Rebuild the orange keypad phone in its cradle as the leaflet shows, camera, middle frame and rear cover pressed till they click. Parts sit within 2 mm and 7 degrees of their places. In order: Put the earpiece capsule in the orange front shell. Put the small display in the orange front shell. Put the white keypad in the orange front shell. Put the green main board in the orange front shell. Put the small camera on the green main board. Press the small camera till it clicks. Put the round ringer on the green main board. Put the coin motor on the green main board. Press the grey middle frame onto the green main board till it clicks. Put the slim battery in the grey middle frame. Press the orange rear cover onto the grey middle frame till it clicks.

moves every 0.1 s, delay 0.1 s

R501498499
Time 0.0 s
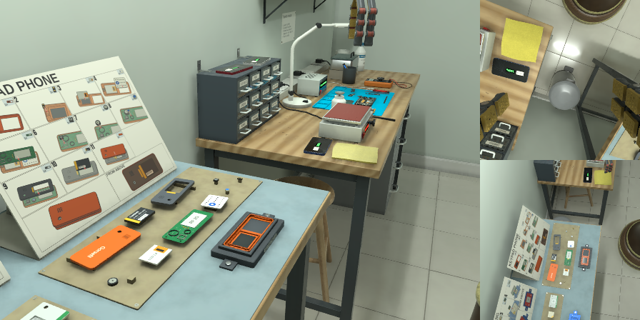C522 R579535546500600501496501400132e634386504

B501502500
B505507500
B510514500
B514521501
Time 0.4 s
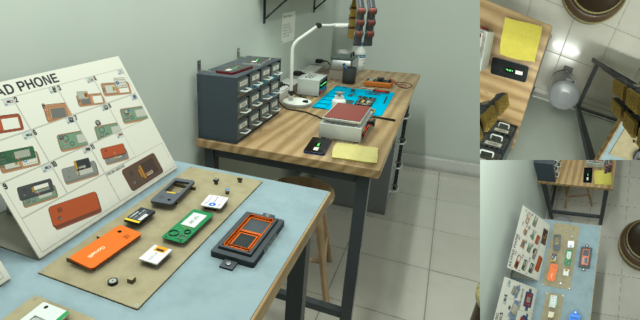C522 R578535544500600500496500400132e631386501

B519529501
B523535501
B527540501
B531546502
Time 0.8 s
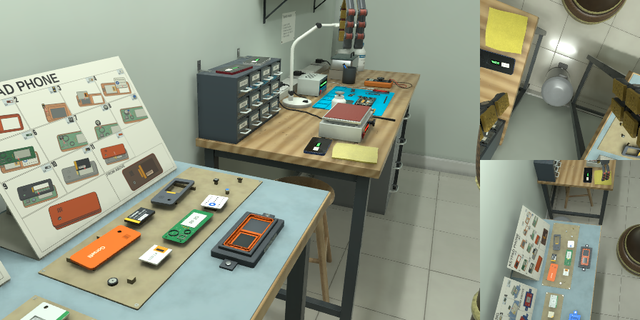C522 R567535529500600500496500400132e621386486

B534550502
B536553502
B538556502
B539559502
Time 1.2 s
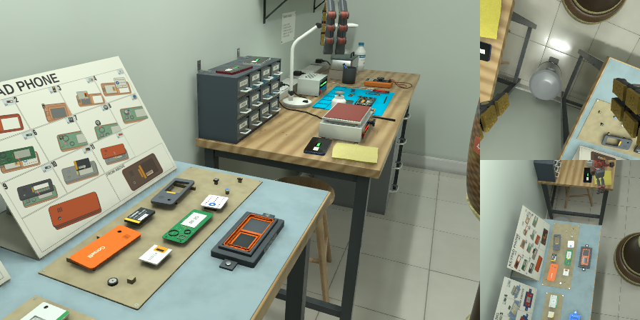C522 R552535510500600500497500400132e609386470

B539559502
B539559502
B539558502
B538556502
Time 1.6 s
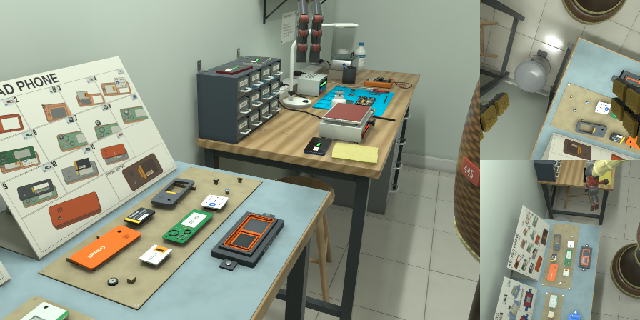C522 R534535484500600500497500400132e591386445

B536553502
B533549501
B530545501
B526540501
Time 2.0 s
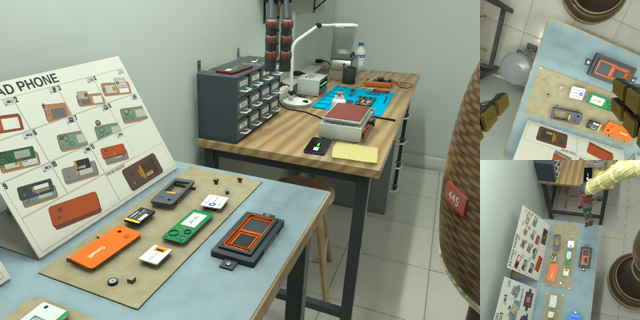C522 R518535462500600501498501400132e575386423

B522534501
B518527501
B514520501
B509513501
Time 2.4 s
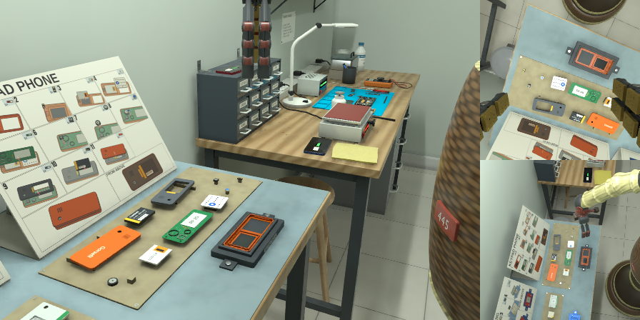C522 R507534446500600501498501400132e563386406

B504507500
hold
hold
hold
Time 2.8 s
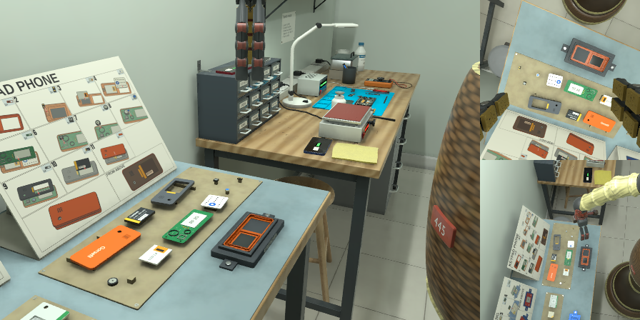C522 R507534445500600501498501400132e562386404

hold
hold
hold
hold
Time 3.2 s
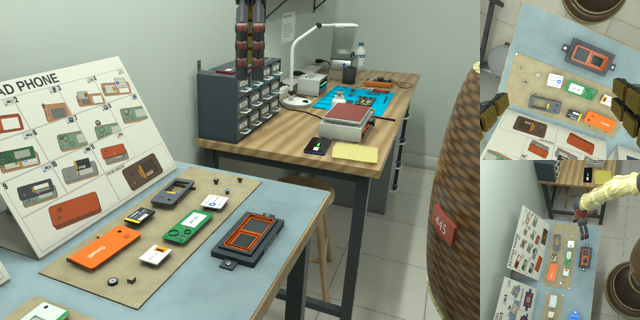C522 R506535446500600500498500400132e561386404

hold
R501507504500495500460
R499517510500489500460
R498529517500482500460
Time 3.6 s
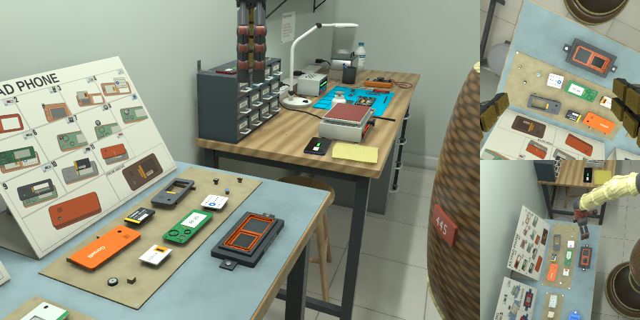C522 R506537447500600500503500400132e561387405

R497537522500477500500
R498542525501475501460
R498542526501474501460
R498542525501473501460
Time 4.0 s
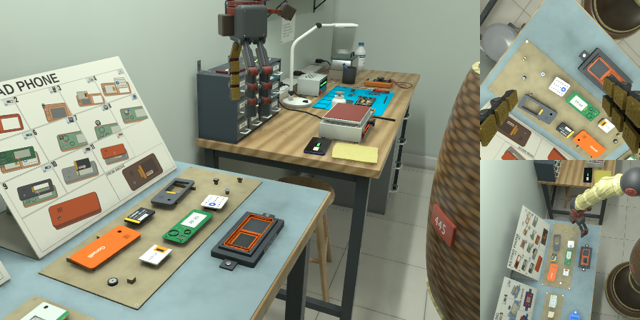C522 R504556459501600500542499409105e551402419

R498542524501473501460
R498542525501473501460
R498542525501473501460
R497541524501475501460
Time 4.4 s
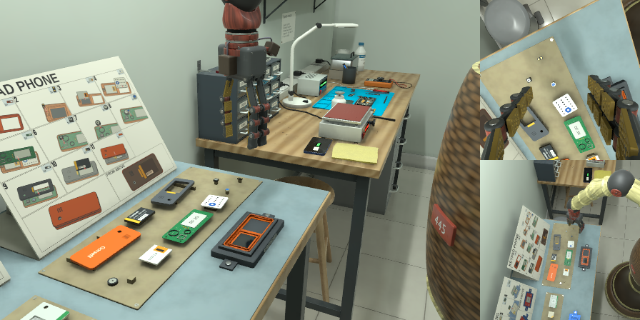C522 R503576470501600499574499433068e544419430

R498537522502477501460
R499528518502481501461
R499519512501487501500
R500508505501493501500
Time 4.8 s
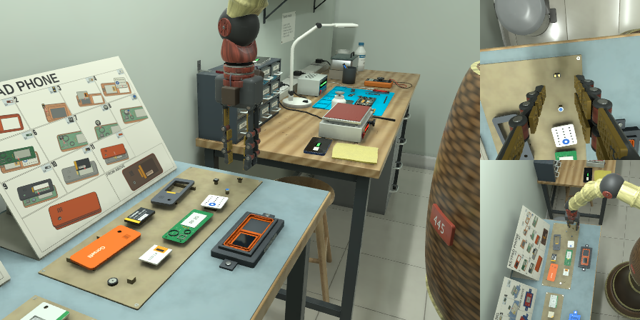C522 R502588477501600500589500455036e542430436

R501501501
hold
R501498499
hold
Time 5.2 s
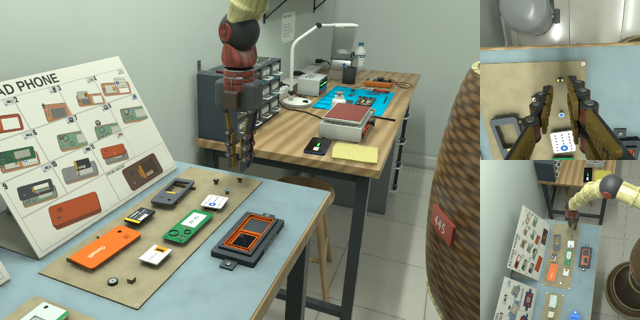C522 R502590478500600501591500458020e542432438

hold
R501497499
hold
hold
hold
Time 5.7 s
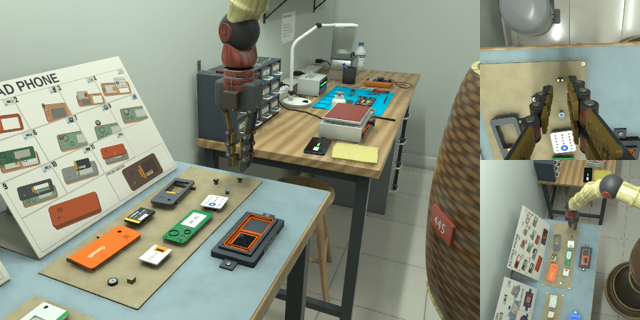C522 R502590478500600501591500458020e542432437

hold
R501508498
R501517498
R502519498
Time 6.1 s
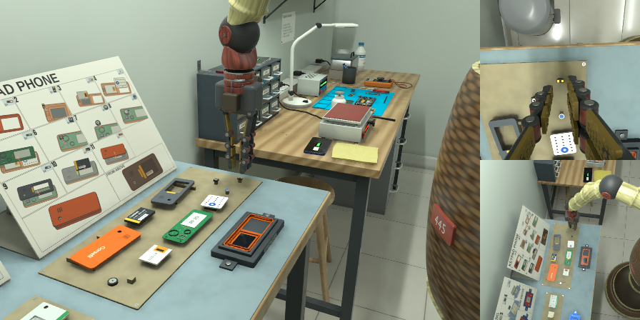C522 R502594478500600501591500458020e541435438

R501514499
R501506499
hold
R501497499
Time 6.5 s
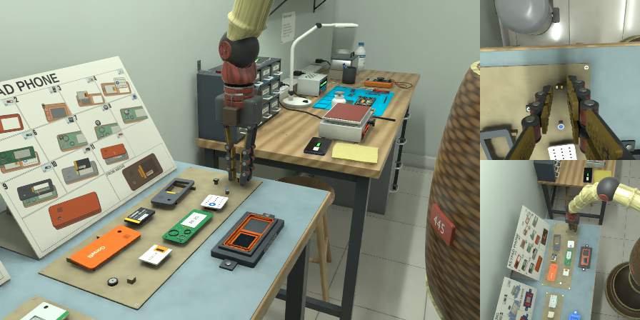C522 R502598478500600501591500458020e540439439

hold
hold
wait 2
R501499499
R501499499500501500490
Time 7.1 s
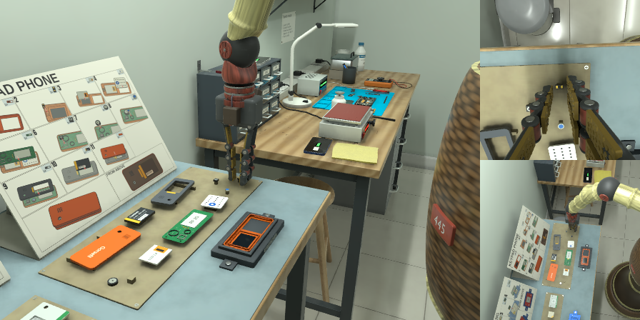C522 R502598478500600501591500458020e540439439

hold
hold
hold
hold
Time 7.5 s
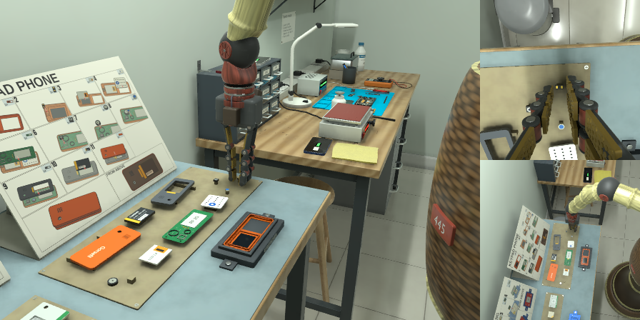C522 R502598478500600501591500457013e540439439

hold
R501496499
R501487499
R501477496
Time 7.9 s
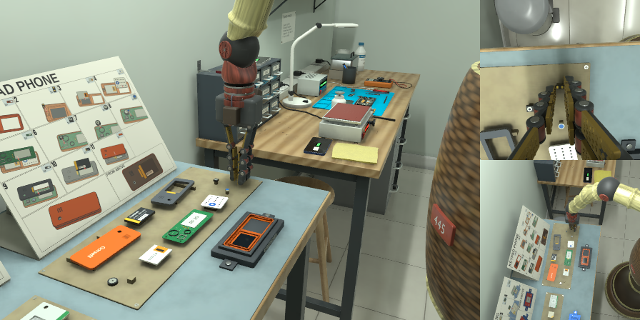C522 R502598478500600501591500458012e540439439

R501474482
R501478465
R500488451
R499495445
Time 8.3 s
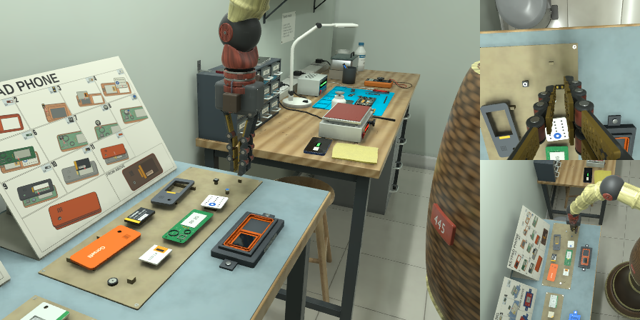C522 R502588465500600501590501457012e540427430

R500499442
R500499443
R501499443
R501499443
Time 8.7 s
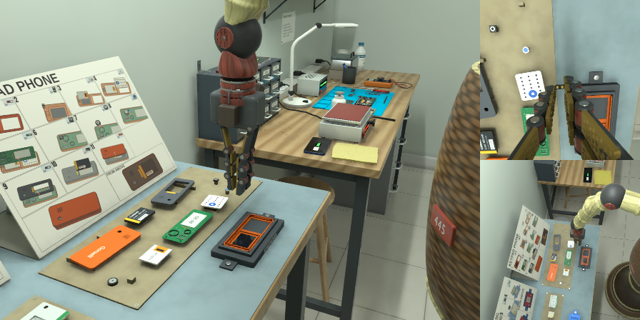C522 R501588443500600501591501458012e536423421

R500499442
R500499442
R500500445
R501503451
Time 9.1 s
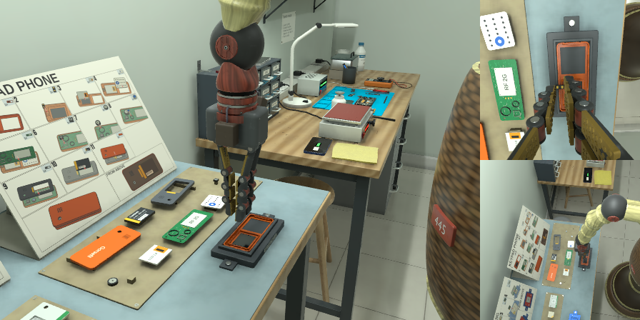C522 R501589416500600501591501458012e530420402

R501510469
R500515488
R500513499
R500507501
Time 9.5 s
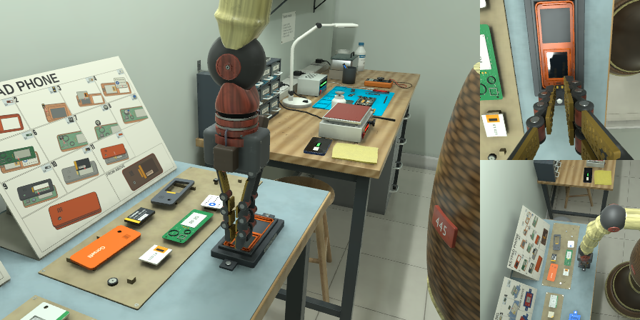C522 R501594408500600501591500457012e527424398

hold
R502500499
hold
hold
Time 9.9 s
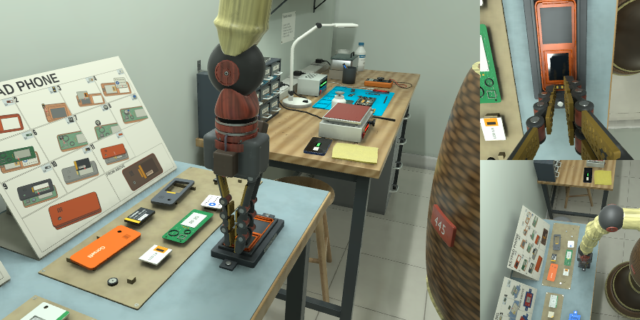C522 R501595408500600500591500458012e526425398

hold
R500499499
R500499498
R500499498500500501500
R500500498
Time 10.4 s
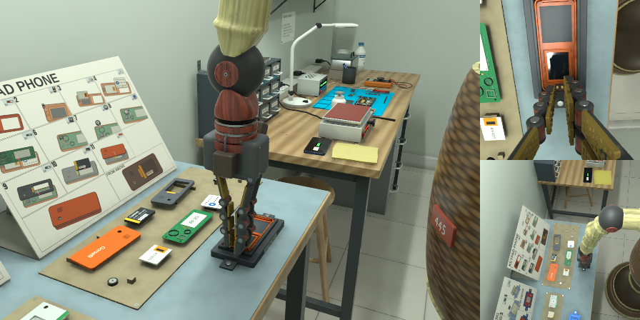C522 R500595407500600500591500458012e526425398

R501500499
R501500500
hold
hold
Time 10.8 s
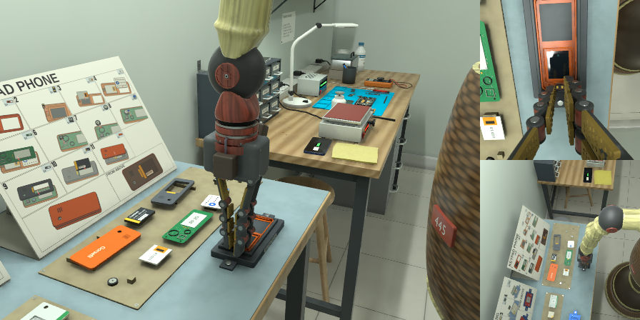C522 R500596407499600500591501458012e526426398

hold
hold
R501498500
hold
R501499500
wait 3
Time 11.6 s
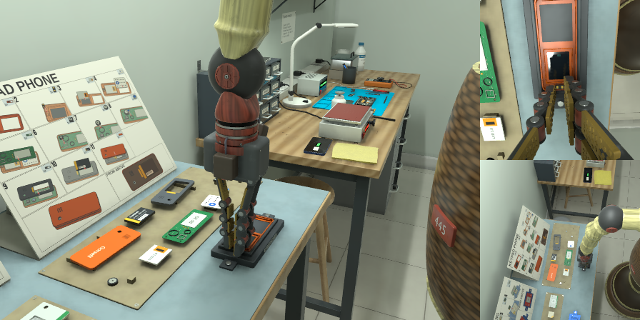C522 R500596407499600500591501458012e526426398

R500498499500500500503
hold
R501499500
hold
hold
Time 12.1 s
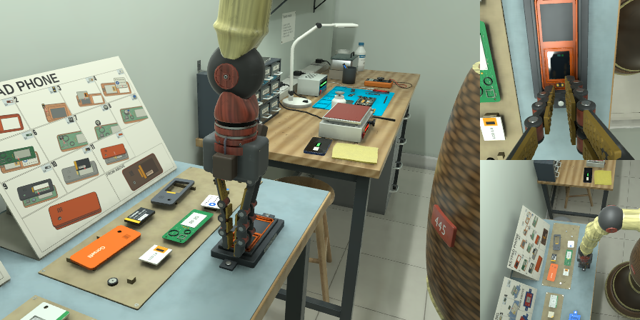C522 R500596407499600500591501458015e526426398

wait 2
R501489499
R498480499500500500529
R484477499
R469482497
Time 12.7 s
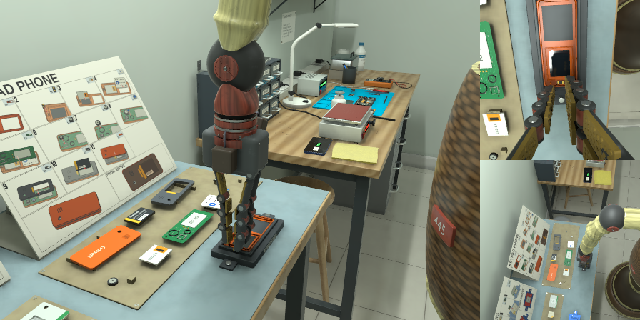C522 R499591407499600500590501457015e528421397

R456490496
R450497496500501499500
R450499496
R455499496
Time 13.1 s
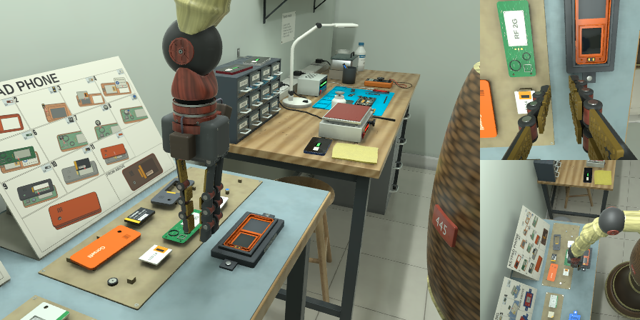C522 R479588406500600501590500457034e521425393

R470502497
R485505499
R496504499
hold
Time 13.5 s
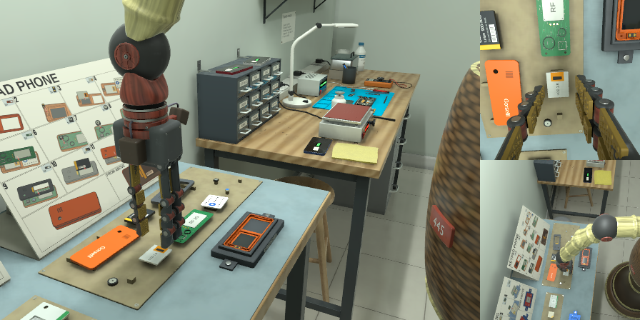C522 R468590405501600501590500457044e518429392

hold
R501499500
R501499500
hold
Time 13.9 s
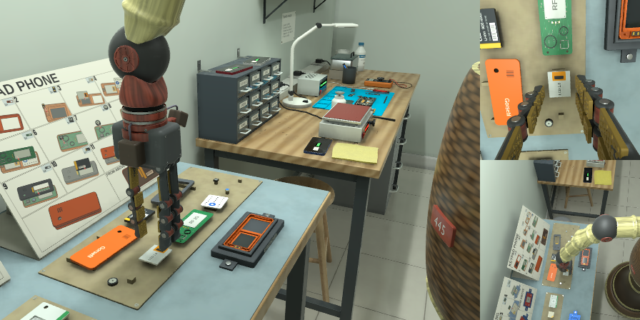C522 R467590405500600501590500457044e518430392

R501503500
R500512499
R500517499500499501500
R500516499
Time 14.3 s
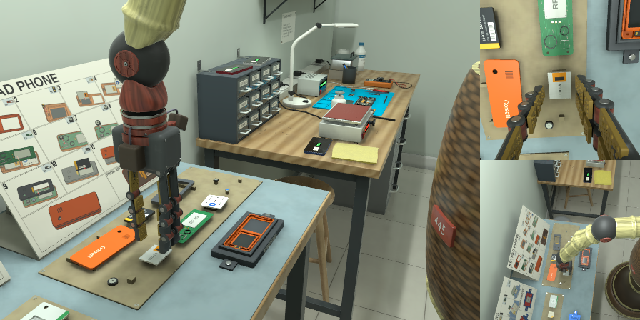C522 R467593405500600500590500457044e517432392

R500509500
R502503499
hold
hold
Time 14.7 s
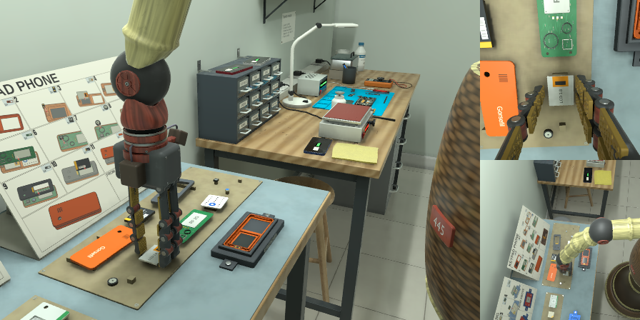C522 R467598405499600500591501458044e515436392

hold
R501499500500500500490
hold
hold
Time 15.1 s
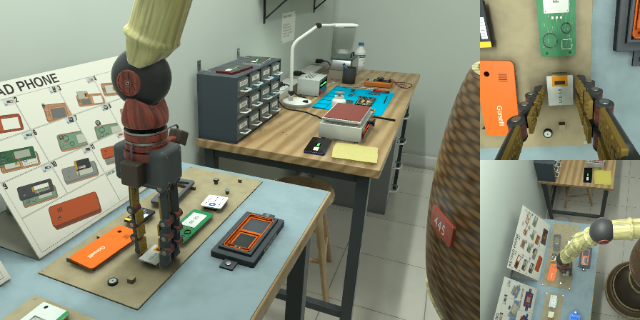C522 R467598405499600500591501458044e515436392

hold
hold
hold
R501496500
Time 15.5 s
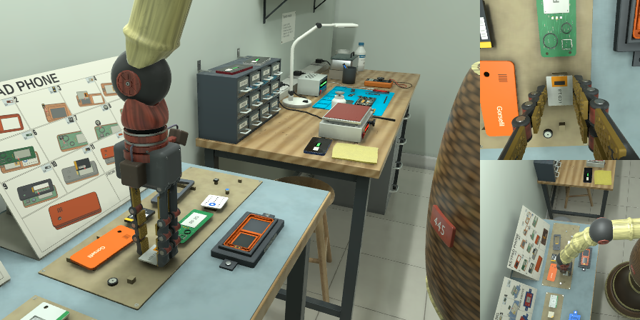C522 R467598405499600500591501458036e515436392

R501488500
R503480500
R513475503
R526476506
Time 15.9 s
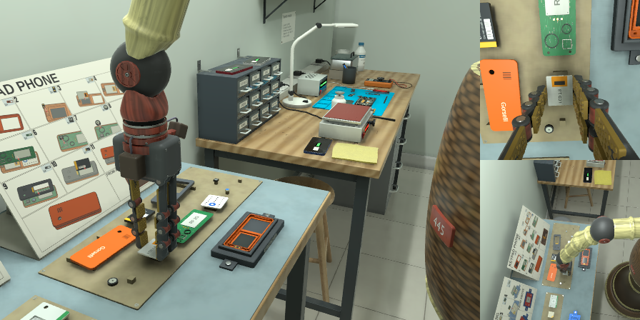C522 R467594405499600501591501458036e517432392

R539485510
R547495514
R551499515
R549500514
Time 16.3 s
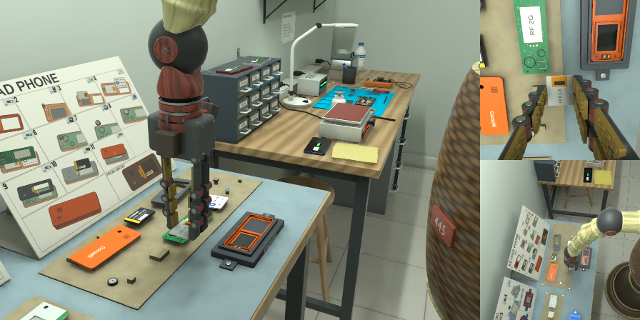C522 R485588410499600500591501458036e526422397

R546503512
R540507510
R524511506
R509514502
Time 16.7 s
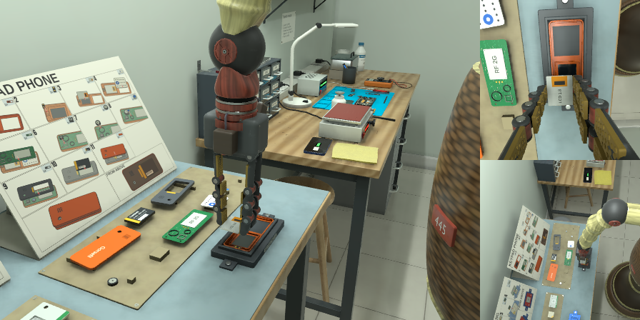C522 R503590415499600500591501458036e531422403

R500511500
R500506499
hold
R502499499
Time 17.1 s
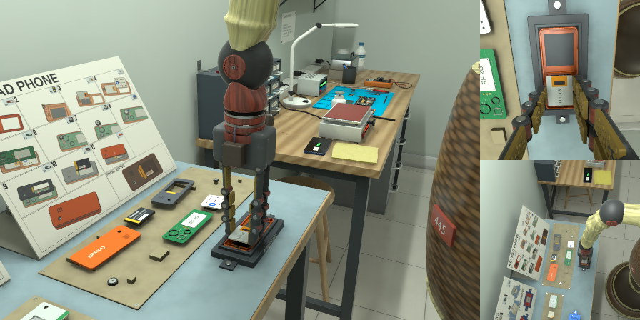C522 R503595415499600500591501457036e529425404

hold
hold
hold
R501499500
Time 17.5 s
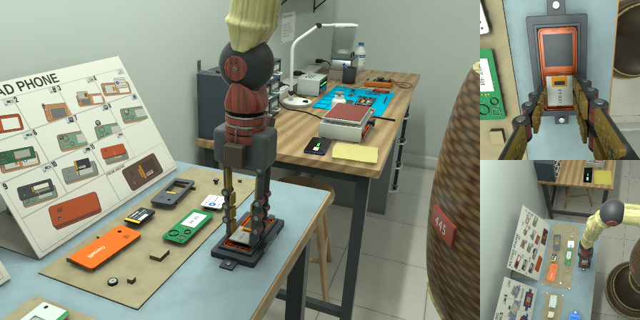C522 R504595415499600500591501458036e529425404

R502500500
R502500500
R501500500
hold
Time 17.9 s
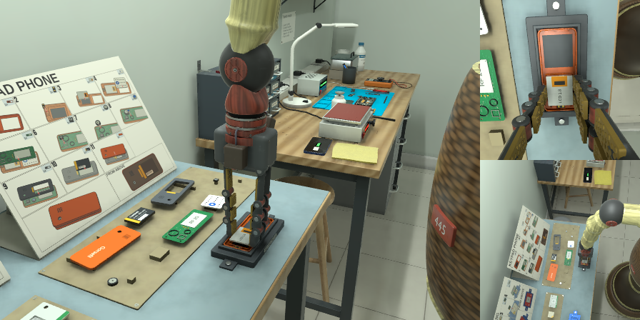C522 R504596415499600500591501458036e529426404

R501499499
hold
hold
R501498499
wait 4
R501499499501500500503
hold
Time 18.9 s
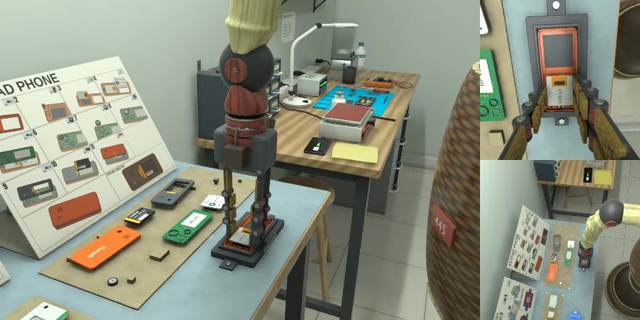C522 R504596415499600501591501458036e529426404

hold
hold
hold
hold
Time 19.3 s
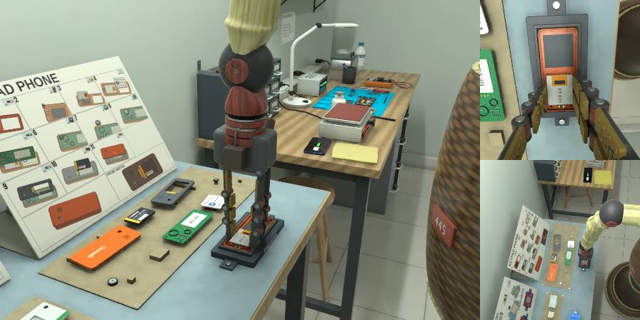C522 R504596415499600501591501458039e529426404

hold
R501488500
R499478504500499500513
R492479520500497500500
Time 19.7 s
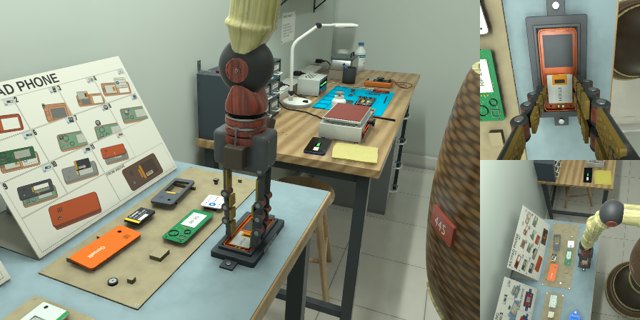C522 R504595415499600501591501458039e529424404

R487487536500496500500
R481495547500495500500
R480500550500495499500
R480501549500495500500
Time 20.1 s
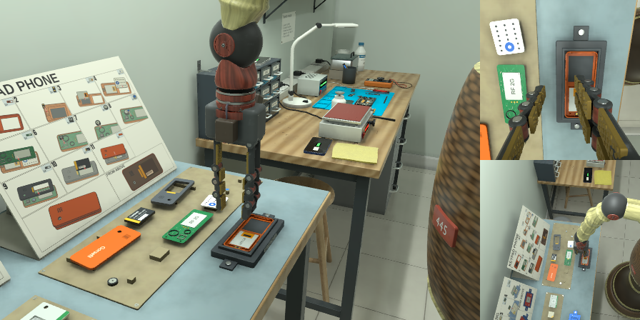C522 R498589431500600501593501464048e532424413

R481500546500495500500
R487499535501496500500
R492499523
R496498510501499501500
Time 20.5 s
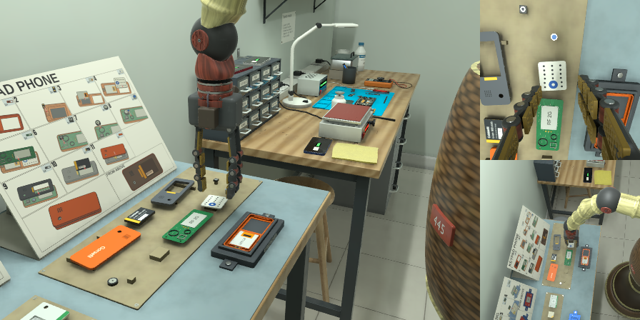C522 R490590450500600500595500470052e532429421

hold
R501498499
hold
R501500500
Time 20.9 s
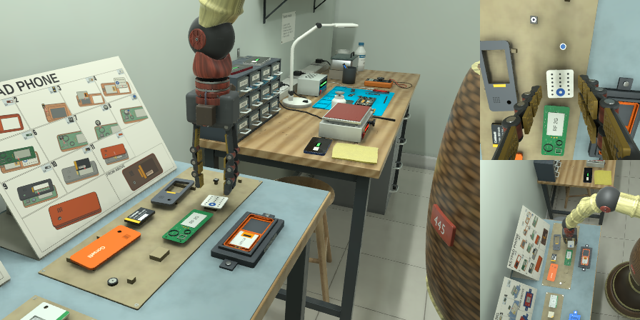C522 R489590451500600501596500470052e532429422

R501508499
R501516498
R501517497500501500500
R501513498
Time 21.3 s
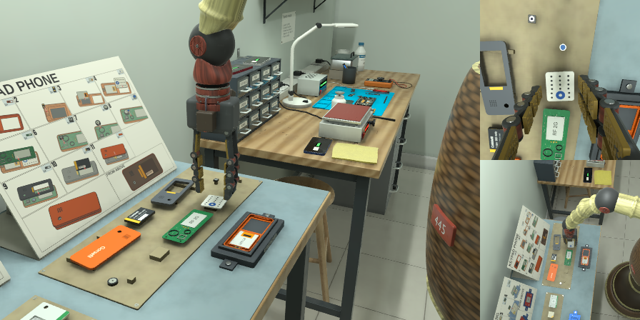C522 R490594451500600501595500470052e531432423

R501506499
hold
hold
hold
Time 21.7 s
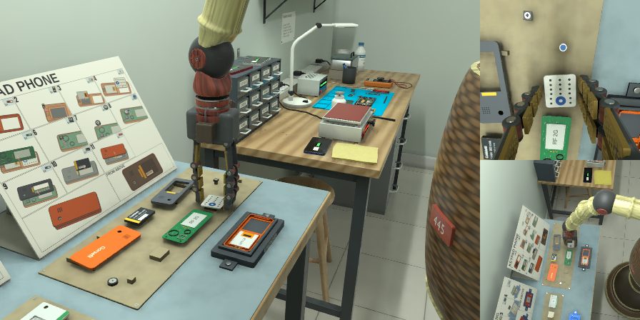C522 R489598451500600501595500469052e530435423

hold
R501498499500500501490
hold
R501498499
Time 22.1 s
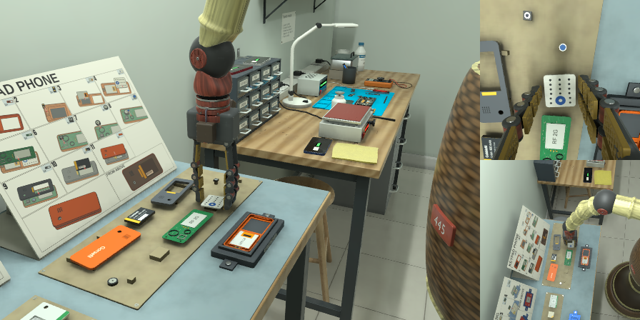C522 R489598451499600501595501469052e530435423

hold
hold
hold
hold
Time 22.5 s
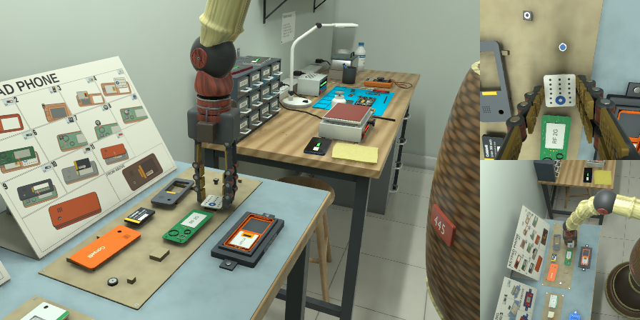C522 R489598451499600501595501469044e530435423

hold
R501492499
R501482499
R507476492500501500500
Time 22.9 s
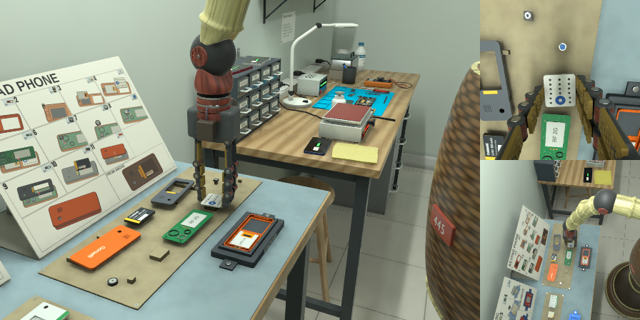C522 R489596451499600501595501469044e530434423

R517476481500503500500
R527483469500505500500
R533491462500505500500
R536499459500506499500
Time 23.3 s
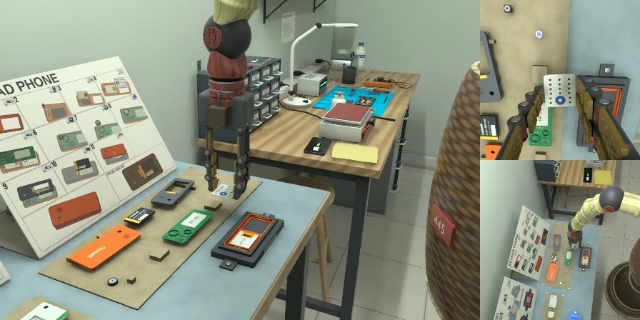C522 R499588439498600501593502464044e535422416

R534503462500506499500
R525508472499504499500
R513514486499502500500
R504514496
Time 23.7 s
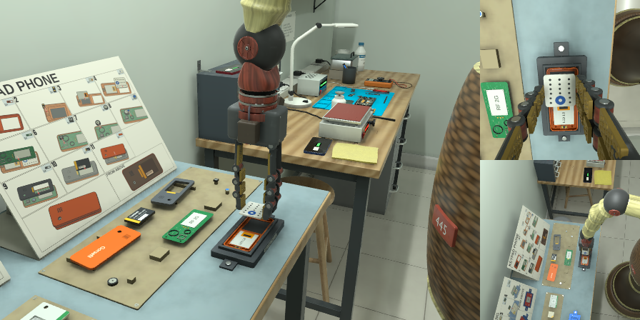C522 R510591428499600501591501458044e536421412

R500509500
R501504500
hold
hold
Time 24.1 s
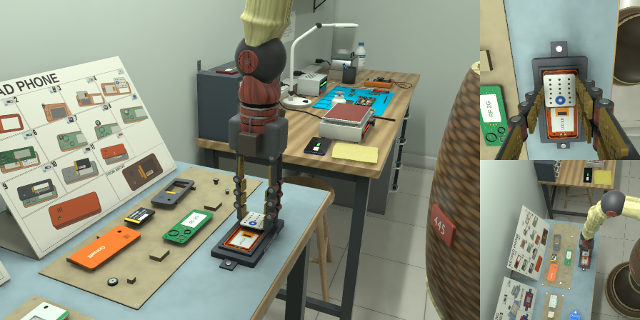C522 R510595428499600500591501458044e534425413

R501498499
hold
R500499499
hold
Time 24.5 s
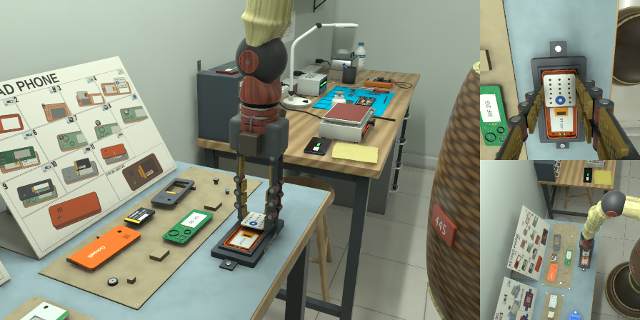C522 R510595428499600500591501458044e534425413

R501499499
hold
R502500499
hold
R501500499
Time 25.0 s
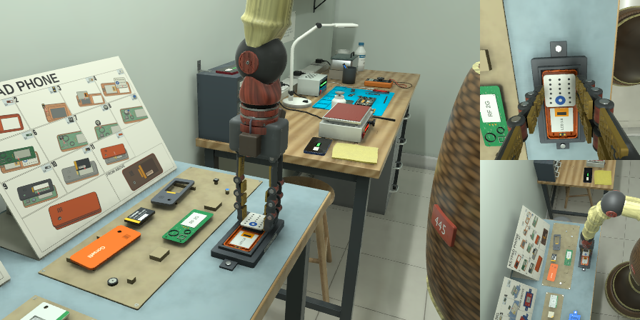C522 R510595427499600500591501458044e534425413

hold
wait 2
R501498499500500500503
hold
hold
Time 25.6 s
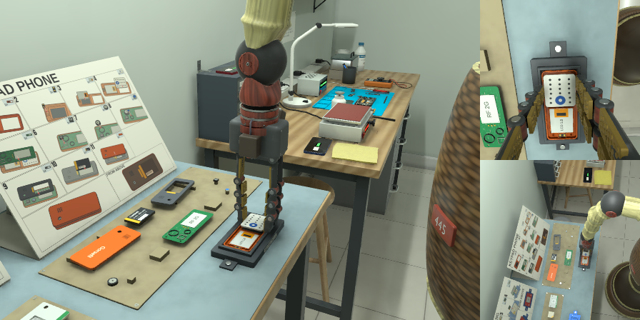C522 R510596427499600500591501458044e534426413

hold
hold
hold
hold
R501490499
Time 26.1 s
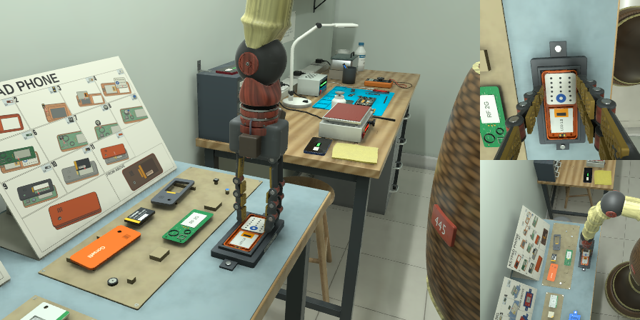C522 R510596427499600500591501458047e534426413

R498481499501500500507
R484479500
R470483500
R457490501
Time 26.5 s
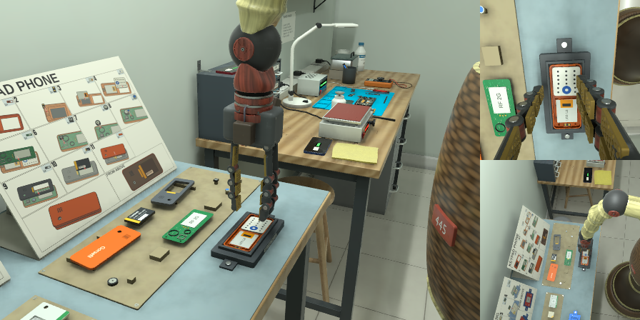C522 R505589428499600501591502458047e535421411

R452496501
R452499501500499500500
R457499501500499500500
R472503500
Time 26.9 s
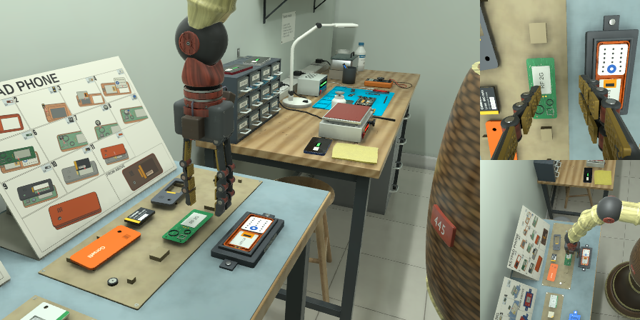C522 R485588429500600501591500459054e528424408

R487506500
R497504499
R500500500
hold
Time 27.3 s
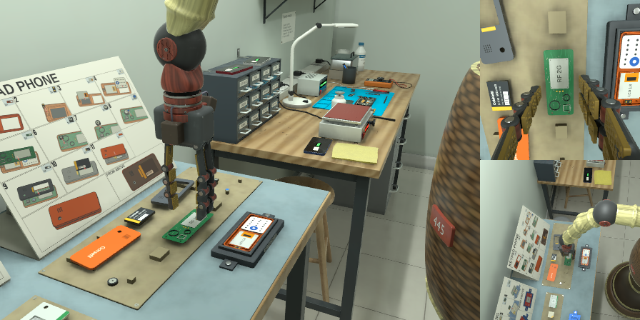C522 R479590429500600501591500459054e524429407

R501499499
R500500499
R500508498
R501515498499501501500
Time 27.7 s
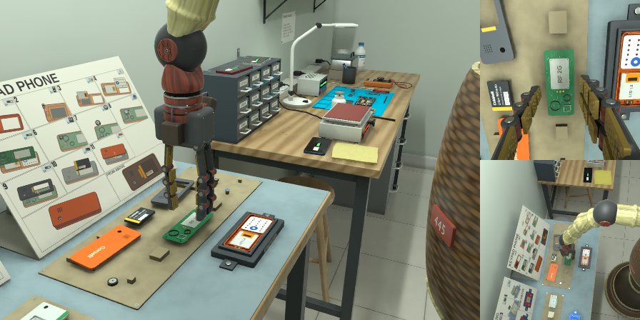C522 R478591429500600501591501459054e524429407

R502517498
R501513500
R501506499
hold
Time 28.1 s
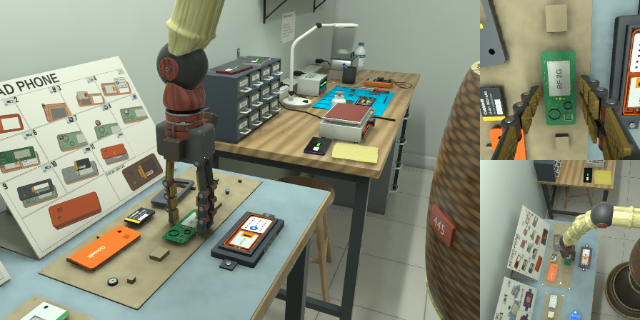C522 R478599429499600500591501458054e522435409

R501498499
hold
R501498499500500500490
R501498499
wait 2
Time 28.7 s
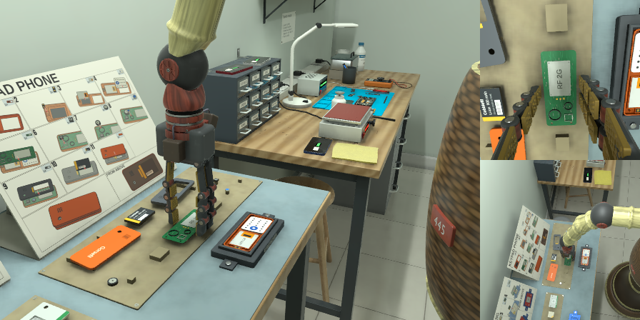C522 R478598429499600500591501458054e522435409

hold
hold
R501497499
R501488499
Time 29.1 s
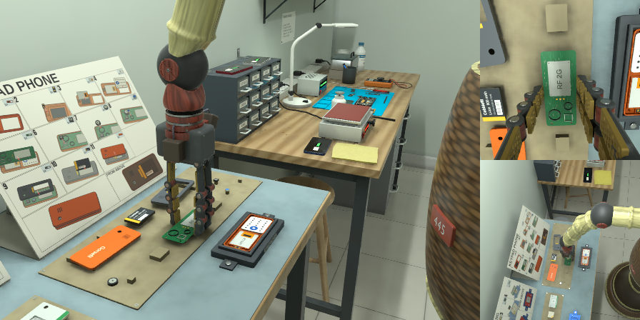C522 R478598429499600500591501458046e522435409

R503478498
R513473496
R528475492
R541484488
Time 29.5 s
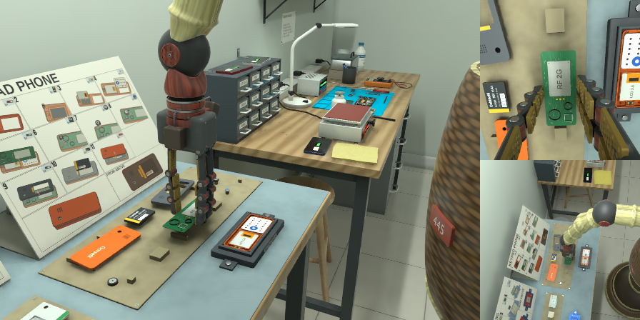C522 R481591428499600500591501458046e525429408

R550495486
R551503486
R543506488
R526511492
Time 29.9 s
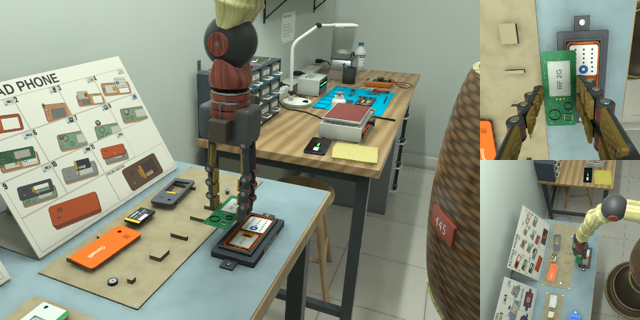C522 R502589422499600500591501458046e533421407

R511515497
R502512499
R501506499
R501501499501500500500
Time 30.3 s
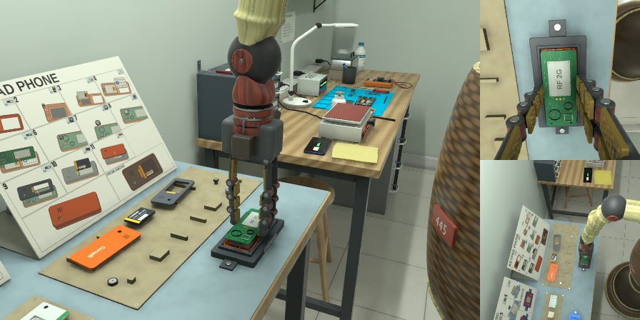C522 R507594421499600500591501458046e532424408

hold
hold
hold
hold
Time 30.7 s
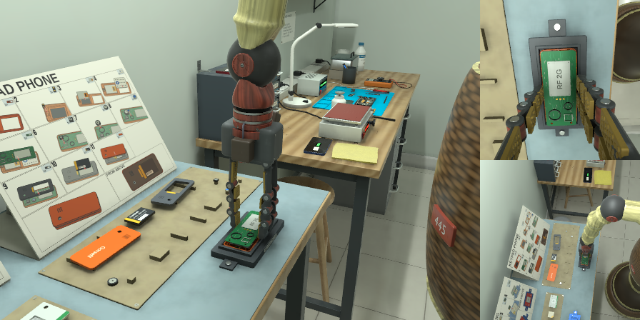C522 R507595421499600501591501458046e532425408

R501500499
R501500499
R501500499
R501500499
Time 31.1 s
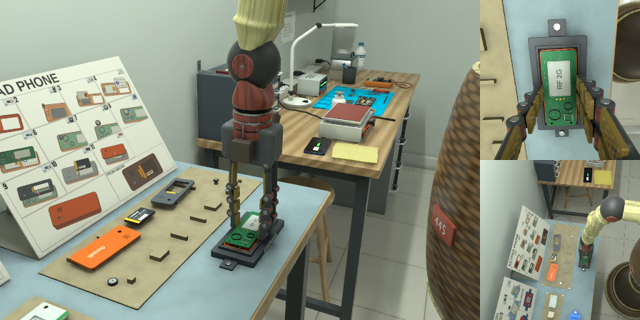C522 R507595421499600501591501458046e531425408

hold
hold
hold
R500498499499500500503
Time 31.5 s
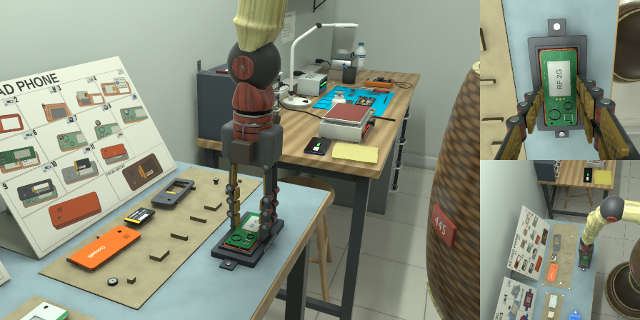C522 R507596421499600501591501458046e531426408

hold
R501498500500500500500
hold
hold
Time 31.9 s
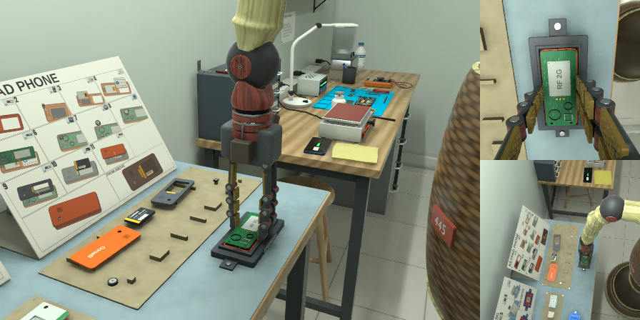C522 R507596421499600500591501458047e531426409

hold
hold
R501499499
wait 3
R501496499
R502495500500500500465
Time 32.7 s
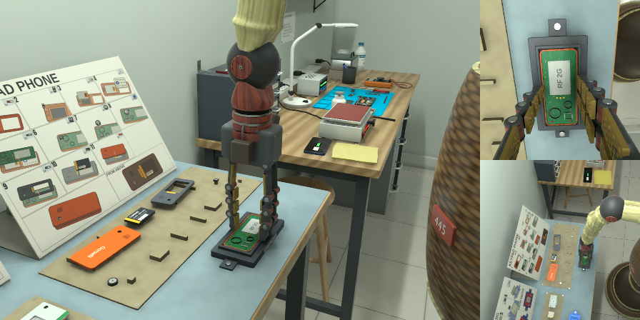C522 R507596421499600500591501458049e531425409

R505496507
R508499512
R506501510
R503503503
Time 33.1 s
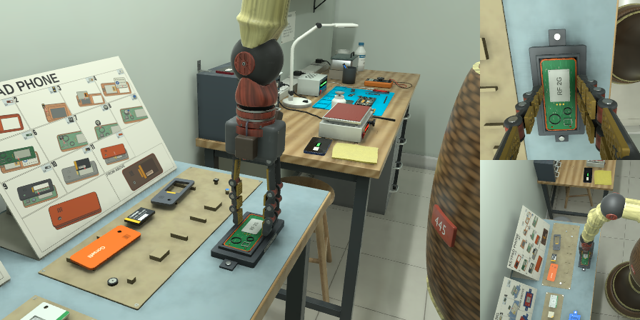C522 R509595424499600500591500458049e533425411

R501502500
hold
hold
R500500499
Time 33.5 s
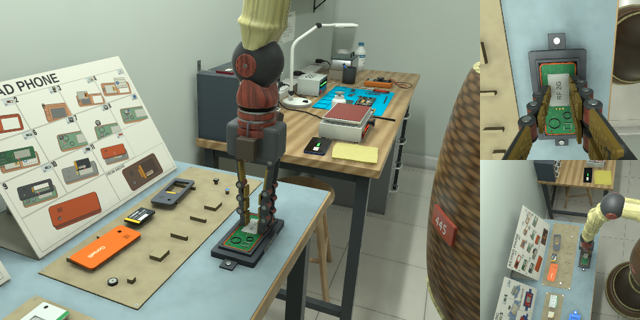C522 R509596425500600500591500458021e533426412

hold
hold
hold
R503499498
hold
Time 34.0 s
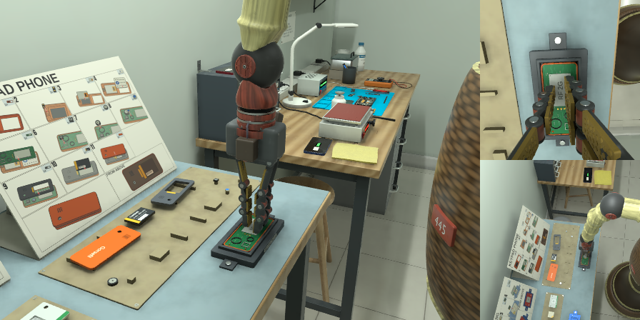C522 R509596425499600500591501458014e533426412

hold
R502500499
R502501499
R502502499
R502503499
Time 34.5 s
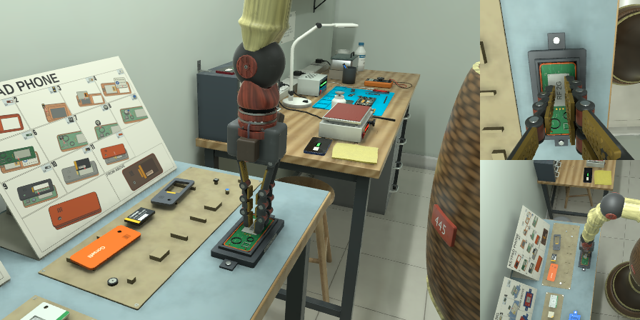C522 R509596425499600500591501458014e533426412

hold
hold
R501503499
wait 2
R500503500
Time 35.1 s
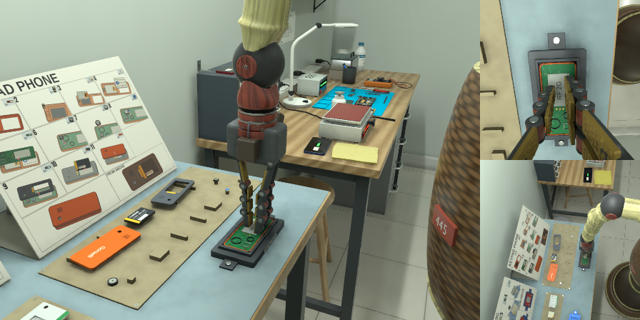C522 R509596425500600500591501458014e532426412

hold
R499503500
hold
hold
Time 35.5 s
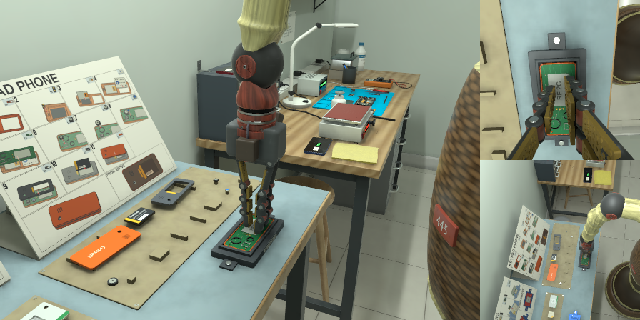C522 R509596425500600500591500458014e532427412

hold
R500502500
R500500500
R500499500
R500496500
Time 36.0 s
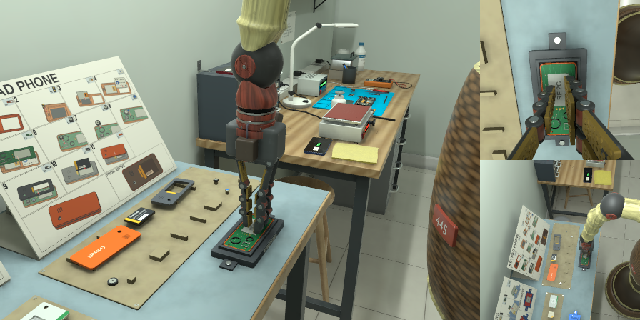C522 R509596425500600500591500458014e532426412

R501492500
R502490499
R501492499
hold
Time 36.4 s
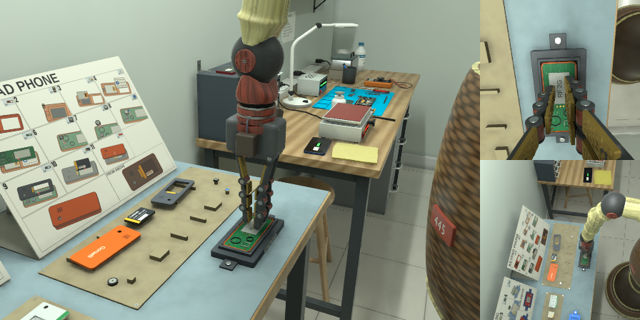C522 R509594425499600500591501458014e534424411

R501498499
hold
R501497500500500500504
R500488502
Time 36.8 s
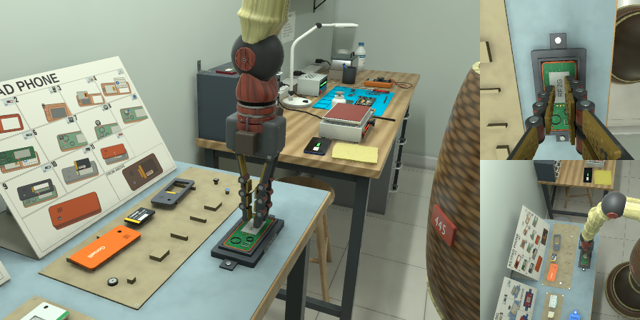C522 R508594425500600500591500458014e534424411

R497481508
R490485525
R483495542
R479500551
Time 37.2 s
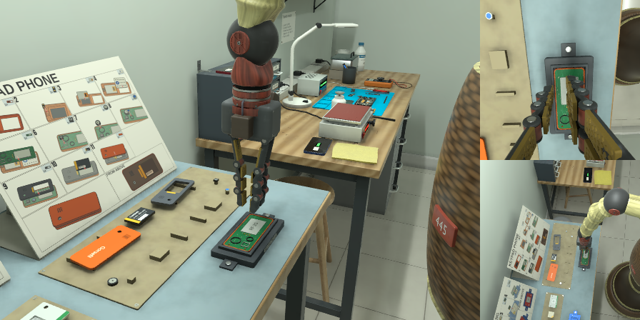C522 R506588433499600500591501458018e536420413

R479501553
R480500552
R480500550
R480499548
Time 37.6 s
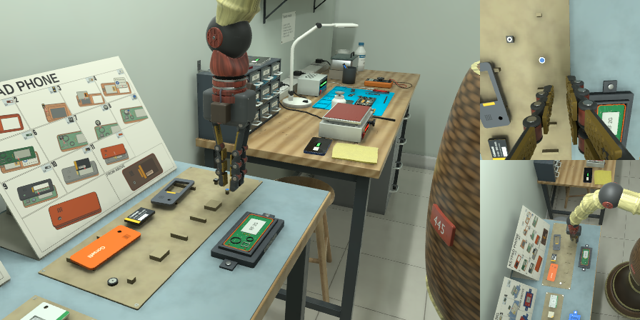C522 R496589456500600499591500458018e536427424

R482499546
R486499537
R491499525
R496498511
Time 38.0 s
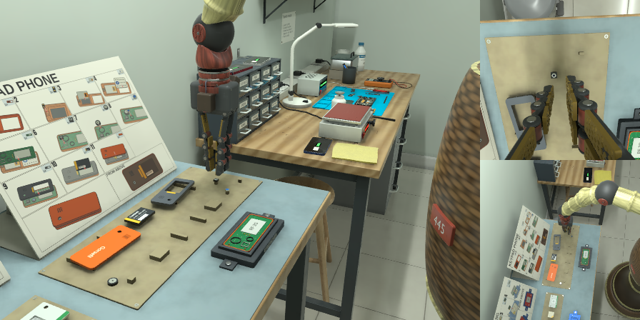C522 R489590475500600499591500458018e535436434

hold
hold
hold
R501508499501500501500
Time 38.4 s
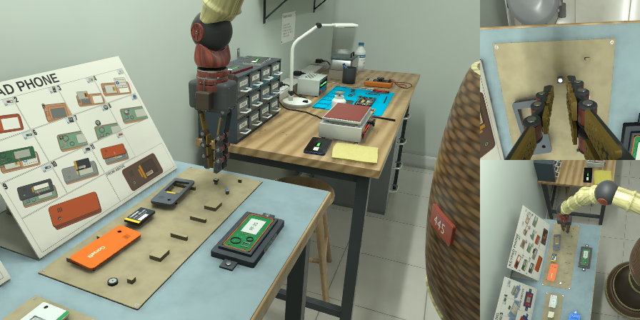C522 R488590476500600500591500458018e535436434

R501518498
R501519498
R500513499
R502506498
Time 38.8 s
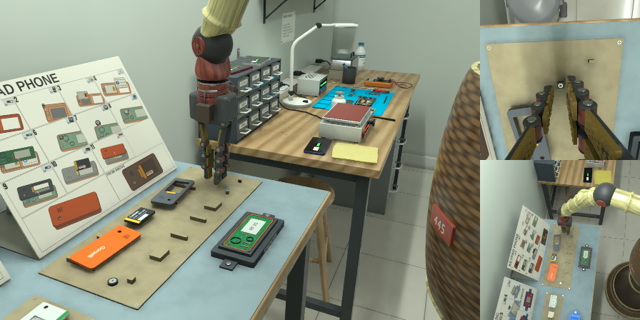C522 R488597476499600501591501458018e534442435

hold
R501497499
hold
R501499499500500500491
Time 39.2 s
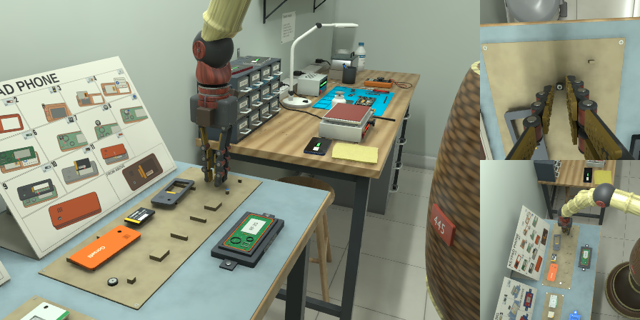C522 R488598476499600501591501458018e534442435

hold
R501498499
hold
hold
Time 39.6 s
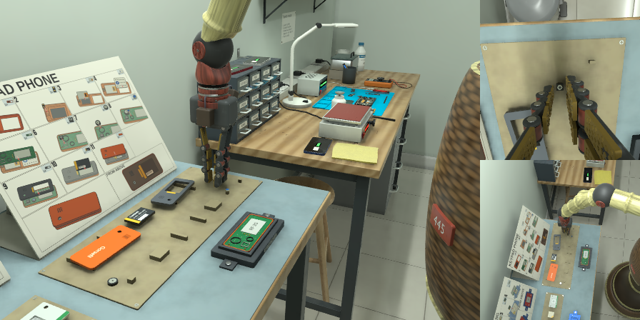C522 R488598476499600501591501458017e534442435

R501498499
R501496499
R501487499
R502477496
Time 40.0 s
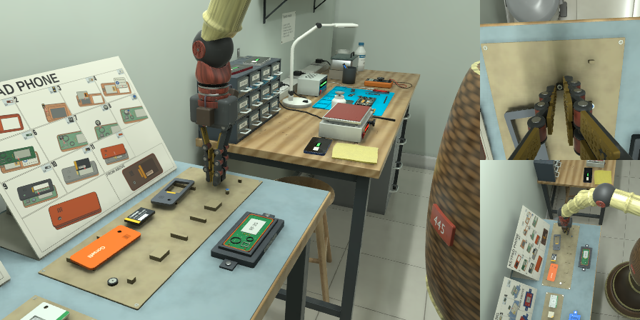C522 R488597475499600501591501458010e534442435

R505475482
R509480465
R512488452
R513494447
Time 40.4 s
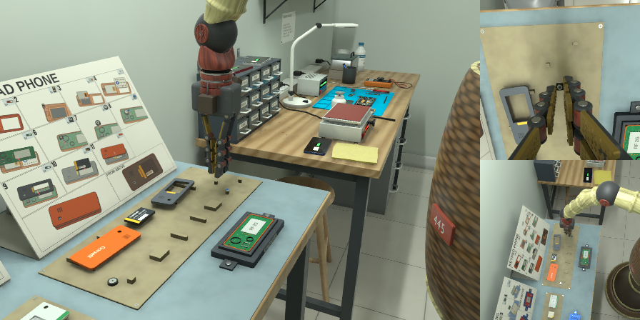C522 R491588463499600501591502458010e535430427

R514499445
R514499445
R514499445
R514499445
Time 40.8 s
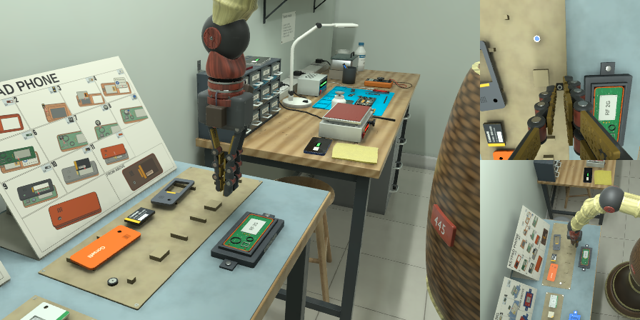C522 R496588442499600501591502458010e534425419

R514499445
R514499445
R513501448
R512505454
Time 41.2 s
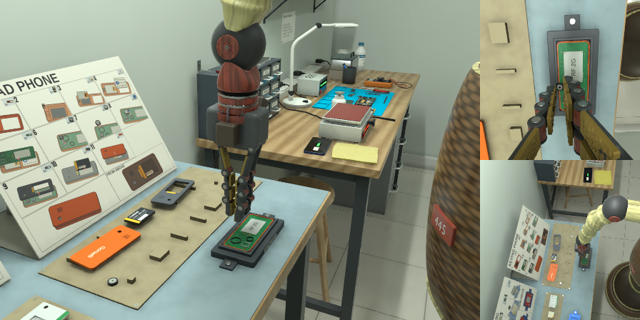C522 R502589416499600501591502458010e532420402

R508511472
R503515490
R500512499
R500507501
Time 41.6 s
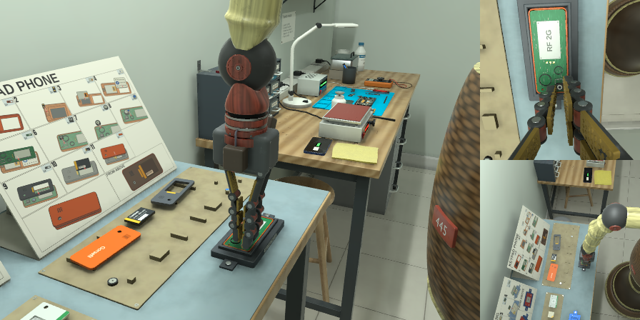C522 R504594408499600501591501458010e529423399

R501502501
hold
R502499499
hold
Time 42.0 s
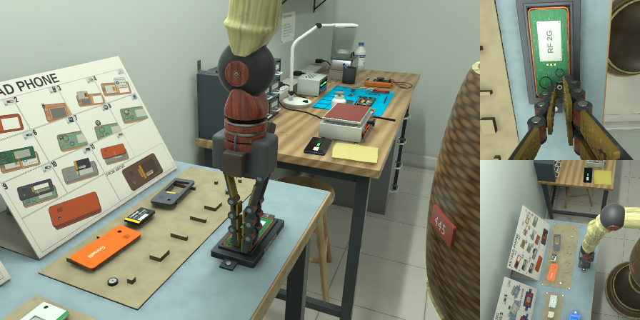C522 R504596408499600501591501458010e528425399

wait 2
R500499499
R500500499
R501500499
R501500499
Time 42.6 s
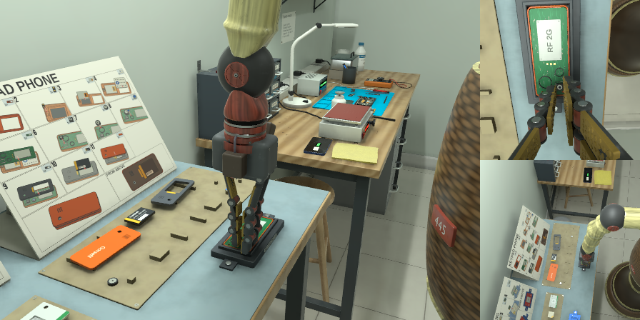C522 R503596408499600501591501458010e528426399

hold
hold
R501499500500500500504
hold
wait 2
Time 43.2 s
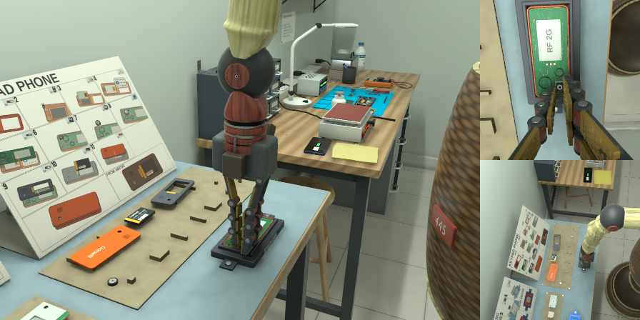C522 R504596408499600501591501458010e528426399

hold
hold
R501497499
R501494499
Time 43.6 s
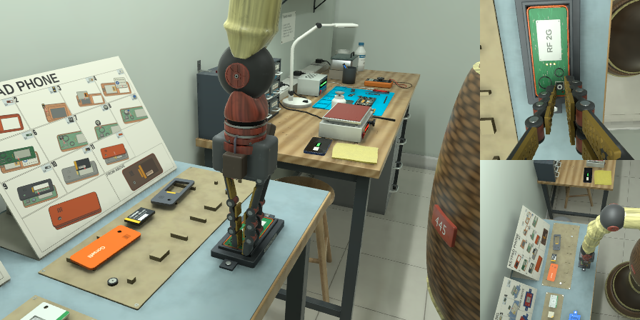C522 R504596408499600501591501458014e528425399

R503492500
R507494500
R509497500
R508499501
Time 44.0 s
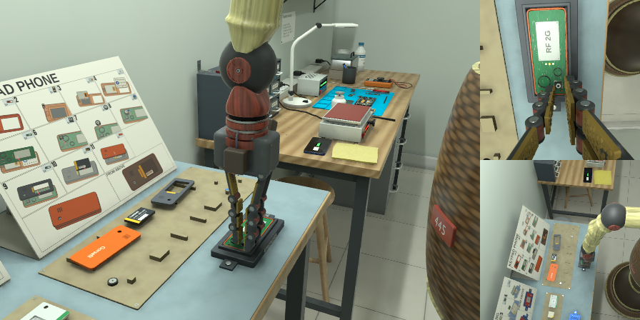C522 R505594408499600501591501458014e529423399

R506500501
R503501500
R502502499
R502503499
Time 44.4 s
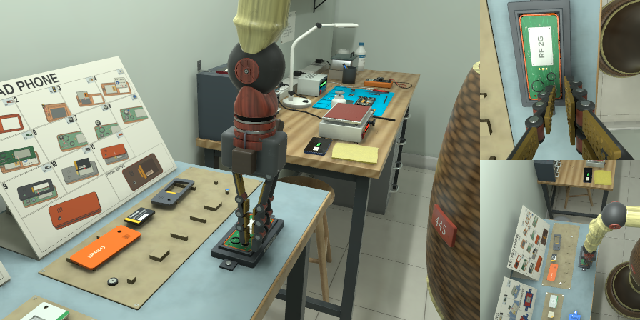C522 R507595409499600501591501458014e529424400

R502503499
R503505499
R503505498
R504505498
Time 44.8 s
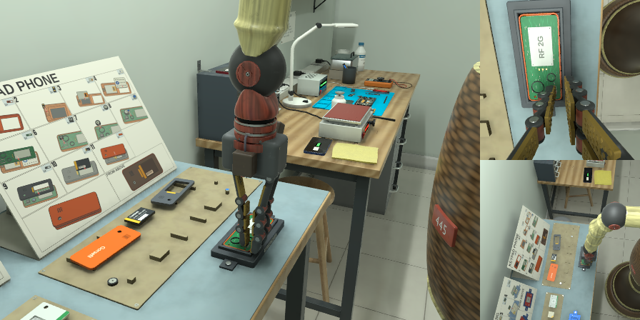C522 R507596409498600501591502458014e529425400

R504503498500500499500
R503501498
R502498499
R501495499
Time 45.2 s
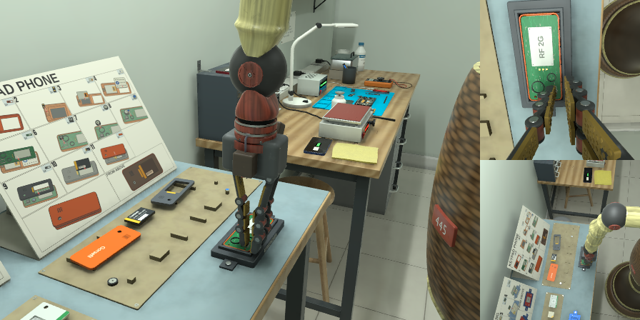C522 R507596409498600501591502458014e529425399

R500494500
hold
hold
hold
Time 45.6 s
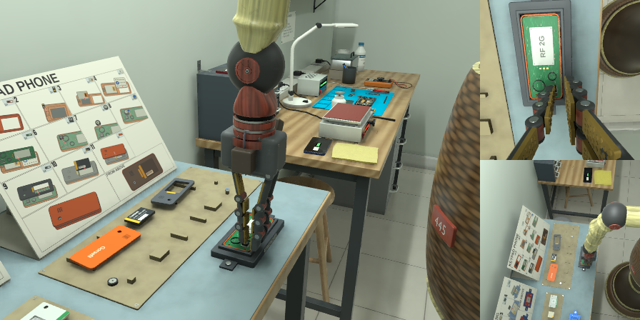C522 R507594409499600501591501458014e530423399

R501499499
R500493499500502500500
R498482498500505500500
R492479496500514500510
R483487493500527500500
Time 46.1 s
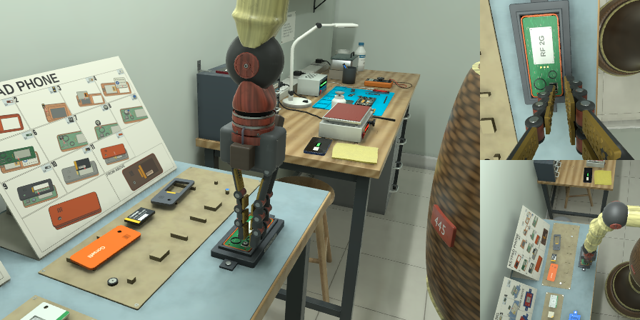C522 R506590408499600501588501452014e532419398

R477495492500536500500
R474498491500539500500
R474498491500540500500
R475498491500540500500
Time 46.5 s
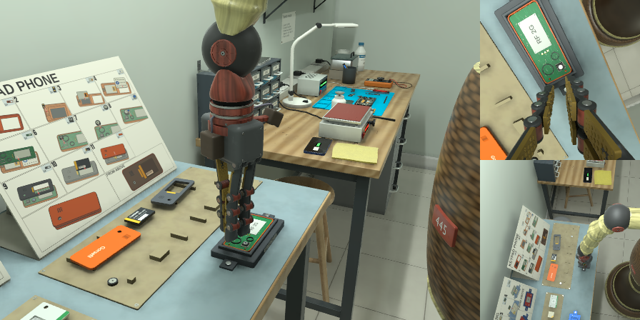C522 R497588405500600501558501419020e529420394

R476498492500540500500
R477498491500540500500
R476498491500539501500
R475498491500539501500
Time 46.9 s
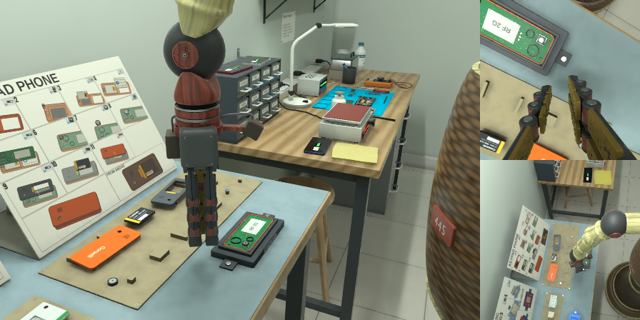C522 R484588401501600502494502400024e525423389

R476499491500540501500
R475498492500540501500
R475498492500539501500
R475498491500539501500
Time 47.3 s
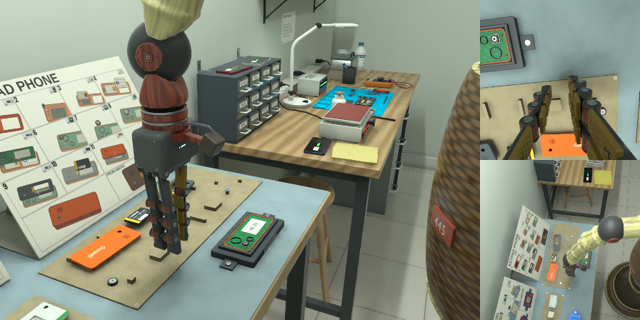C522 R475588398501600501445502416024e522426387

R476499491500540501500
R476498492500540501500
R476498492500539501500
R476499492500538501500
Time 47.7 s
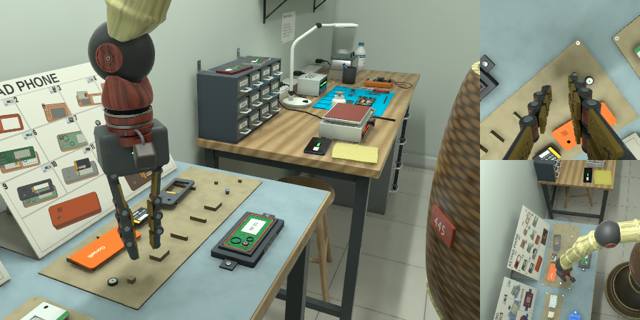C522 R462588394501600501405501468024e517430384

R480503493500532501500
R489511496500520501500
R496511498500509501500
R499505500500503501500
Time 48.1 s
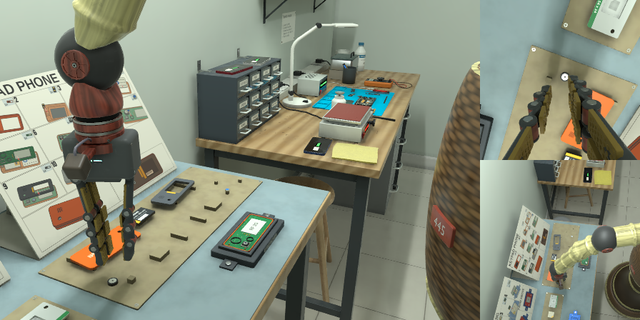C522 R455590391501600501400501506024e514435382

hold
hold
hold
R501498500
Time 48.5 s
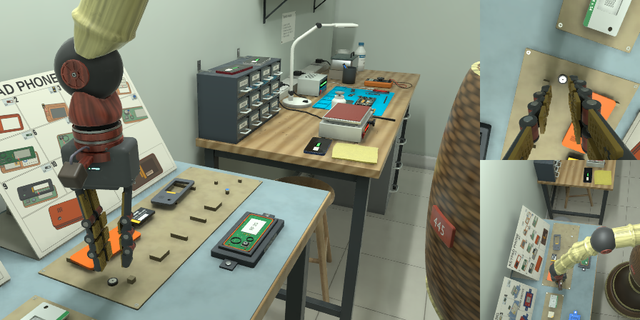C522 R454592391500600501400500509024e514436382

R500499500500499500500
R499501500500492500500
R499504500500484501500
R497509500500478501500
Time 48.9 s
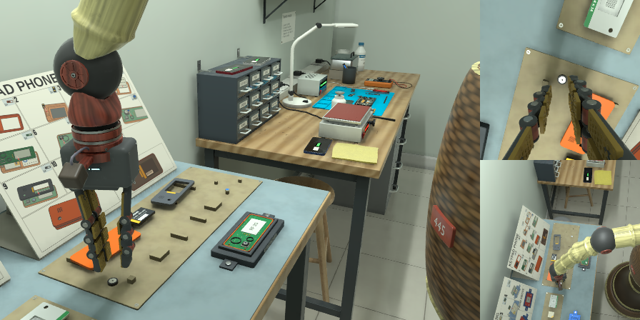C522 R454593391500600501400500500024e513437382

R497513500500476501500
R498513500500484500500
R500510500
R501505500
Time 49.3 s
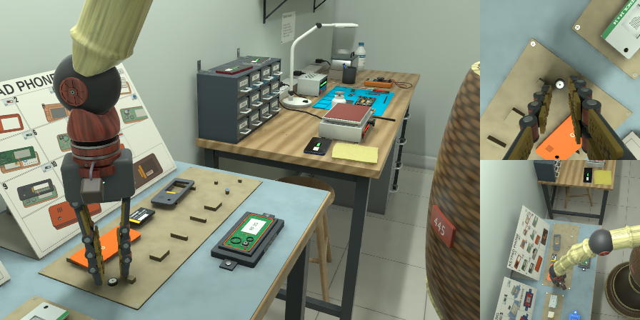C522 R452599391500600501404500474024e511442382

hold
hold
hold
hold
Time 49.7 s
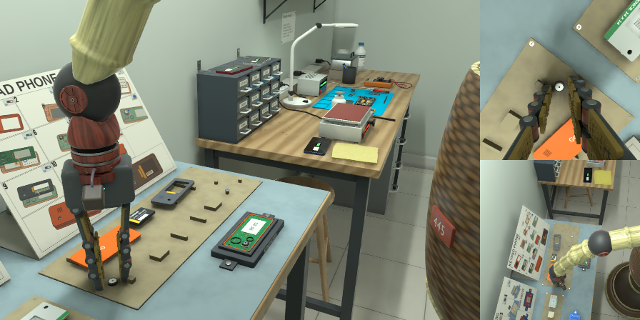C522 R453600391499600501403500474024e511443382

hold
hold
R502498501
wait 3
R501499500
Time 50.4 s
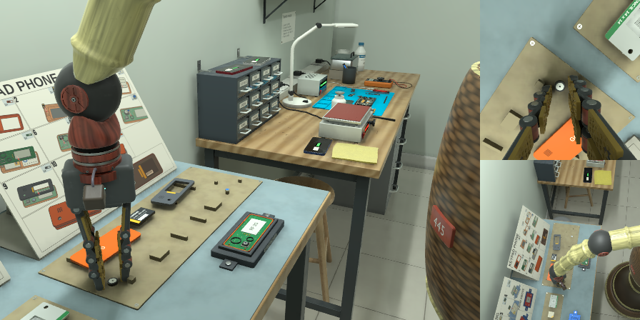C522 R453600391499600501403500474024e511443383

hold
hold
R502499500500500500490
hold
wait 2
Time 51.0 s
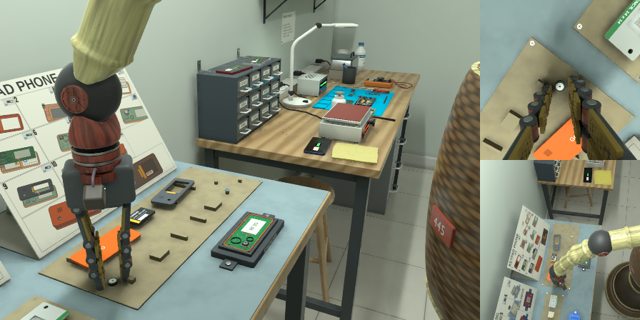C522 R453600391499600501403499474024e511443382

hold
hold
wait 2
R500497500
R500488500
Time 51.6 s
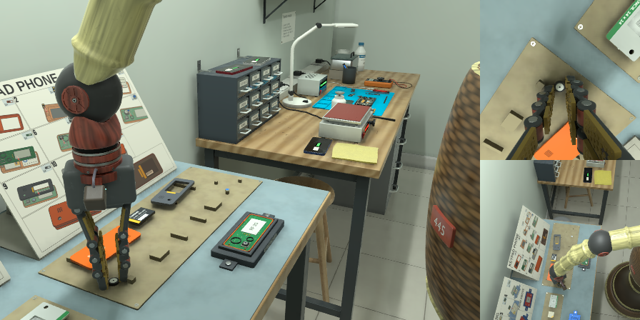C522 R453600391499600501403500474015e511443383

R502477501
R510470505
R522471510499501500500
R535481518499502500500
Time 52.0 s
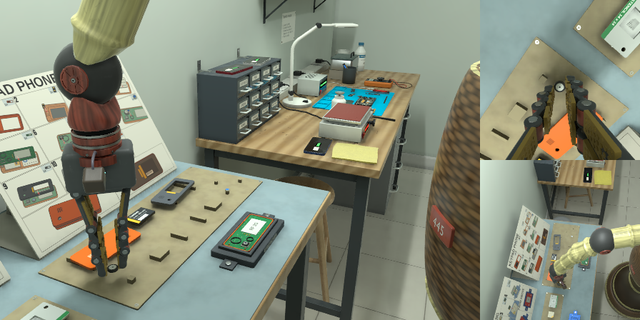C522 R454592392499600501403499474015e514436383

R545493524500503500500
R551500526500503499500
R550500526500503499500
R550499525500503499500
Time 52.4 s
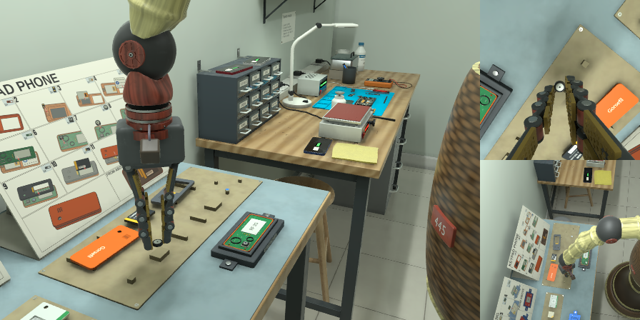C522 R472588401498600500403499478015e522426389

R550499524500503500500
R549501523
R543505521500502499500
R527511513
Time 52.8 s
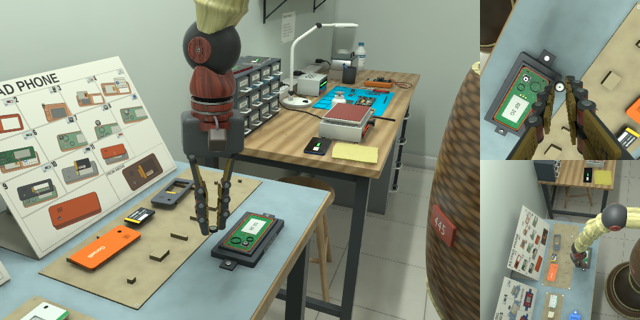C522 R493588411498600500402498481015e530422398

R510515504501501499500
R501512499
R500506499
R501501499
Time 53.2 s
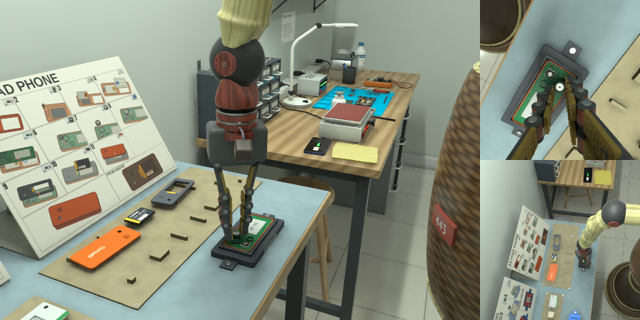C522 R500594415499600500401499483015e530426402

R502500499
hold
hold
hold
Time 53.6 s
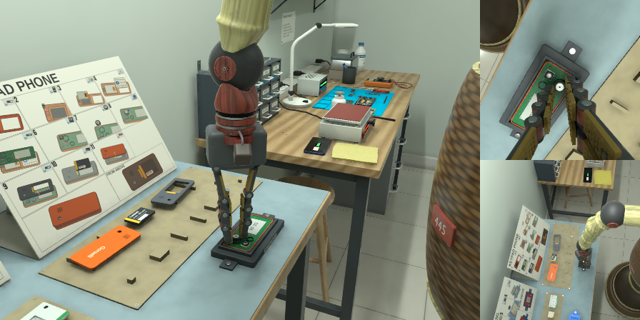C522 R500595415499600500401499483015e530426403

hold
hold
R501498498
hold
hold
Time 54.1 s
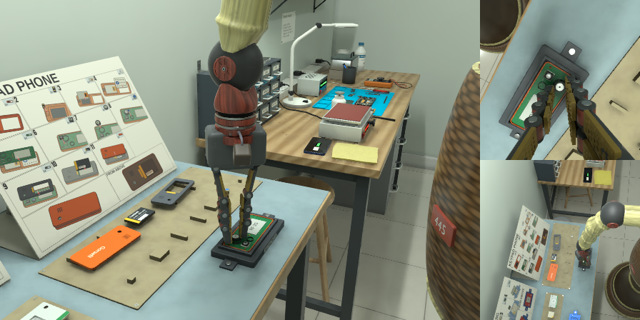C522 R500595415499600500401499483015e530426402

hold
R501499500
hold
R501500500
R501501500
hold
R502500499
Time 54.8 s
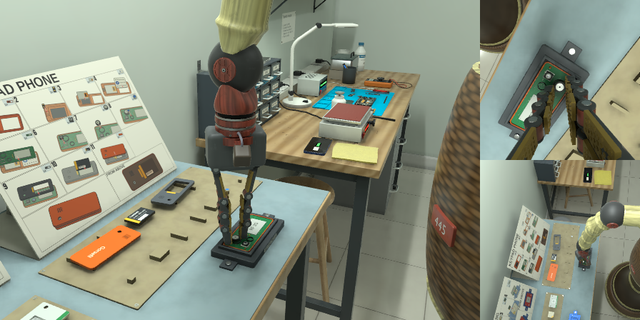C522 R500596415499600500401499483015e529427403

hold
hold
R501497499
R501495500
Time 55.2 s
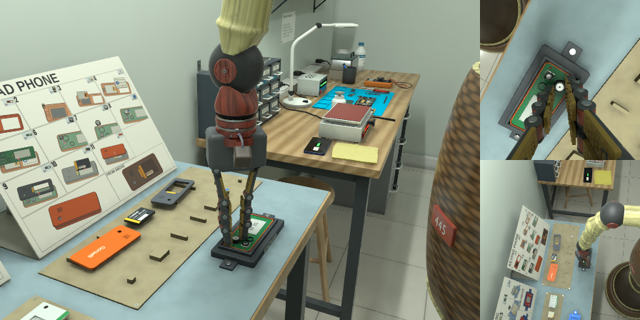C522 R500596415499600500401499483015e529427403

hold
R501498499
R501500499
R500501500
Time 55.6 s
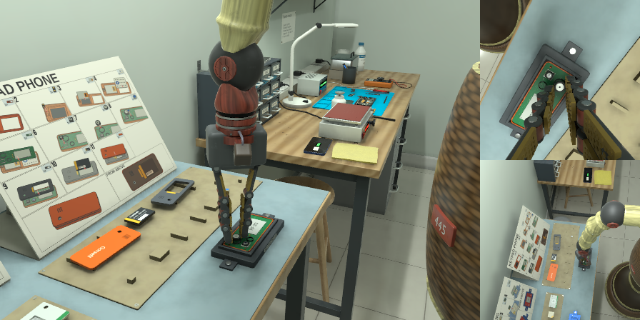C522 R500595415499600500401499483015e530426402

R501501500
R501500499
hold
hold
R501497499
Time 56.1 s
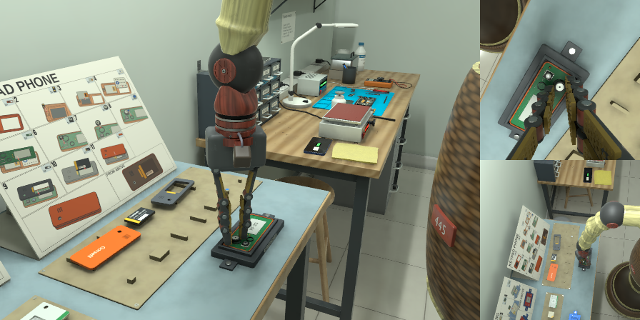C522 R500596415499600500401499483015e529427403

R501495499
hold
R502498499
R501500500
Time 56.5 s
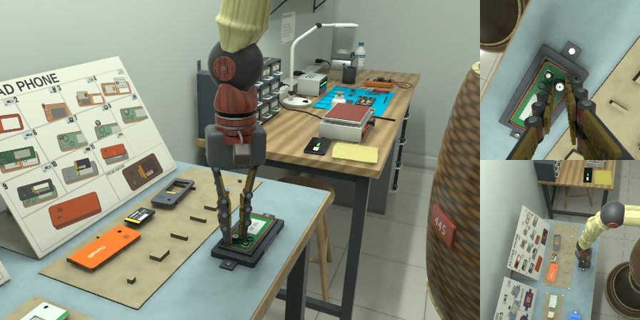C522 R500595415499600500401499483015e530426402

R501501500
hold
R501500499
hold
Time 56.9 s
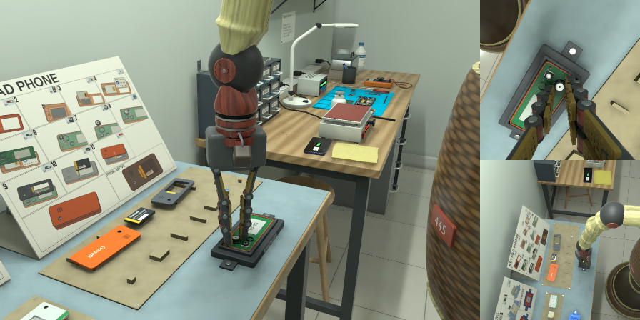C522 R500596415499600500401499483015e529427403

hold
hold
R501499499500500500505
hold
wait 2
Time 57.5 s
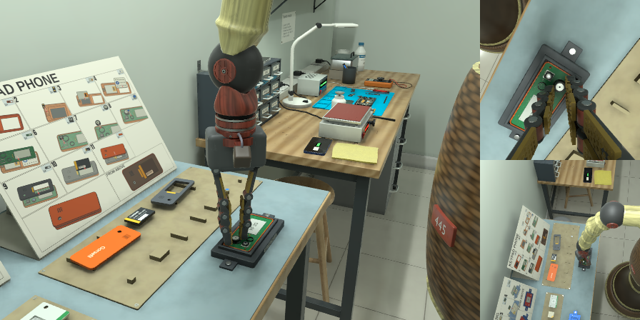C522 R500596415499600500401499483016e529427403

hold
hold
hold
hold
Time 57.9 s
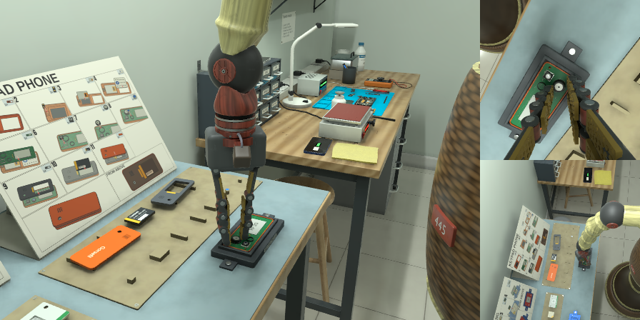C522 R500596415499600500401499483020e529427403

R501495499
R501491499500502500494
R499492500500511500500
R498496499500523500500
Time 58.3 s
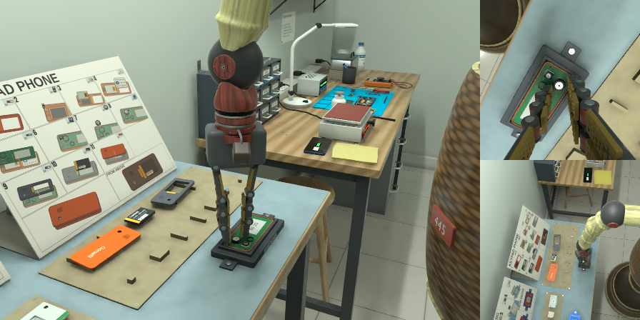C522 R500594415500600500401500486021e530426402

R496498499500532500500
R495499498500534500500
R496501499500528500500
R499502499500518500500
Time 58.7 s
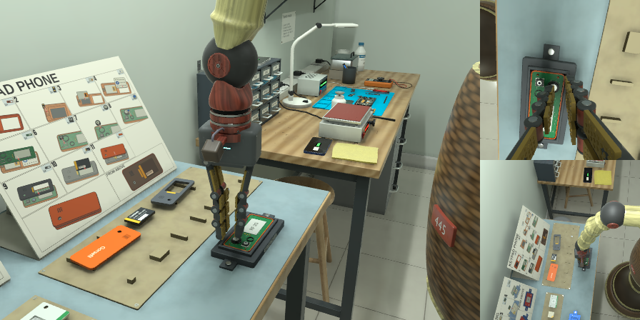C522 R498594414500600500405500531014e529426402

R500501499500509500500
hold
hold
hold
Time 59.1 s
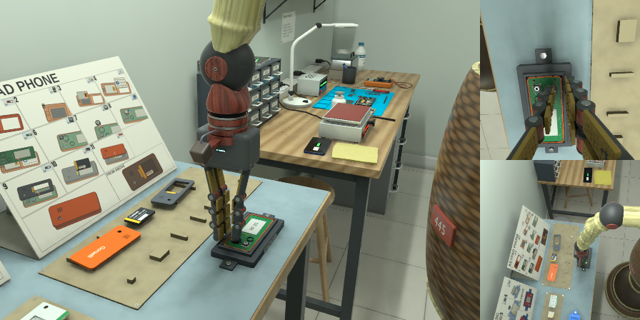C522 R497595414500600500409500542015e529427402

hold
R501499500
hold
hold
hold
R501499499
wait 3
R501499499
hold
hold
R502499500
hold
hold
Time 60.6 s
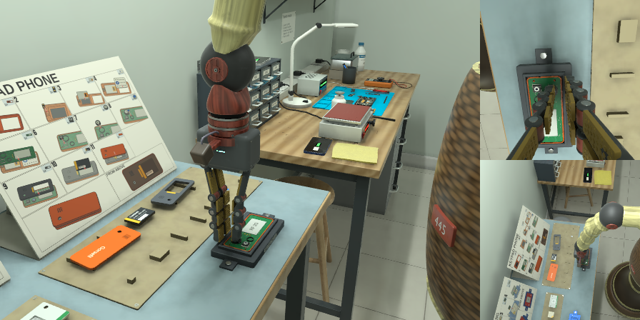C522 R498595414500600500409500542014e529427402

R502499500
hold
hold
R502496499
R503493499
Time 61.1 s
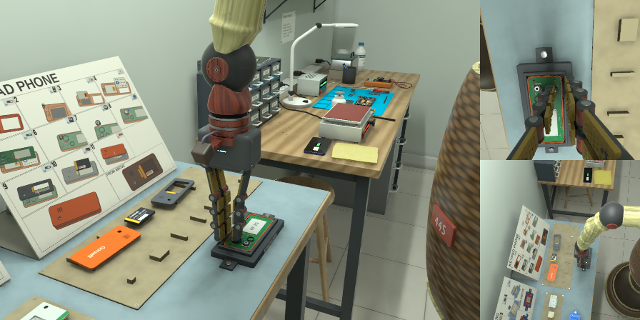C522 R498596415500600500409500542014e529427402

R506493500
R511495500
R509497499
hold
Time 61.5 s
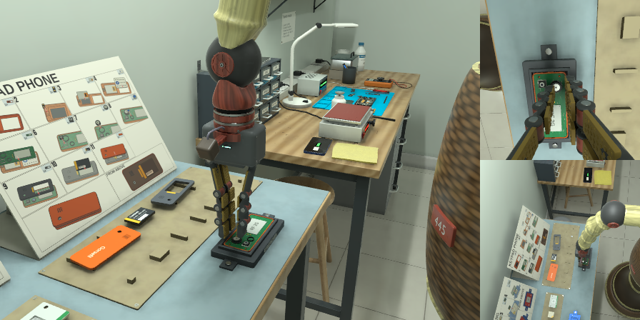C522 R500594415500600500409500542015e530425402

hold
hold
R501489502500501501504
R501481508500503501500
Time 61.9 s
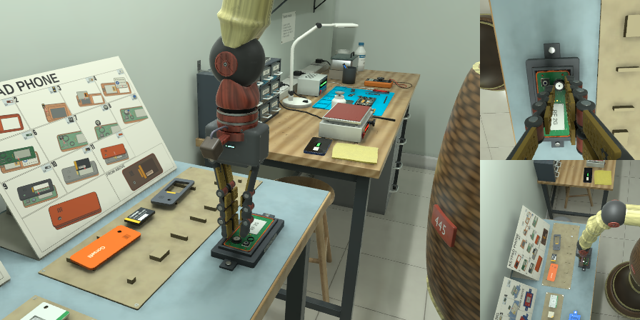C522 R501593415500600500409500542015e531424402

R500484525500510500500
R498494542500517500500
R496500552500520500500
R496502554500521499500
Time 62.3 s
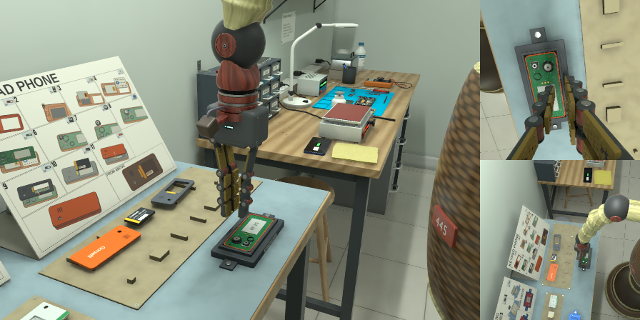C522 R500588428499600500418499558018e535423411

R496501553501521500500
R497501552501521500500
R497500550501521500500
R497500547501519500500
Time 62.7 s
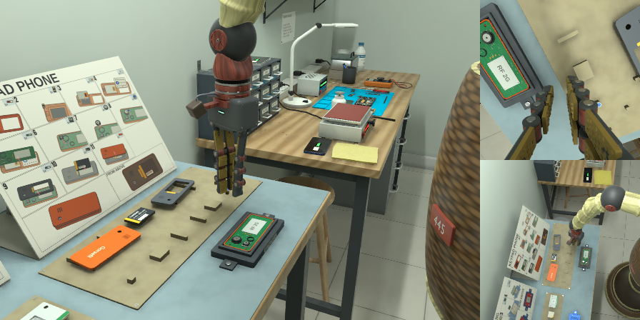C522 R498590448499600500437500578019e537427421

R498499537501515500500
R499499524501510500500
R500499511502505500500
hold
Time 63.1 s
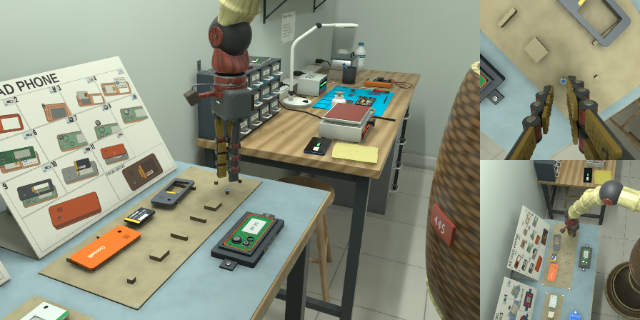C522 R497590466500600500457500590019e539431430

hold
hold
hold
R501507498499509500500
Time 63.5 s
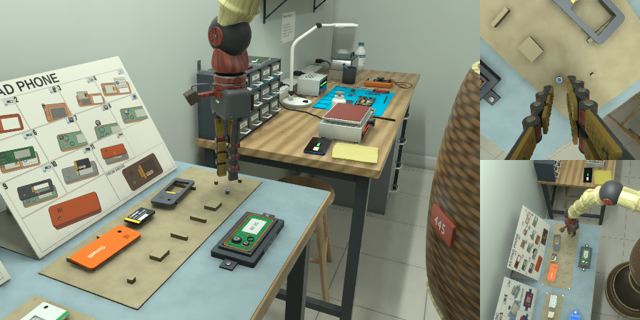C522 R497590466500600501458499591019e539431430

R502515497499517500500
R502518497500514500500
R501514499
R501507498
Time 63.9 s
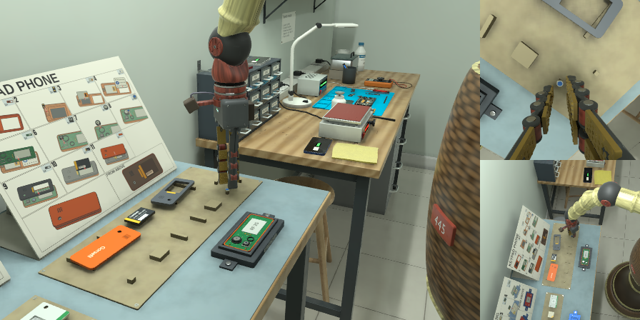C522 R497596465500600500473500596019e537436431

R501500499500500501500
R501498499
hold
R501498499500500500491
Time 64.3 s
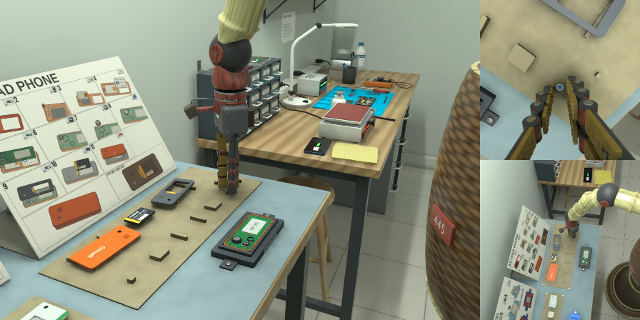C522 R497598465499600500474500597019e537438431

hold
hold
hold
hold
hold
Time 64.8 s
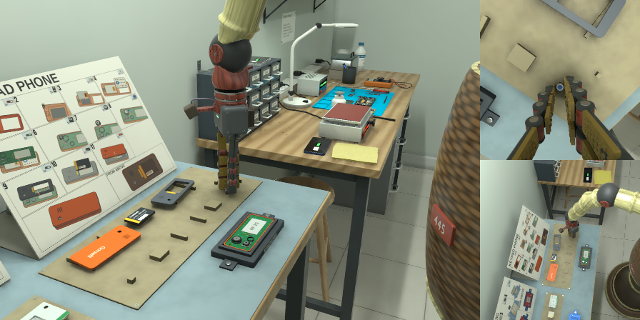C522 R497598465500600500474500597010e537438431

R501497499500500500497
R501489499
R501479497
R504474486
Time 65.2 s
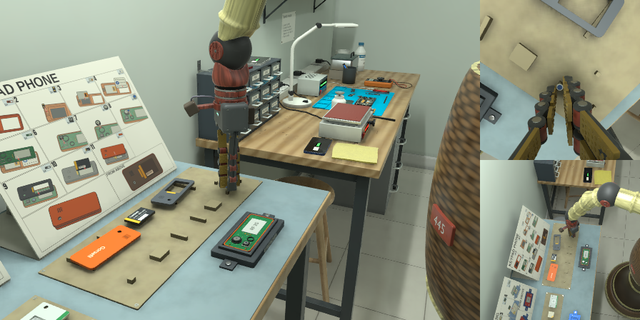C522 R497596465500600500474500597009e537436431

R508477471
R510486458
R511494451
R512499448
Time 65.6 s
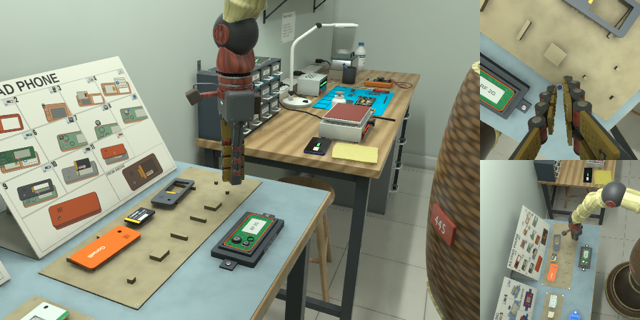C522 R501588449499600500474499597009e538425421

R512499449
R513499449
R513499449
R512501451500500500500
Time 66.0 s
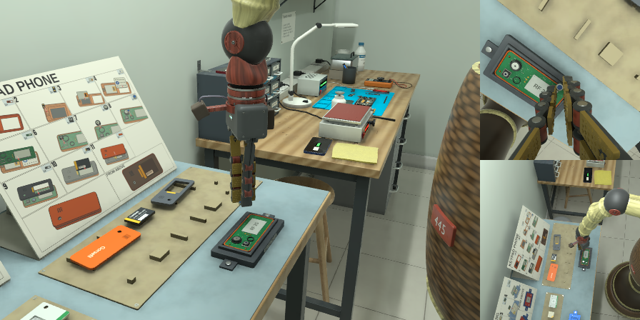C522 R505588430499600500474499597009e537421413

R510504457
R506510474
R503514491
R502511499
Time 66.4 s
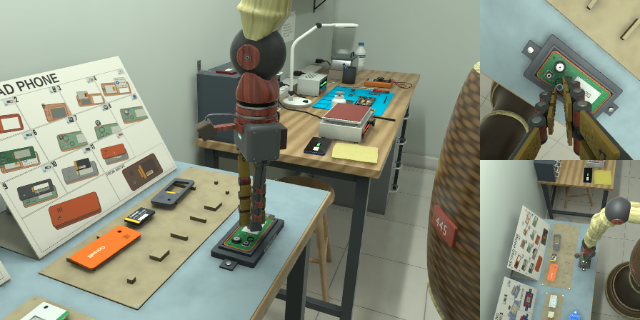C522 R508593414500600501474499597009e533423403

R501505501
R500501500
R501500499
hold
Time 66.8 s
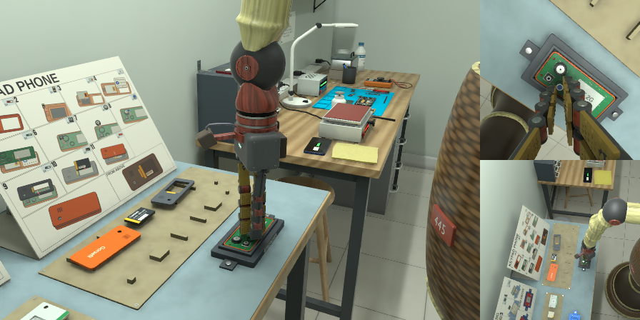C522 R508595415500600500474500597009e532425404

hold
hold
R501500500
R501502500
R502502499
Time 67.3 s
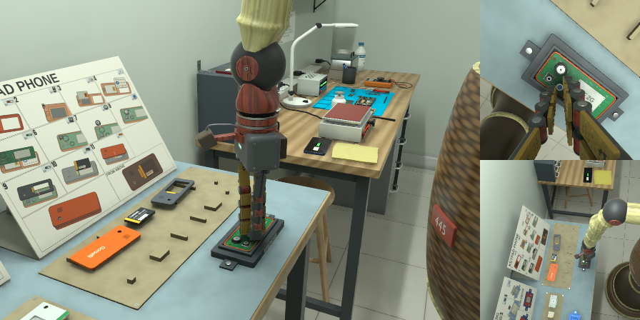C522 R508595415499600500474500597009e532425404

hold
hold
R501499499
hold
hold
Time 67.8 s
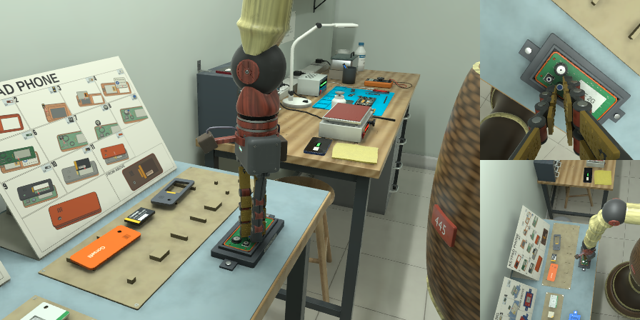C522 R508596415499600500474500597009e532426404

R501498499500500500505
hold
hold
R501499500
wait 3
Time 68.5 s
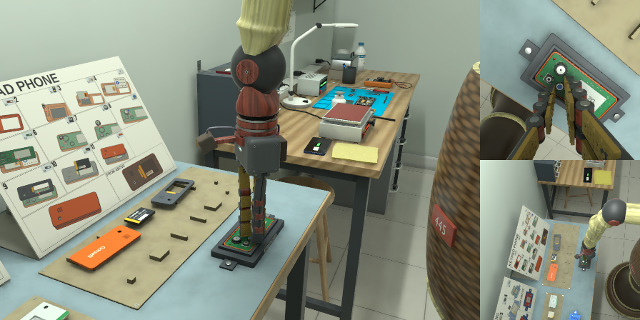C522 R508596415500600500474500597014e532426404

hold
R501488500500499500500
R498478503500497500540
R486477515500491501540
R475485528500483500540
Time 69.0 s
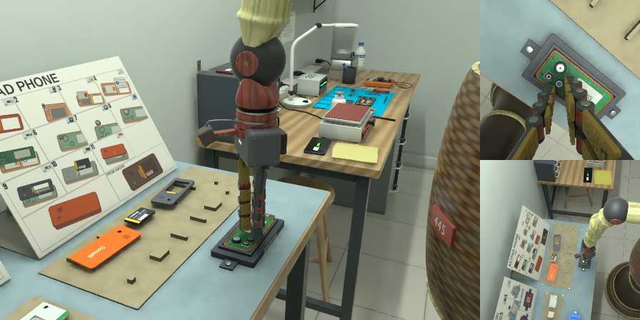C522 R507591416499600500471499596014e534421404

R467493537500478500540
R464498541500475500538
R464499542500475500500
R465499541501475500500
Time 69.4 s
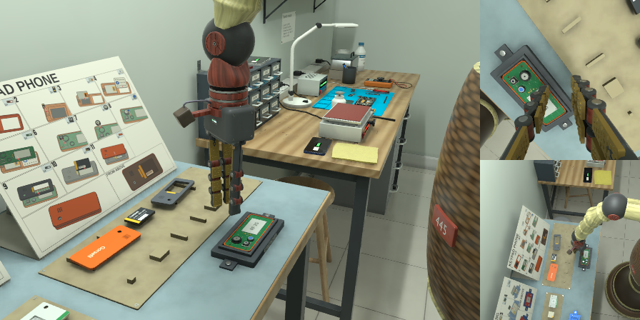C522 R493589433499600500441500581041e532425412

R465499540501475500500
R465498539501475501500
R465498539501476501500
R468499536501477501500
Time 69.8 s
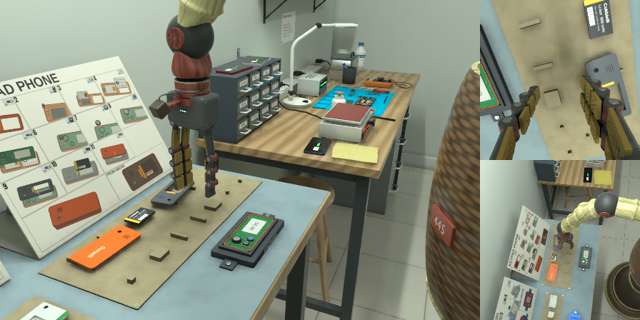C522 R479589448500600500418500557058e529432418

R475499528501482501500
R484498519501488501500
R493497509501494501500
hold
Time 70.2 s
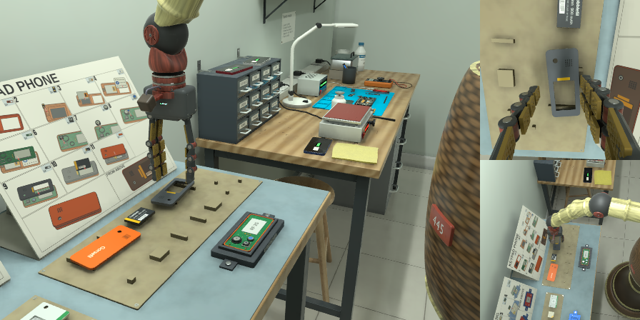C522 R468589461500600500405500533058e526440423

hold
hold
R500508499
R500517499
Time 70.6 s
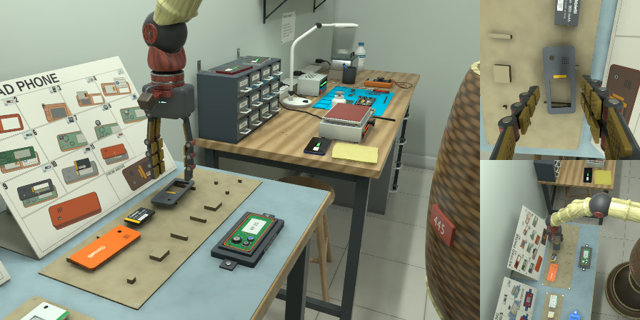C522 R467589462499600501405499531058e526440423

R501519498
R501513499
R502505499
hold
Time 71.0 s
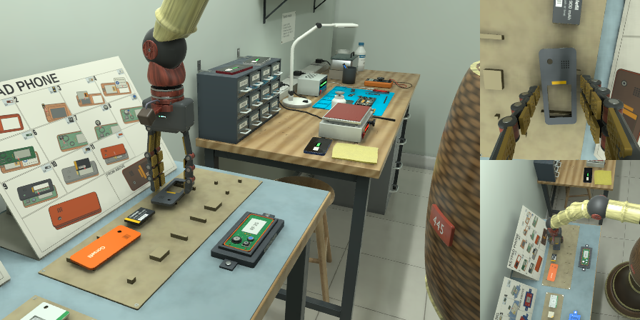C522 R467597462500600501405500531058e524447424

R501497499
hold
R501499499500500500484
hold
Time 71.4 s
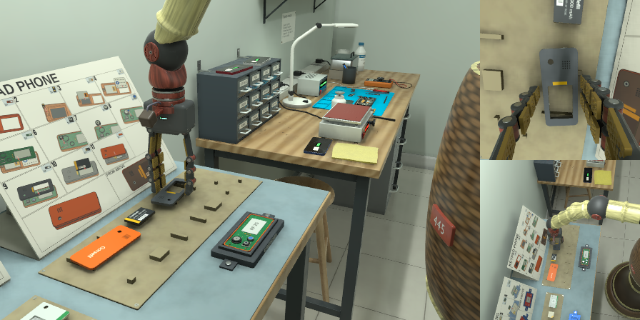C522 R467597462499600501405499531058e524447424

hold
hold
hold
hold
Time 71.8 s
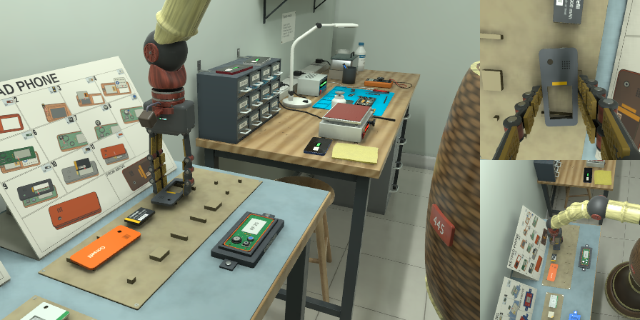C522 R467597462500600501405499531050e524447424

hold
hold
R501496499500500500490
R501487499
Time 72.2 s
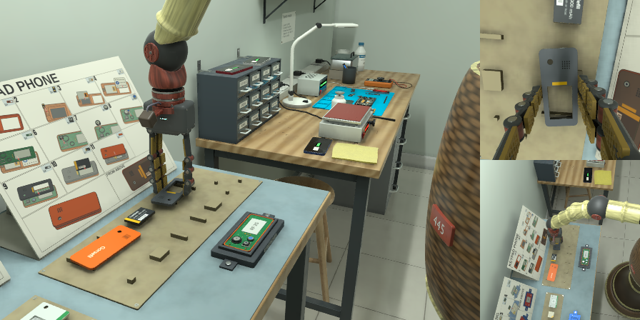C522 R467597462500600501405499531049e524447424

R503478496
R514476486500501500500
R526481474500502500500
R535489465500503500500
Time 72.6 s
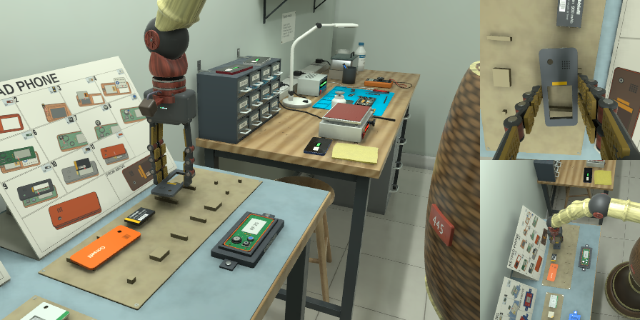C522 R469590460499600501405499532049e526439423

R538495461499503499500
R539499459499503499500
R538499460499503499500
R539499460499503499500
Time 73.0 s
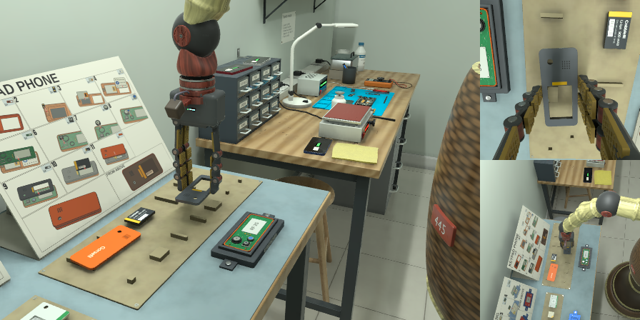C522 R487588442499600501407499536049e532426414

R539499461499503500500
R539499462499503500500
R535501465500503499500
R523508477500502499500
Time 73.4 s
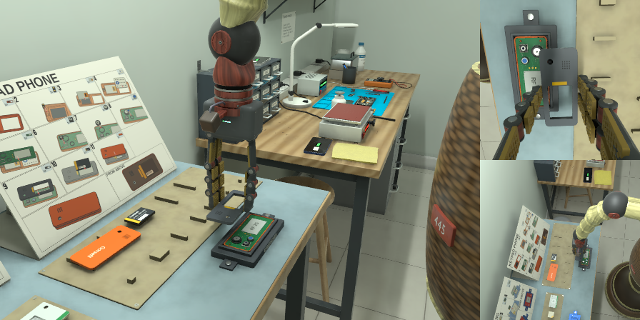C522 R501588427499600500408499540049e535421409

R510514489
R502512497
R501506500
R501501500
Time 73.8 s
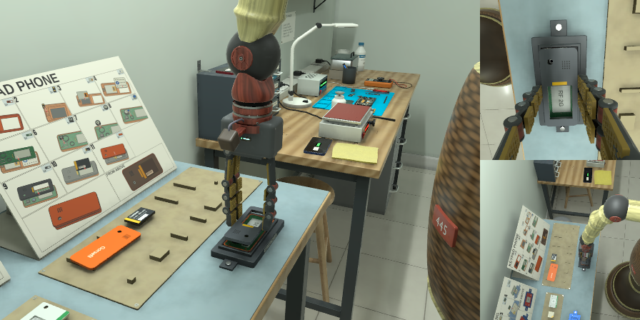C522 R507593421500600500409500542049e534424407

R502500499
hold
hold
hold
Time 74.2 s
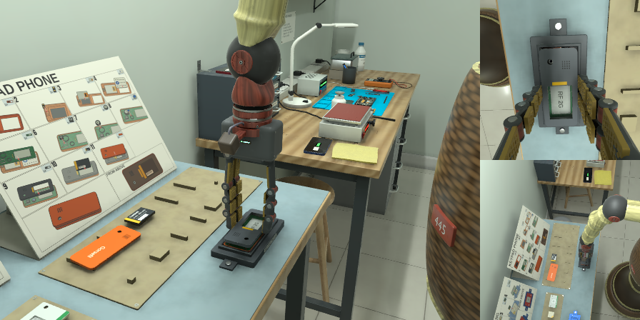C522 R507594421499600500409499542049e534425407

R501500500500501500500
R501501499499501499500
R501501499
R501501499500500500500
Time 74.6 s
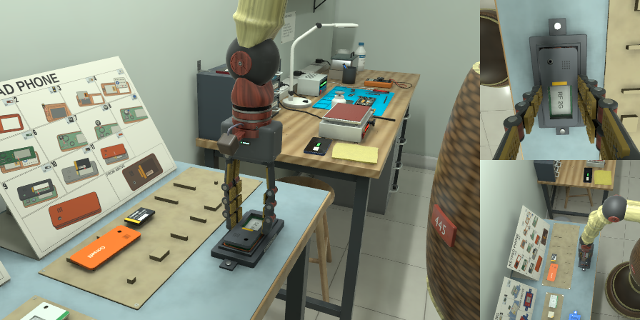C522 R507595421500600500409500543049e533425408

hold
R502499499
hold
hold
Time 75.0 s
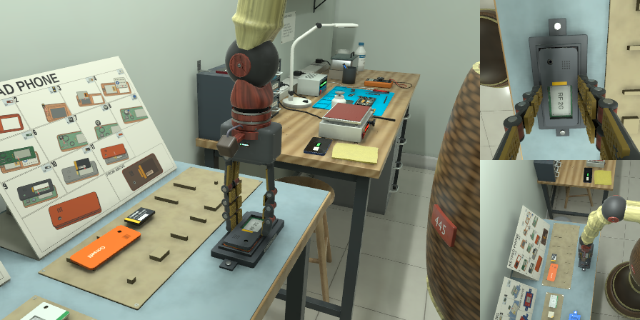C522 R507595421500600500409500542049e533426408

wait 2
R501501499
R502502499
R502503498
R503505498
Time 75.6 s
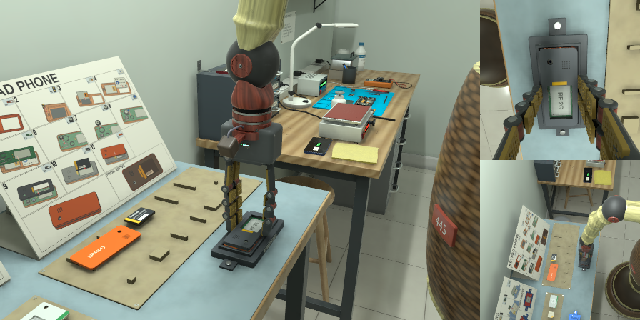C522 R507595421500600500410499543049e533426408

R503507498
R504508498
R505509498
R505510497
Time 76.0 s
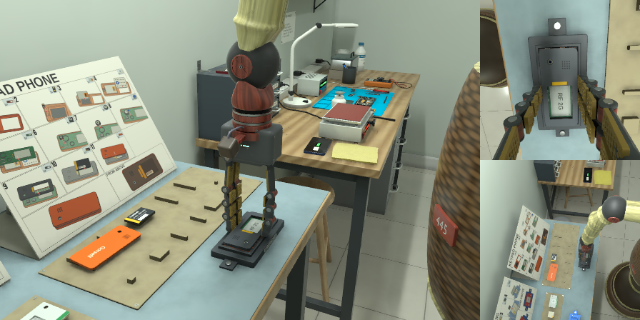C522 R507596421499600500409499543049e533426408

hold
R505509497
R504507498
R503504498
R503502499
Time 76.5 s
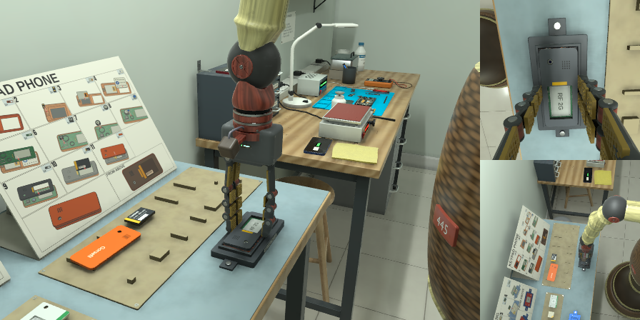C522 R507596421499600500409499542049e533426408

R502500499499500499510
R502499499500500499505
hold
hold
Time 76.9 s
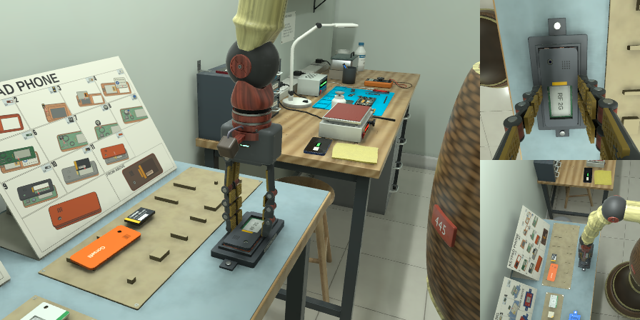C522 R507596421500600500409500543049e533426408

hold
hold
hold
hold
R499487499
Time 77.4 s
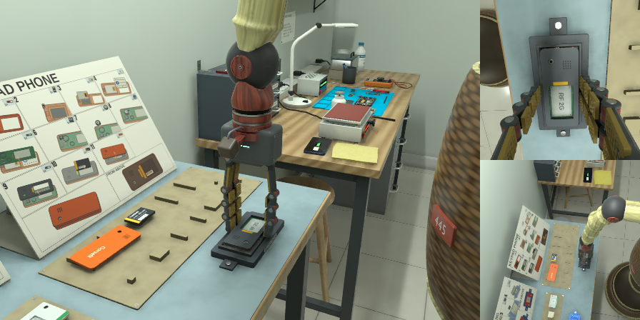C522 R507596421500600500409500542054e533426408

R495477501500500500488
R478478506
R460488511500499500500
R446495514
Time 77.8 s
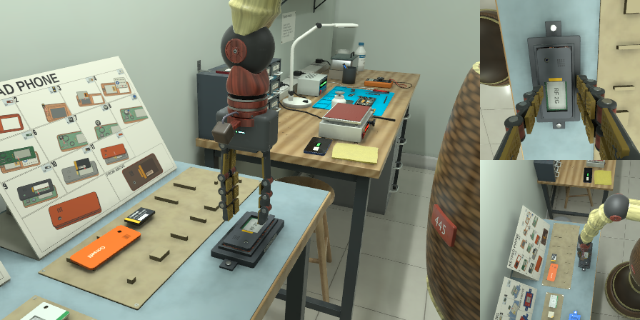C522 R501589423500600500409500542042e533422406

R444499515500499500500
R445500516
R446499515500499501500
R447499514
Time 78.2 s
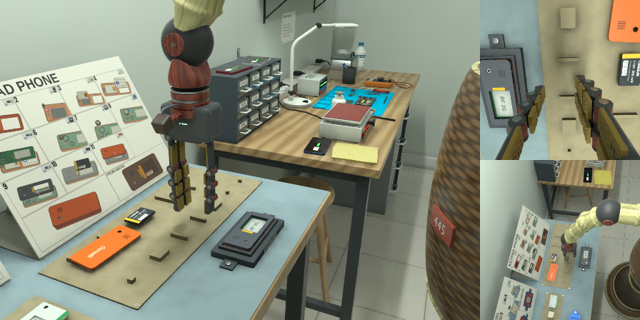C522 R476589430501600500409501541042e524431407

R450499514501499502500
R460499511
R473499507501499501500
R487498503
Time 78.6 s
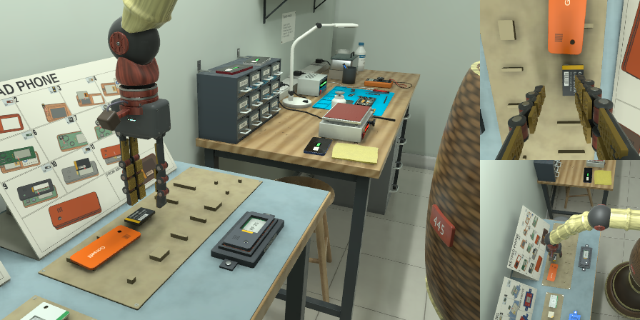C522 R458589435500600500408500540042e519438408

hold
hold
hold
R502508499500502501500
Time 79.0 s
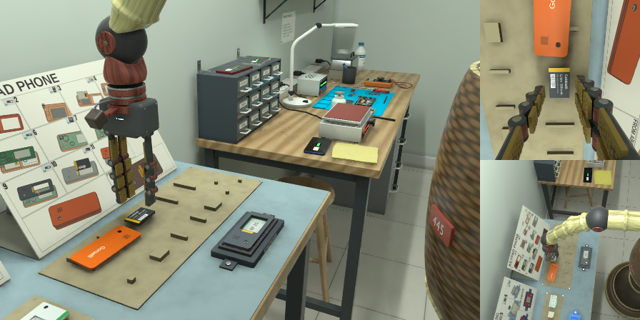C522 R454589436500600501408500539042e518440408

R502518499500503501500
R502519498
R500512499500501501500
R501505499
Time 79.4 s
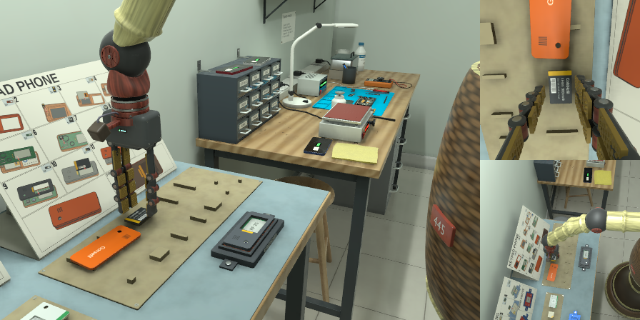C522 R454595436500600501409499542042e516445409

hold
R502498499500500500500
hold
R501499499500500500489
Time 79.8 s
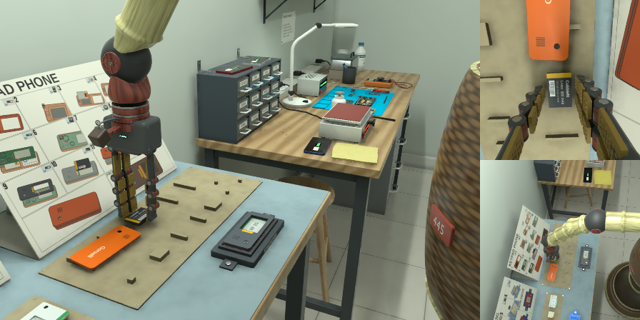C522 R454597436499600500409499542042e516446409

hold
hold
hold
hold
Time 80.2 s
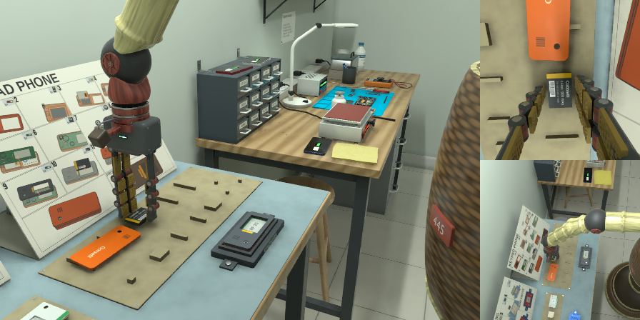C522 R454597436499600500409499542041e516446409

hold
R501496499
R502487499
R504478498
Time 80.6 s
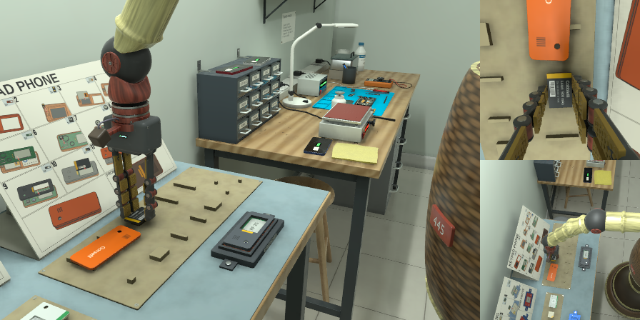C522 R454597436499600500409499542034e516446409

R517475496
R533479493
R546487491
R552495490
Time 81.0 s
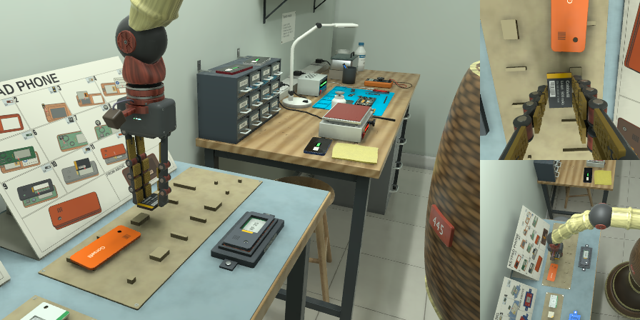C522 R467588434498600501409498542034e523432408

R554499489
R553499488
R553499488
R553499489
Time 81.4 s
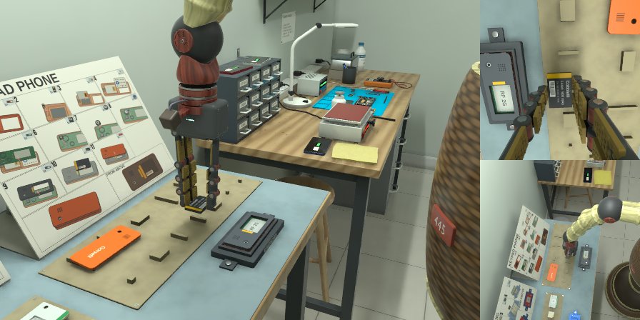C522 R490588429498600500409498542034e531424408

R552499489
R547502490
R530508493
R513513497
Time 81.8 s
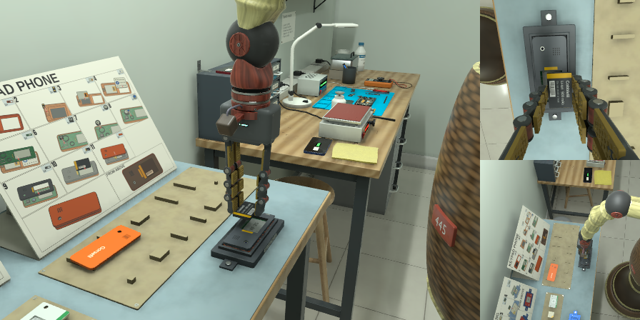C522 R507589425498600500409498542034e537420409

R503512499
R501507499
R500501499501500500500
hold
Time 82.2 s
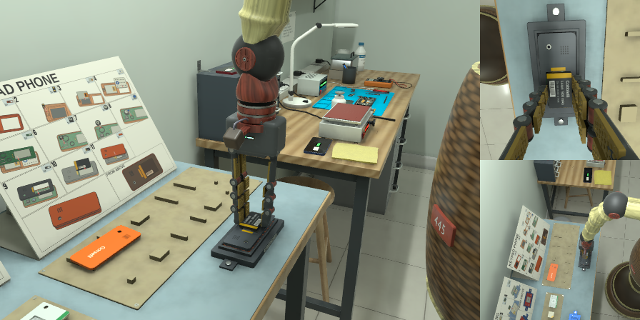C522 R508594425499600500409499542034e536424410

R502498499
hold
hold
hold
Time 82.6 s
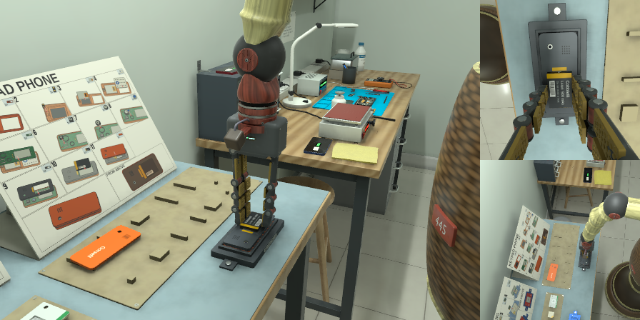C522 R509594425499600501409499542034e535424410

R501500499
R501500499499500500500
R501500499
R501500499
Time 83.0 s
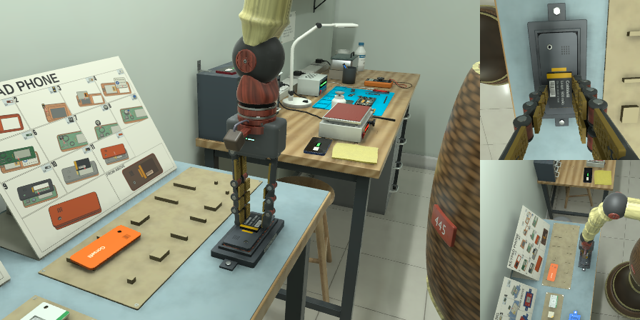C522 R509594425499600500409499542034e535425411

R502500499
hold
hold
R501499499500500500504
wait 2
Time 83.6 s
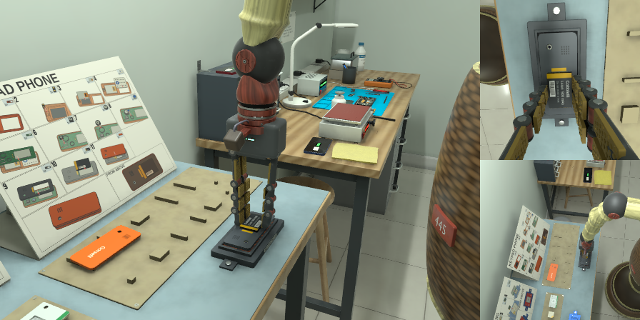C522 R509595425499600500409499542034e535425411

hold
hold
hold
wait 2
R499489499
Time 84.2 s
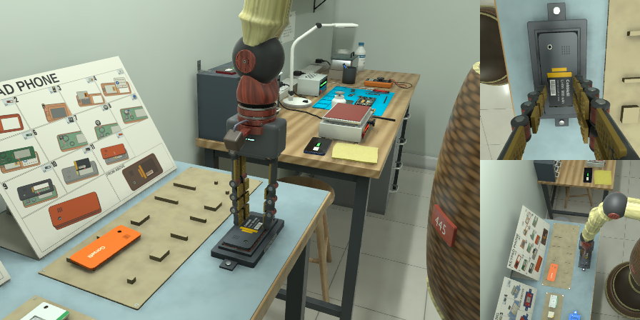C522 R509595425499600500409499542038e535425411

R494479497500500500523
R477481494500501500500
R459491490
R448498488500501500500
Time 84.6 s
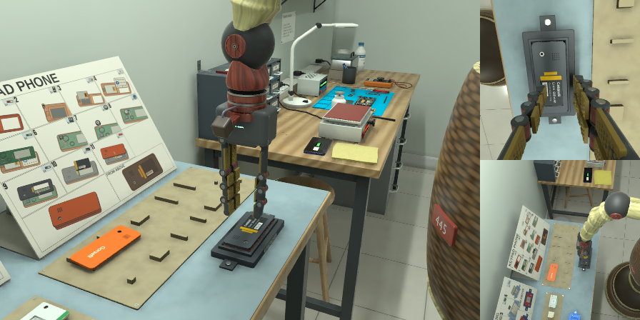C522 R502589424499600500410499543038e535421408

R446500487500501500500
R447500487500502500500
R448499488
R449499488500501501500
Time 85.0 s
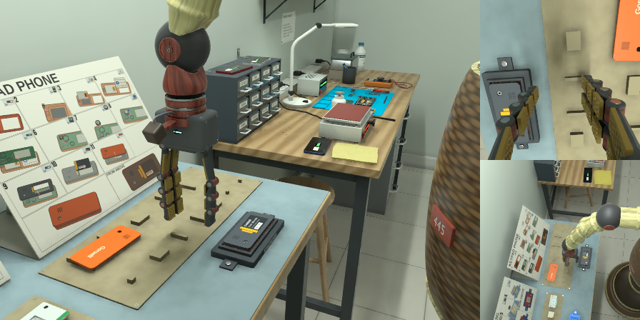C522 R475589418501600500411500545061e523429400

R449499488500501501500
R449500488500502501500
R452500489
R463500491
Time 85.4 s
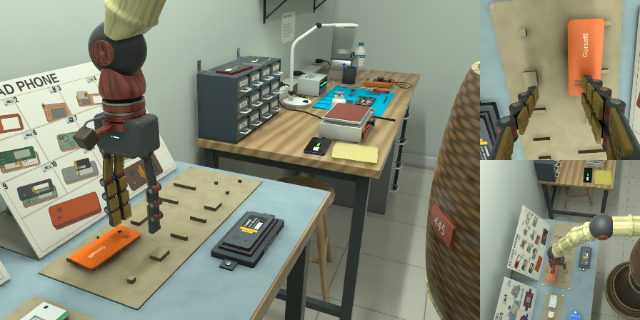C522 R453590413501600500412501547061e515438395

R475499493
R489498497
hold
R502498500
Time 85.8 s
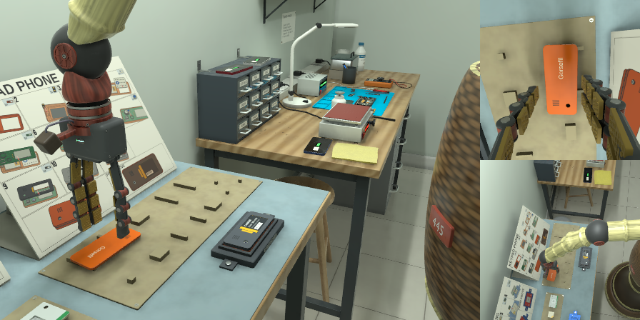C522 R446590412500600500412500547061e512441394

hold
R501500499501501501500
R500508499502501504500
R500516498503501506500
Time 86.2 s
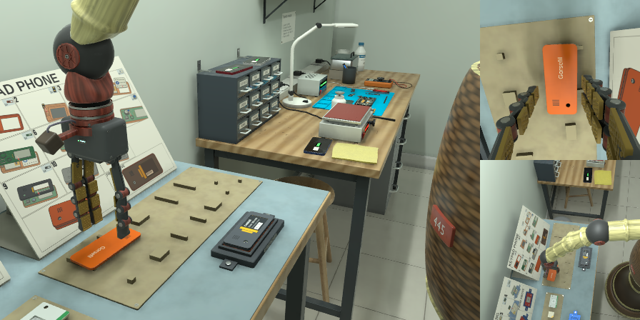C522 R446591412499600501412498548061e512441394

R502518498502500506500
R501513499501500504500
R501506500501500502500
hold
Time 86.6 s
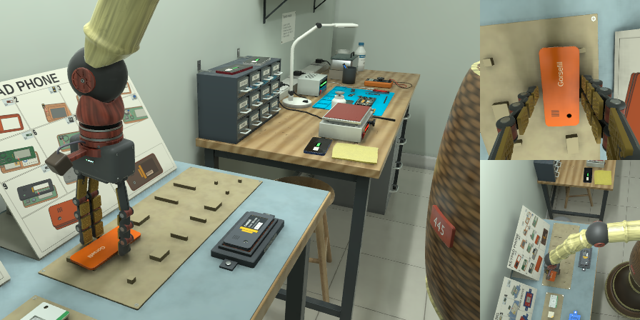C522 R446598411492600504413491548061e512444393

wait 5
R501498500
hold
hold
R501498500500500500484
hold
hold
hold
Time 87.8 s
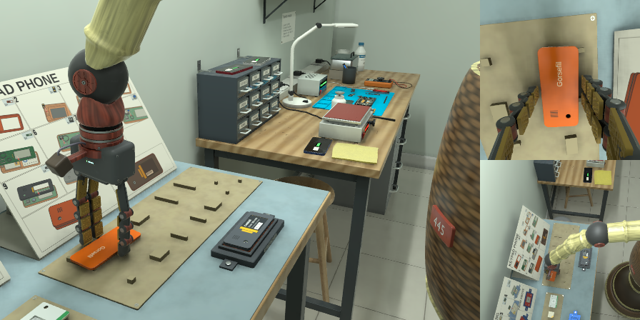C522 R446598411492600504413491548061e512444393

hold
hold
hold
hold
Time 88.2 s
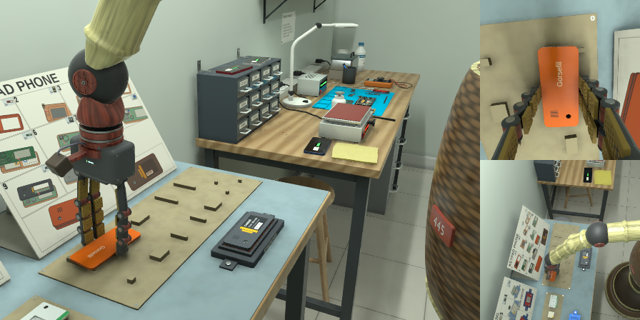C522 R446598411492600504413491548052e512444393

hold
R501498499500500500490
R501492499
R501482500
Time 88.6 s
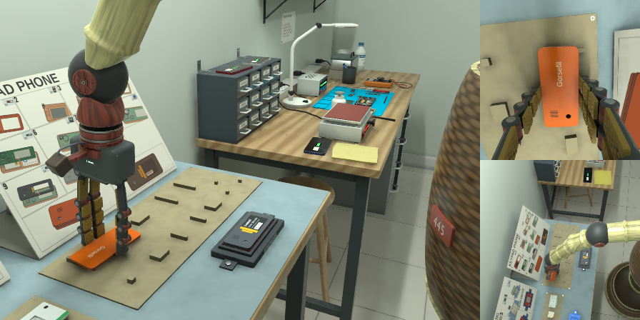C522 R446598411492600504413491548052e512444393

R506474501500493501500
R514474501500482500500
R521480502500472500500
R525490504500465499500
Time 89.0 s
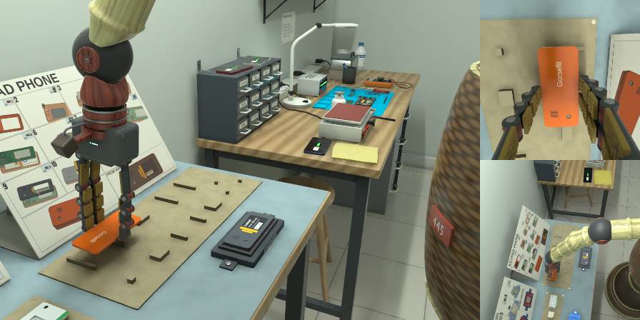C522 R448589412490599503407490536052e516436393

R526497504499462499500
R525499504499461500500
R526499504500461500500
R527499503500461500500
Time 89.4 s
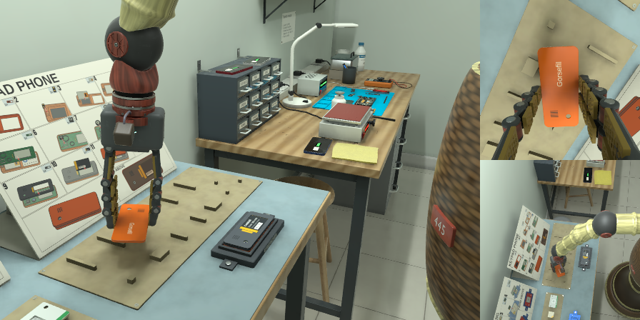C522 R459587413490600498402490483052e521431397

R528499503500461500500
R527499503500460500500
R526498504500460500500
R526498504501461500500
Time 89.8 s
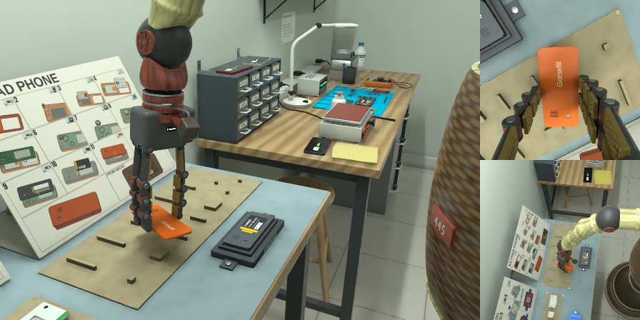C522 R471587415493600493434490426052e526428401

R527499503501461500500
R527499503502461500500
R527499503503461501500
R527499503503461501500
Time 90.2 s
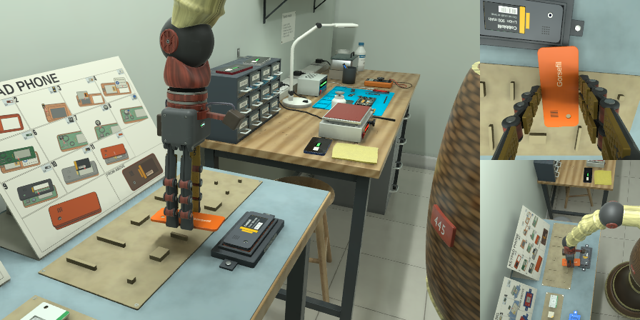C522 R481588417497600492479491403052e530427403

R527499503503461501500
R526498504503461501500
R527499504503461500500
R526499504503462501500
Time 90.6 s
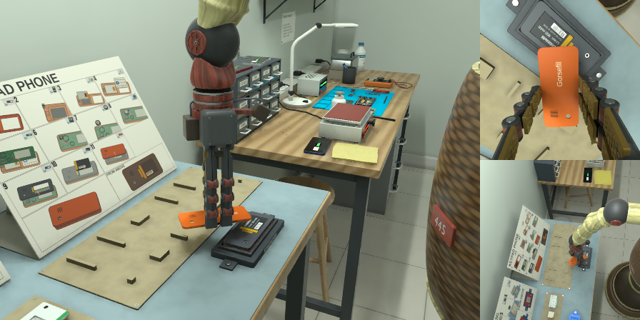C522 R492588419499600495537496407052e534424403

R526499503502462501500
R526500503503462501500
R521505503503469500500
R513512501501482500500
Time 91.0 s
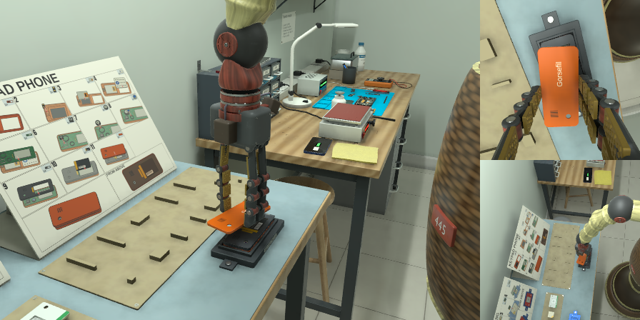C522 R503588420499600499582500442052e539422404

R506513500500492500500
R502508500
R501503499
hold
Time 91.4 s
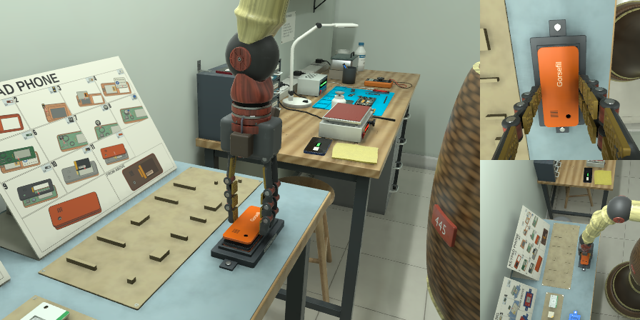C522 R506593421500600500591500458052e538425405

R502499499
R501499499
hold
hold
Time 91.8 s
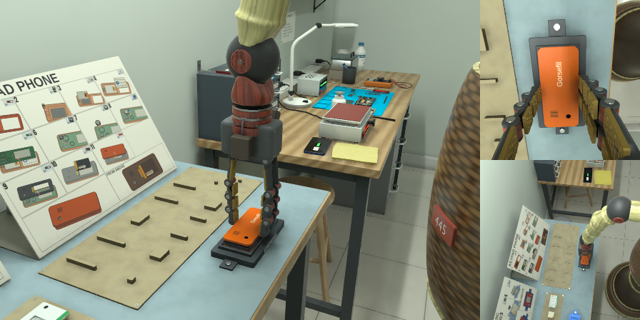C522 R507594421500600500590500457052e538426405

hold
R501499499
R501501499
R501501499501500501500
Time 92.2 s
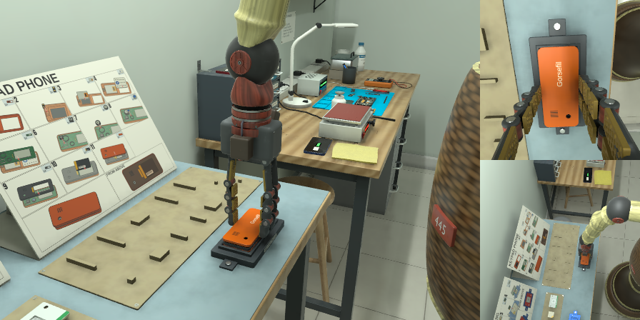C522 R507594421500600500590500457052e537426405

R501500499
R501500499
hold
hold
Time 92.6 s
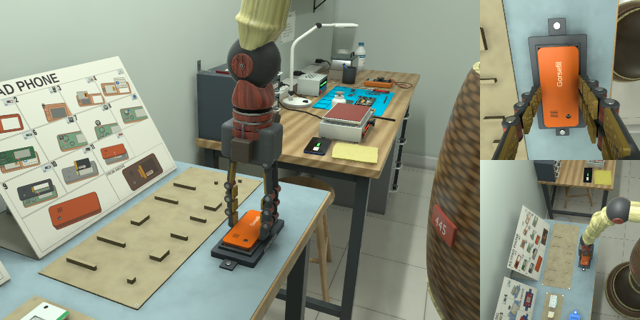C522 R507595421499600501590501457052e537427405

hold
R501501499
R502502499
R502504499
R503505499
R503507498
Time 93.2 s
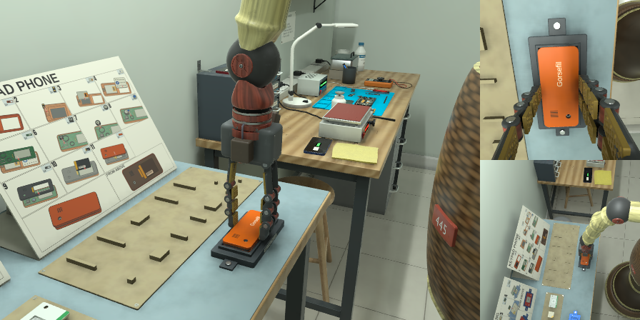C522 R507595421499600501590501457052e537427405

R504509498
R504509498
R505510498
hold
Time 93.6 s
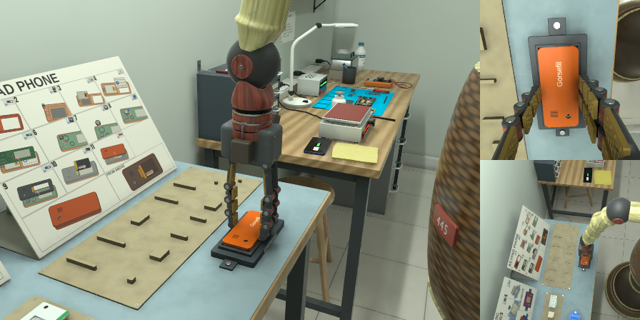C522 R506595421499600501590501457052e537428405

hold
R504507498
R503505499
R502502499
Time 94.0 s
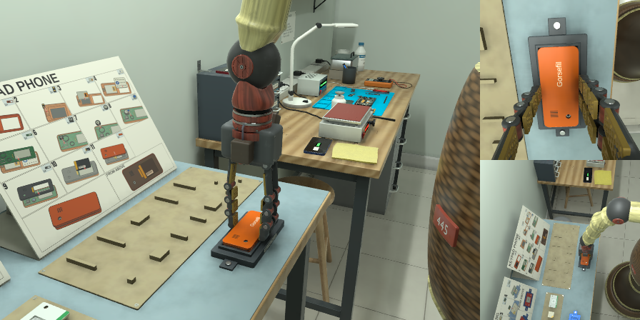C522 R506595421499600501590501457052e537427405

R502500499500500500510
R501499499500500500505
hold
hold
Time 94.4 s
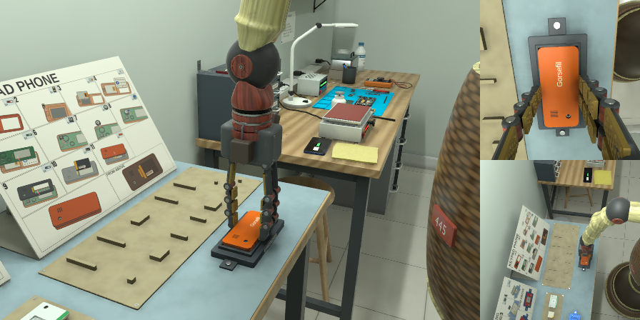C522 R506596421499600501590501457056e537427405

R502499500
hold
hold
hold
hold
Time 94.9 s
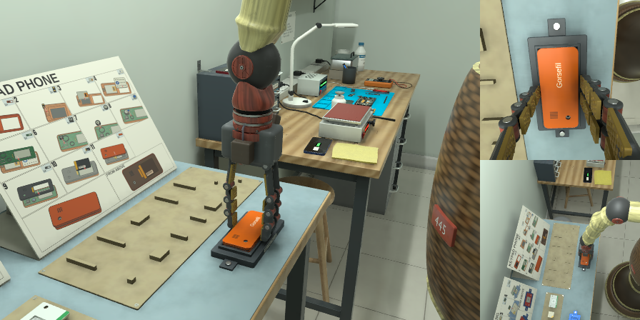C522 R507596421499600501590501457057e537427405

hold
R501489499
R502478499500500500533
R504465499
R510459498
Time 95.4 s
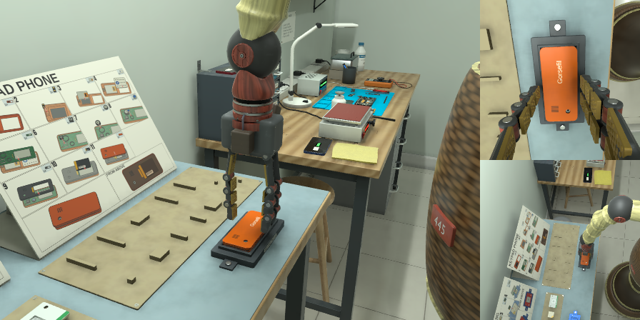C522 R507590421499600501590501457057e539424405

R514455499
R517457499
R514467499
R510478499
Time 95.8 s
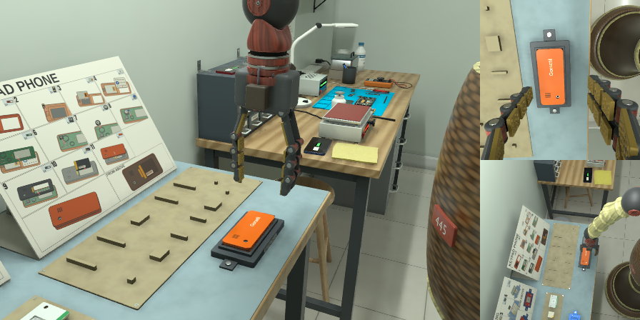C522 R513572420498600501590502457082e549408401

R505489499
hold
hold
hold
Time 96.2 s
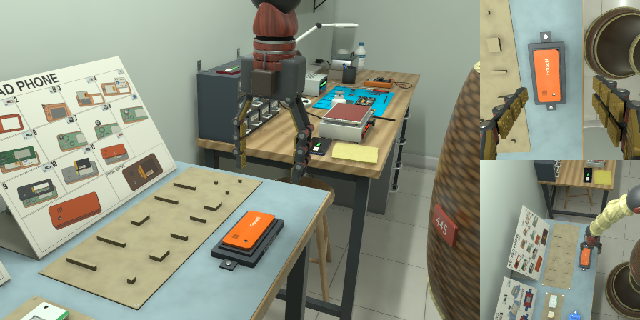C522 R514568420499600501590501457090e553404399

hold
hold
hold
hold
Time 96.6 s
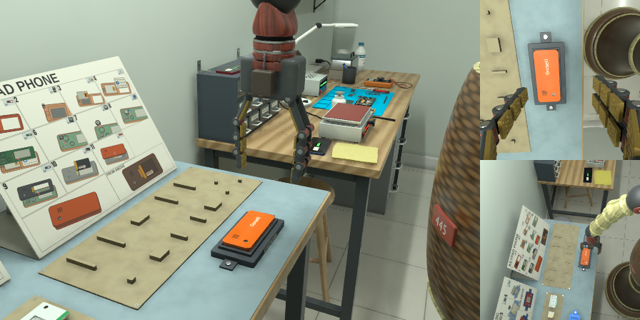C522 R514568420499600501590501457090e553404399

hold
hold
hold
hold
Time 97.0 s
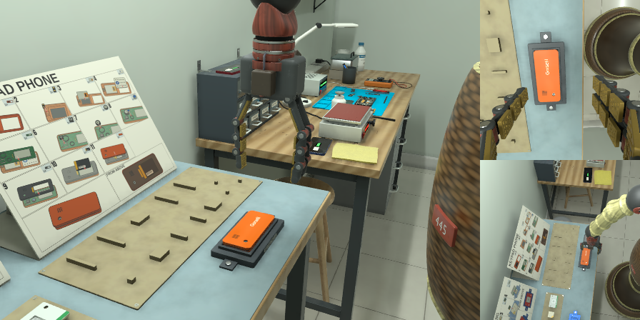C522 R514568420499600501590501457090e553404399

hold
hold
hold
hold
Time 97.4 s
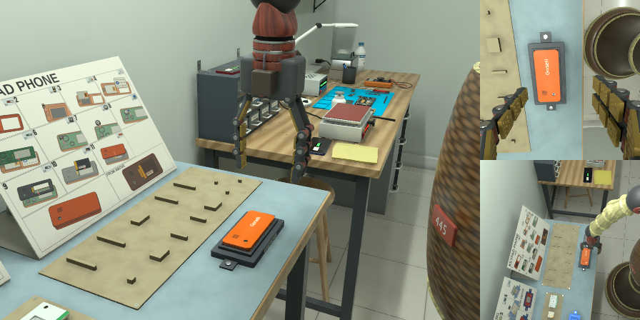C522 R514568420499600501590501457090e553404399

done
